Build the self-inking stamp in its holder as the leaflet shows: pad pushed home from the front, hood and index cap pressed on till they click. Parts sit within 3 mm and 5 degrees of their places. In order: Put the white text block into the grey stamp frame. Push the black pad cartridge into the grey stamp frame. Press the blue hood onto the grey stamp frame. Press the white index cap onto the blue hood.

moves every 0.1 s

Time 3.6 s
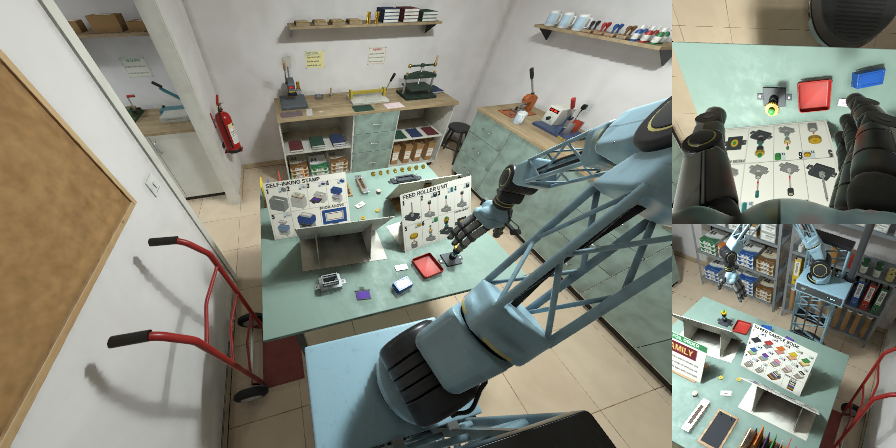C548 R639669387501600500402501479153t500408676i530590678m500590678r470590678e606521308

hold
Ri500503499r500503499
Ri500513494r500513494
Ri500520490r500520490
Ri500528482r500528482
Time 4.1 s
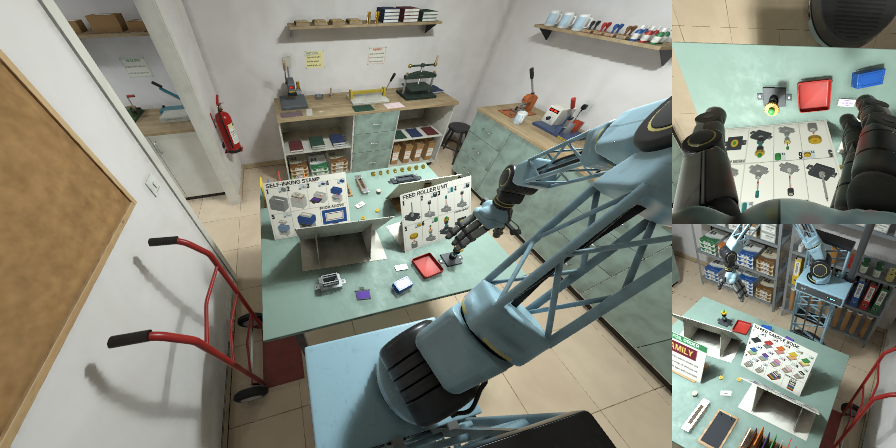C548 R639669387501600500402501479153t500408676i530605672m500590678r470605672e606521308

Ri500522485r500522485
Ri500515489r500515489
Ri500508494r500508494
hold
hold
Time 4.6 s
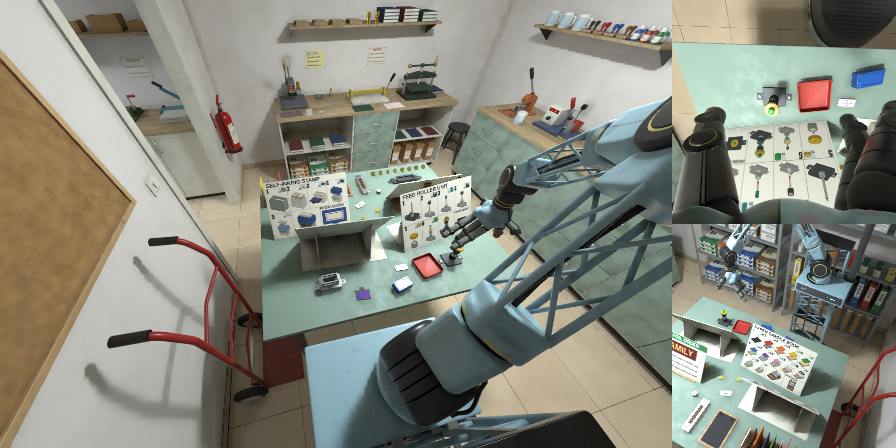C548 R639669387501600500402501479153t500407676i530624658m500590678r470624658e606521308

R498499504500505500500t500504500m500497500
R494497510500512500500t500507500m500493500
R489496517500519500500t500510500m500490500
R486494523500526500500t500511500m500489500
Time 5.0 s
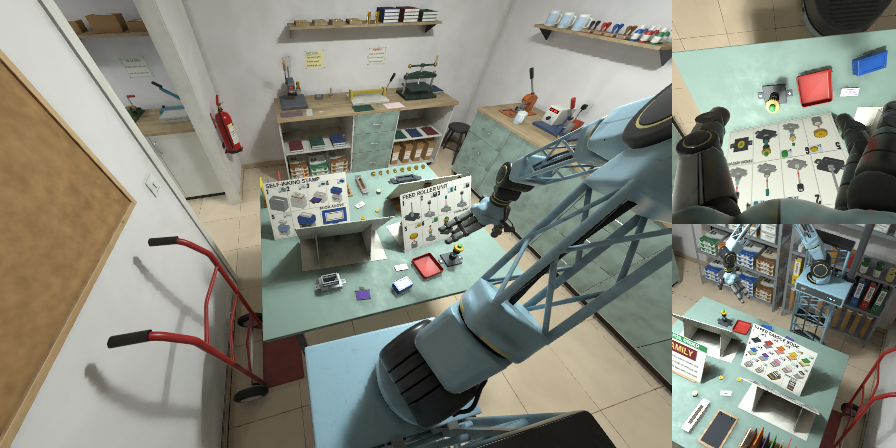C548 R637668391501600500400501495146t500414676i530625657m500583679r470625657e604521311

R485493527499531500500t500510499m500490499
R484492529499533500500t500508499m500490499
R482493529500533500500t500507499m500490499
R482493528500534500500t500506500m500489500
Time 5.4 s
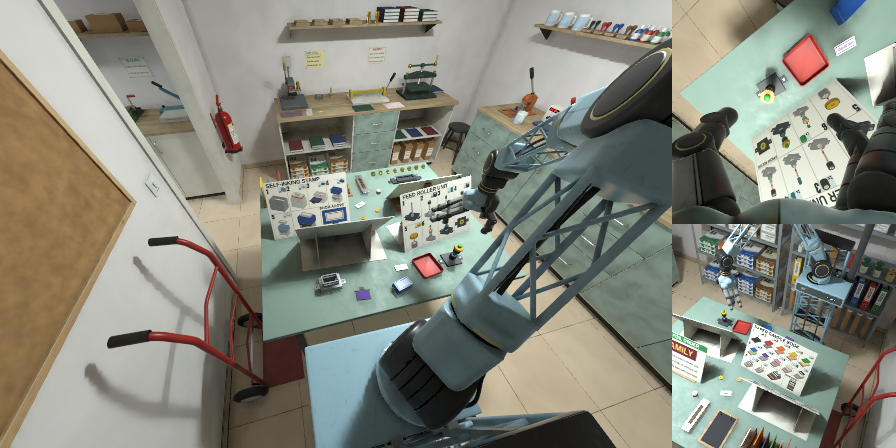C548 R630665403501600499409501542122t500425676i530625657m500570678r470625657e597521320

R483492529500534500500t500507500m500489500
R483493529500533500500t500507500m500488500
R483493529500533500500t500508500m500488500
R483493529500534500500t500509500m500488500
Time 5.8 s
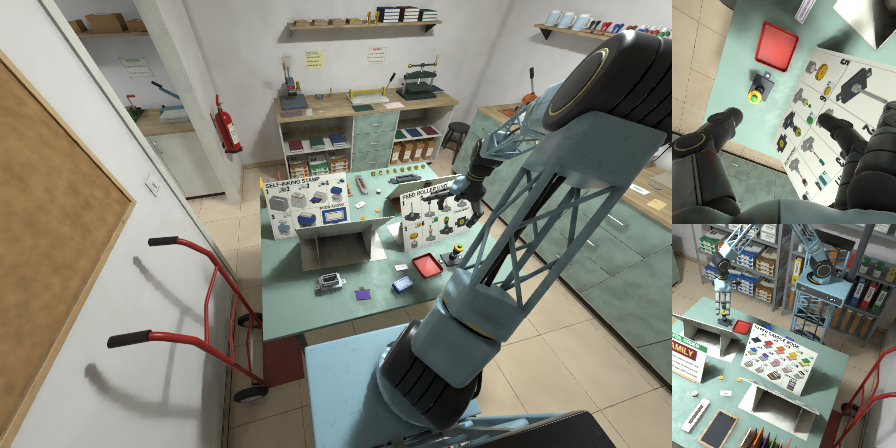C548 R623662415500600499441501580101t500432676i530625657m500556678r470625657e590523329

R483493529500534500500t500509500m500488498
R483493529500534500500t500509500m500488492
R483492528500533500500t500509500m500489487
R483492529500533500500t500509500m500489485
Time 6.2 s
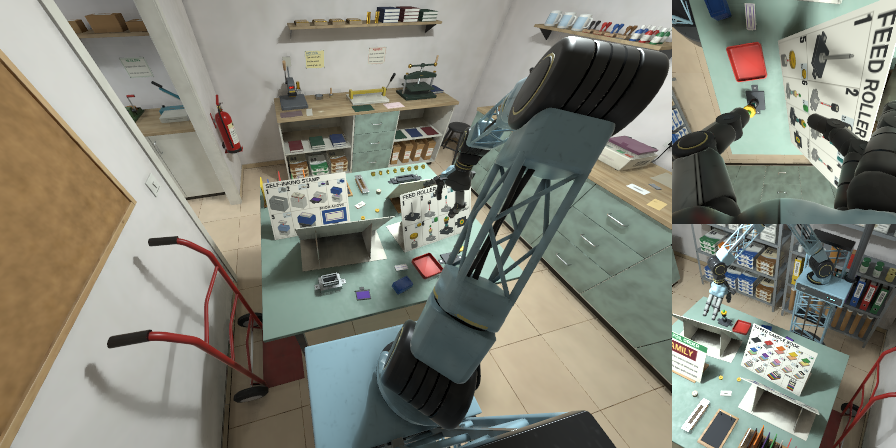C548 R616658427500600499487501599076t500441676i530625657m500540671r470625657e582525338

R483493529500534500500t500509500m500490490
R483494529500534500500t500510497m500490495
R483494528500534500500t500511491m500497498e485508517
R482494528500533500500t500512486m500497499e485509518
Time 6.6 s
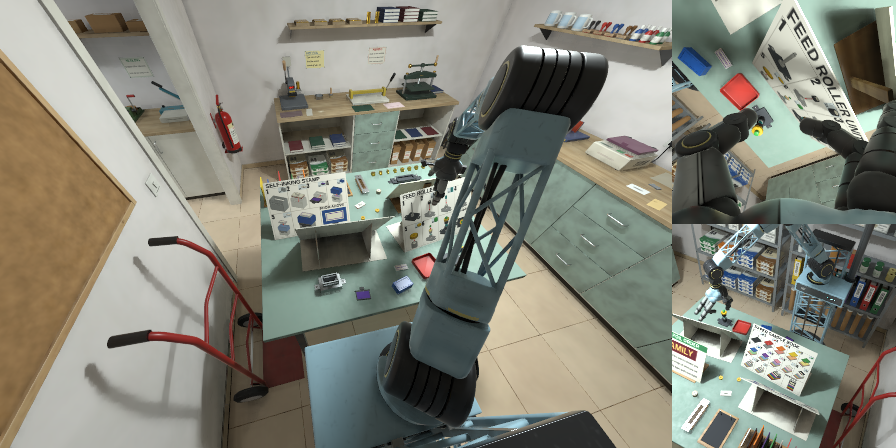C548 R609655440500600500537500593053t500453673i530625657m500529661r470625657e575528346

R482495528500533500500t500511484m500497499e483510519
R482495529500534499500t500510489e482510519
R480495530500530499500t500508494m500497500e482512520
R478495533500523500500t500507498
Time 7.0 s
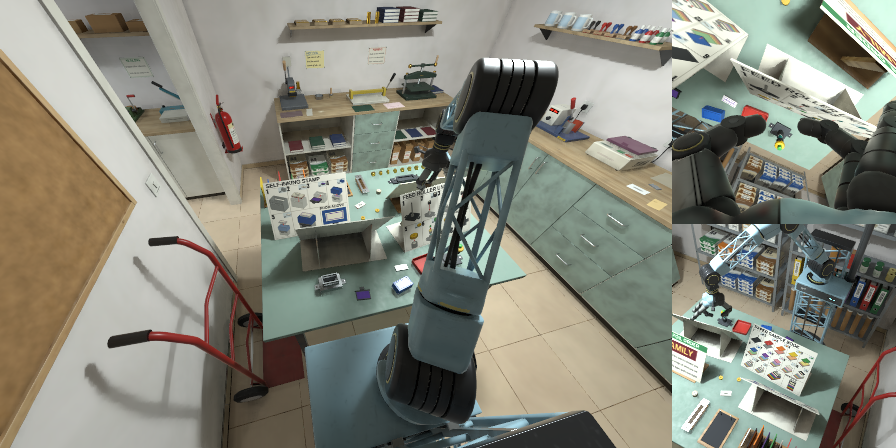C548 R603654451500600500573500568039t500465658i530625657m500527660r470625657e568533354

R475496538500514500500t500496504i500499501m500497499r500499501
R471497542500506500500t500502501i500496503m500486494r500496503
R469498544t500503500i500499500m500500501r500499500
R468499543i500501499m500503502r500501499
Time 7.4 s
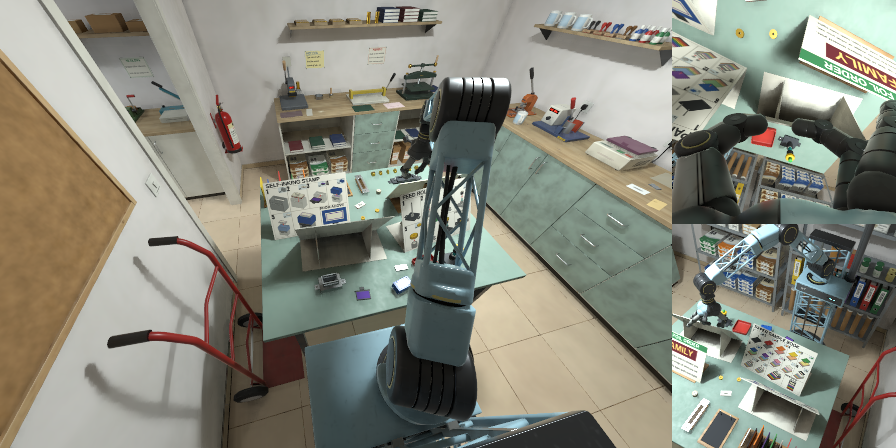C548 R591652467500600499584500554029t500467659i530622659m500520657r470622659e562542365

R468500543
R468500543
R468502543t500501500
R467505542
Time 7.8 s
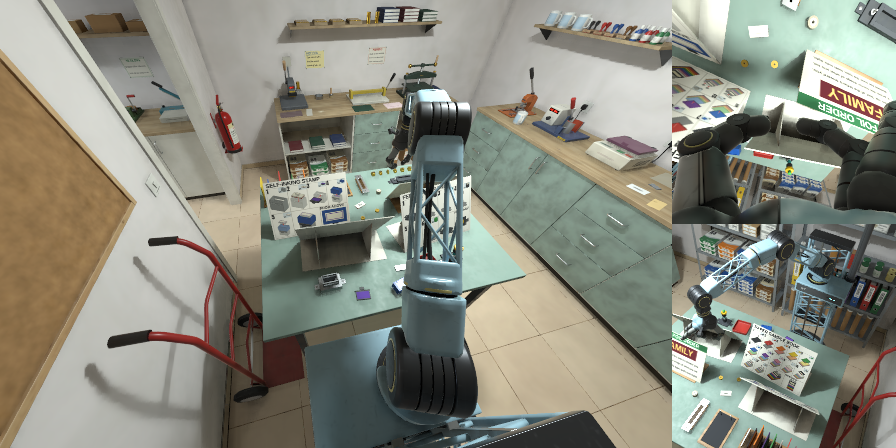C548 R576652488500600499584500555031t500471658i530625657m500526660r470625657e556558377

R466511539
R465519536
R467529528
R469538520
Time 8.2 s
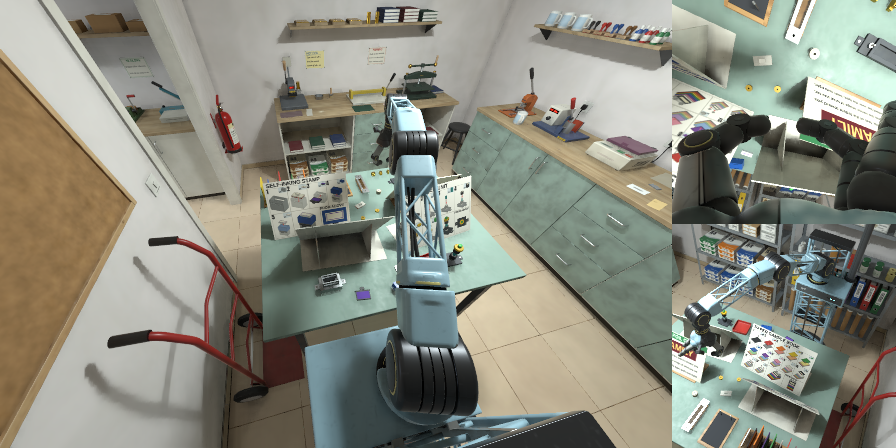C548 R561659503500600499584500555031t500472658i530625657m500526660r470625657e551580388

R473544511
R475548503
R478550498
R479550496
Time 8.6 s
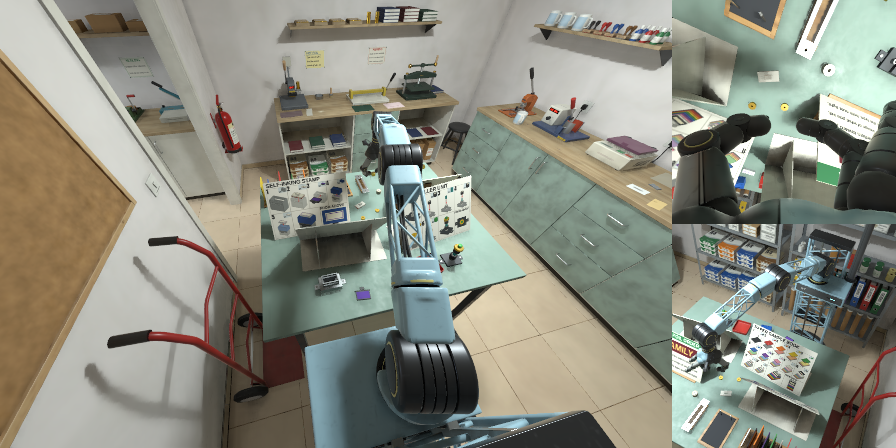C548 R551676506500600499584500555031t500472658i530625657m500526660r470625657e545589392

R479550496
R479550496
R482547496
R485545496
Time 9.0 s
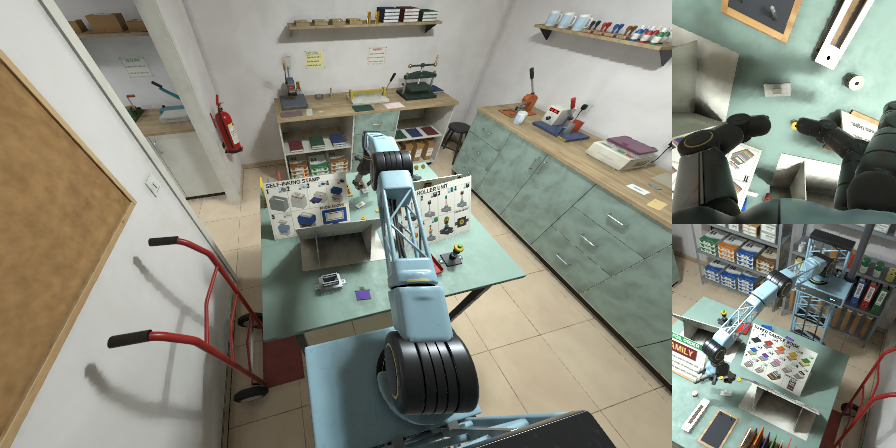C548 R542700504500600500583500555031t500472658i530625657m500526660r470625657e540596394

R491536498
R497527499
R500515500
hold
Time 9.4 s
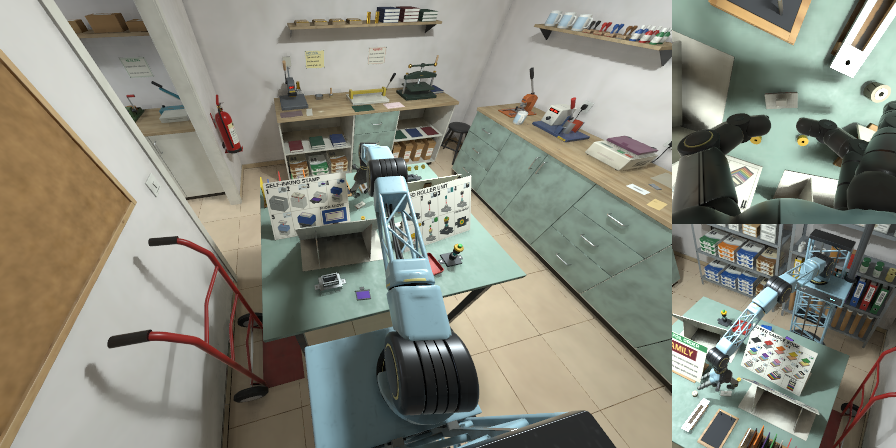C548 R539712503500600500583500555031t500472658i530625657m500526660r470625657e539602395

hold
R500499500
hold
hold
hold
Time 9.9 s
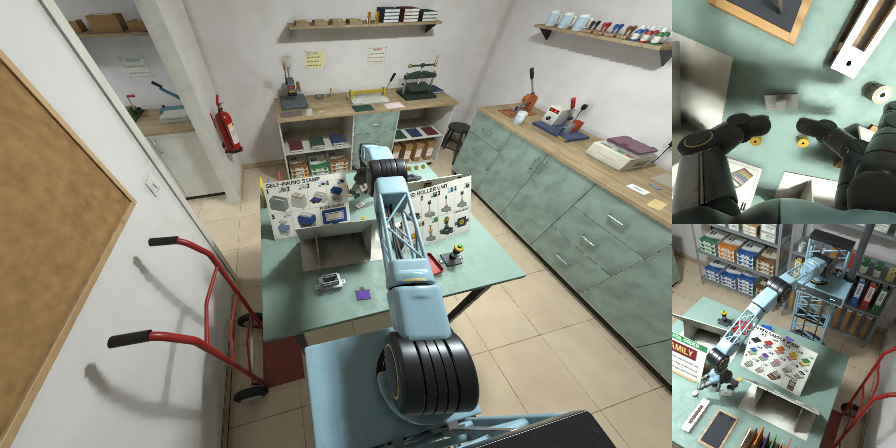C548 R539713503500600500583500555031t500472658i530625657m500526660r470625657e539602395

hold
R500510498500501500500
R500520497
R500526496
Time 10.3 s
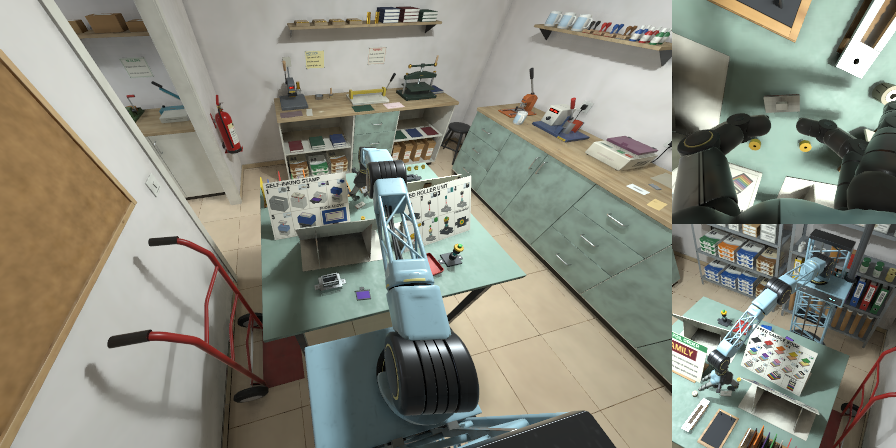C548 R539718502500600500584500554031t500472658i530625657m500526660r470625657e539604395

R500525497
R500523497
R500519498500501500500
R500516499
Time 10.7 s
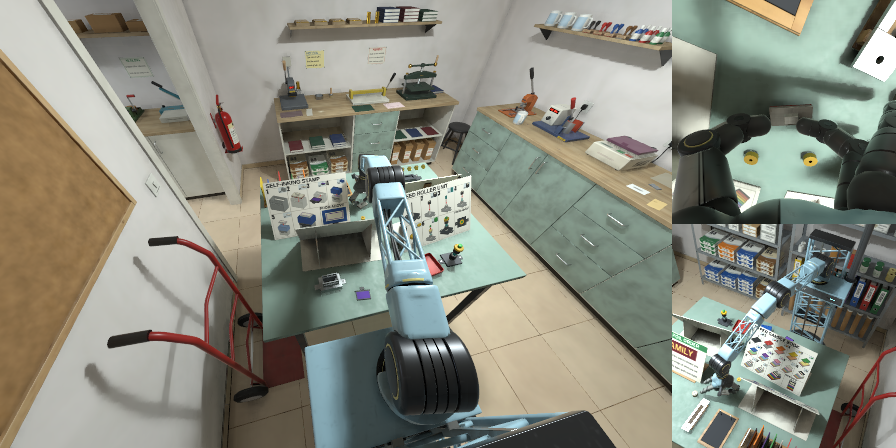C548 R539727501500600500584500554031t500472658i530625657m500526660r470625657e539610396

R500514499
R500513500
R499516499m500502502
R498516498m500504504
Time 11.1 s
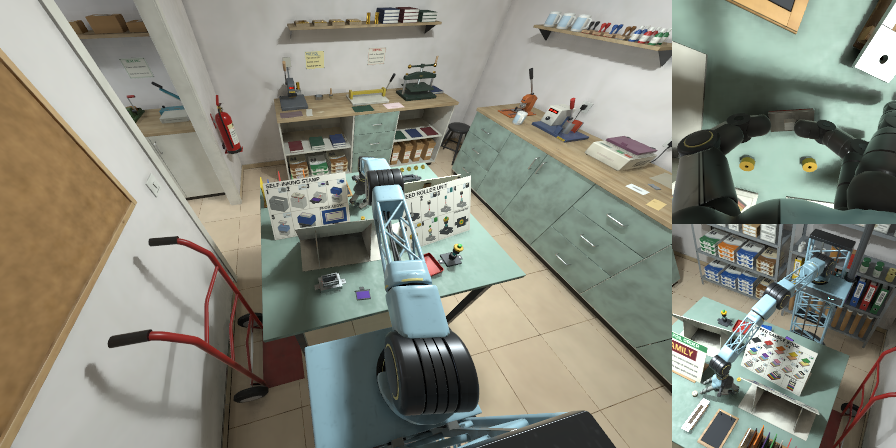C548 R540729503501600501584499554028t500472658i530625657m500522655r470625657e539613397

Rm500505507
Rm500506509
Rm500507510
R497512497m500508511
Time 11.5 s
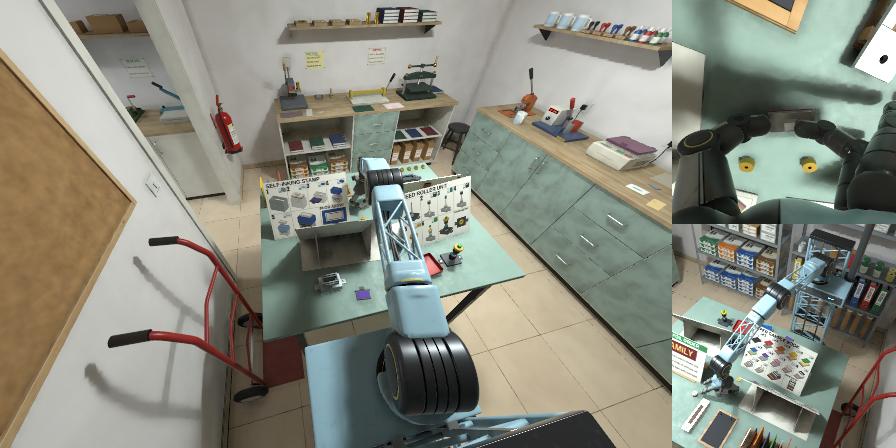C548 R540729503501600501584498554028t500472658i530625657m500522654r470625657e539613397

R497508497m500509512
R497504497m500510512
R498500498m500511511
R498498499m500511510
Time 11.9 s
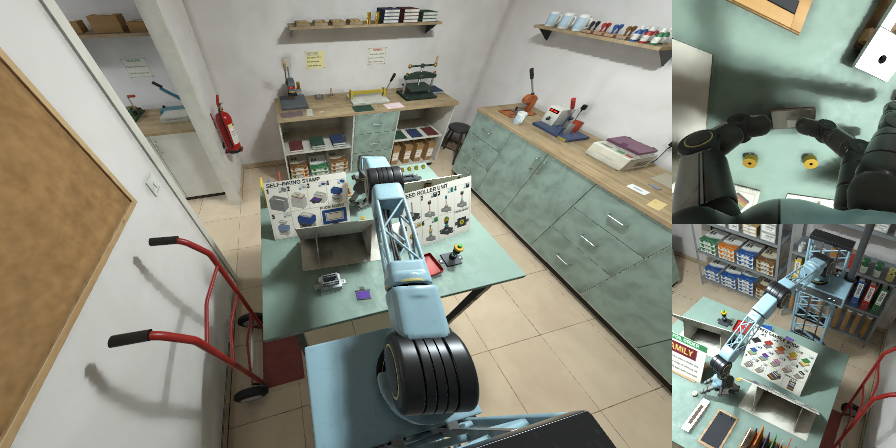C548 R539727502501600501584499554030t500472658i530625657m500525661r470625657e539610396

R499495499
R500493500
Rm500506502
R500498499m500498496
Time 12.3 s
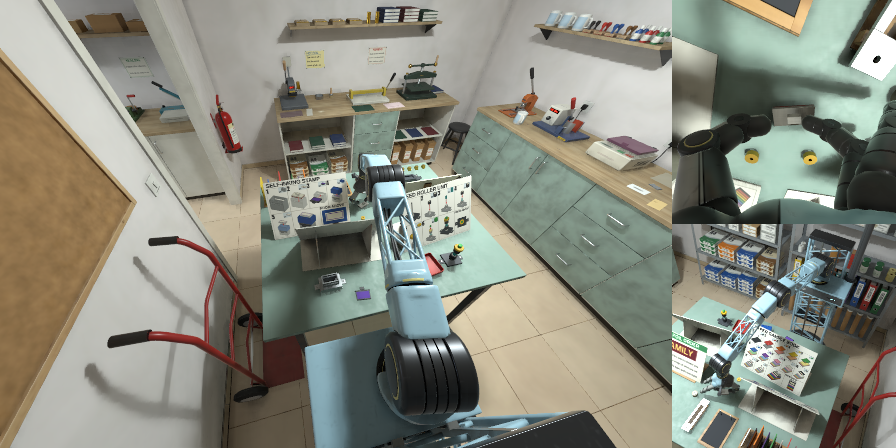C548 R539725501500600500584500554039t500472658i530625657m500534668r470625657e539609396

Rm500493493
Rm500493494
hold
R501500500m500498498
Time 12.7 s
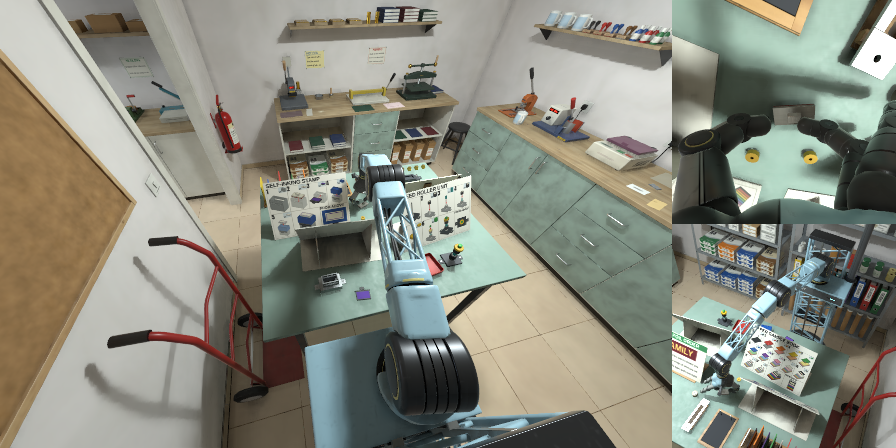C548 R539725501500600500584500554032t500472658i530625657m500527661r470625657e539608396

R505500501500501500500
R509499501500502500500
R511499501500502500500
R509499501500502500500
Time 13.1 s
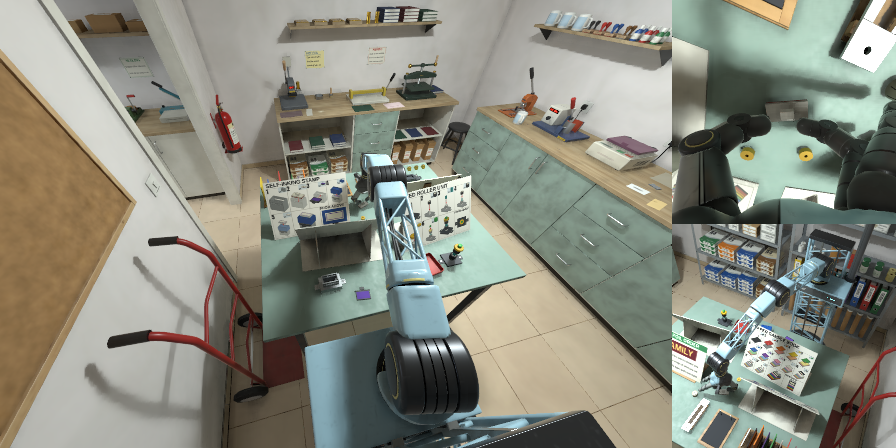C548 R543725502500600500586500552031t500472658i530625657m500526660r470625657e540609396

hold
R501500500
hold
hold
hold
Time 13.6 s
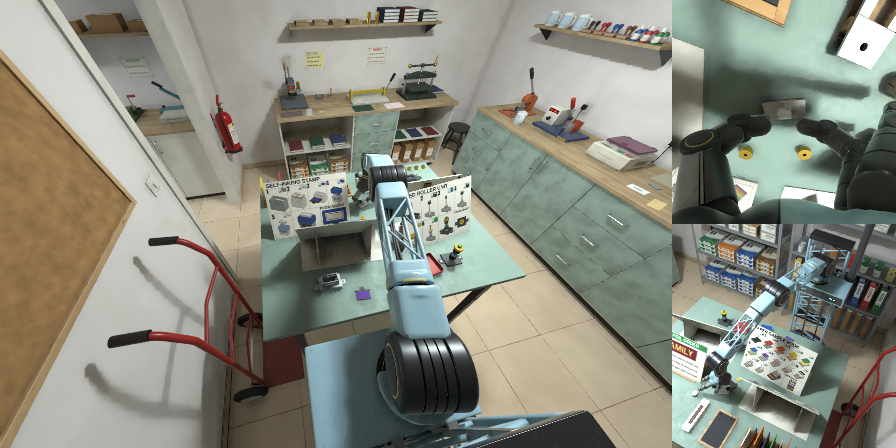C548 R543725502500600500586500551031t500472658i530625657m500526660r470625657e541609396

hold
hold
R500506500
R501513501
R501515501
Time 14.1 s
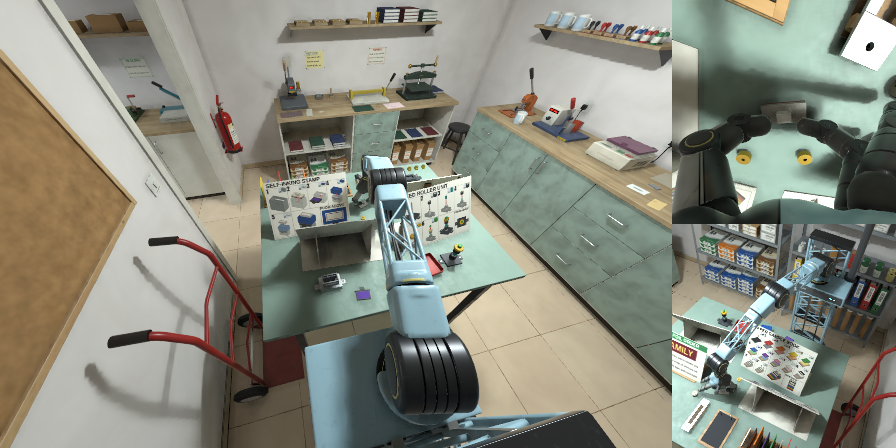C548 R544728502500600500586500551031t500472658i530625657m500526660r470625657e541612396

R500512500
R500510500
R500509500
R500507500
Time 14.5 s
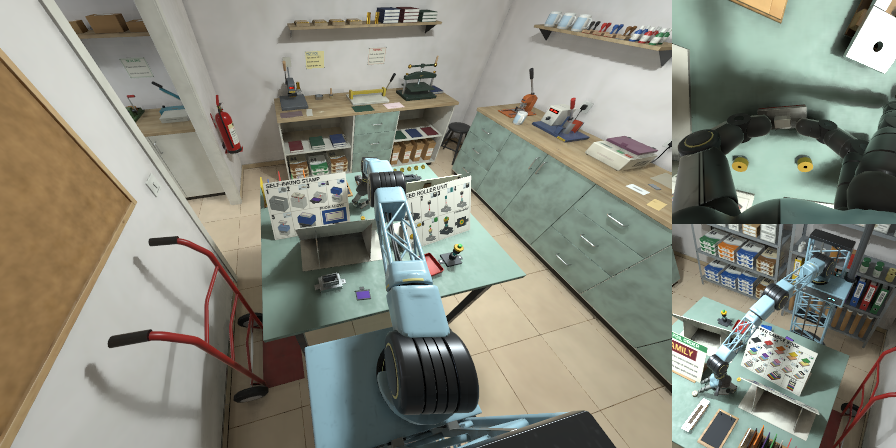C548 R544731503500600500586500551030t500472657i530625657m500525658r470625657e541615397

Rm500501502
R499507499i500499501m500499501r500499501
Rt500502500i500495504m500496500r500495504
Rt500505499i500493506m500492498r500493506
R500506499t500506498i500493506m500490497r500493506
R500505499t500506499i500492506m500491498r500492506
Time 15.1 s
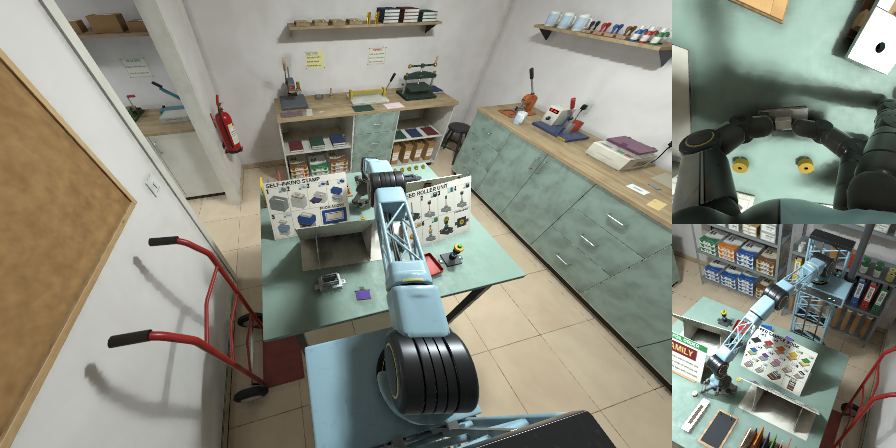C548 R543731502500600500586500551020t500476655i530619662m500519656r470619662e541615397

R501504499500500500500t500506499i500492506m500493498r500492506
Rt500505500i500492506m500494499r500492506
Rt500506499i500492505m500493498r500492505
Ri500492505m500492498r500492505
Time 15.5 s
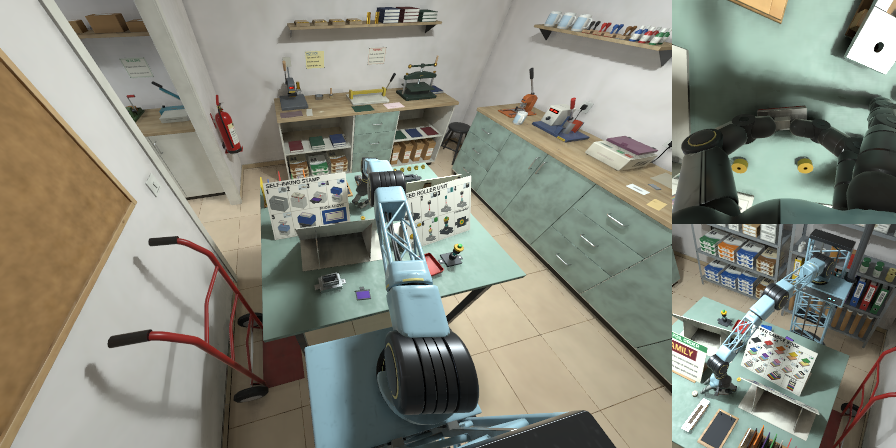C548 R544731502500600501586499551016t500478655i530613666m500517657r470614666e541615397

Rt500506499i500492505m500491497r500492505
Rt500507499i500492505r500492505
Ri500492505r500492505
hold
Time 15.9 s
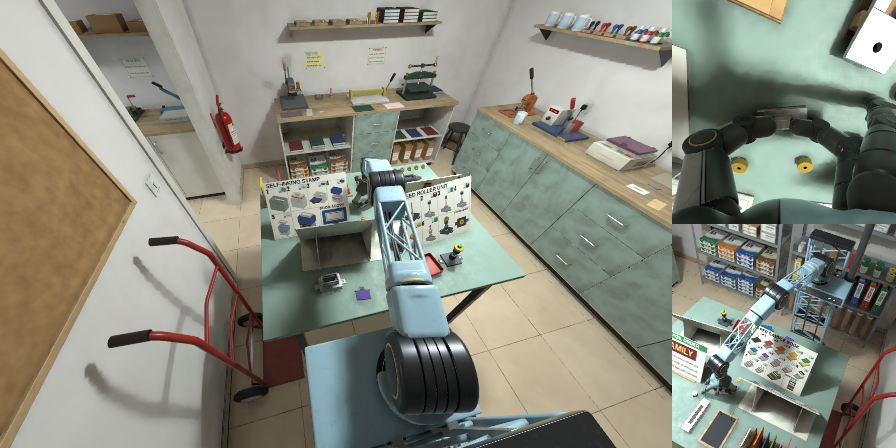C548 R544731503501600501586498551015t500478656i530610668m500517658r470611668e541614397

R500504499i500492505m500490496r500492505
R500502499
R499497499i500492505r500492505
R499492498i500492505r500492505
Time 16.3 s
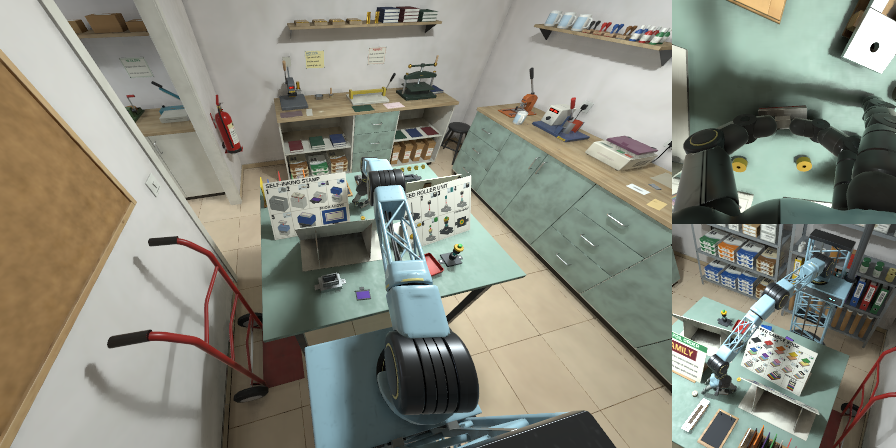C548 R544730502501600501586498551015t500479657i530606671m500517658r470607670e541613396

R499486499t500508497m500489495r500492504
R500482499
R500481500
R500484500m500488494r500496502
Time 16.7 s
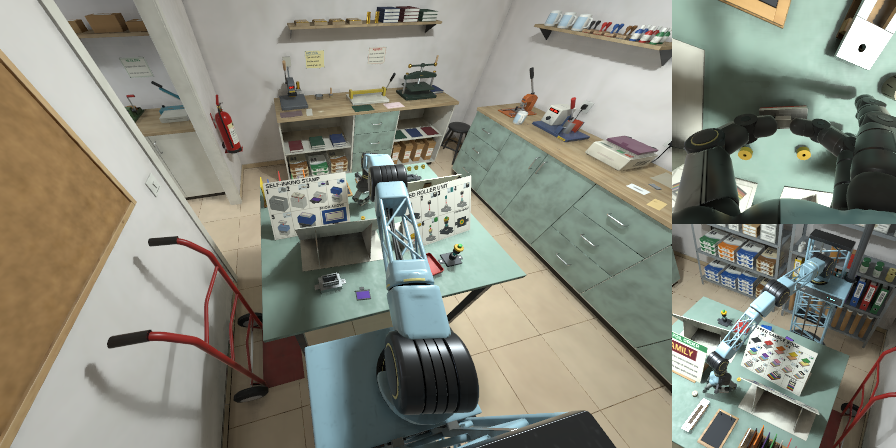C548 R543724502500600500586500551015t500480657i530600675m500517659r470598675e541608396

R500491500
hold
hold
hold
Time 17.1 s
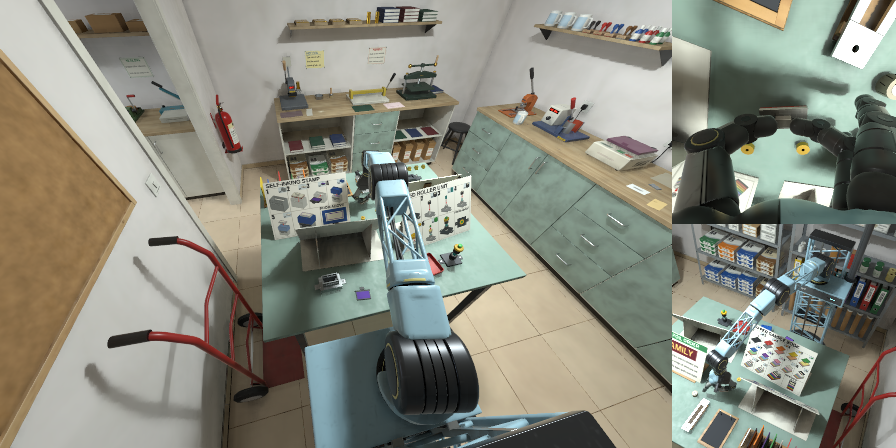C548 R543721502500600500586500551015t500480657i530600675m500517659r470595676e541607395

R501488499
R501474497
R501459494
R500454489500498500500
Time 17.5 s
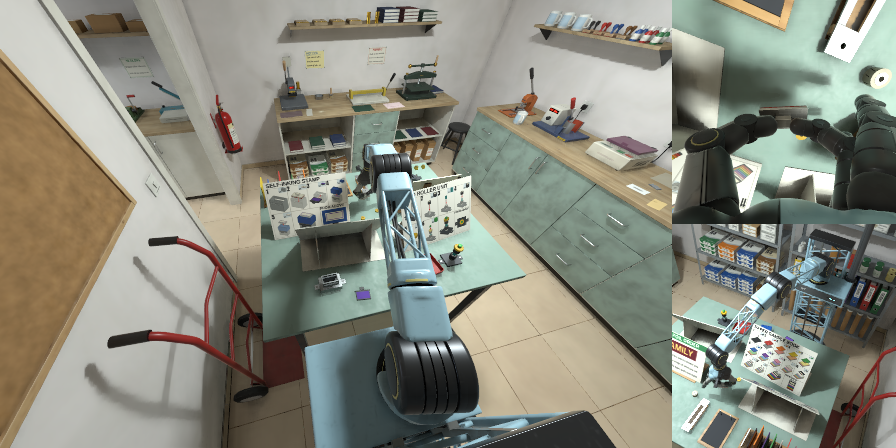C548 R544709500500600501586500551015t500480657i530600675m500517659r470595676e541598394

R500456481499492500500
R500461472499486500500e506446483
R501463465499482500500
R501463460499479500500
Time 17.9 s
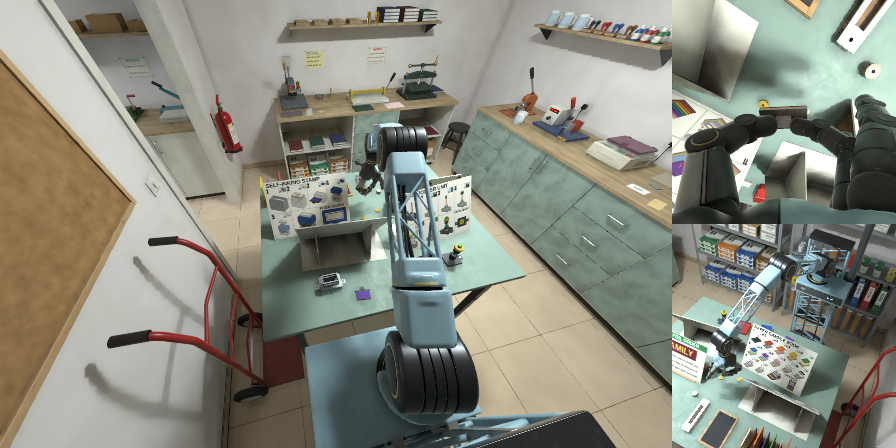C548 R544693488500600500573500568015t500480657i530600675m500517659r470595676e542574386

R501464457498478500500
R501464456498478500500
R502464457498479499500
R501464456498479499500
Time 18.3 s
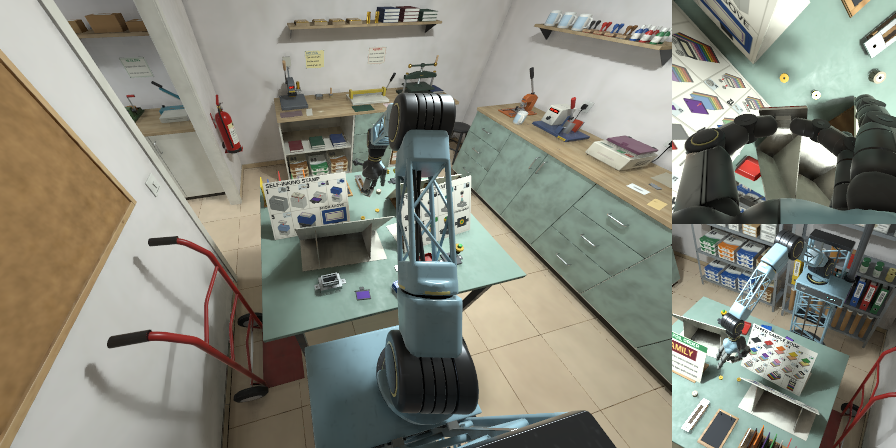C548 R544680472501600499552500586015t500480657i530600675m500517659r470595676e545550373

R500465456498478499500
R499466455498478499500
R497468454498478499500
R494471452498477499500
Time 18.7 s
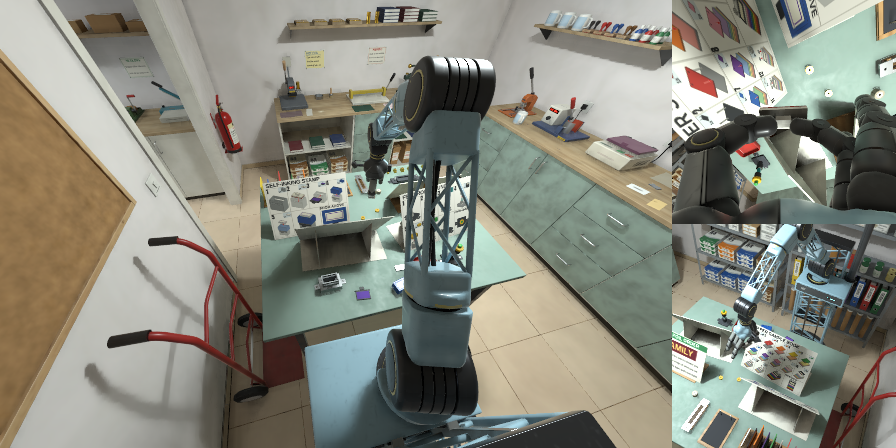C548 R544664451503600499518500598015t500480657i530600675m500517659r470595676e547532357

R491475451498477499500
R489478450498477499500
R485481449498477499500
R482485449498477499500
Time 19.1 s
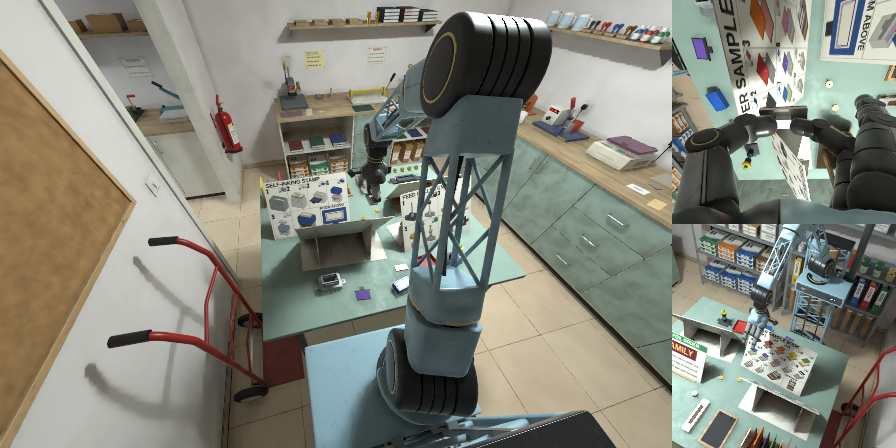C548 R538655429505600499484502599015t500480657i530600675m500517659r470595676e547518340

R479489449498478499500
R477493450499478499500
R476496450499478499500
R475497450499479499500
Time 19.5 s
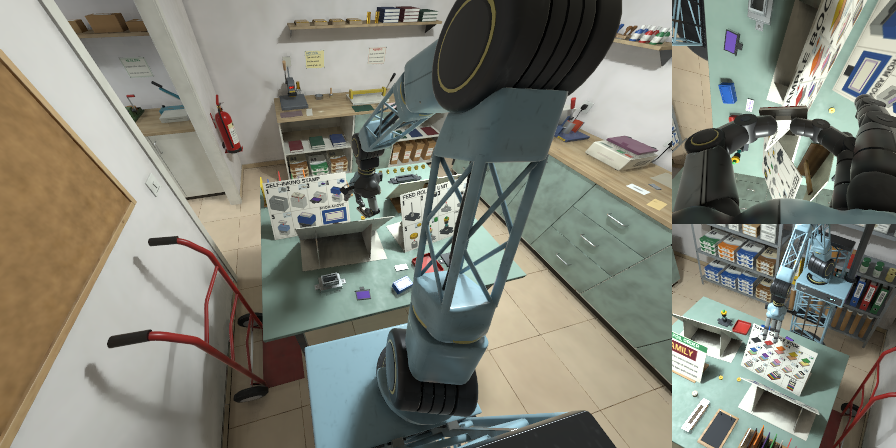C548 R529652408507600501453503588015t500480657i530600675m500517659r470595676e545509323

R475497450499479499500
R474498450499478499500
R473503451499477499500
R473510453499476499500
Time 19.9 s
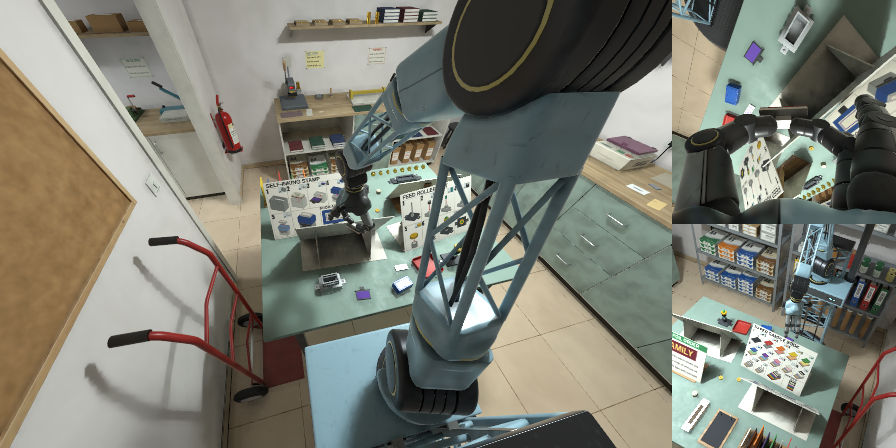C548 R517653387508600503427504568015t500480657i530600675m500517659r470595676e542504308

R473520459500475499500
R473530465500473499500
R475540475500474499500
R478547484500476499500
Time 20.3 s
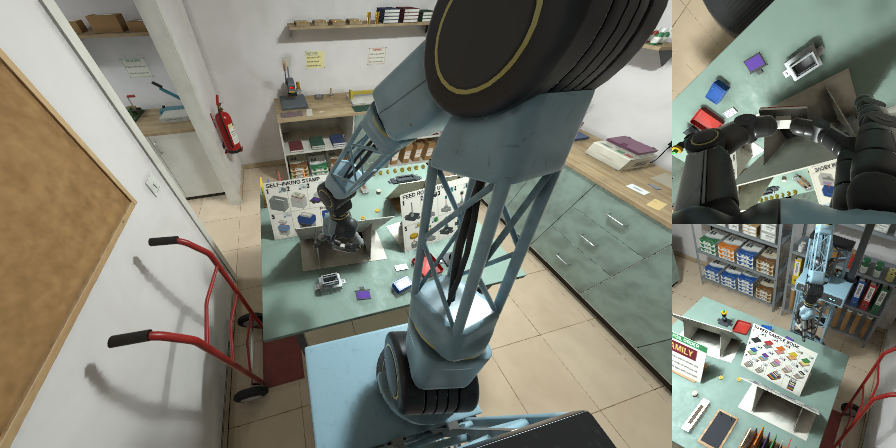C548 R506667374509599507407506536015t500480657i530600675m500517659r470595676e538504309

R481551491500477500500e487517546
R482552495501478500500e481521547
R484550496501480500500e474523543
R485546496501481500500e467523536
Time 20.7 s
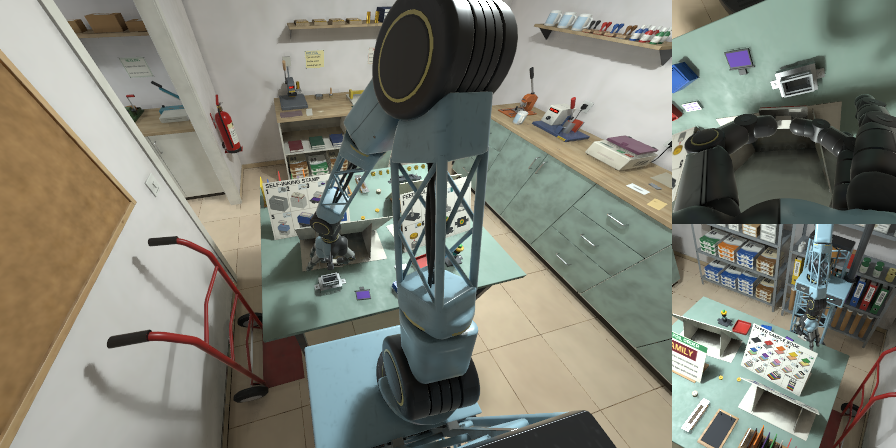C548 R498688371507599509400507505015t500480657i530600675m500517659r470595676e529513328

R487542497502484501500e464522530
R491538499502488501500e461522523
R494535500501492500500e457522517
R496529500501496500500e456520508
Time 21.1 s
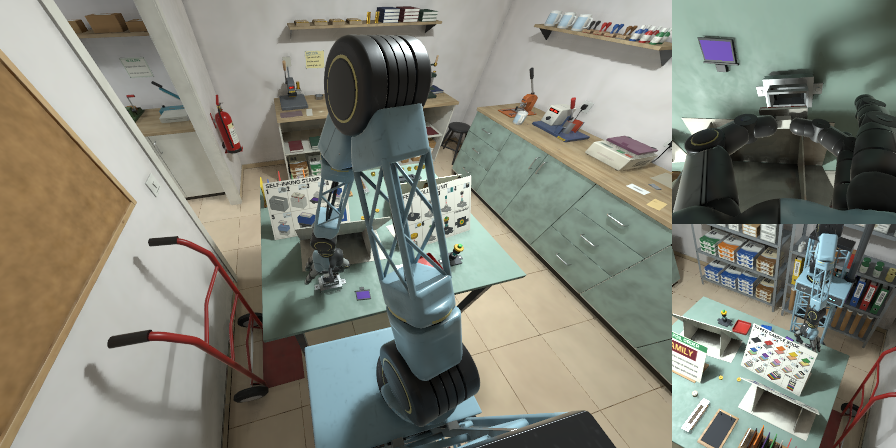C548 R495705370505599511401506488015t500480657i530600675m500517659r470595676e514523340

R499523501
R500512501
R501503501
hold
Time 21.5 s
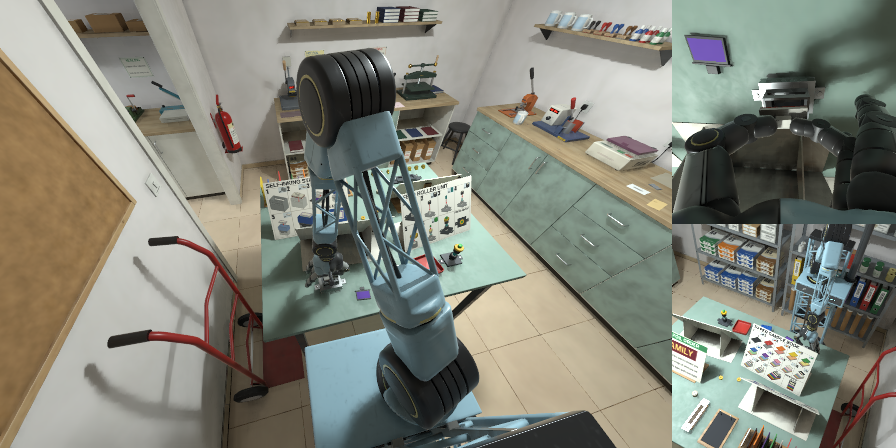C548 R495709371505599511401506488015t500480657i530600675m500517659r470595676e503527341

hold
hold
hold
hold
R500501500
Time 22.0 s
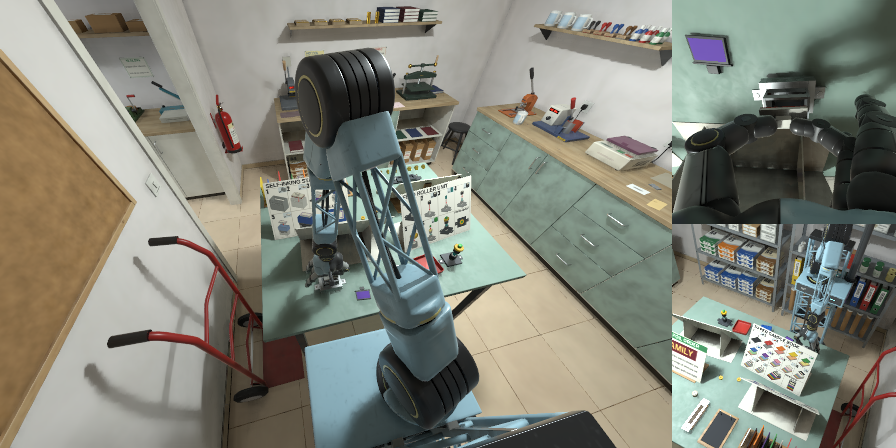C548 R495709371505599512401506488015t500480657i530600675m500517659r470595676e503527341

R499503501
R499504502
R499504502500500499500
R500504501
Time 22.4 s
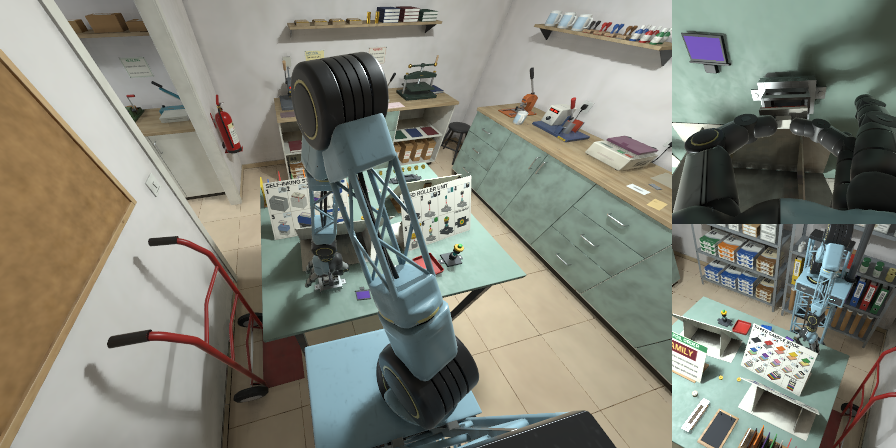C548 R494711371505599512401507488015t500480657i530600675m500517659r470595676e501529341

R499504501
R499504501
R500504501
R500504501500499499500
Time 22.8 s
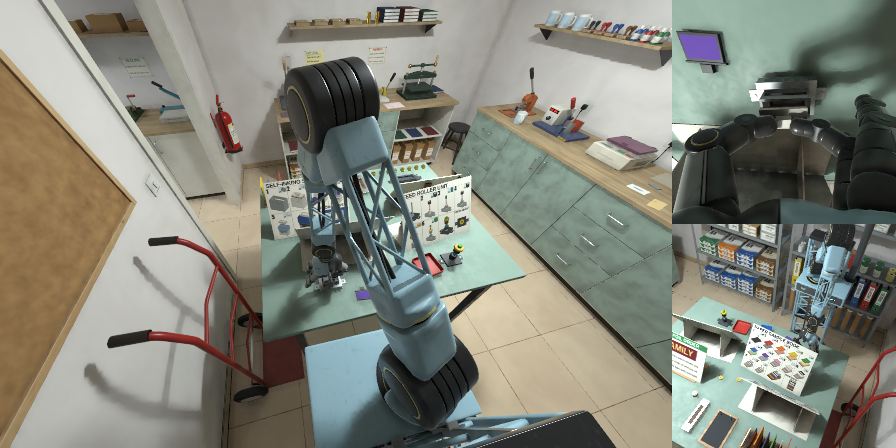C548 R494712372505599512401507488015t500480657i530600675m500517659r470595676e498530342

R500505500
R500505500500500500500
R500504500
R499503499
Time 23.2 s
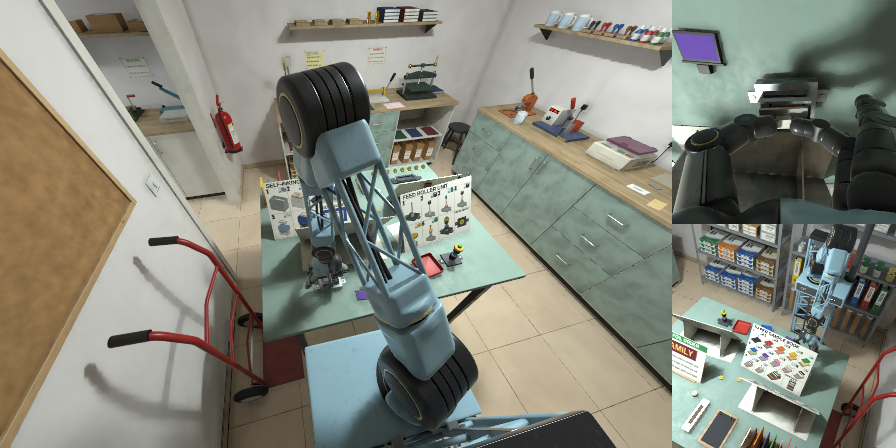C548 R494715372506599512401507488015t500480657i530600675m500517659r470595676e495532342

R499502498
R499502497499500500500
R500502498497500500500
R501502500496500501500
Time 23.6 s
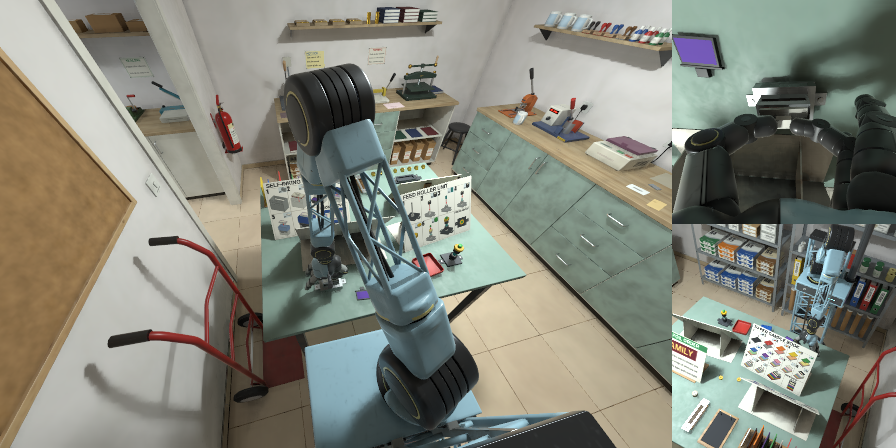C548 R494715371506599509401507488015t500480657i530600675m500517659r470595676e497533344

R501500502496500502500
R500500502496500502500
R500501502495500502500
R501502502494500502500
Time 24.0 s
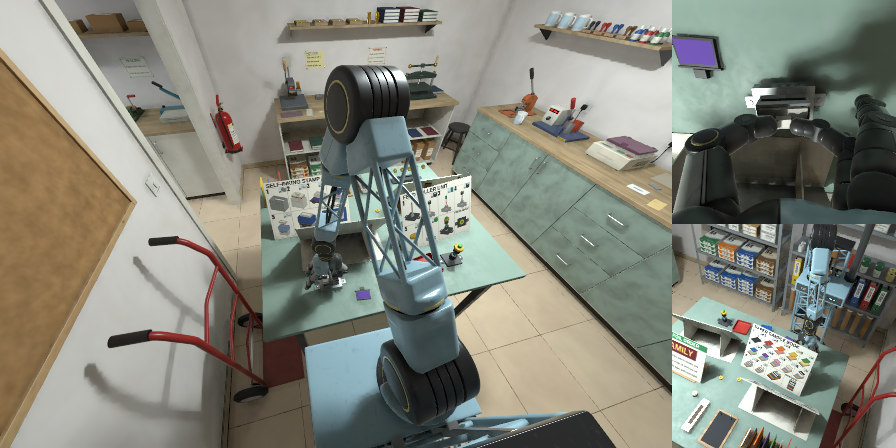C548 R494716372504600503401504487015t500480657i530600675m500517659r470595676e513534353

R501502502
R500503501498500501500
R499503500
hold
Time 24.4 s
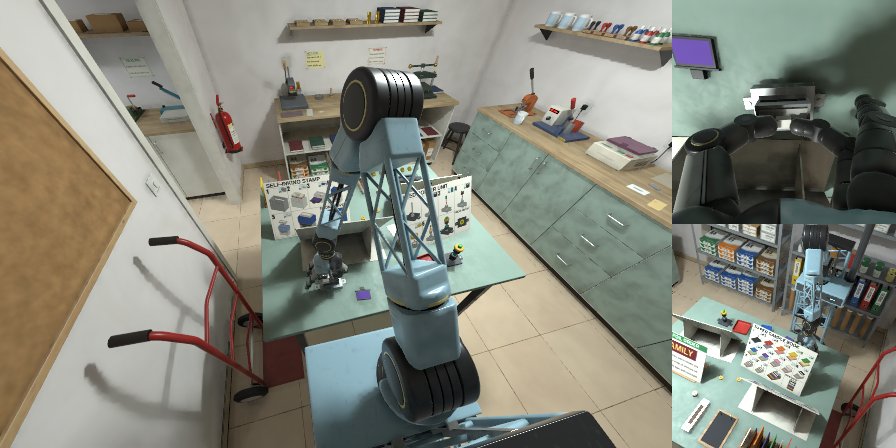C548 R494717372503600500401503487015t500480657i530600675m500517659r470595676e520536358

hold
hold
hold
hold
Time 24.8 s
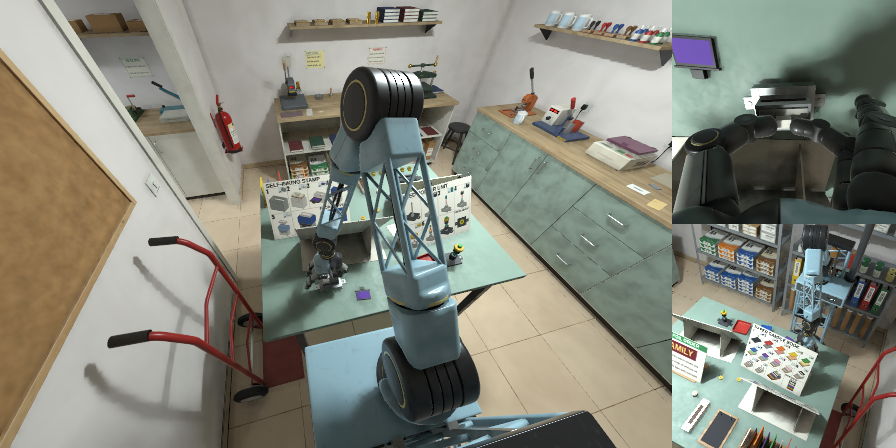C548 R494717372503600500401503487015t500480657i530600675m500517659r470595676e520536358

hold
R500501500t500504499m500491496
Rt500501500m500498499
Rt500499500m500501500
hold
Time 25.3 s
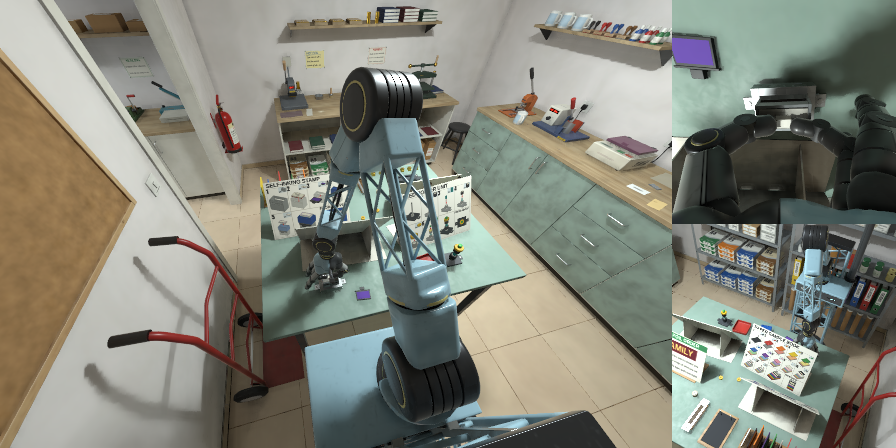C548 R494717372503600500401503487017t500479658i530600675m500518659r470595676e520537358

Rt500499499m500501500
Rt500499499
Rt500496499m500504499
Rt500494500i500510494m500506500r500512493
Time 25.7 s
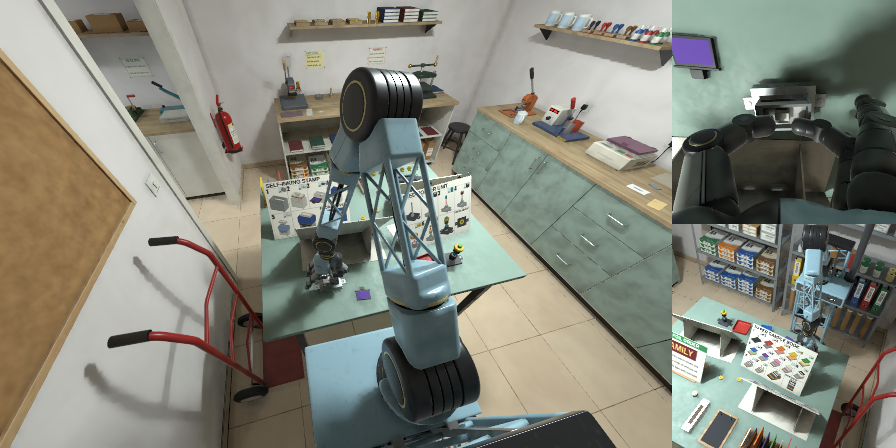C548 R494717372503600500401503487020t500477657i530600675m500520659r470595676e520536358

Ri500517489r500517491
R500499500t500497501i500518488r500523485
R500493500i500515489m500502501r500517488
R500486499i500509493r500512491
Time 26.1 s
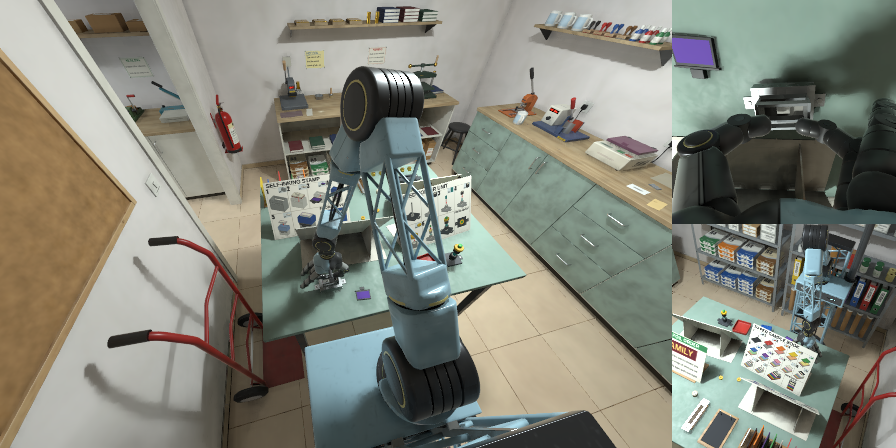C548 R494716372503600500401503487030t500472658i530618663m500525659r470616664e521536358

R501484499i500506495r500508494
R501487499
R500492500i500502498
hold
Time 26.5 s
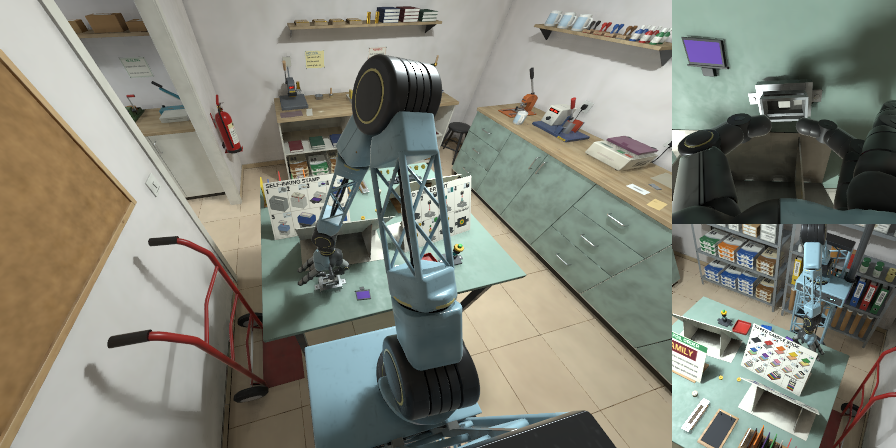C548 R494711372503600500401503487030t500472658i530623658m500525660r470624658e525532355

R500500500i500502498r500501499
hold
R501499500500501500500t500499500m500501500
R502495499500507500500r500502498
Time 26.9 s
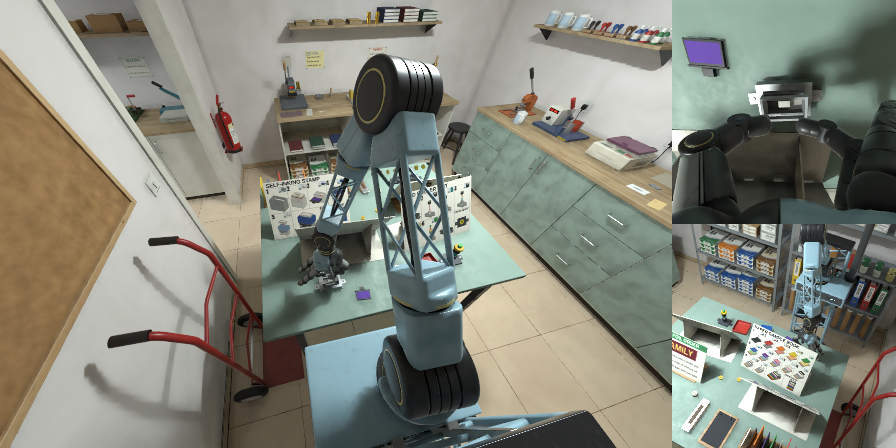C548 R494711372503600500401503487031t500472658i530622659m500526660r470623659e526532355

R504490497500515500500
R507486495500523501500
R510483493500528501500
R514485492500532501500
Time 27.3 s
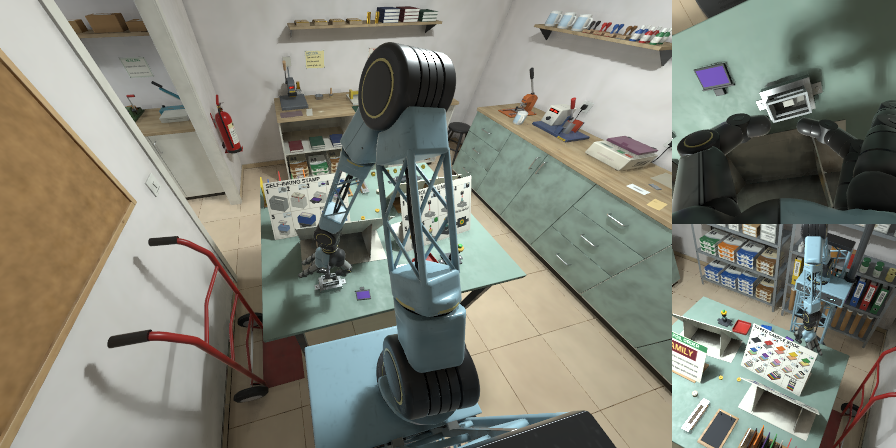C548 R497705370502600500402502518032t500471658i530623659m500526660r470623659e528527349

R516488491500533500500
R517491491500533500500
R519494491500533500500
R519497493500534500500
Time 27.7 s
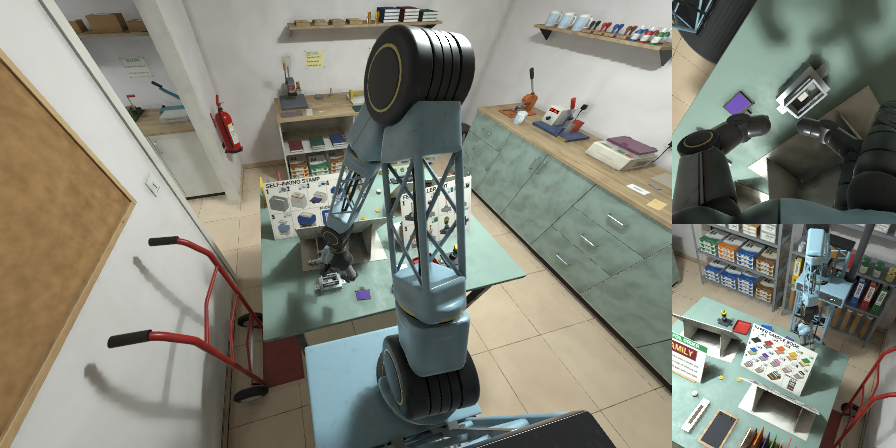C548 R503701367501600500418501558032t500471658i530623659m500526660r470623659e528521342

R518499496500534500500
R517501498499533500500
R518502499499533500500
R518503500500534500500
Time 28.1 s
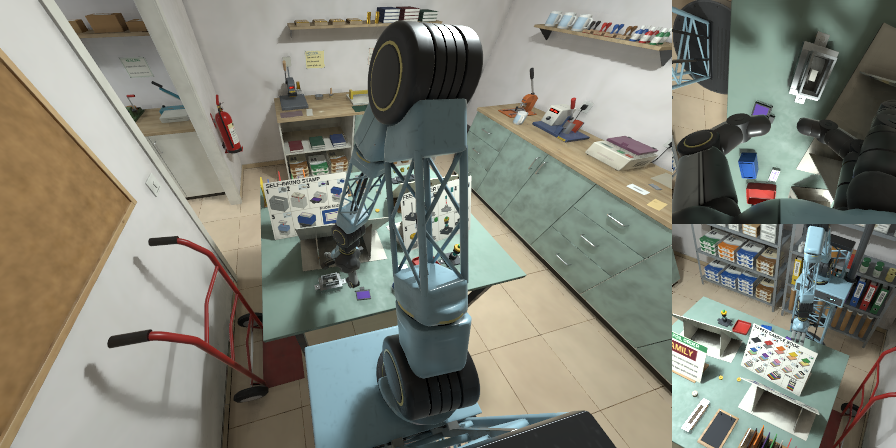C548 R511701365500600499457501590032t500471658i530623659m500526660r470623659e529520341

R516504501500534499500
R516505501500533499500
R515507502500533500500
R515508502500533500500
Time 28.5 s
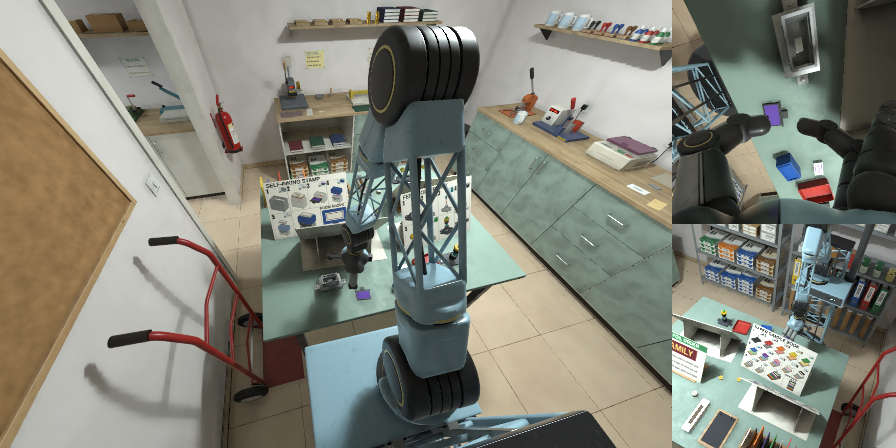C548 R518703366500600499512501599032t500471658i530623659m500526660r470623659e529521342

R514509502500533500500
R511511502500533500500
R511513501500534499500
R510515501500533499500
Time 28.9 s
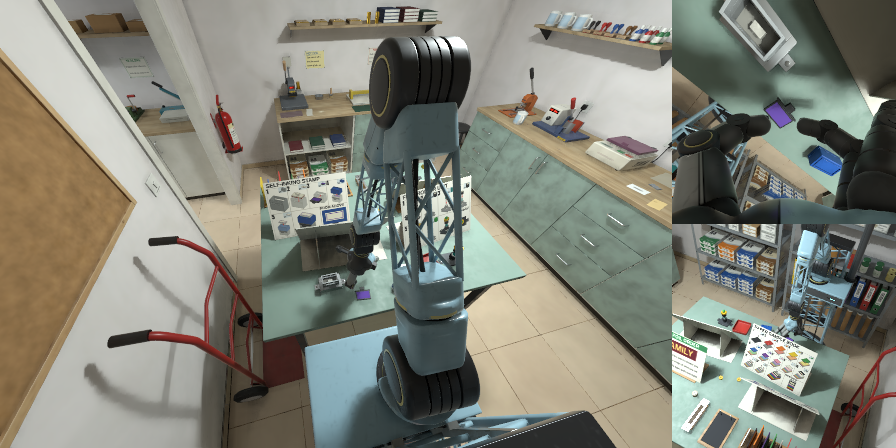C548 R524708366499600499558501581032t500471658i530623659m500526660r470623659e529525347

R508516502500533499500
R508517502500533500500
R507517502501533500500
R506516501501531499500
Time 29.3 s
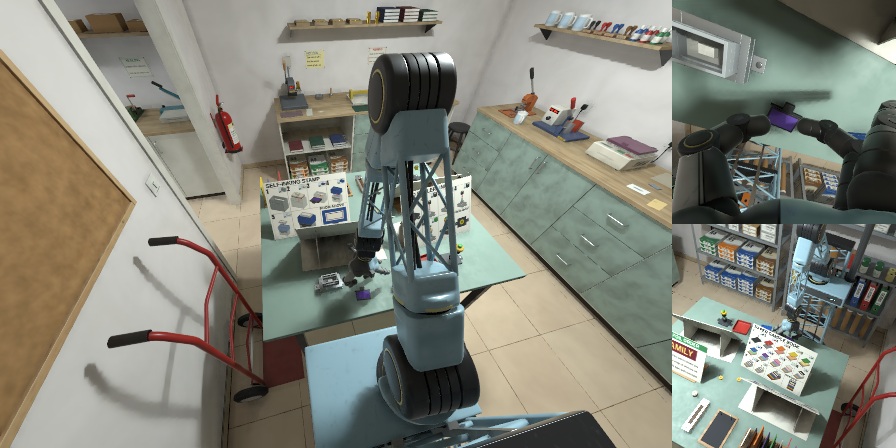C548 R527714367499600499587501549032t500471658i530623659m500526660r470623659e530531355

R505514501500527499500
R504511501500521500500
R503508500500514500500
R502504500500507500500
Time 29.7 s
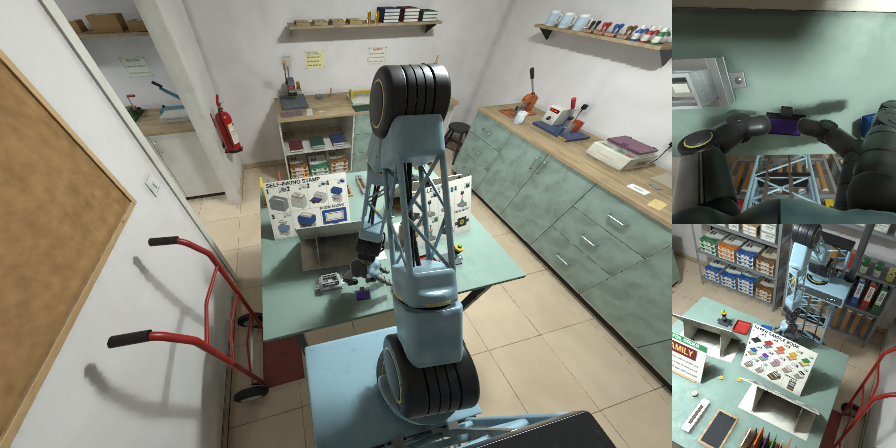C548 R529720367500600500599500512032t500471658i530623659m500526660r470623659e531535360

hold
hold
hold
hold
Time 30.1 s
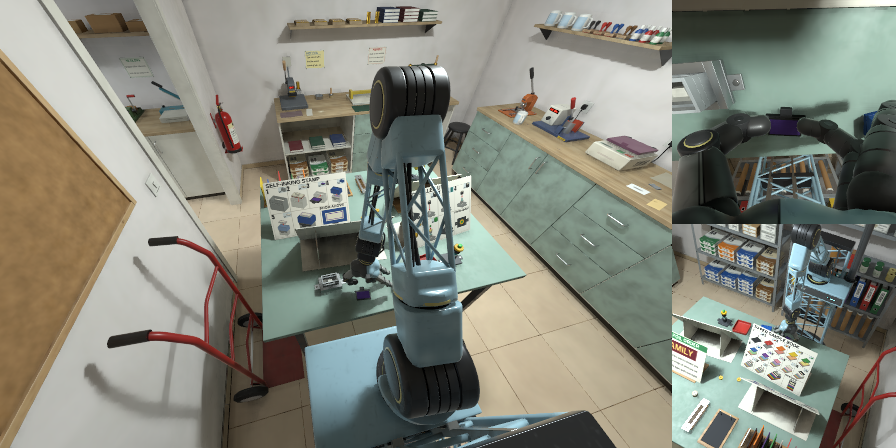C548 R529721368500600500599500511032t500471658i530623659m500526660r470623659e532536360

hold
hold
R502509497
R503518495
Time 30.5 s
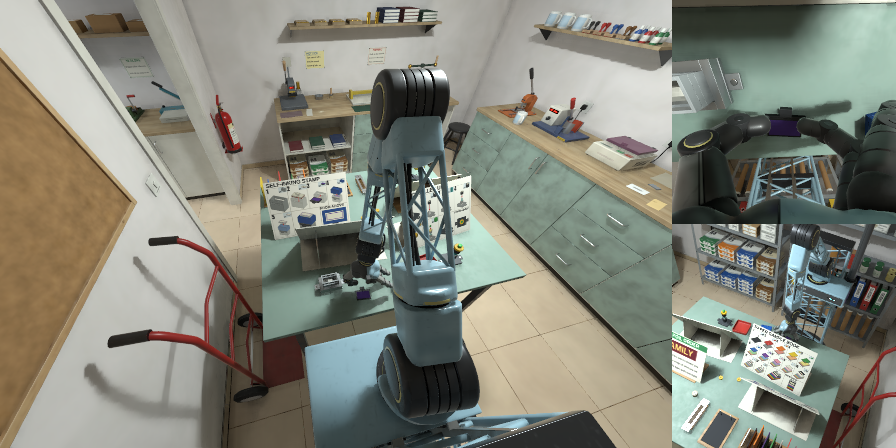C548 R530723367500600500599500511032t500471658i530623659m500526660r470623659e533537362

R503520496500501500500
R502517498
R501514498e504515513
R500513500e502514511
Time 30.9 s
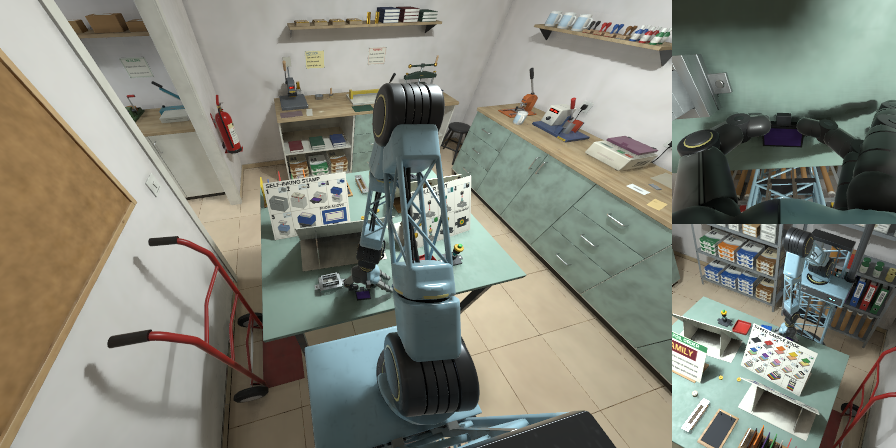C548 R531729366500600500599500510032t500471658i530623659m500526660r470623659e535545368

R500513500e502513511
R500511500e503512509
R500507500e502507506
Re502506504
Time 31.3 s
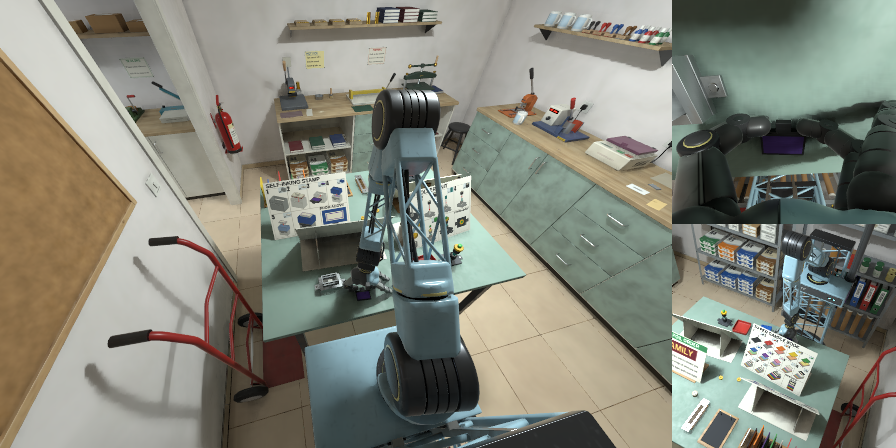C548 R531733366500600500599500510032t500471657i530623659m500526659r470623659e536548372

Rm500501502
Rr500503497
Rt500501501m500500502
R500504500t500504501i500502498m500497502r500502498
hold
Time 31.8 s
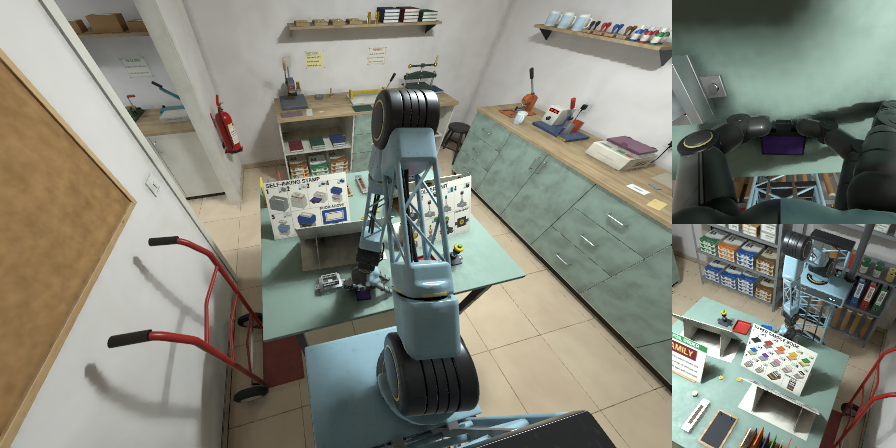C548 R531733366501600500599499510029t500473657i530623659m500525659r470623659e535548371

Rt500504501
Rt500503501m500497501
Rm500497501
Rt500502501m500497501
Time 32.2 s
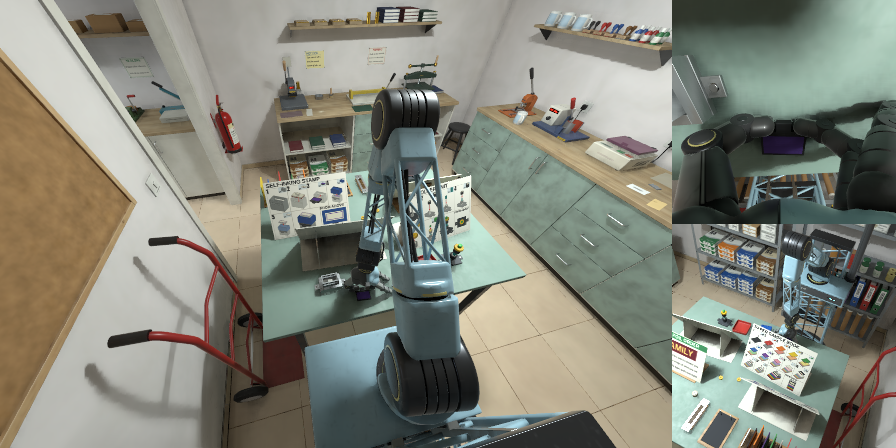C548 R531733366501600500599499510023t500476657i530623659m500522659r470623659e535548371

Rt500502501m500497501
Rt500503501m500497501
Rm500497501
Rt500503501m500497501
R500502500t500499501m500500501
R500500500t500501500i500499500m500496499r500499500
R500496500t500504498i500495504m500492496r500496504
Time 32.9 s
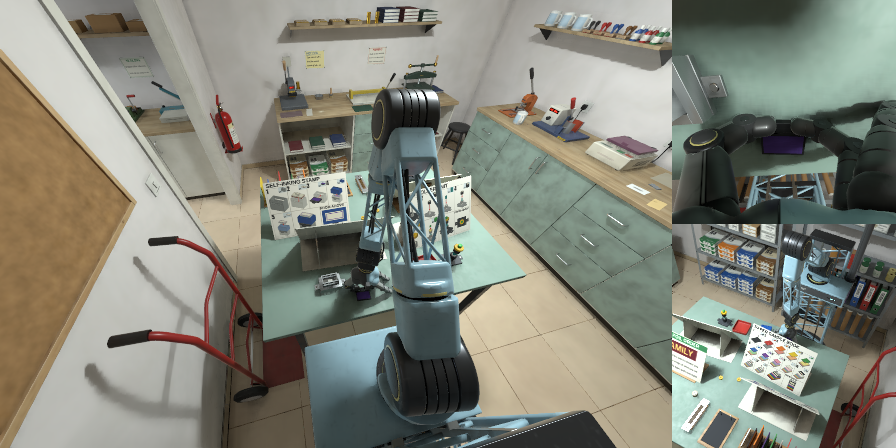C548 R531733366500600500599500510018t500478657i530622659m500519659r470622659e536548371

R500490500t500505497i500492507m500490495r500492506
R500484500t500507497i500492506m500490496r500492506
R500481500i500494504r500492506
R500482499i500495503r500492505
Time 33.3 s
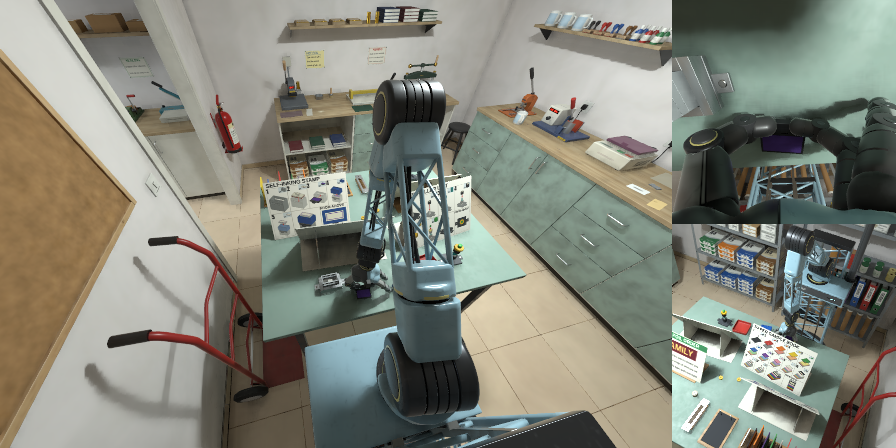C548 R531728366500600500600500510015t500479657i530613667m500517658r470614666e535542366

R500485500t500507497i500493504m500490496r500492505
R500492500i500492505
Ri500492505r500493504
Rt500507497i500493504
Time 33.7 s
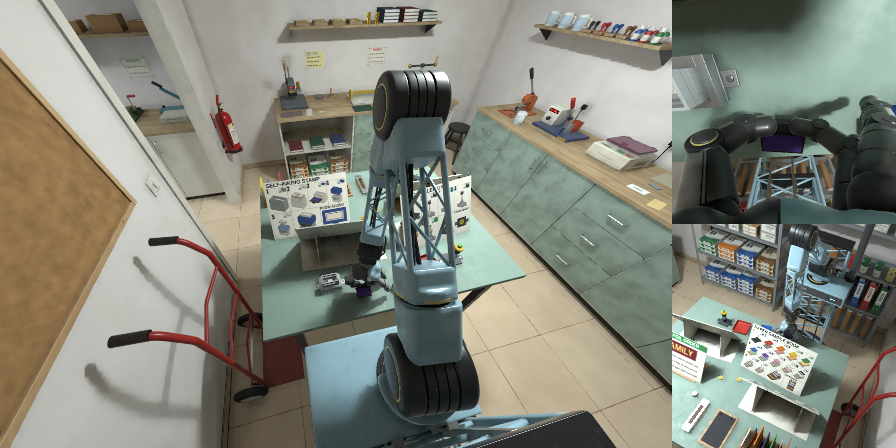C548 R530723366500600500600500510015t500479657i530603673m500517659r470605672e534538362

hold
R500499500500498500500i500498501r500496502
R499495499500492500500
R497490498500485500500i500498500r500497501
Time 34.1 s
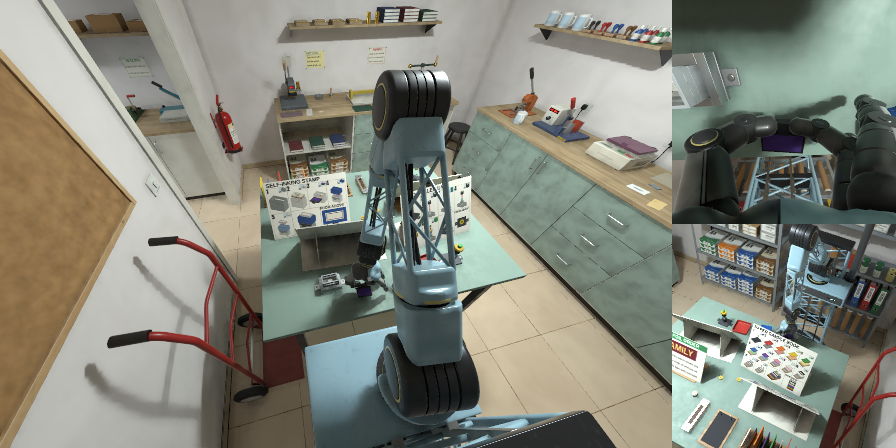C548 R530723366500600500599500512014t500479657i530600675m500517659r470600674e533537362

R495484497500477500500
R494481497499471501500i500498501r500498501
R494479496499467500500i500497501r500497501
R493479495499466500500
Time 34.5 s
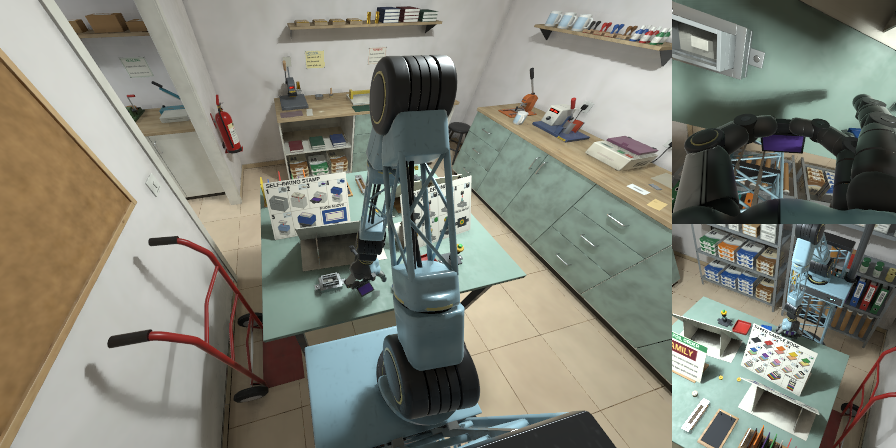C548 R528715364500600499585501552014t500479657i530597675m500517659r470597676e530530354

R491480494499465500500
R490482495499465500500
R490484494499465499500
R488486493499466499500
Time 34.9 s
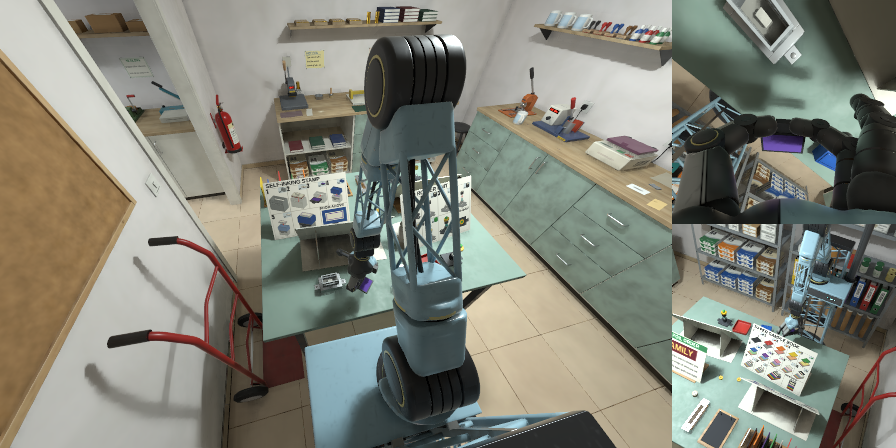C548 R524707362501600498548501588014t500479657i530594676m500517659r470594676e527523345

R486489492499466499500
R486492491499466500500
R485495491499465499500
R484497491499465499500e491498494
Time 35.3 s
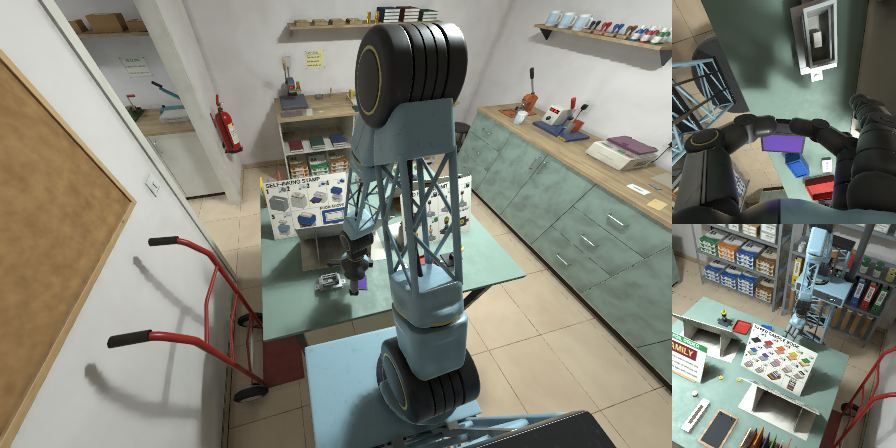C548 R517703358503600498498502600014t500479657i530594676m500517659r470594676e522520339

R483499491499466499500
R484501491499467499500
R484504490500466499500
R483506490500466500500
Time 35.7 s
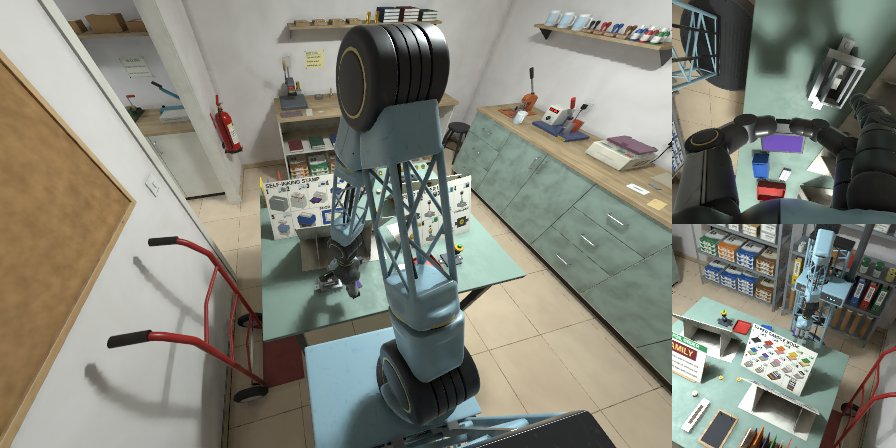C548 R510703355506600500450503586014t500479657i530594676m500517659r470594676e516520337

R485509491500466500500
R488512492500466499500
R489515493501468499500
R490516494501470499500
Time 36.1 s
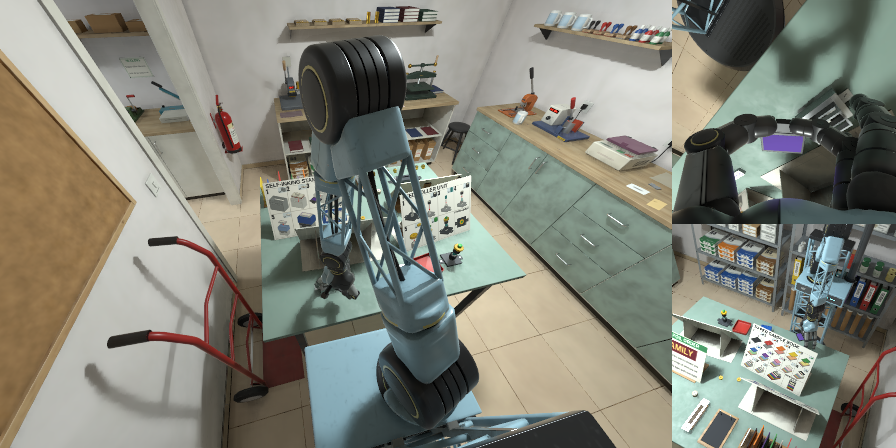C548 R505708351506600503415504552014t500479657i530594676m500517659r470594676e502524336

R491517495500471499500
R492519495500470499500e452521493
R492521495501469500500e450525491
R493520496502470500500
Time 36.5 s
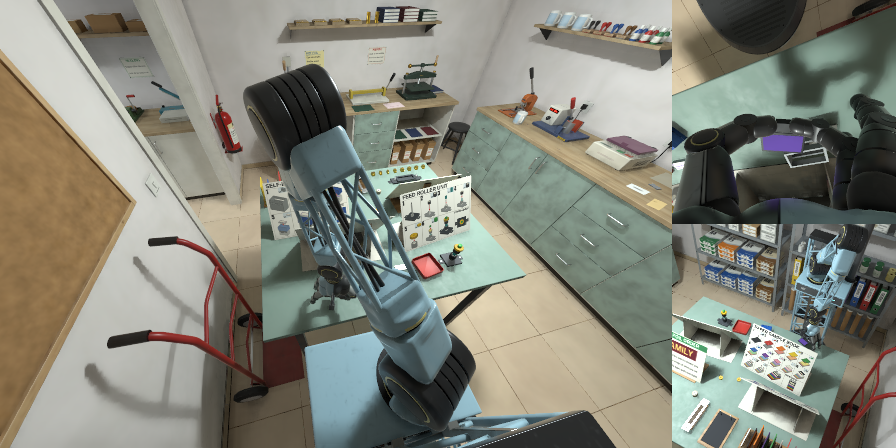C548 R501716349505600505401505509014t500479657i530594676m500517659r470594676e483533334

R494518496501474500500
R496513497501481500500
R498508499501488500500
R499503499
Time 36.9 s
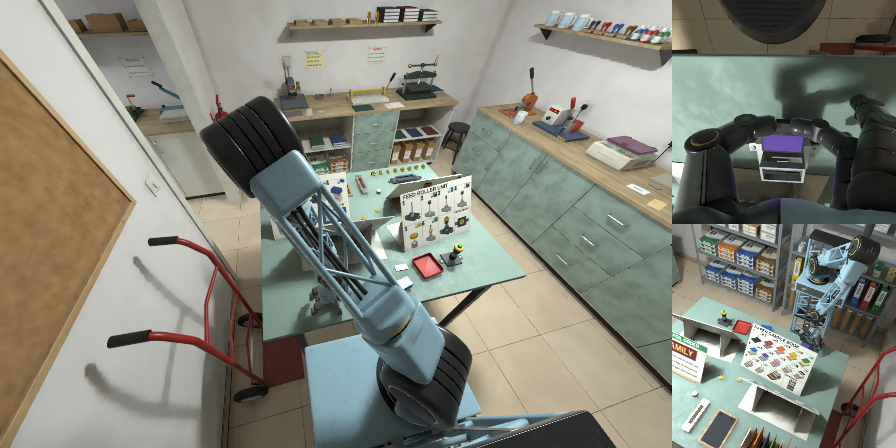C548 R499722348503600507402505479014t500479657i530594676m500517659r470594676e469541330

R500501500501499500500
hold
hold
hold
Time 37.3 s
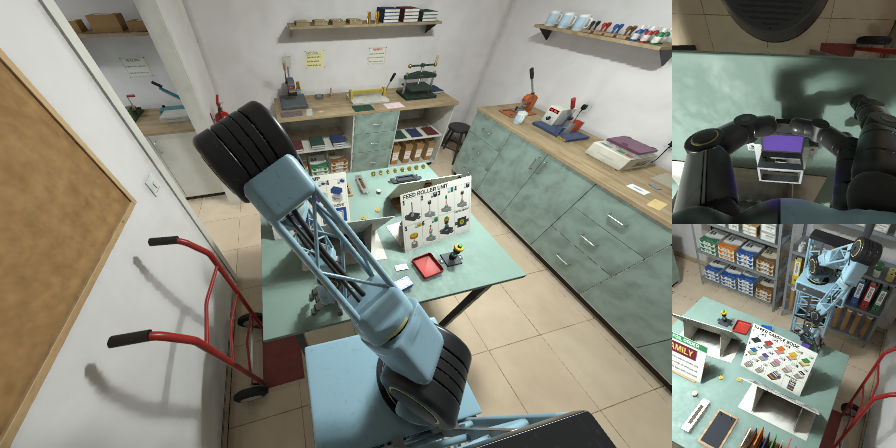C548 R499722348503600508402505478014t500479657i530594676m500517659r470594676e467542329

hold
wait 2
R500500501
R500499503
R500499505
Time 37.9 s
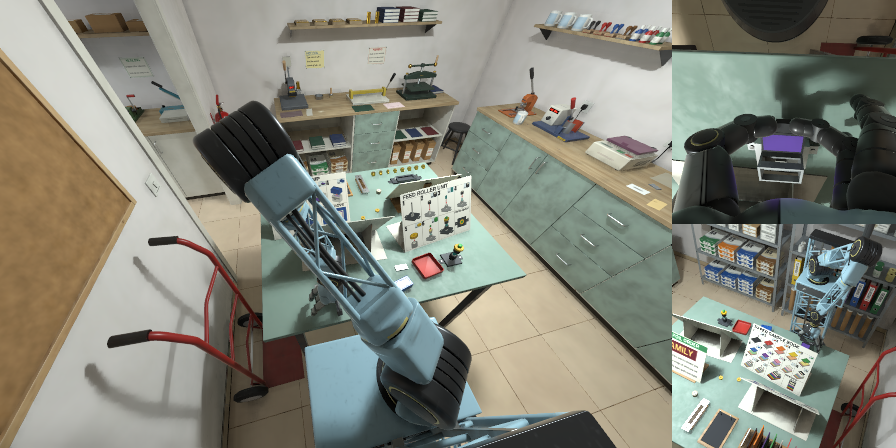C548 R499722349503600508402505479014t500479657i530594676m500517659r470594676e467542329

R499499505
R499500505
R499499505
R500499505
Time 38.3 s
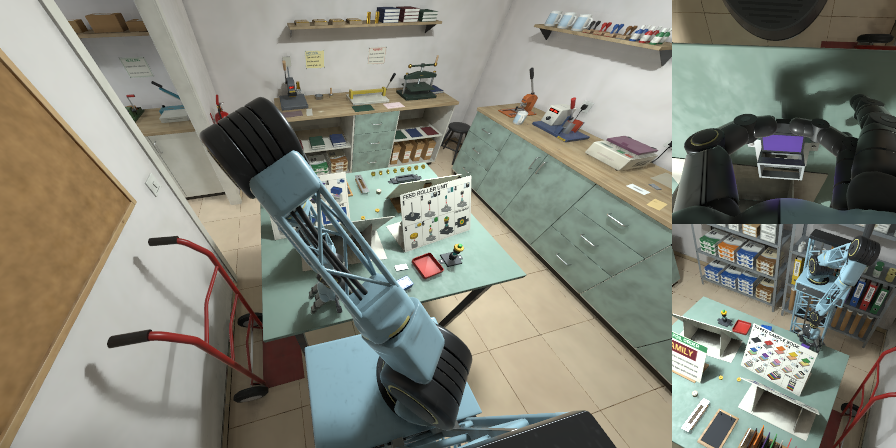C548 R498722351503600508402505479014t500479657i530594676m500517659r470594676e470541330

R500499505
R499500505
R498500505501500500500
R499500506
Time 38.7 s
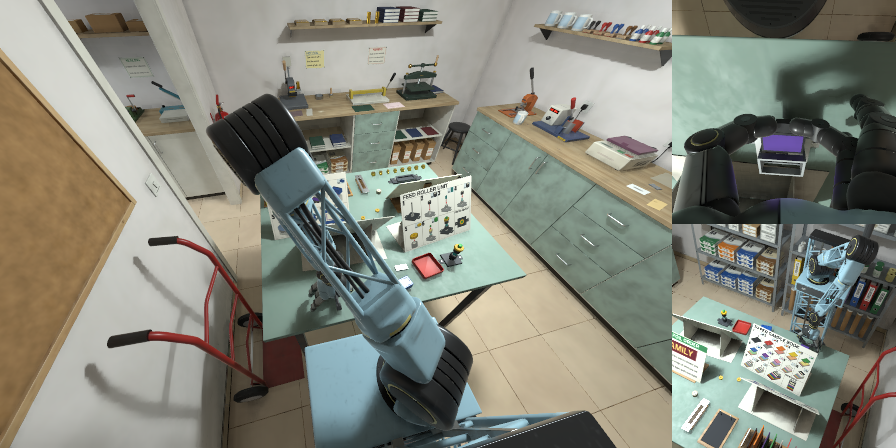C548 R498722353503600509402505479014t500479657i530594676m500517659r470594676e471541331

R499500506
R499500506
R499500505
R499499505
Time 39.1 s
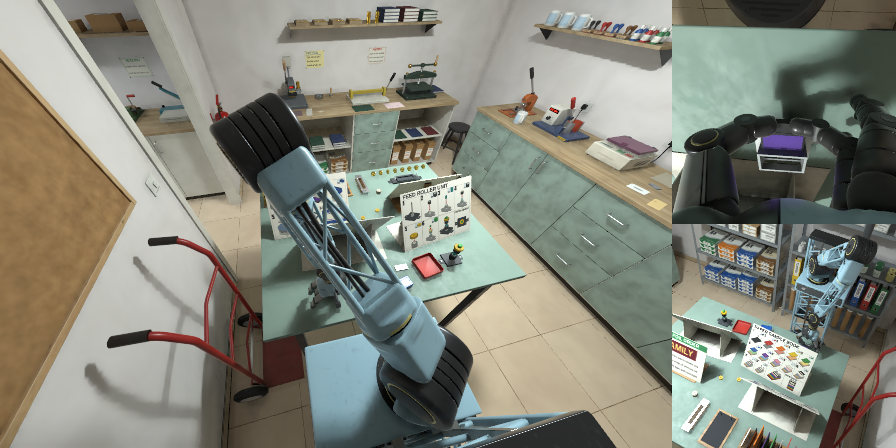C548 R497722355503600509402505479014t500479657i530594676m500517659r470594676e472541333

R498499506
R498500506
R499500506
R499500506
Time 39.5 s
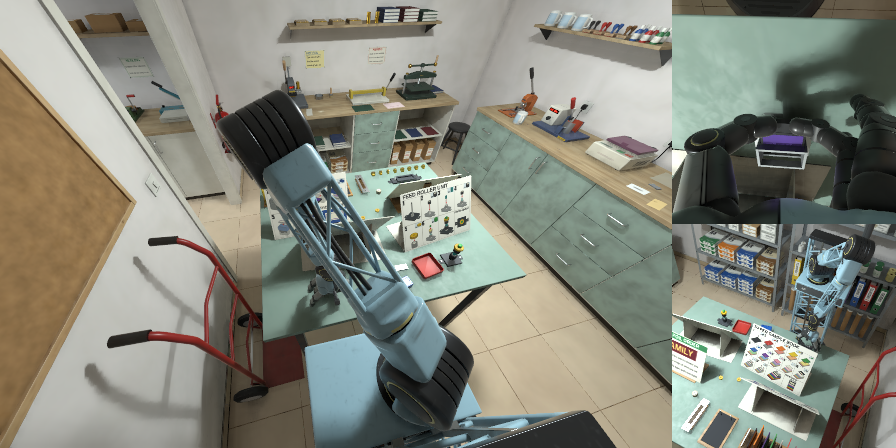C548 R497722358503600509402505479014t500479657i530594676m500517659r470594676e474540335

R499499506
R499499506
R499500506
R498500506
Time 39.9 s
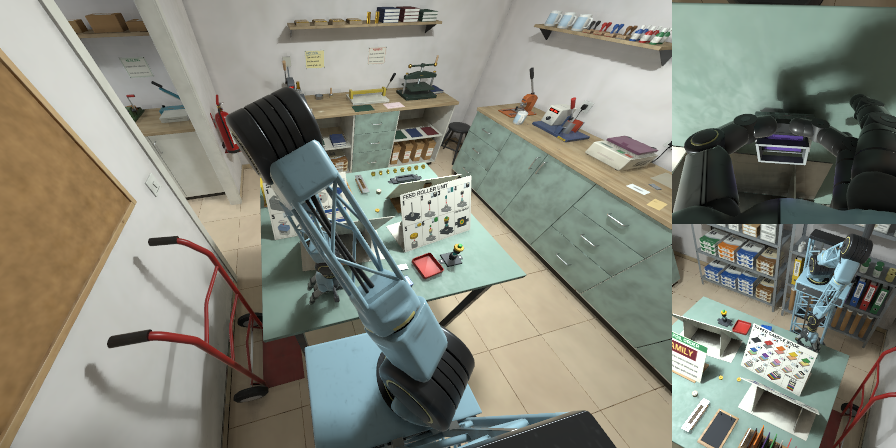C548 R496722360503600509402505479014t500479657i530594676m500517659r470594676e477540337

R498500505
R499499505
R499499505
R499500504
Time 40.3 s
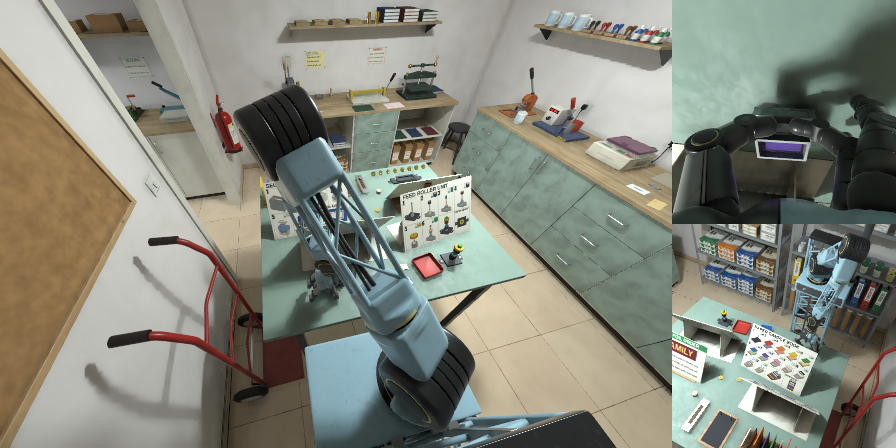C548 R496722363503600509402505479014t500479657i530594676m500517659r470594676e479539338

R499500503
hold
hold
hold
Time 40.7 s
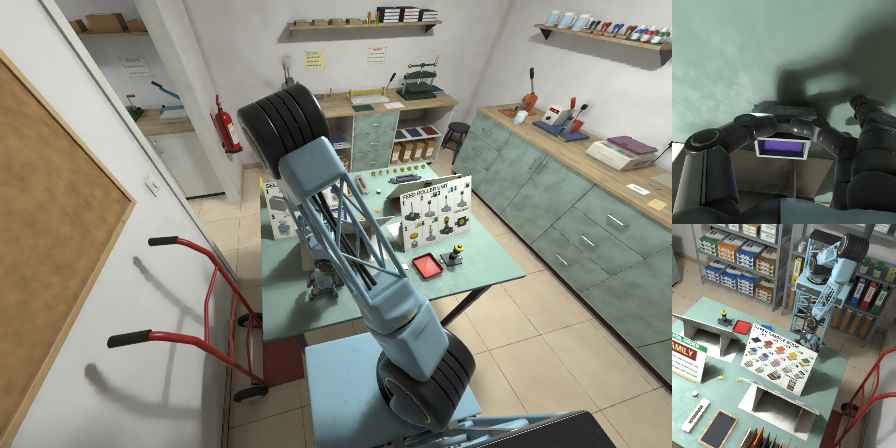C548 R495722363503600509402505479014t500479657i530594676m500517659r470594676e480539339

R500501501t500505498m500492497
Rt500502499m500497499
Rt500499500m500501500
hold
Rt500499500m500501500
Rt500499500
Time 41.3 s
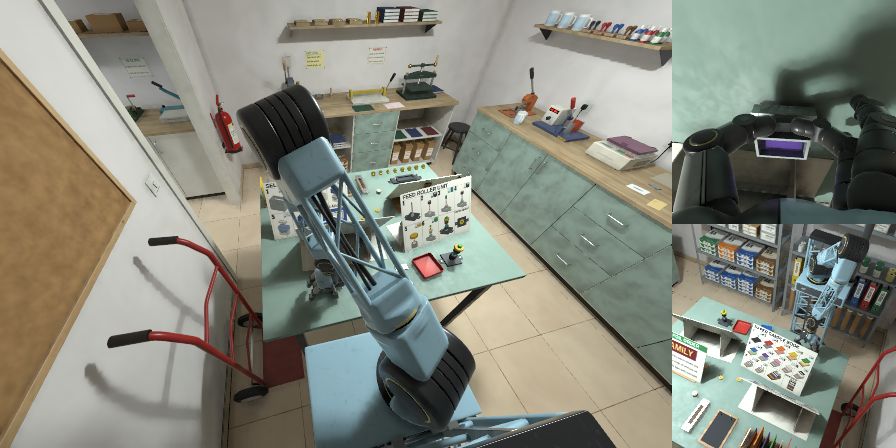C548 R496722363503600509402505479018t500478658i530594676m500518660r470594676e480540339

Rt500497500m500503500
Rt500493500i500510495m500507500r500510495
Rt500493500i500517491m500508500r500519489
R501500499t500493500i500517491m500508500r500520489
R502497495i500516490r500519487
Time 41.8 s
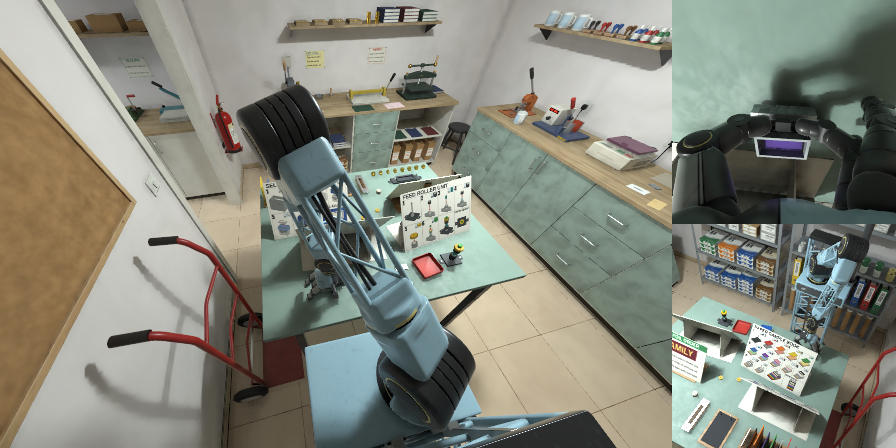C548 R496722363503600509402505479031t500471657i530609669m500525659r470610668e479540339

R502493491t500500501i500514490r500513491
R502488491t500502501i500511491m500499501r500508493
R502485493i500507494m500497501r500505496
R501486496t500502500m500497500
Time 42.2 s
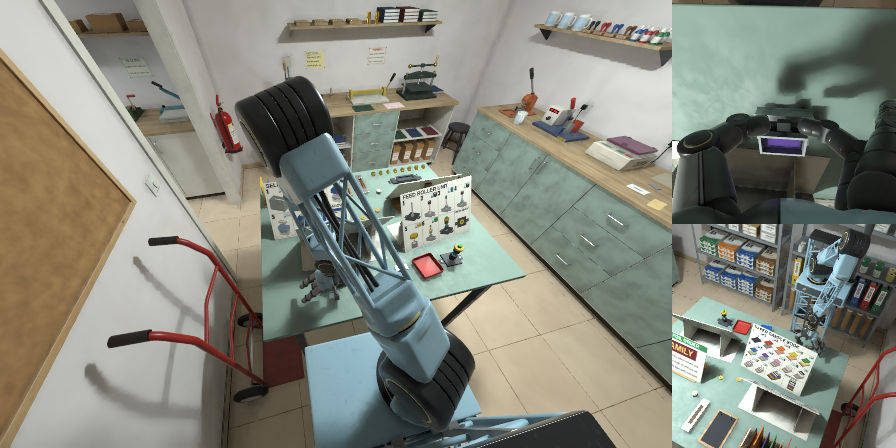C548 R496717360503600509402505479033t500471658i530622659m500527660r470623658e482535335

R501488498i500502498r500502498
R501493499
Ri500501499
Rr500504497
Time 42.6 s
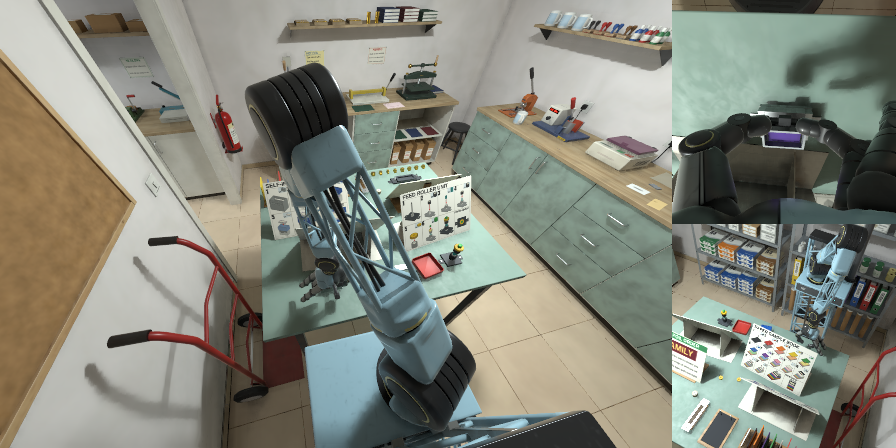C548 R497714360503600509402505479030t500472658i530624657m500525660r470622660e486531334

hold
R500498500r500503497
R500489500
R502480500t500498500m500502500
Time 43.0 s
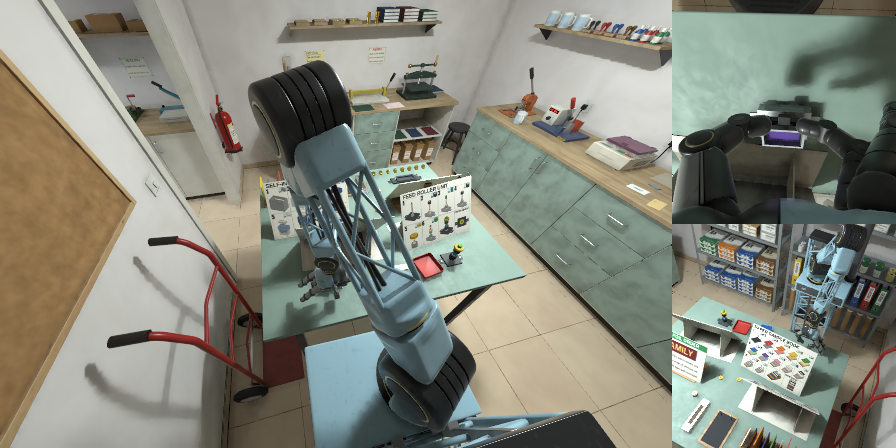C548 R497713359503600509402505479030t500472658i530625657m500525660r470625657e489529334

R513479502499499500500t500494500m500506500
R524483504499498501500t500491500m500509500
R535489506498497501500t500489505m500511505
R543495505498496501500t500488510m500511510
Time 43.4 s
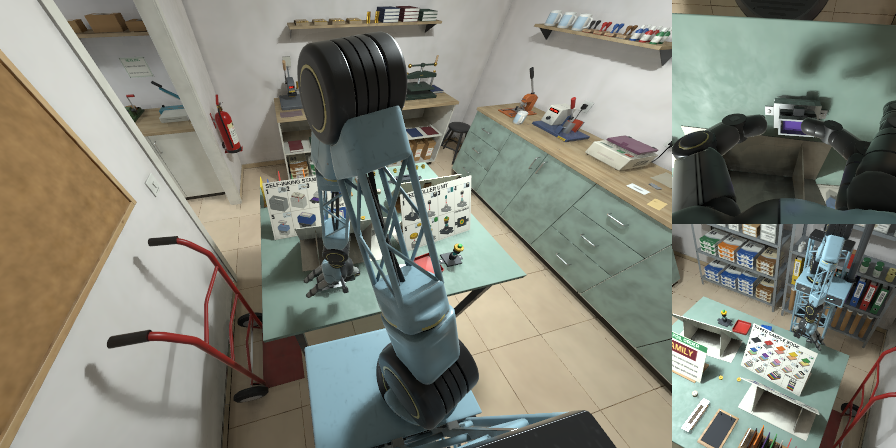C548 R503706360502600509403504477042t500467658i530625657m500532660r470625657e507522335

R547499506498496500500t500489514m500510514
R543500506499496500500t500489513m500510513
R538500505499496500500t500490509m500511509
R536500505499497500500t500489505m500511504
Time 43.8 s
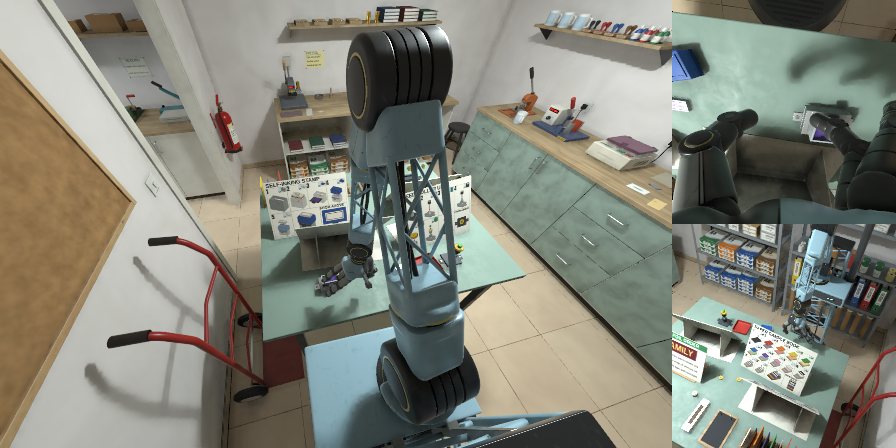C548 R523705363501600506405503470074t500451674i530625657m500548677r470625657e523521341

R536500506498497500500t500491501m500509501e543500510
R533500505498497500500e543500508
R534500504499497500500t500498499e545500505
R536500504499497500500t500499500m500501500e545501503
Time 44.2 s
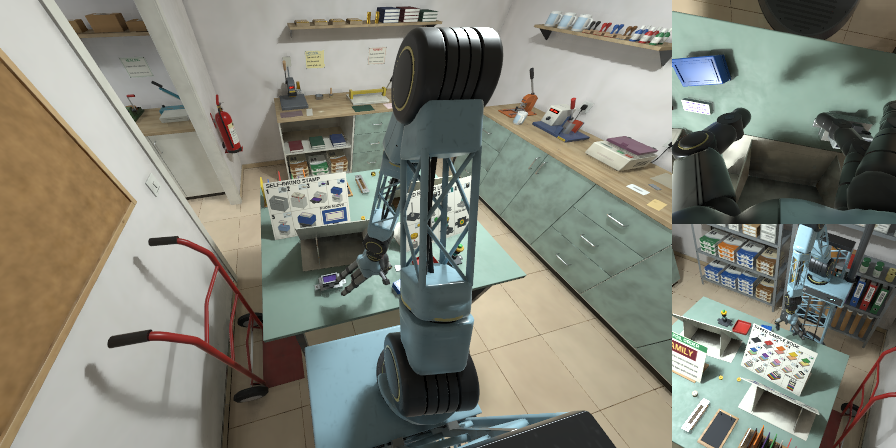C548 R537705365501600504406503466091t500442676i530625657m500556678r470625657e540522344

R534499505499497501500e542501501
R532499505499497501500e541501499
R533500505499497500500e540502497
R535500505499497500500e539503495
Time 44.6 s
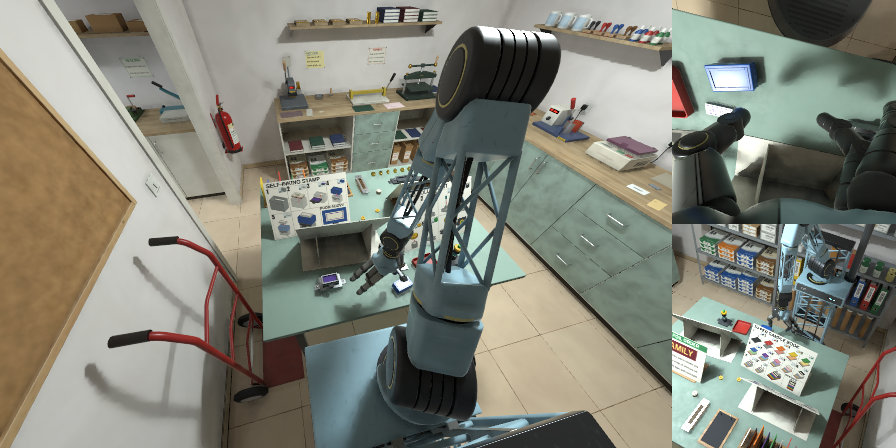C548 R551705367500600503408501461092t500441676i530625657m500556678r470625657e558522344

R537500505498497500500e538503494
R540500505498497500500e538503492
R540502505499497500500e535505494
R535509504499497500500e528510502
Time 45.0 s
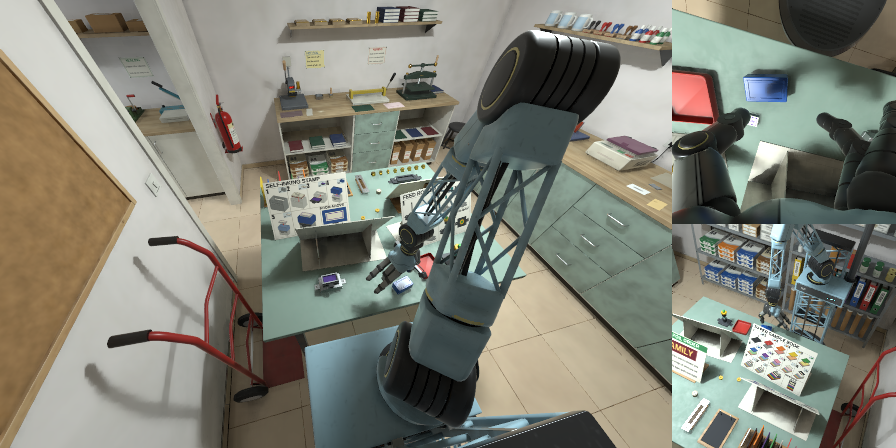C548 R568705369500600501410500457092t500441676i530625657m500556678r470625657e574524341

R526516504499498500500e518514511
R513519503
R504515501
R499508499
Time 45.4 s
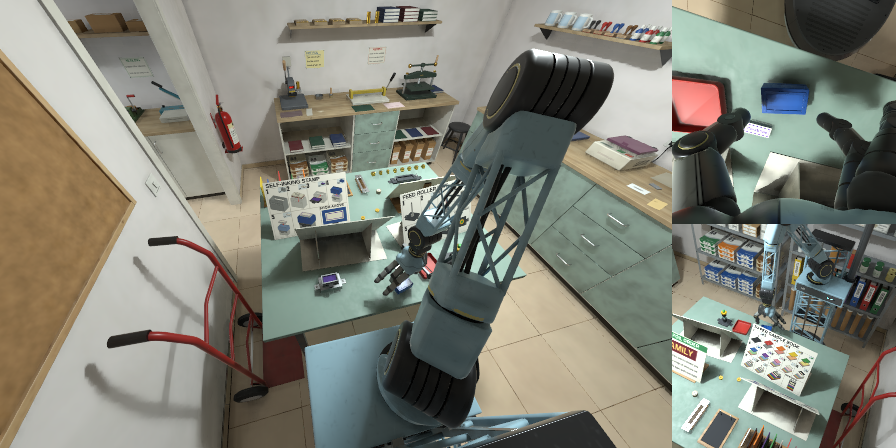C548 R575712370500600499411499455092t500441676i530625657m500556678r470625657e579530346

hold
R500500500
hold
hold
hold
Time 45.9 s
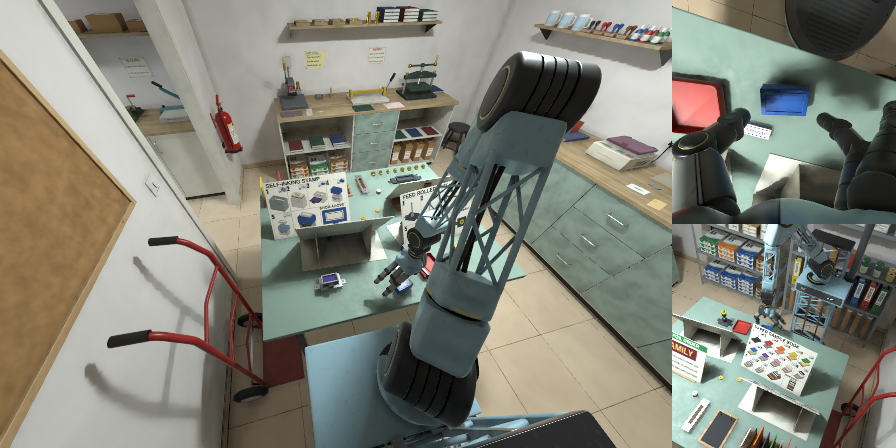C548 R575713370500600500411500455092t500441676i530625657m500556678r470625657e577530347

hold
hold
R500510499
R499519497
R499521498500499500500
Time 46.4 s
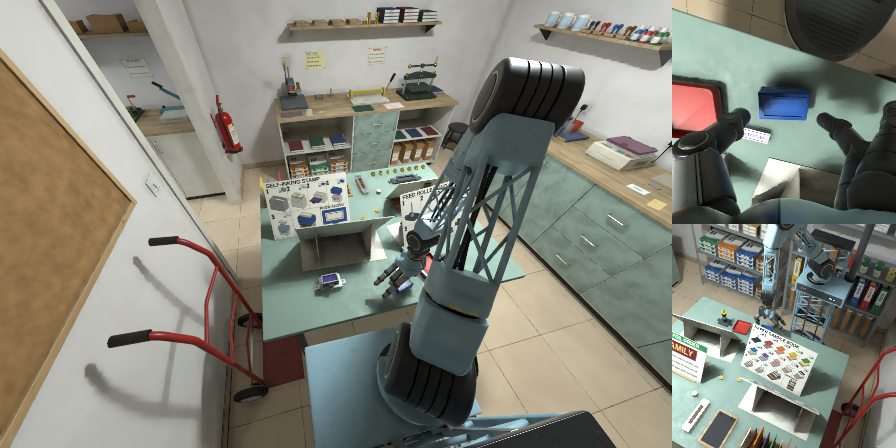C548 R575717369500600500411500455092t500441676i530625657m500556678r470625657e575533352

R499516499
R500514499
R500513499
R500513500
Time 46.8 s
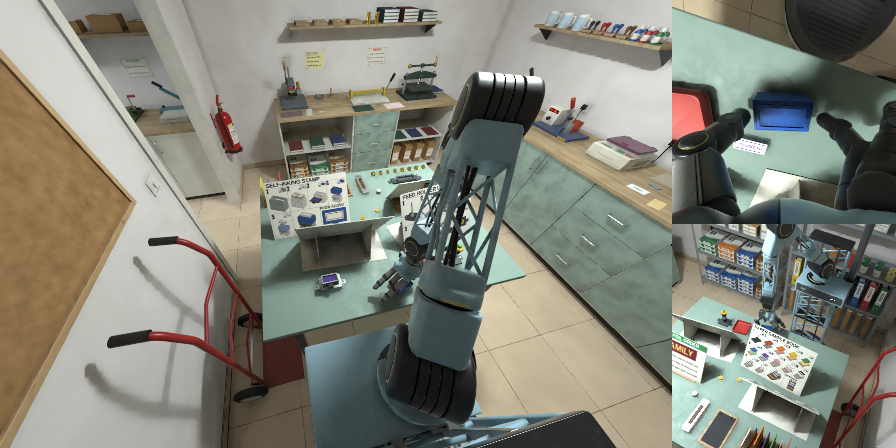C548 R575723369500600500411500454092t500441676i530625657m500556678r470625657e571539359

R500511500
R500507500
hold
hold
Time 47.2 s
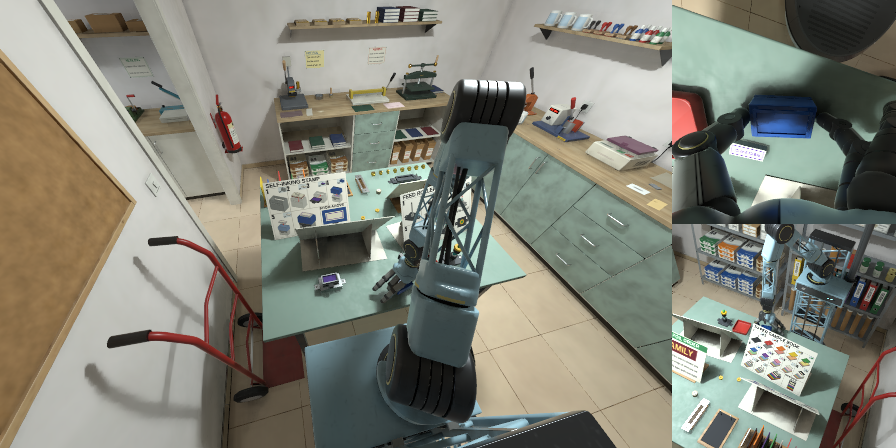C548 R575727368500600500411500454092t500441676i530625657m500556678r470625657e569542363

hold
R500499500t500503500m500496500
Rt500505500m500495500
R500499500t500504500m500495500
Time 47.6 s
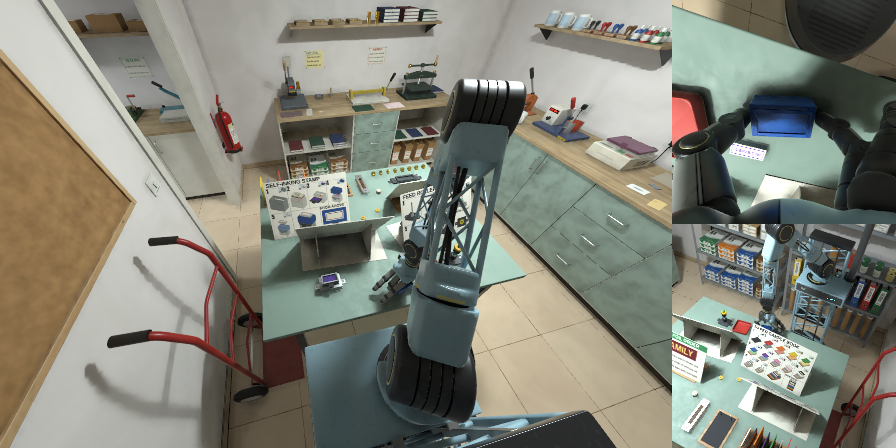C548 R575726369500600500411500454086t500444676i530625657m500553678r470625657e569542363

Rt500504500m500495500
Rt500504500m500495500
Rt500504500m500495500
Rt500505500m500495498
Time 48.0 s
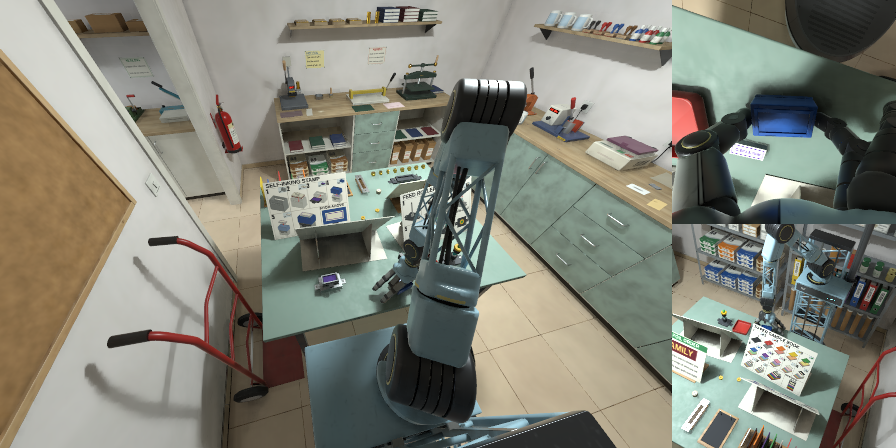C548 R575726369500600500411500454078t500447676i530625657m500548678r470625657e569541363

Rt500505499m500495496
Ri500499501m500493500r500499501
Rt500514498i500494505m500479498r500493506
Rt500523496i500493506m500465494
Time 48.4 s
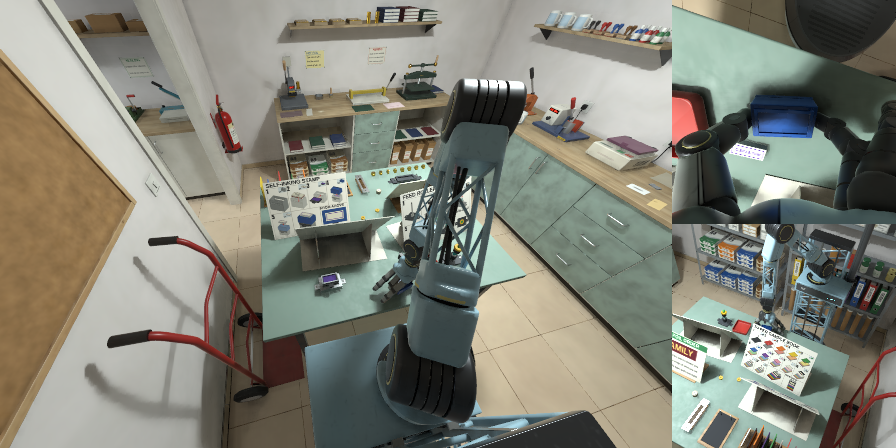C548 R575726369500600500411500454075t500449675i530623658m500547677r470623658e569542363

Rt500525496i500492506m500462491r500492506
R500498500t500528495i500492506m500461487r500492506
R500496500i500492506r500492506
R500492500i500492505r500492505
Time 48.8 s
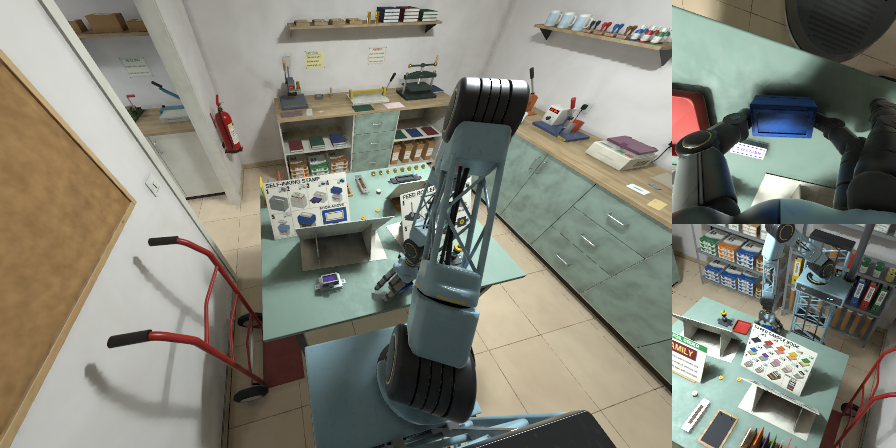C548 R575725368500600500411500454073t500450675i530612666m500545677r470612667e569541362

R500488500i500492505m500462488r500492505
R500483500i500492505r500492505
R500481500i500492505r500492505
R500482500i500492505r500492505
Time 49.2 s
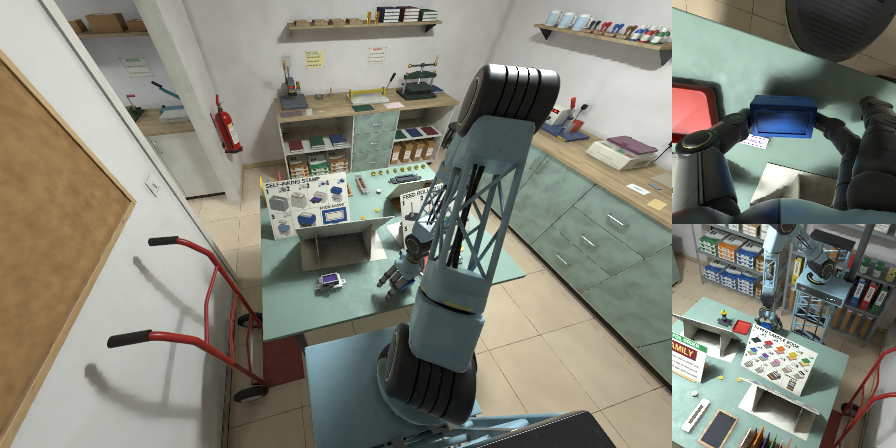C548 R575719369500600500411500454073t500450675i530604672m500545677r470604672e573535355

R500486500i500492504r500492504
R500491500
hold
Ri500497501r500497501
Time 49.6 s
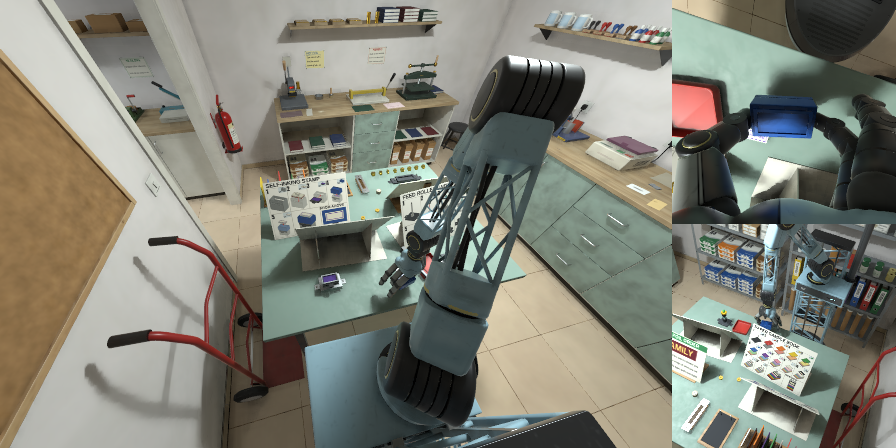C548 R575715369500600500411500454073t500450675i530596676m500545677r470596676e575531350

hold
R500498500
R500489500
R498479499
R487475499500501501500
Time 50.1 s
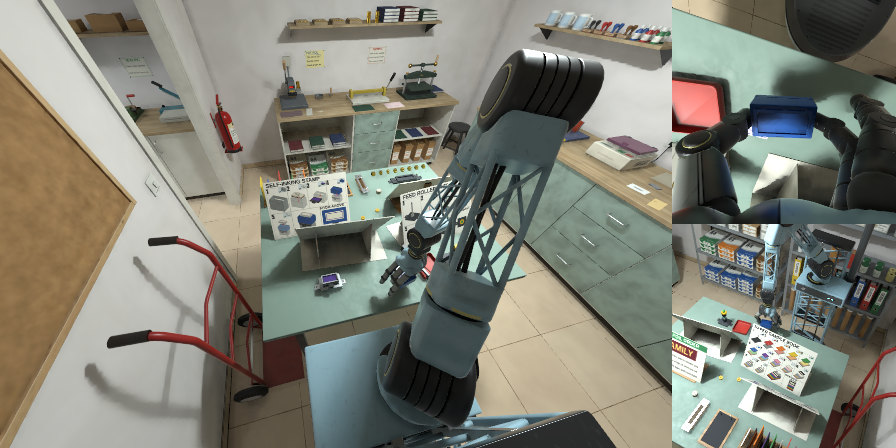C548 R574711368500600500411500454073t500450676i530594676m500545677r470594676e577528345

R473477501500503501500
R460485502500504501500
R451493502500504501500
R448497502501504502500
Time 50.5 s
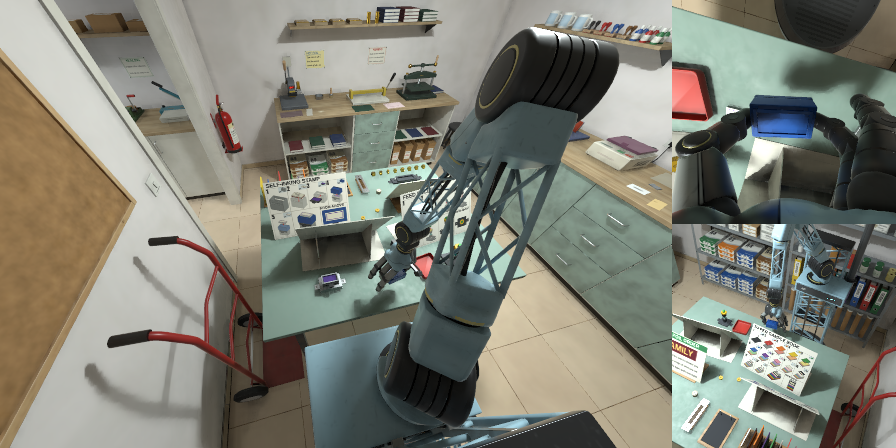C548 R559704369499600500409499459073t500449676i530594676m500545676r470594676e569523341

R448497502501504502500
R448496501501504502500
R448496501500504502500
R448496501500504502500
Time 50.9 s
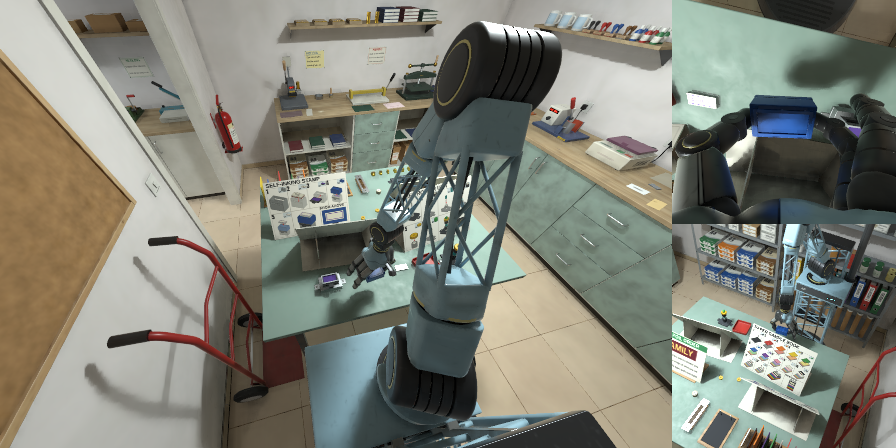C548 R537702370497600502406498465073t500449676i530594676m500545676r470594676e553521343

R449497502501504502500
R448497501501504502500
R448496501500504502500
R449496502500504502500
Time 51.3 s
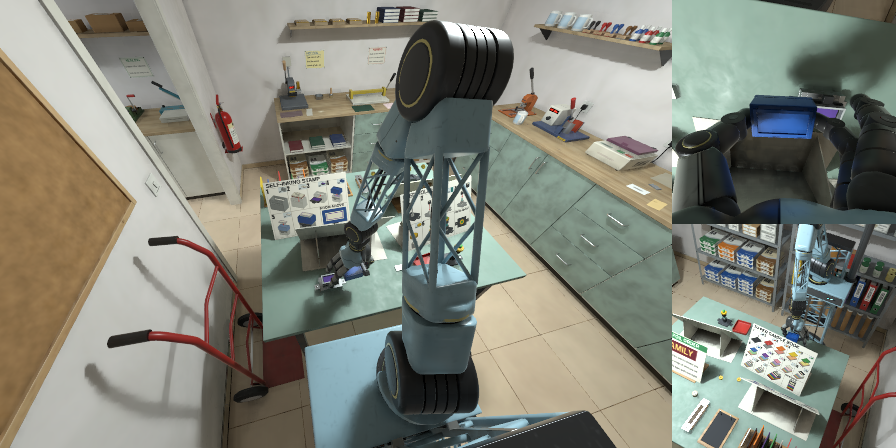C548 R515701371495600503404496471073t500449676i530594676m500545676r470594676e539521343

R450497502501504501500
R455502501501504501500
R463506501501503502500
R480512501
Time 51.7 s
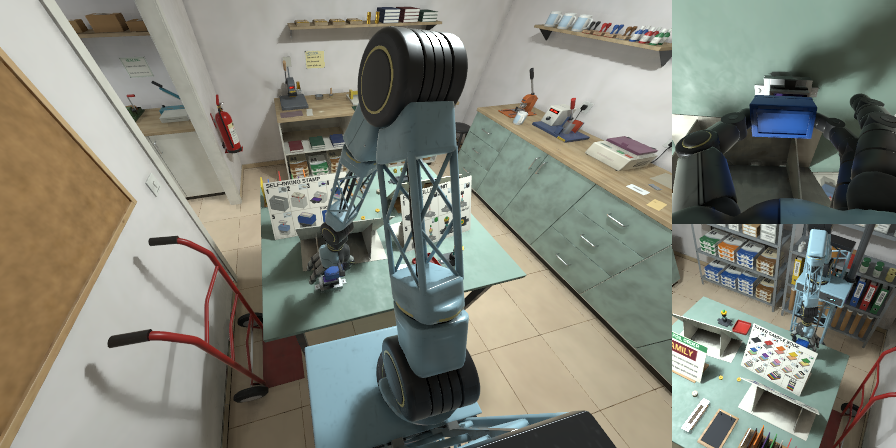C548 R496702372494600504403495477073t500449676i530594676m500545676r470594676e525522343

R494515501
R500511499
hold
R501500499
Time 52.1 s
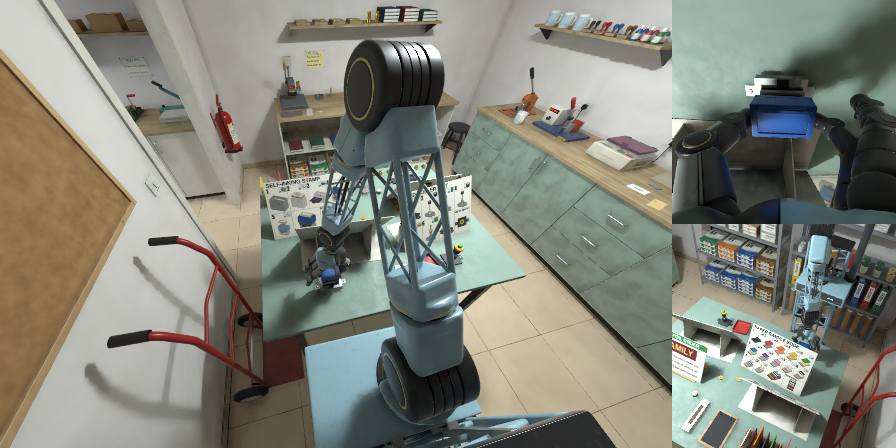C548 R494706372493600504403494477073t500449676i530594676m500545676r470594676e521525346

hold
hold
hold
hold
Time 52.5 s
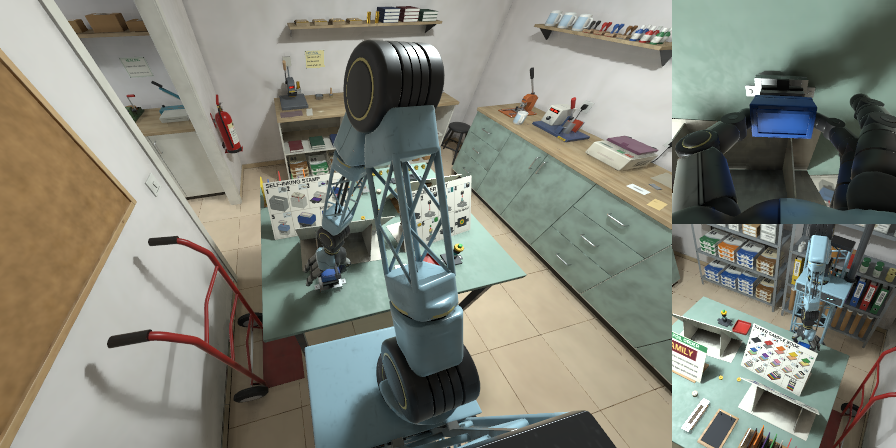C548 R494706372493600505403494476073t500449676i530594676m500545676r470594676e521525346

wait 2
R500501500
R501503500
R501505499
R501505499
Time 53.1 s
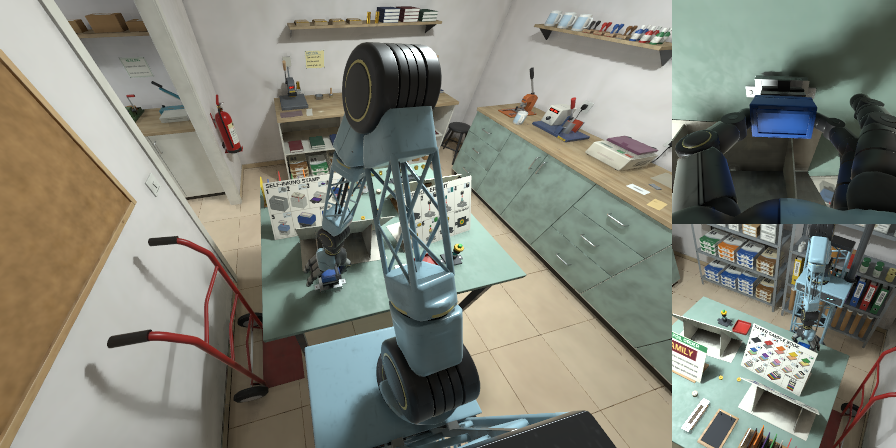C548 R494707372493600504403494476073t500449676i530594676m500545676r470594676e520526347

R501504499
R502504500499500499500
R502504499
R501504499
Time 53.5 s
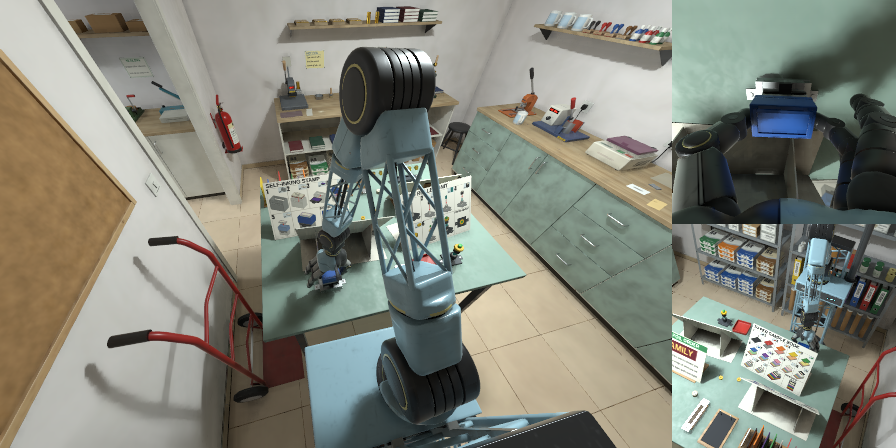C548 R495709372494600504403495476073t500449676i530594676m500545676r470594676e519528348

R500504499
R500504500
R499503502
R497501502
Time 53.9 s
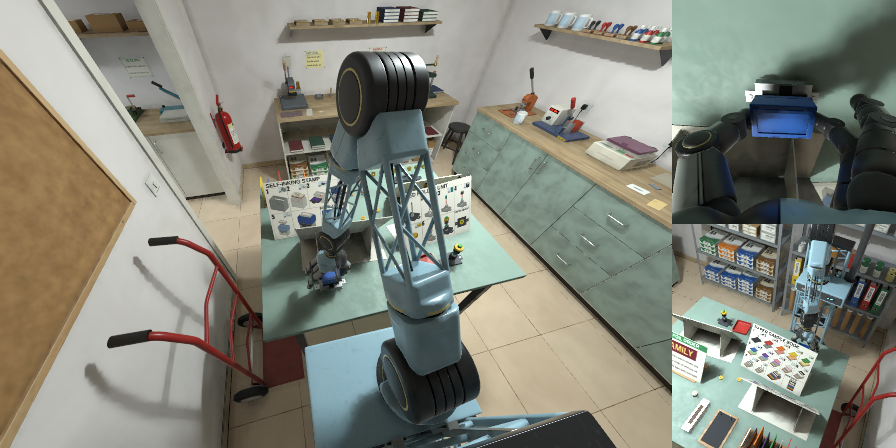C548 R495711372494600504403495477073t500449676i530594676m500545676r470594676e518529349

R496501502498500499500
R497502502496500497500
R498503503495500495500
R499503501495500495500
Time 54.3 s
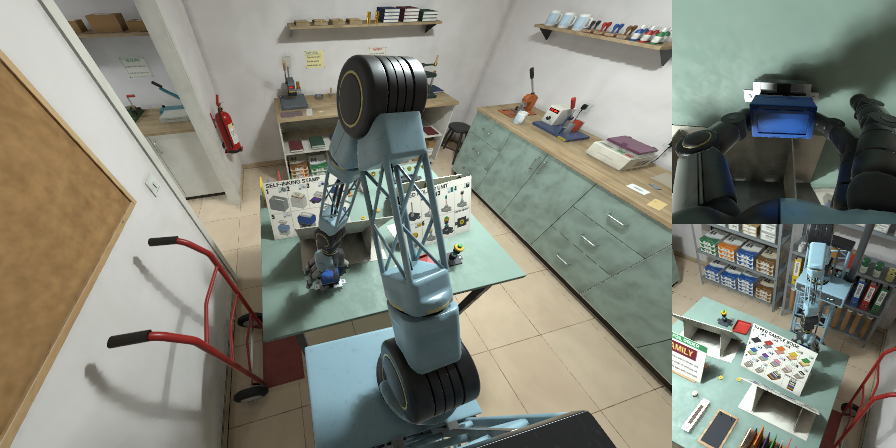C548 R494711372497600500403497477073t500449676i530594676m500545676r470594676e518531352

R499503500
R501503500
hold
R500500500
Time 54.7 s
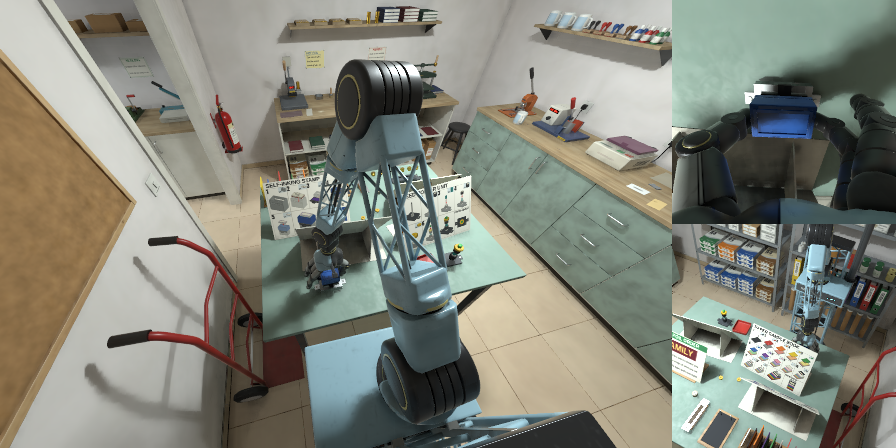C548 R494713372500600497403500477073t500449676i530594676m500545676r470594676e517532353

Rm500463489
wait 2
R500502500
R500504500
R500505500
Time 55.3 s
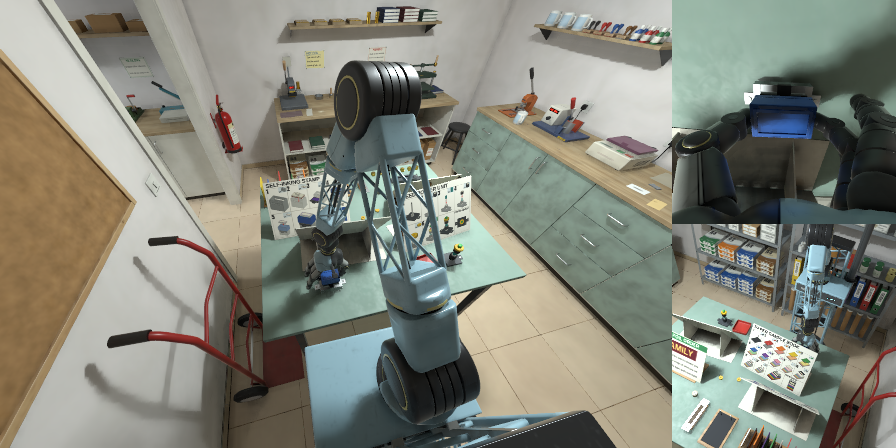C548 R494713372500600497403500477073t500449676i530594676m500545676r470594676e517533354

R500505500
R500507500
R500509500
R500511500
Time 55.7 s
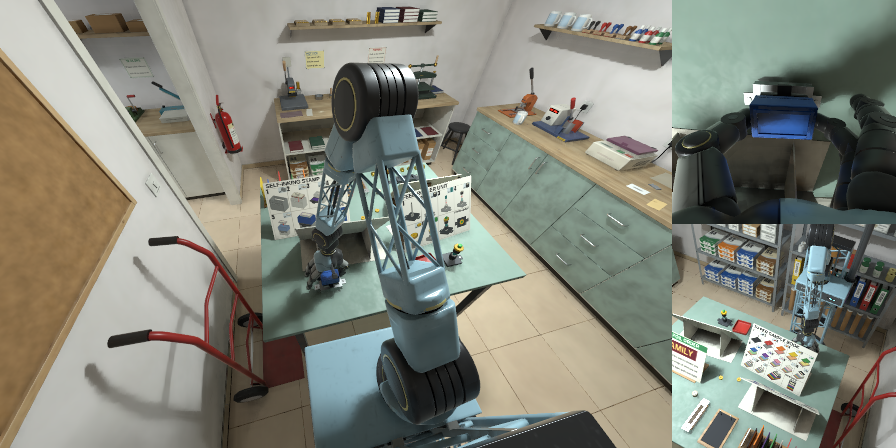C548 R494714373501600497403500477072t500450675i530594676m500545676r470594676e516533354

R500512500
R500500500
hold
R500501500
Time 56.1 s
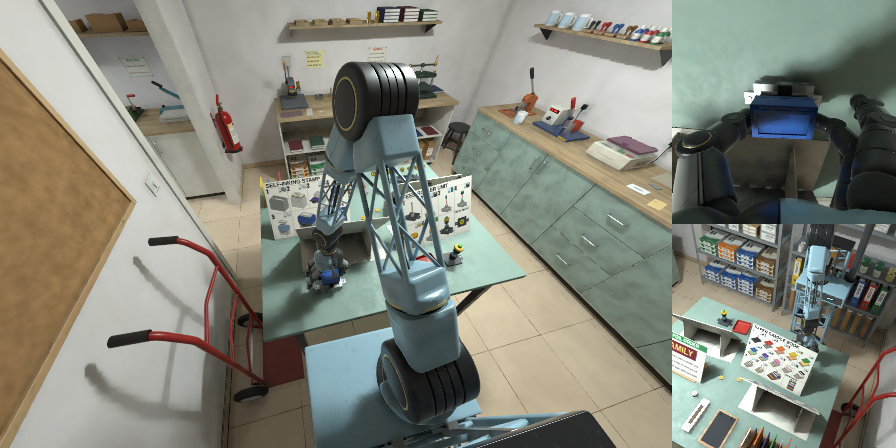C548 R494714373501600497403500477073t500450675i530594676m500546675r470594676e516533354

hold
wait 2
R500501500t500518498m500474495
R500502500t500504500m500494500
Rt500499500m500500501
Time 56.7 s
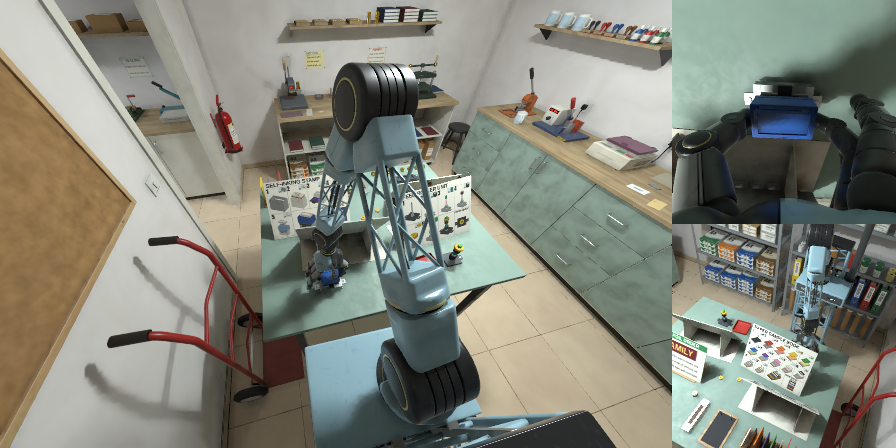C548 R494714373501600497403500477074t500449676i530594676m500547676r470594676e516533354

Rm500500502
Rt500499500m500500502
Rm500500501
Rt500498501m500501501
Rt500497501m500502501
Rt500497501m500502501
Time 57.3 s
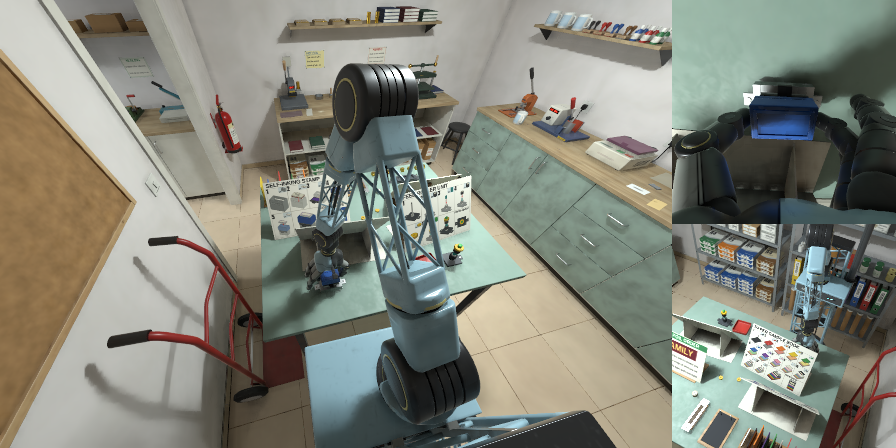C548 R494715372500600497403500477081t500446676i530594676m500550678r470594676e516534354

Rt500495500i500509496m500503500r500509496
R500498500t500492500i500519490m500505500r500517491
R500492500t500491500i500520489m500508500r500517491
R500485500i500517489r500516489
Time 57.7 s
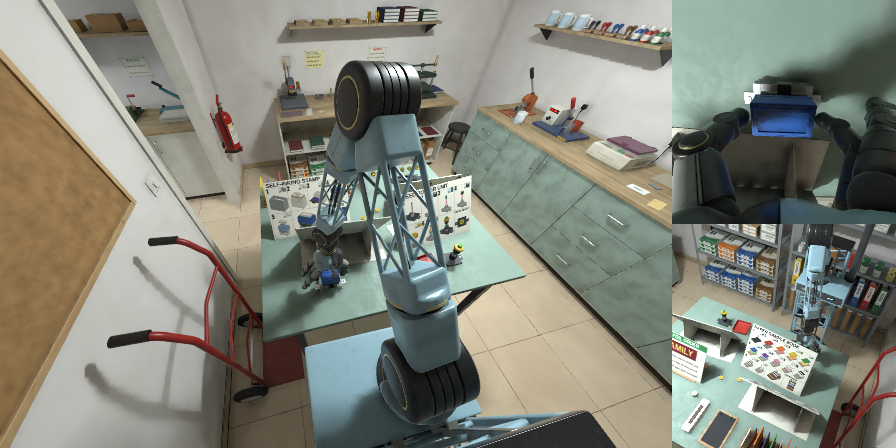C548 R494713372500600497403500477095t500438676i530613667m500556678r470610668e517533353

R500481499i500512490r500515489
R500480500i500509492r500512491
R500482500t500501499r500508494
R500485500t500502499i500504497
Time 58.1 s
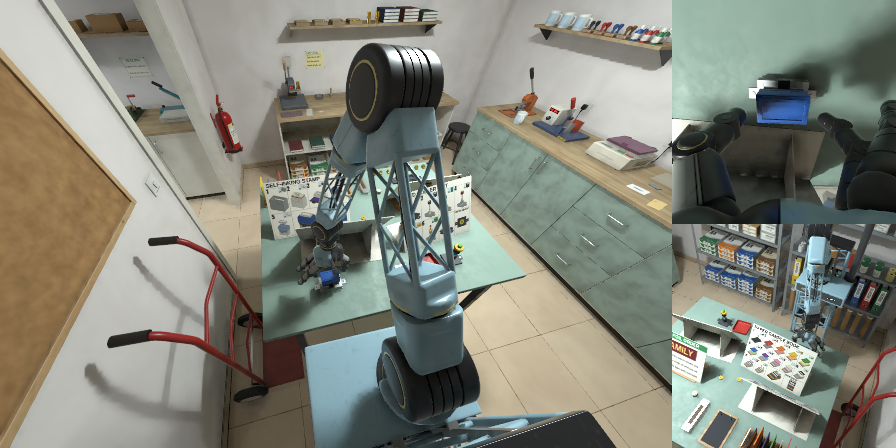C548 R494705372500600497403500477099t500436676i530623658m500558678r470624658e522527348

R501491499t500502500r500501499
R500497500t500502500
Rt500502500
Rt500502500
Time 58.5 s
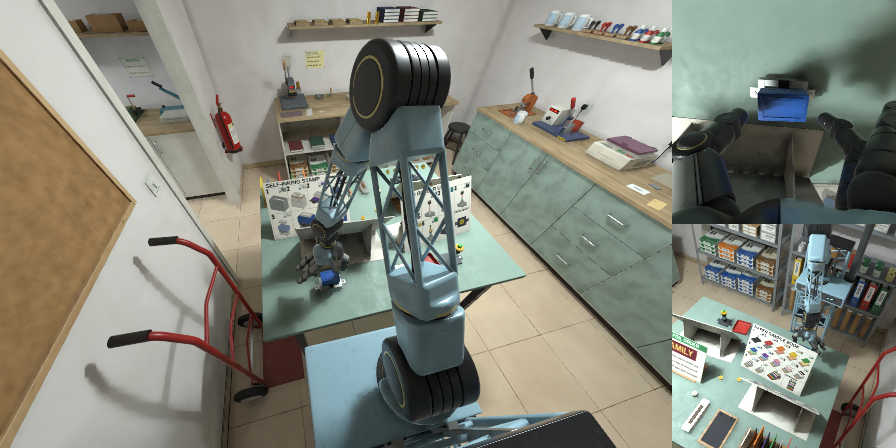C548 R494703372500600497403500477097t500438676i530624657m500558678r470624657e523526347

hold
Rt500496502m500505501
Rt500486503m500515502
Rt500476502m500525501
Rt500474499m500526499
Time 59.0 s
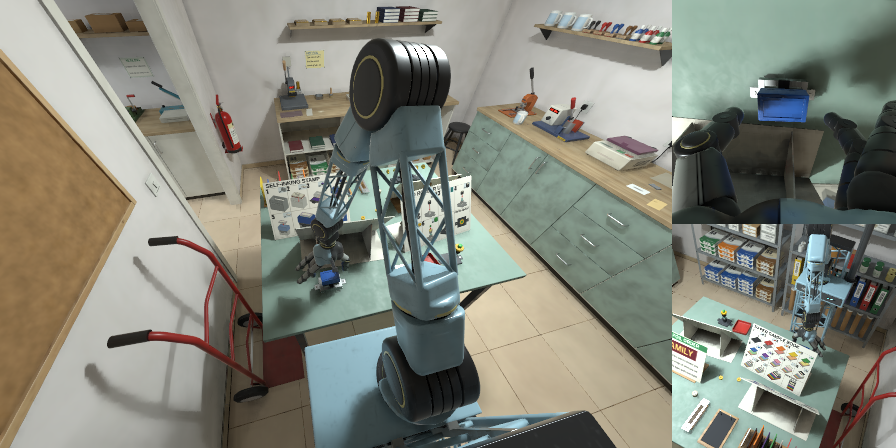C548 R494703372500600497403500477114t500431678i530624657m500568680r470624657e523526347

Rm500518498
Rt500489497
hold
Rt500498499
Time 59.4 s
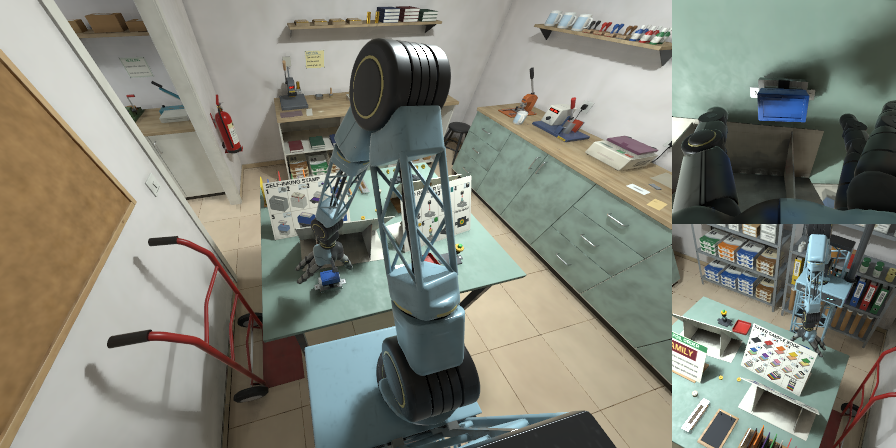C548 R494703372500600497403500477153t500408677i530624657m500591678r470624657e523526347

R501498500t500501500m500498500
R504490501t500505500m500495500
R511484502t500508500m500492500
R527488506t500510499m500490499
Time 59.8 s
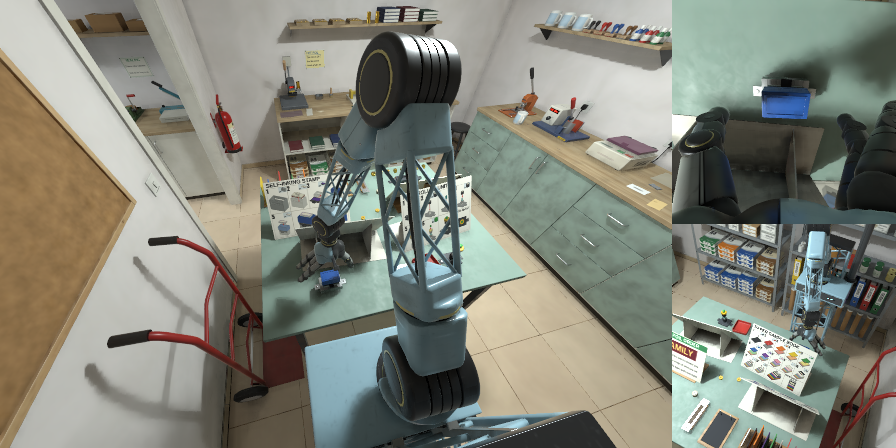C548 R496700373500600497403500477149t500413677i530624657m500585679r470624657e527523344

R543497511t500510499m500490499
R552502514500501500500t500509499m500490499
R554503514501501500500t500507500m500490500
R555503513501501500500t500506500m500489500
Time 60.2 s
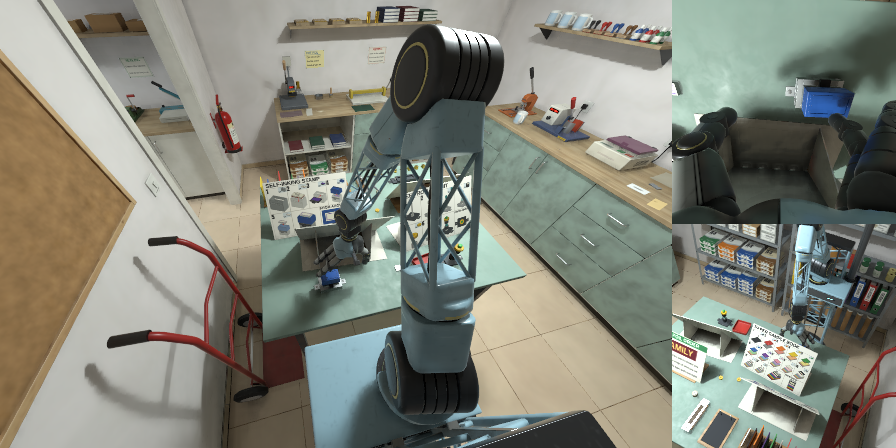C548 R516699378500600497403499477125t500424676i530624657m500572678r470624657e540522345

R555503513t500506500m500489500
R555503514501501500500t500507499m500488500
R554502514t500508499m500488500
R554502514501501499500t500508499m500488500
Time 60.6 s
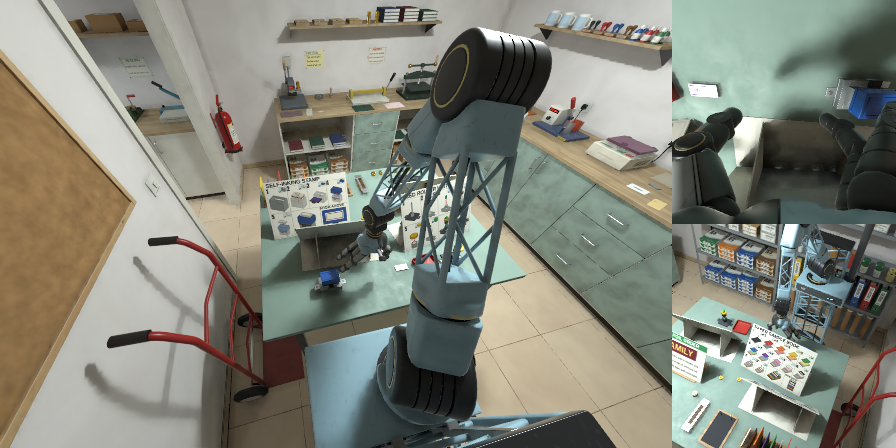C548 R536700383499600498402499478107t500430676i530624657m500560678r470624657e557524346

R555502514t500508500m500488500
R555503513501501500500t500508500m500495500
R555503513501501500500t500509500m500495500
R554503513t500510500
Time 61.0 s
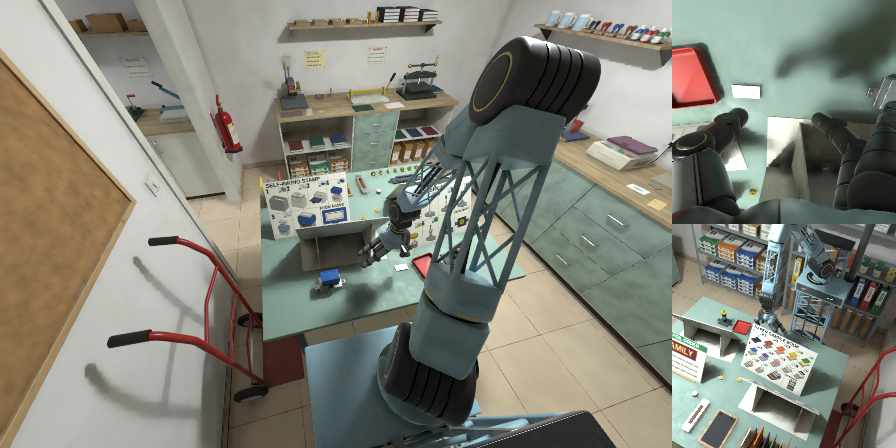C548 R562702389499600499402499479086t500440676i530624657m500549678r470624657e573526345

R550506513501501499500t500510500
R536518509t500498500
R520529505501501500500t500505500i500499501m500489499r500498502
R507530503t500501500i500500499m500499500r500500499
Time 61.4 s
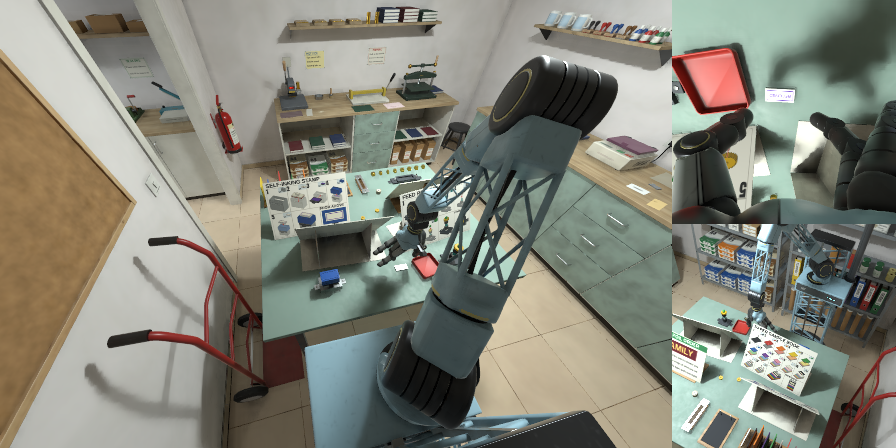C548 R578709393499600499402499480077t500445676i530624657m500545678r470624657e584533348

R502523500t500505500m500501500
R500512499m500501500r500501499
Rt500504500i500505496m500503500r500505496
Ri500505496r500505496
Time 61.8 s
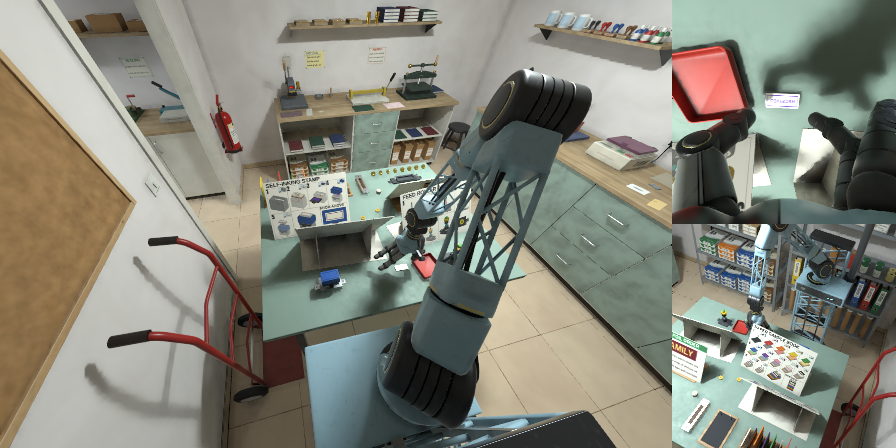C548 R579715393500600500402499481072t500449676i530620661m500544678r470622659e584537353

Rr500503497
hold
hold
Rr500503497
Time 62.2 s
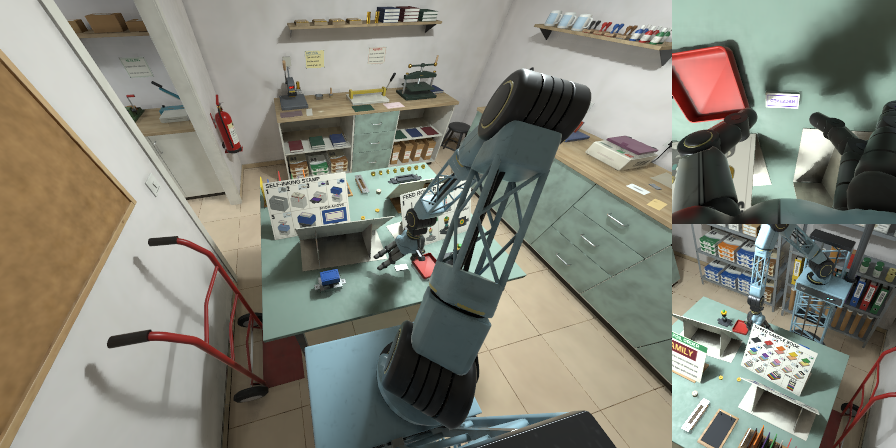C548 R579715393500600500402500481072t500451676i530625657m500546678r470622659e584537353

hold
hold
R499510500t500501500m500498500r500502498
R499519499t500506500i500498502m500491500r500500499
R499522499t500502500i500499500m500498500r500502498
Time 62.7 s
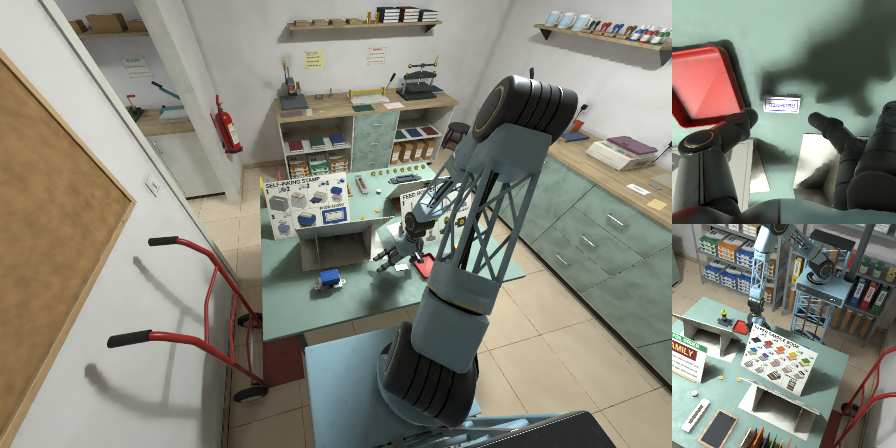C548 R578719393500600500402500480069t500452676i530625657m500544678r470621660e584540356

R500519500m500501500r500505496
R500516499i500501499r500503497
R500514500i500505496r500504496
R500513500500500499500i500505496
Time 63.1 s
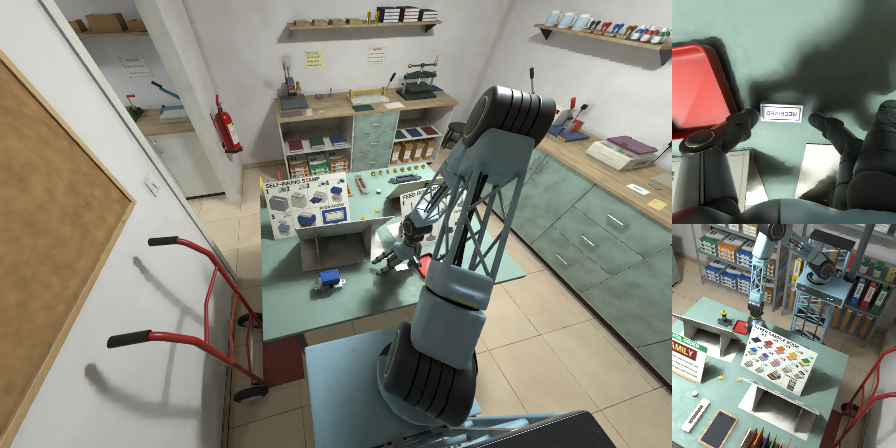C548 R579727392500600500402500481068t500453676i530623658m500545678r470623658e583545361

R500512500
R499507500
Rm500501501
hold
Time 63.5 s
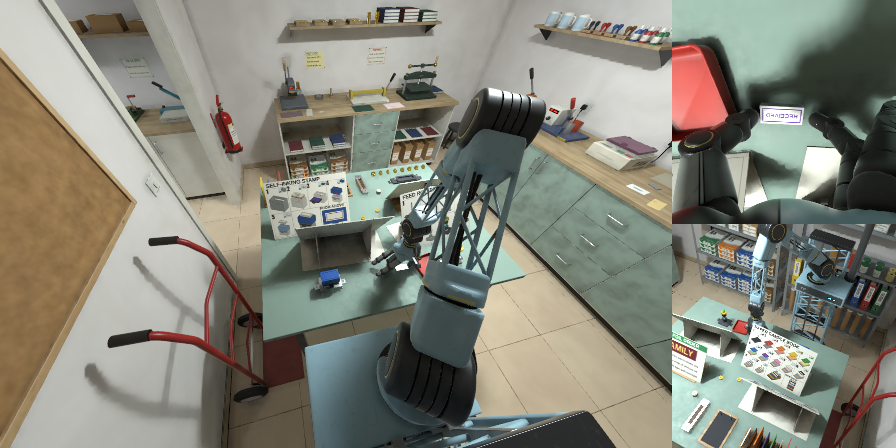C548 R578728393501600500402501480068t500453675i530623658m500545677r470625657e580547363

Rm500501502
Rt500499501
R500502500
R500497500
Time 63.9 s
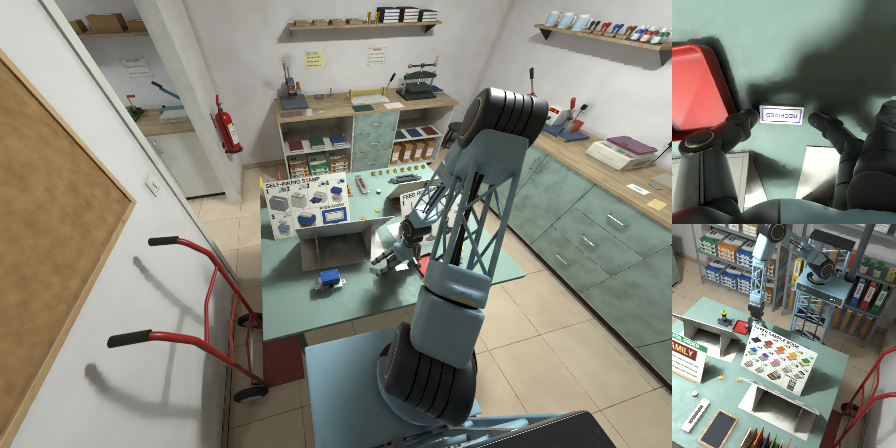C548 R578727393500600500402500480069t500453676i530623658m500544678r470625657e581546363

R500493500m500502502
R500489499m500501501
R500487500t500501500m500500499
R500488500m500499499
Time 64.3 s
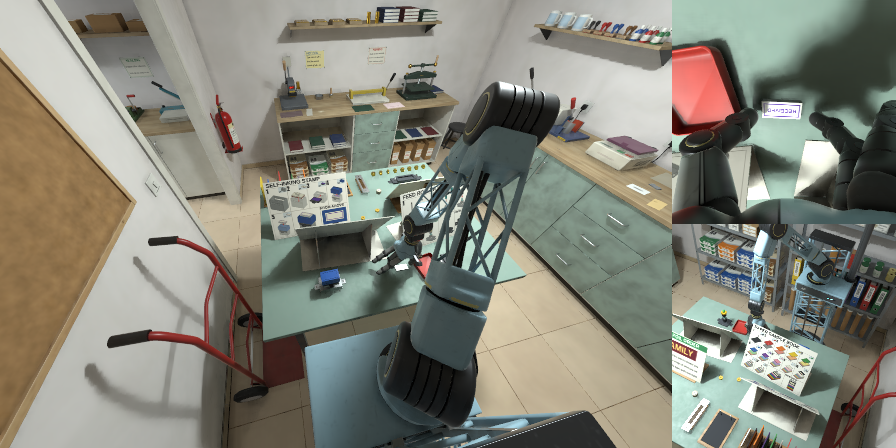C548 R579724392500600500402500481071t500452676i530623658m500546679r470625657e582543360

R500493500
hold
hold
R500507500
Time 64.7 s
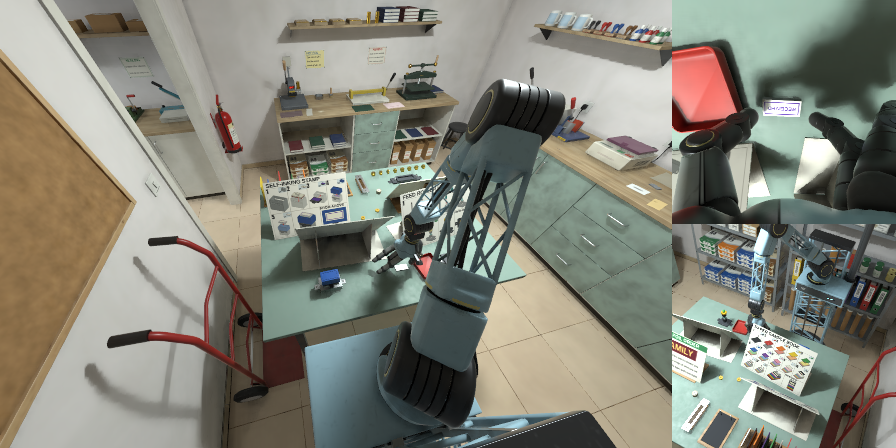C548 R578722392500600500402500481070t500453676i530623658m500545678r470625657e582542358

R500513500
R500515500
R500513500
R499508499
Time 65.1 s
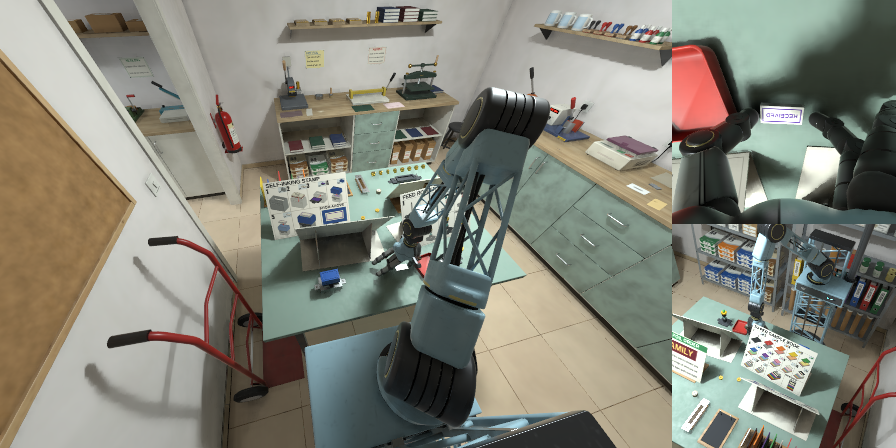C548 R578728392500600500402500480070t500453676i530623658m500545678r470625657e581546362

hold
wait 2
R500502500t500504500m500497500
Rt500505500m500495500
hold
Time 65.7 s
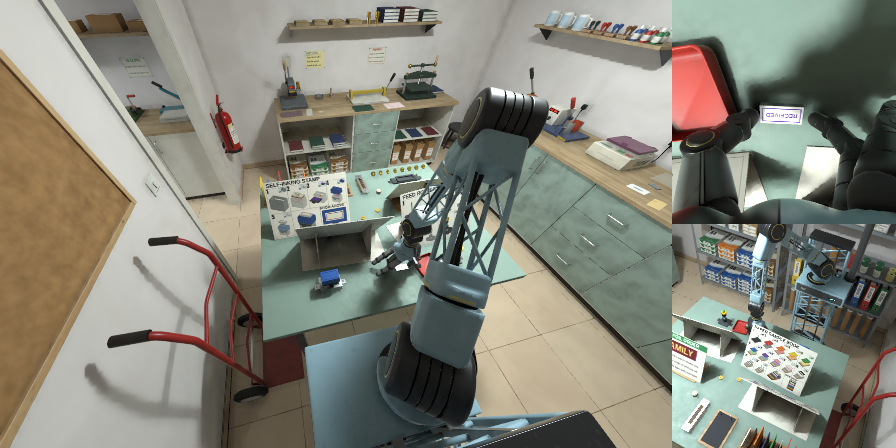C548 R578728393500600500402500480066t500454676i530623658m500543678r470625657e581546363

Rt500505500m500495500
Rt500505499m500495500
Rt500505499
Rt500505500m500495500
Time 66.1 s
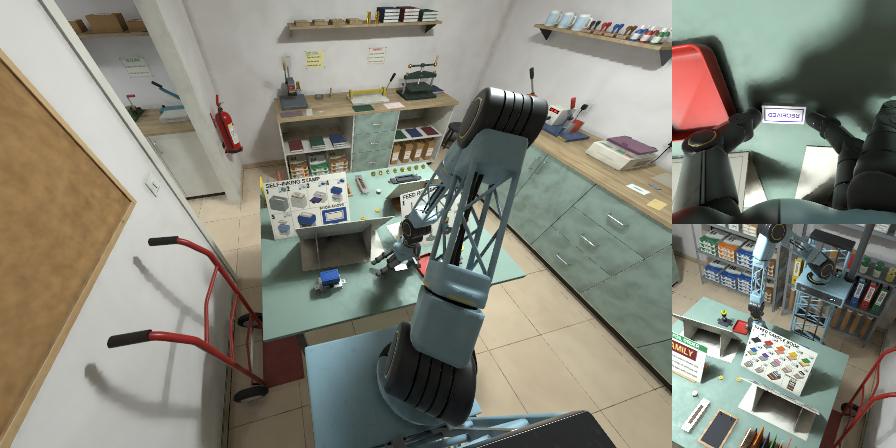C548 R578728393500600500402500480059t500458676i530623658m500540678r470625657e581546363

R501501499t500505500
hold
Rt500502500i500501499r500499501
R500500499t500505499i500499501m500492499r500495504
R500498499t500508498i500494505m500487497r500493506
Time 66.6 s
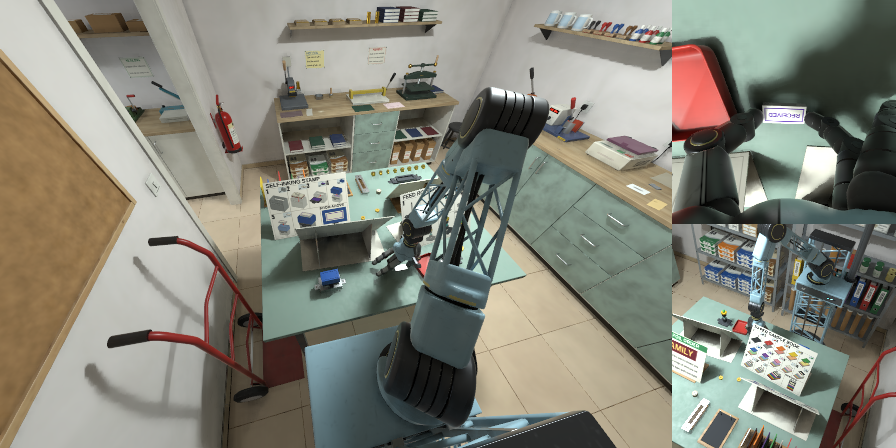C548 R578727392500600500402500480056t500459676i530622659m500538678r470622659e581546363

R500493499i500491507m500487497r500492506
R500488500t500510498i500491507m500486497r500492506
R500483500i500492506r500492506
R500482500i500492505r500492505
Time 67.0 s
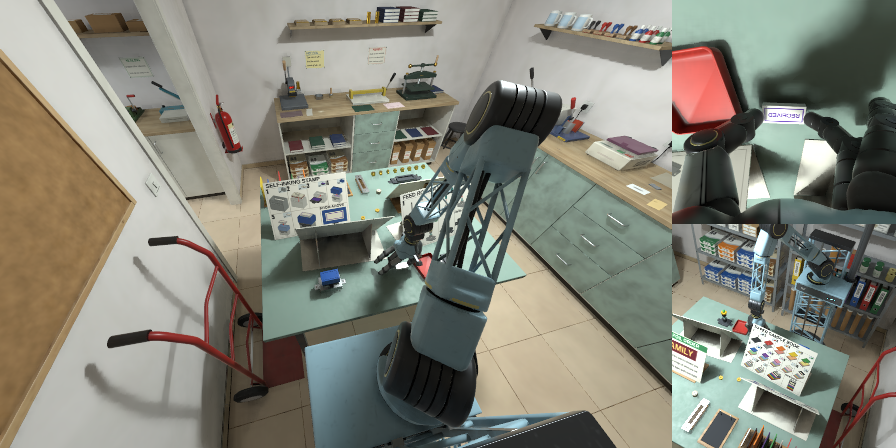C548 R578722392500600500402500480055t500460676i530612667m500538678r470613666e582543359

R500482500i500492505r500492505
R500485500i500493505r500492505
R500491500i500492504r500492505
Ri500495503r500492504
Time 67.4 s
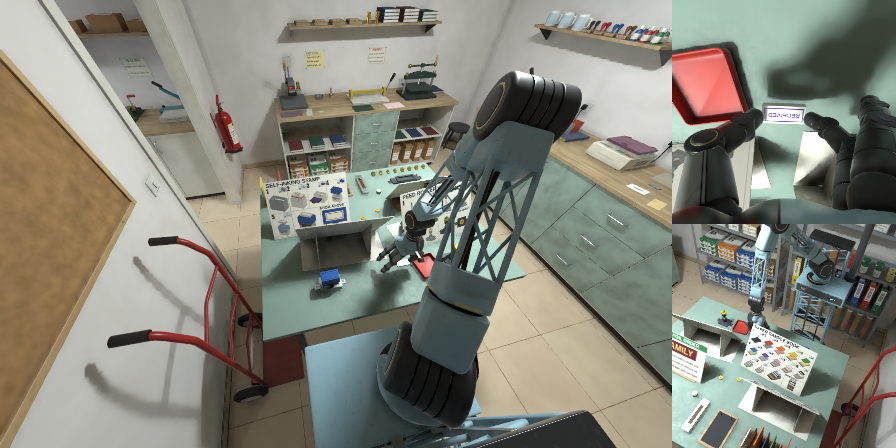C548 R579717392501600500402501481055t500460676i530602673m500538678r470603672e583538354

Ri500499500r500492504
Ri500497501r500493504
R500498500
R500488500
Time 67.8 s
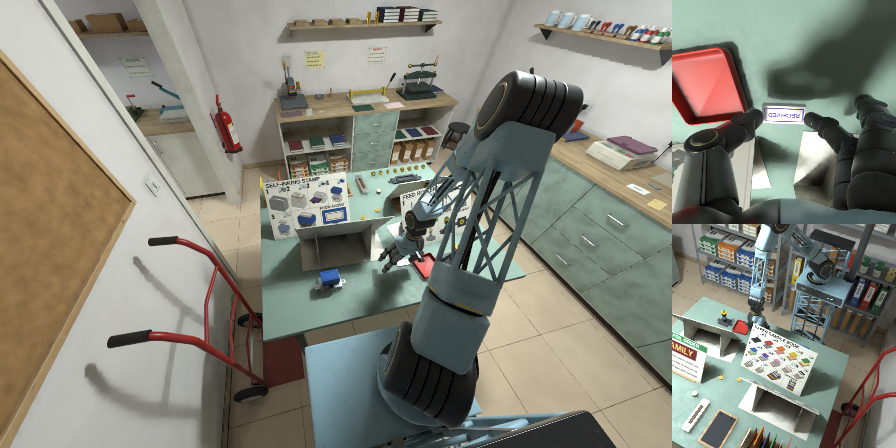C548 R579716392500600500402500481055t500460676i530599675m500538678r470596676e583538354

R498476499i500496502r500498501
R491465497
R482462495500500501500
R467473492501499501500
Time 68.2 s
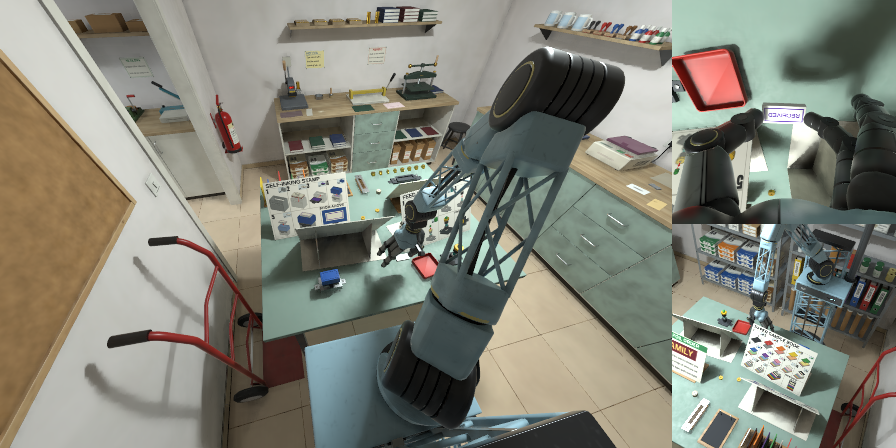C548 R573702391500600501402500481055t500460676i530596676m500538678r470595676e581529344

R453487488
R445495487501499501500
R445496487
R447497485501500502500
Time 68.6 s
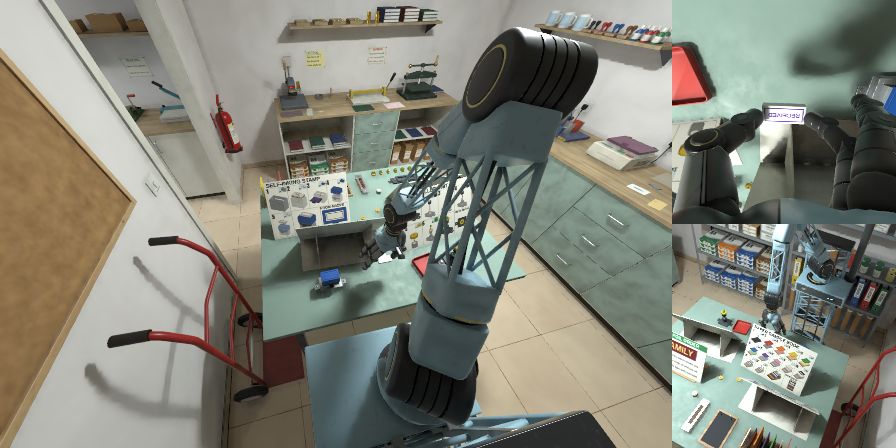C548 R551699386499600502402500480055t500460676i530596676m500538678r470595676e567523343

R446497486
R445497486501499502500
R445496486
R446496486501499502500
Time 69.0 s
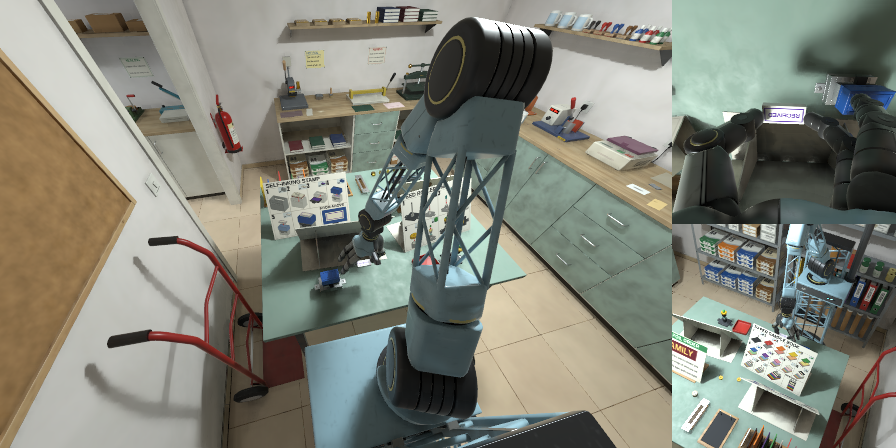C548 R527698380497600504402498479055t500460676i530596676m500538678r470595676e551520342

R446496486
R447497486501499501500
R447497486501499501500
R450497487501499502500
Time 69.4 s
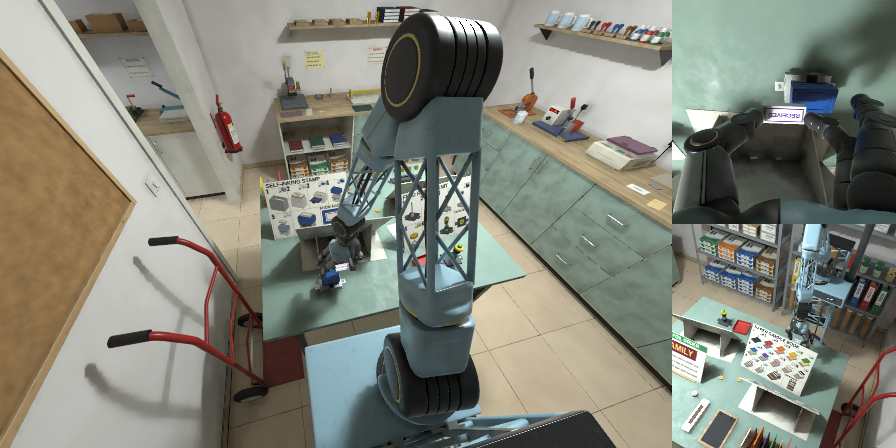C548 R505697374496600506403497478055t500460676i530596676m500538678r470595676e534519339

R456499489
R472506493
R487513496
R497511499
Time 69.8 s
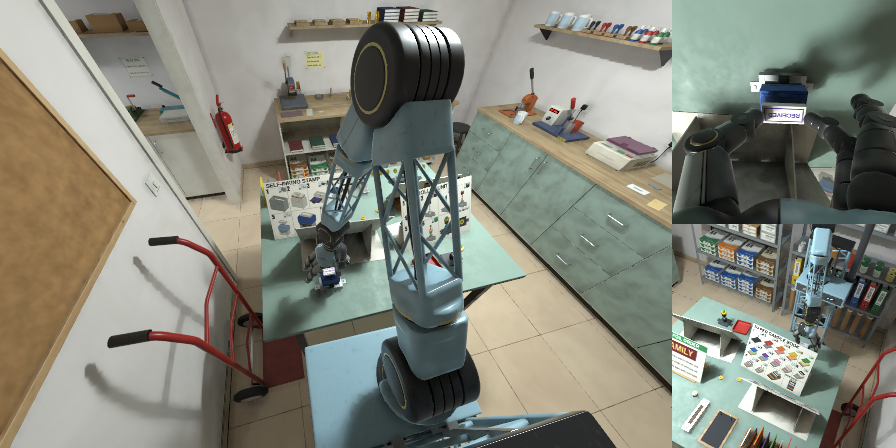C548 R495700372495600506403496478055t500460676i530596676m500538678r470595676e523520339

hold
hold
hold
hold
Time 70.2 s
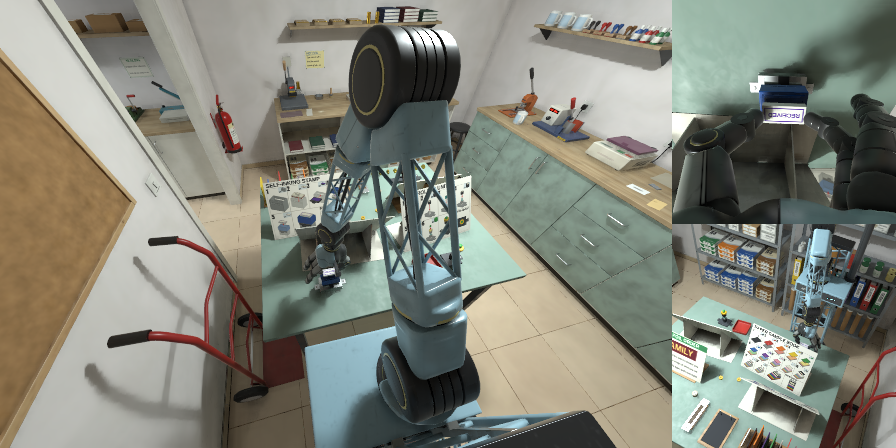C548 R494700372494600506403496477055t500460676i530596676m500538678r470595676e522521340

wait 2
R500501500
R499503501501500500500
R499504502
R498504501
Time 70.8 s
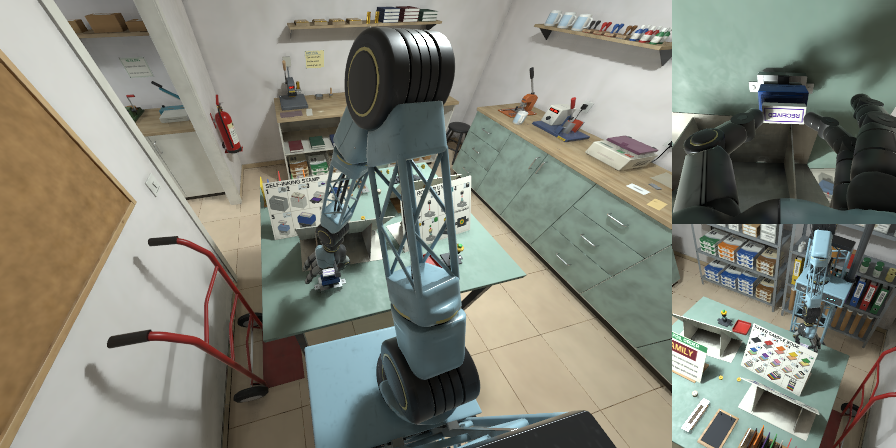C548 R494701372494600507403496477055t500460676i530596676m500538678r470595676e521522341

R499504501
R499505501501500500500
R499505501
R499505500
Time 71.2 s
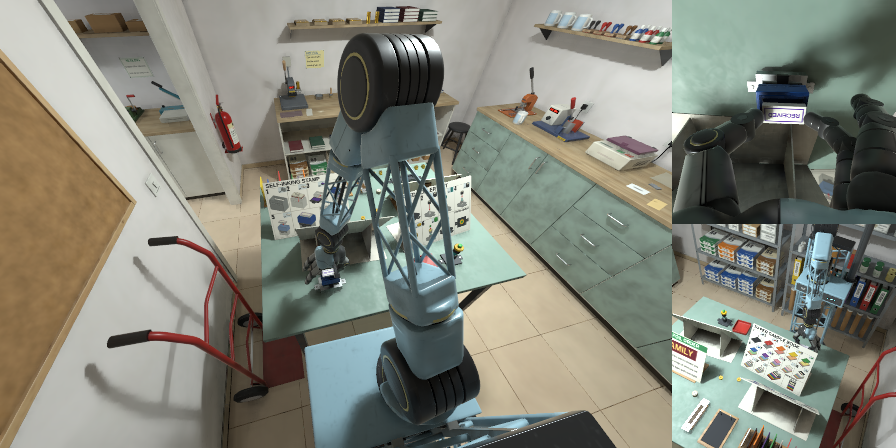C548 R494703372494600508403496477055t500460676i530596676m500538678r470595676e518523342

R500504500
R500504500
R501504499
R503502499
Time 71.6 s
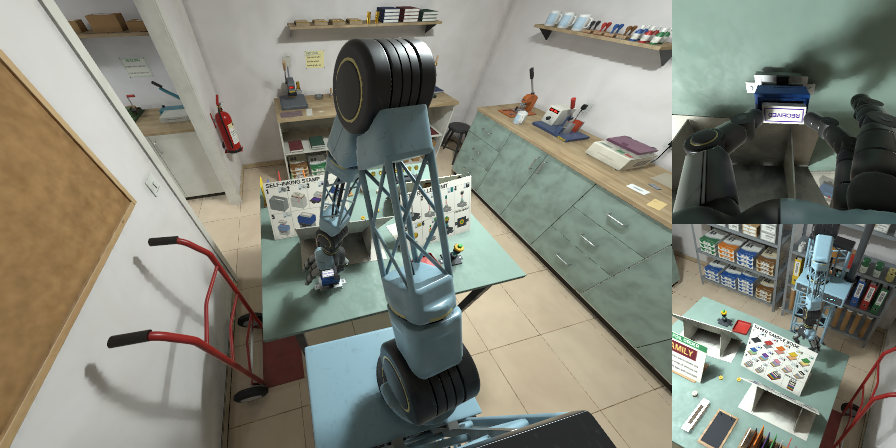C548 R494705372494600508403496477055t500460676i530596676m500538678r470595676e516524343

R503501499499500499500
R501501500496500497500
R499501502494500496500
R498501503494500496500e504506510
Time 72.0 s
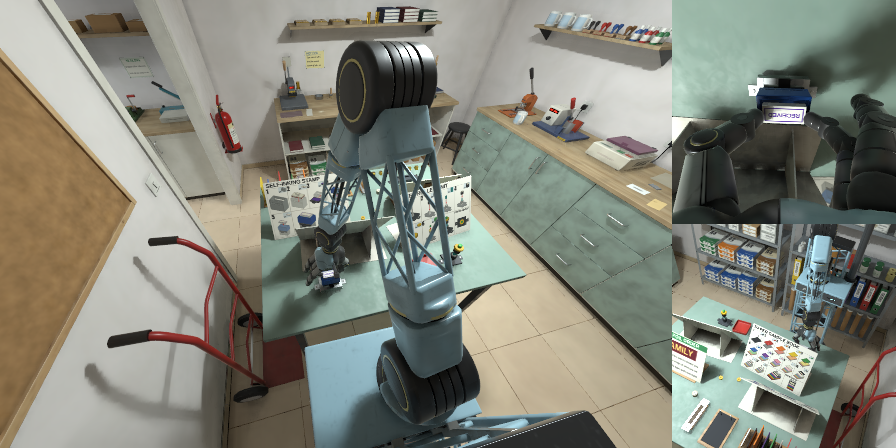C548 R494705372498600503403499477055t500460675i530596676m500538678r470595676e518525345

R498501502495500497500
R498501500497500498500
hold
R500500500
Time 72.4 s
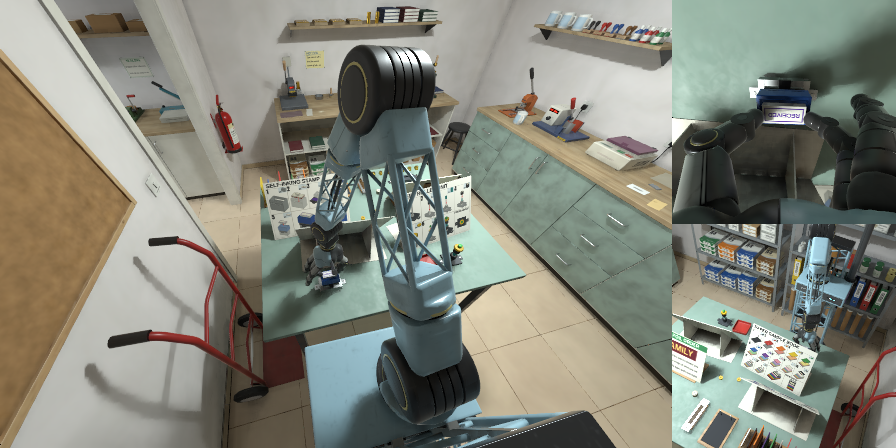C548 R494706373501600498403501478055t500460675i530596676m500538678r470595676e518527347

hold
Rt500505499m500493499
Rt500501500m500499500
R500499500t500499500m500501500
Rt500499500
Rt500499500m500501500
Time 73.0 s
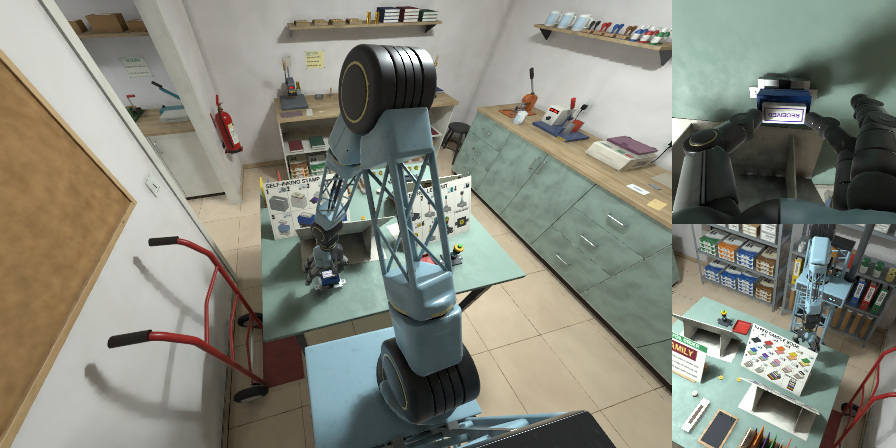C548 R494706373501600498403501478058t500459676i530596676m500539678r470595676e519527347

Rt500499500m500501500
Rt500495500i500502499m500505500r500502499
Rt500494500i500515492r500516492
Rt500495500i500518489r500522487
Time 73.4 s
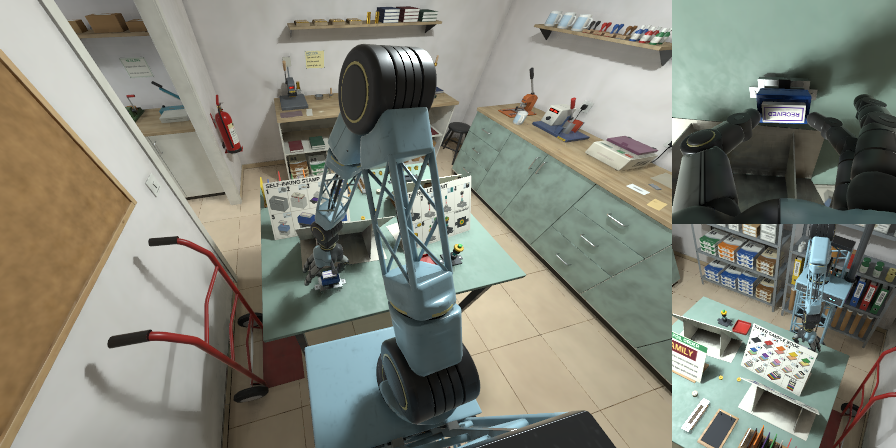C548 R494706373501600498403501478066t500454676i530603673m500543678r470603673e519527347

Rt500498500i500516490r500522486
R500496500i500514490r500515489
R500489500i500512491r500510492
R497486499i500509492
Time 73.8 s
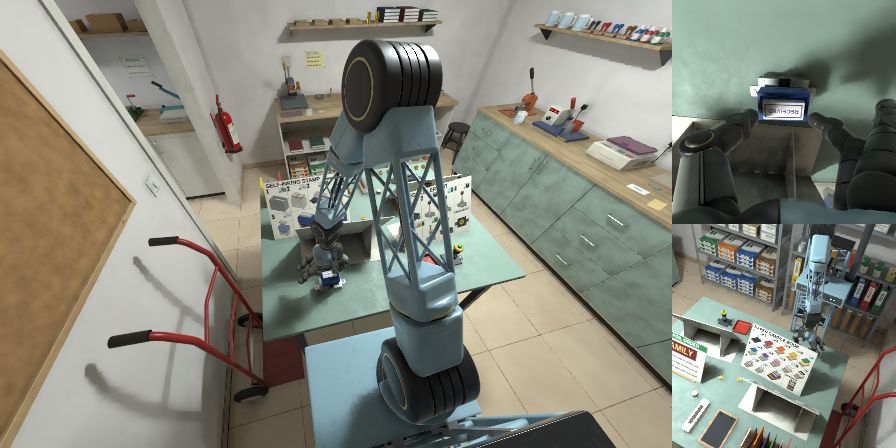C548 R493703373501600499403501478068t500453676i530621661m500544678r470622660e520525346

R491489497i500505495r500503497
R484495495i500503497
R481499495
R482501494r500504496
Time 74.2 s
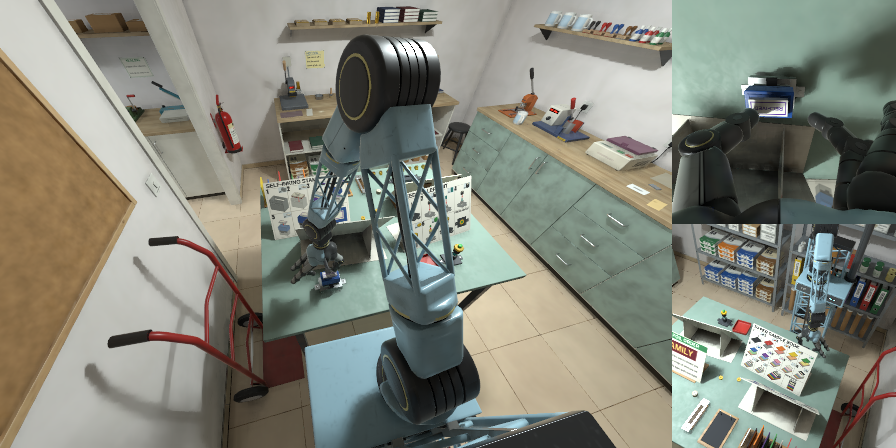C548 R488701371501600499403501478068t500453676i530624657m500544678r470621660e518524343

R482501494
R484503495
R488507497
R494507499
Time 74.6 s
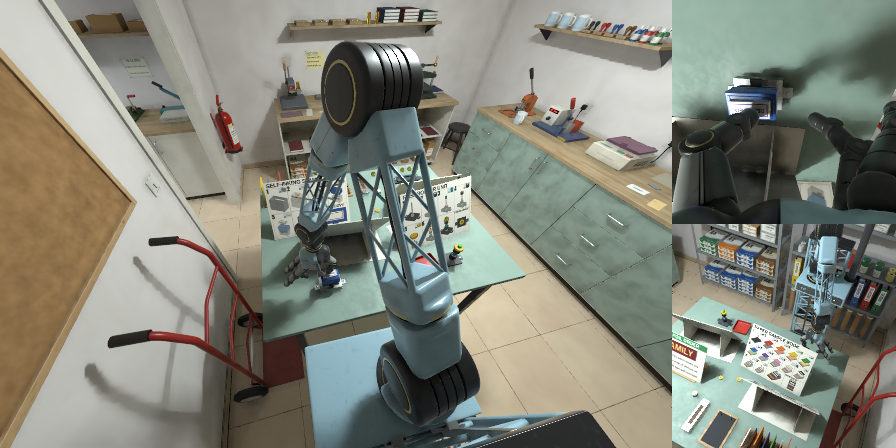C548 R481702369501600499403501478068t500453676i530625657m500544678r470622660e513525343

R499504500
hold
hold
hold
R500502500
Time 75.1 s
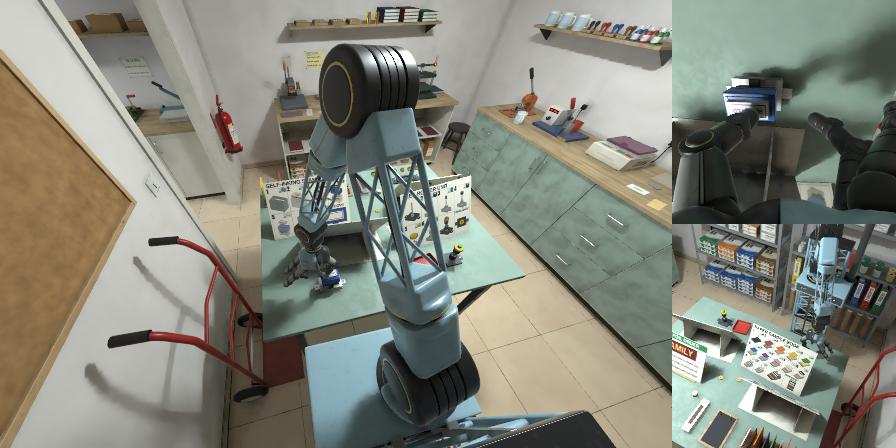C548 R481703369501600499403501478068t500453676i530625657m500544678r470622660e512526343

R500504500
R500505500
R500507499t500499501
R500509499
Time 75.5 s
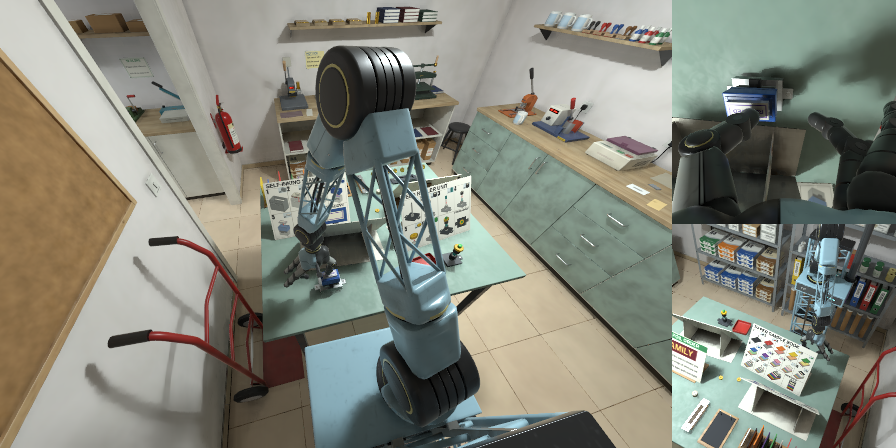C548 R481704369502600499403502478067t500454675i530625657m500544678r470622660e510526343

R500500500500500500500
R500500500499500501500
hold
hold
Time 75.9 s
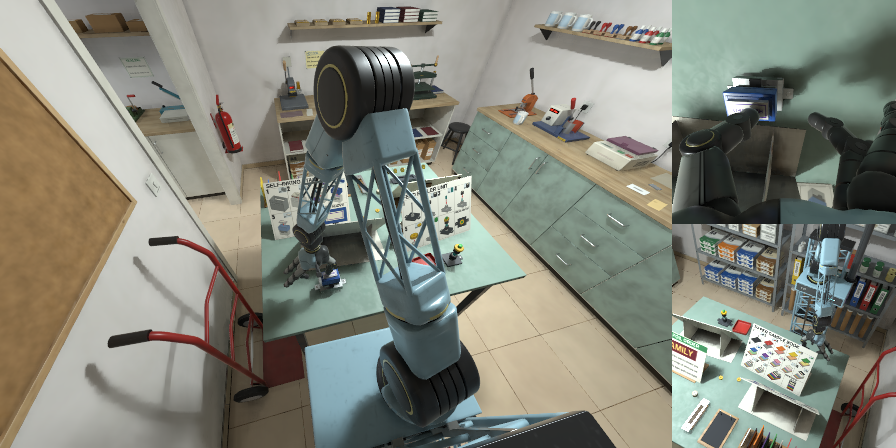C548 R481704369503600499403502477068t500453676i530625657m500544678r470622659e510526343

hold
hold
R500491499500500502500t500498500m500502500
R500481499t500494500m500505501
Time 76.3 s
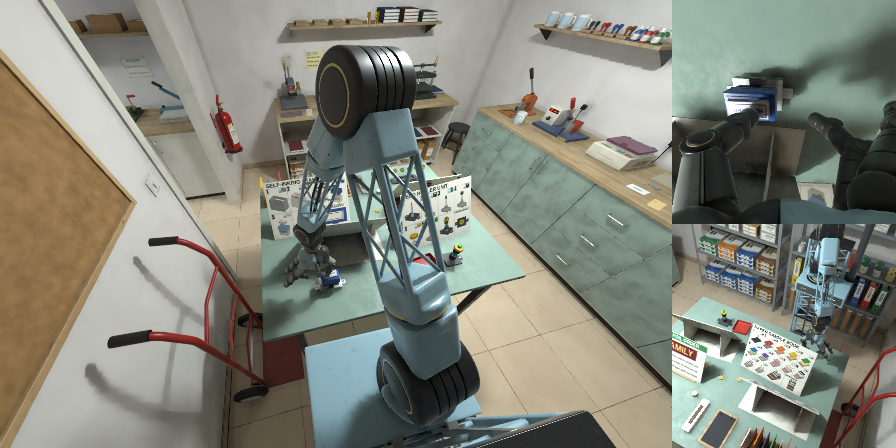C548 R481703369502600499403502478068t500453676i530625657m500544678r470622659e512525342

R501469496t500491499m500509500
R502464493t500489500m500511500
R503465488t500488500m500512500
R504470485
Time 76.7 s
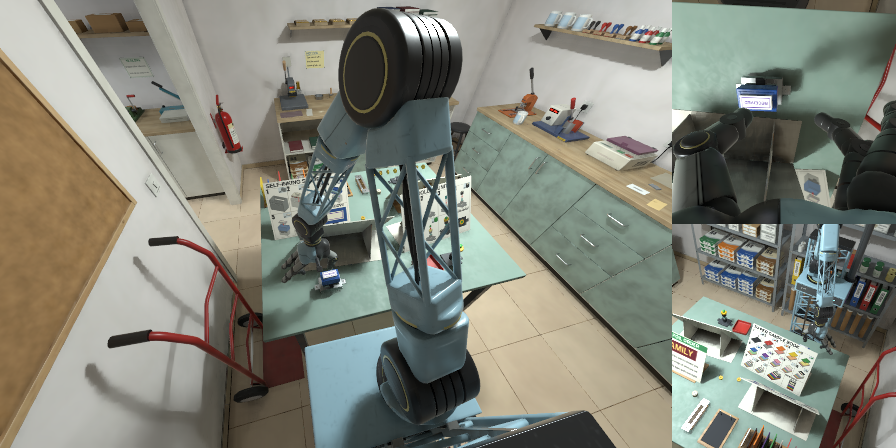C548 R482689366501600499403501477089t500443676i530625657m500555678r470622659e520516332

R503477486
R502484490
R501492495
hold
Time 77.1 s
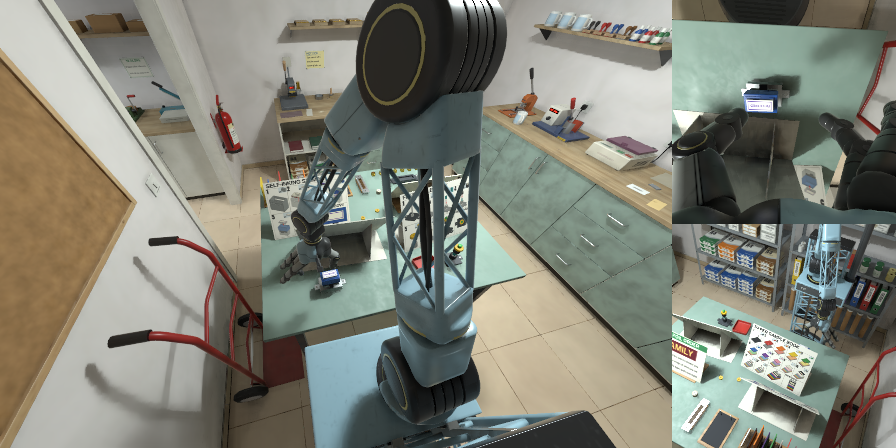C548 R482681362501600499403500478099t500438676i530625657m500560678r470622659e524511324

hold
R500500500
hold
hold
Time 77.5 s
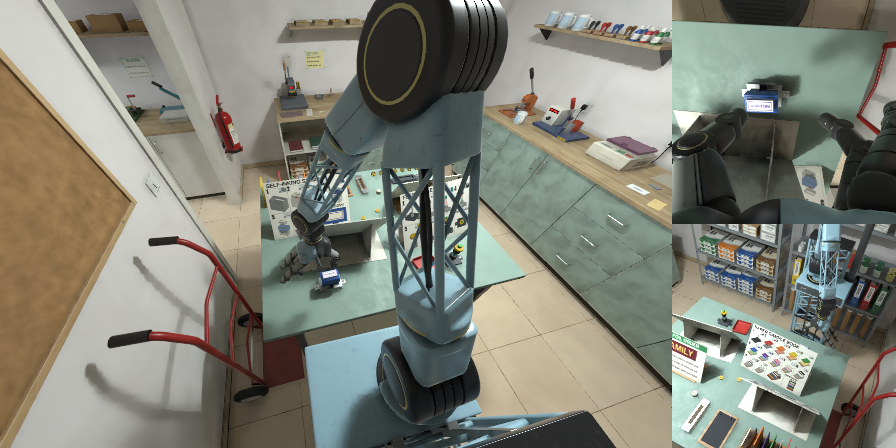C548 R483681362501600499403500478099t500438676i530625657m500560678r470622659e524511324

hold
hold
hold
hold
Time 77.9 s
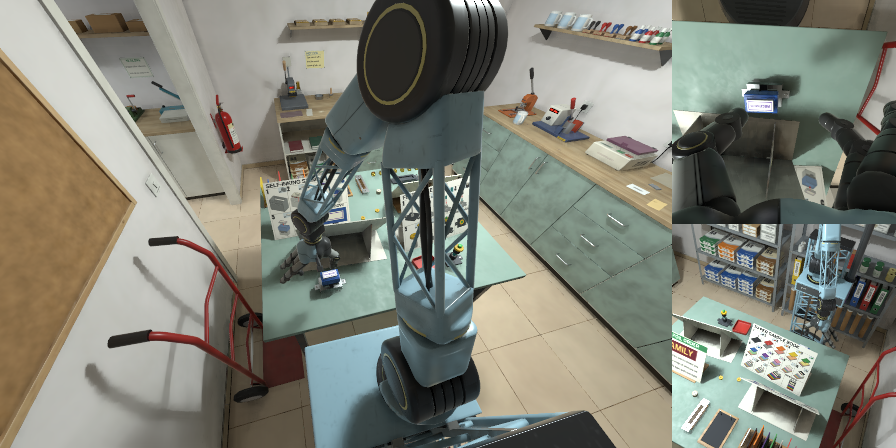C548 R483681362501600499403500478099t500438676i530625657m500560678r470622659e524511324

hold
hold
hold
hold
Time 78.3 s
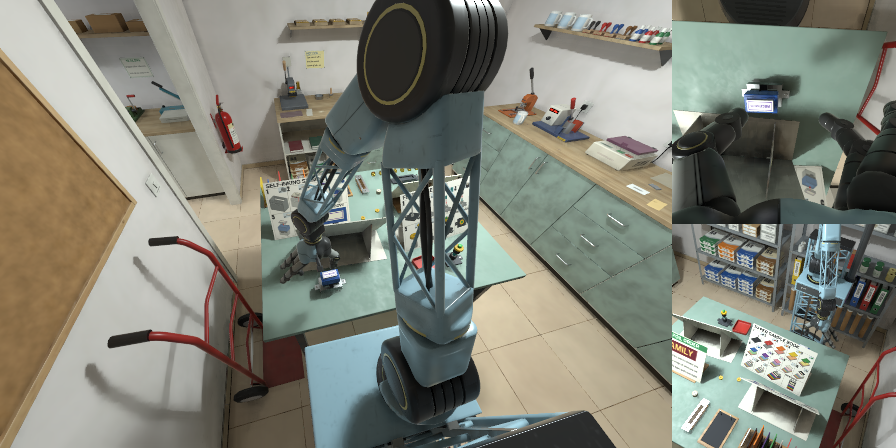C548 R483681362501600499403500478099t500438676i530625657m500560678r470622659e524511324

done
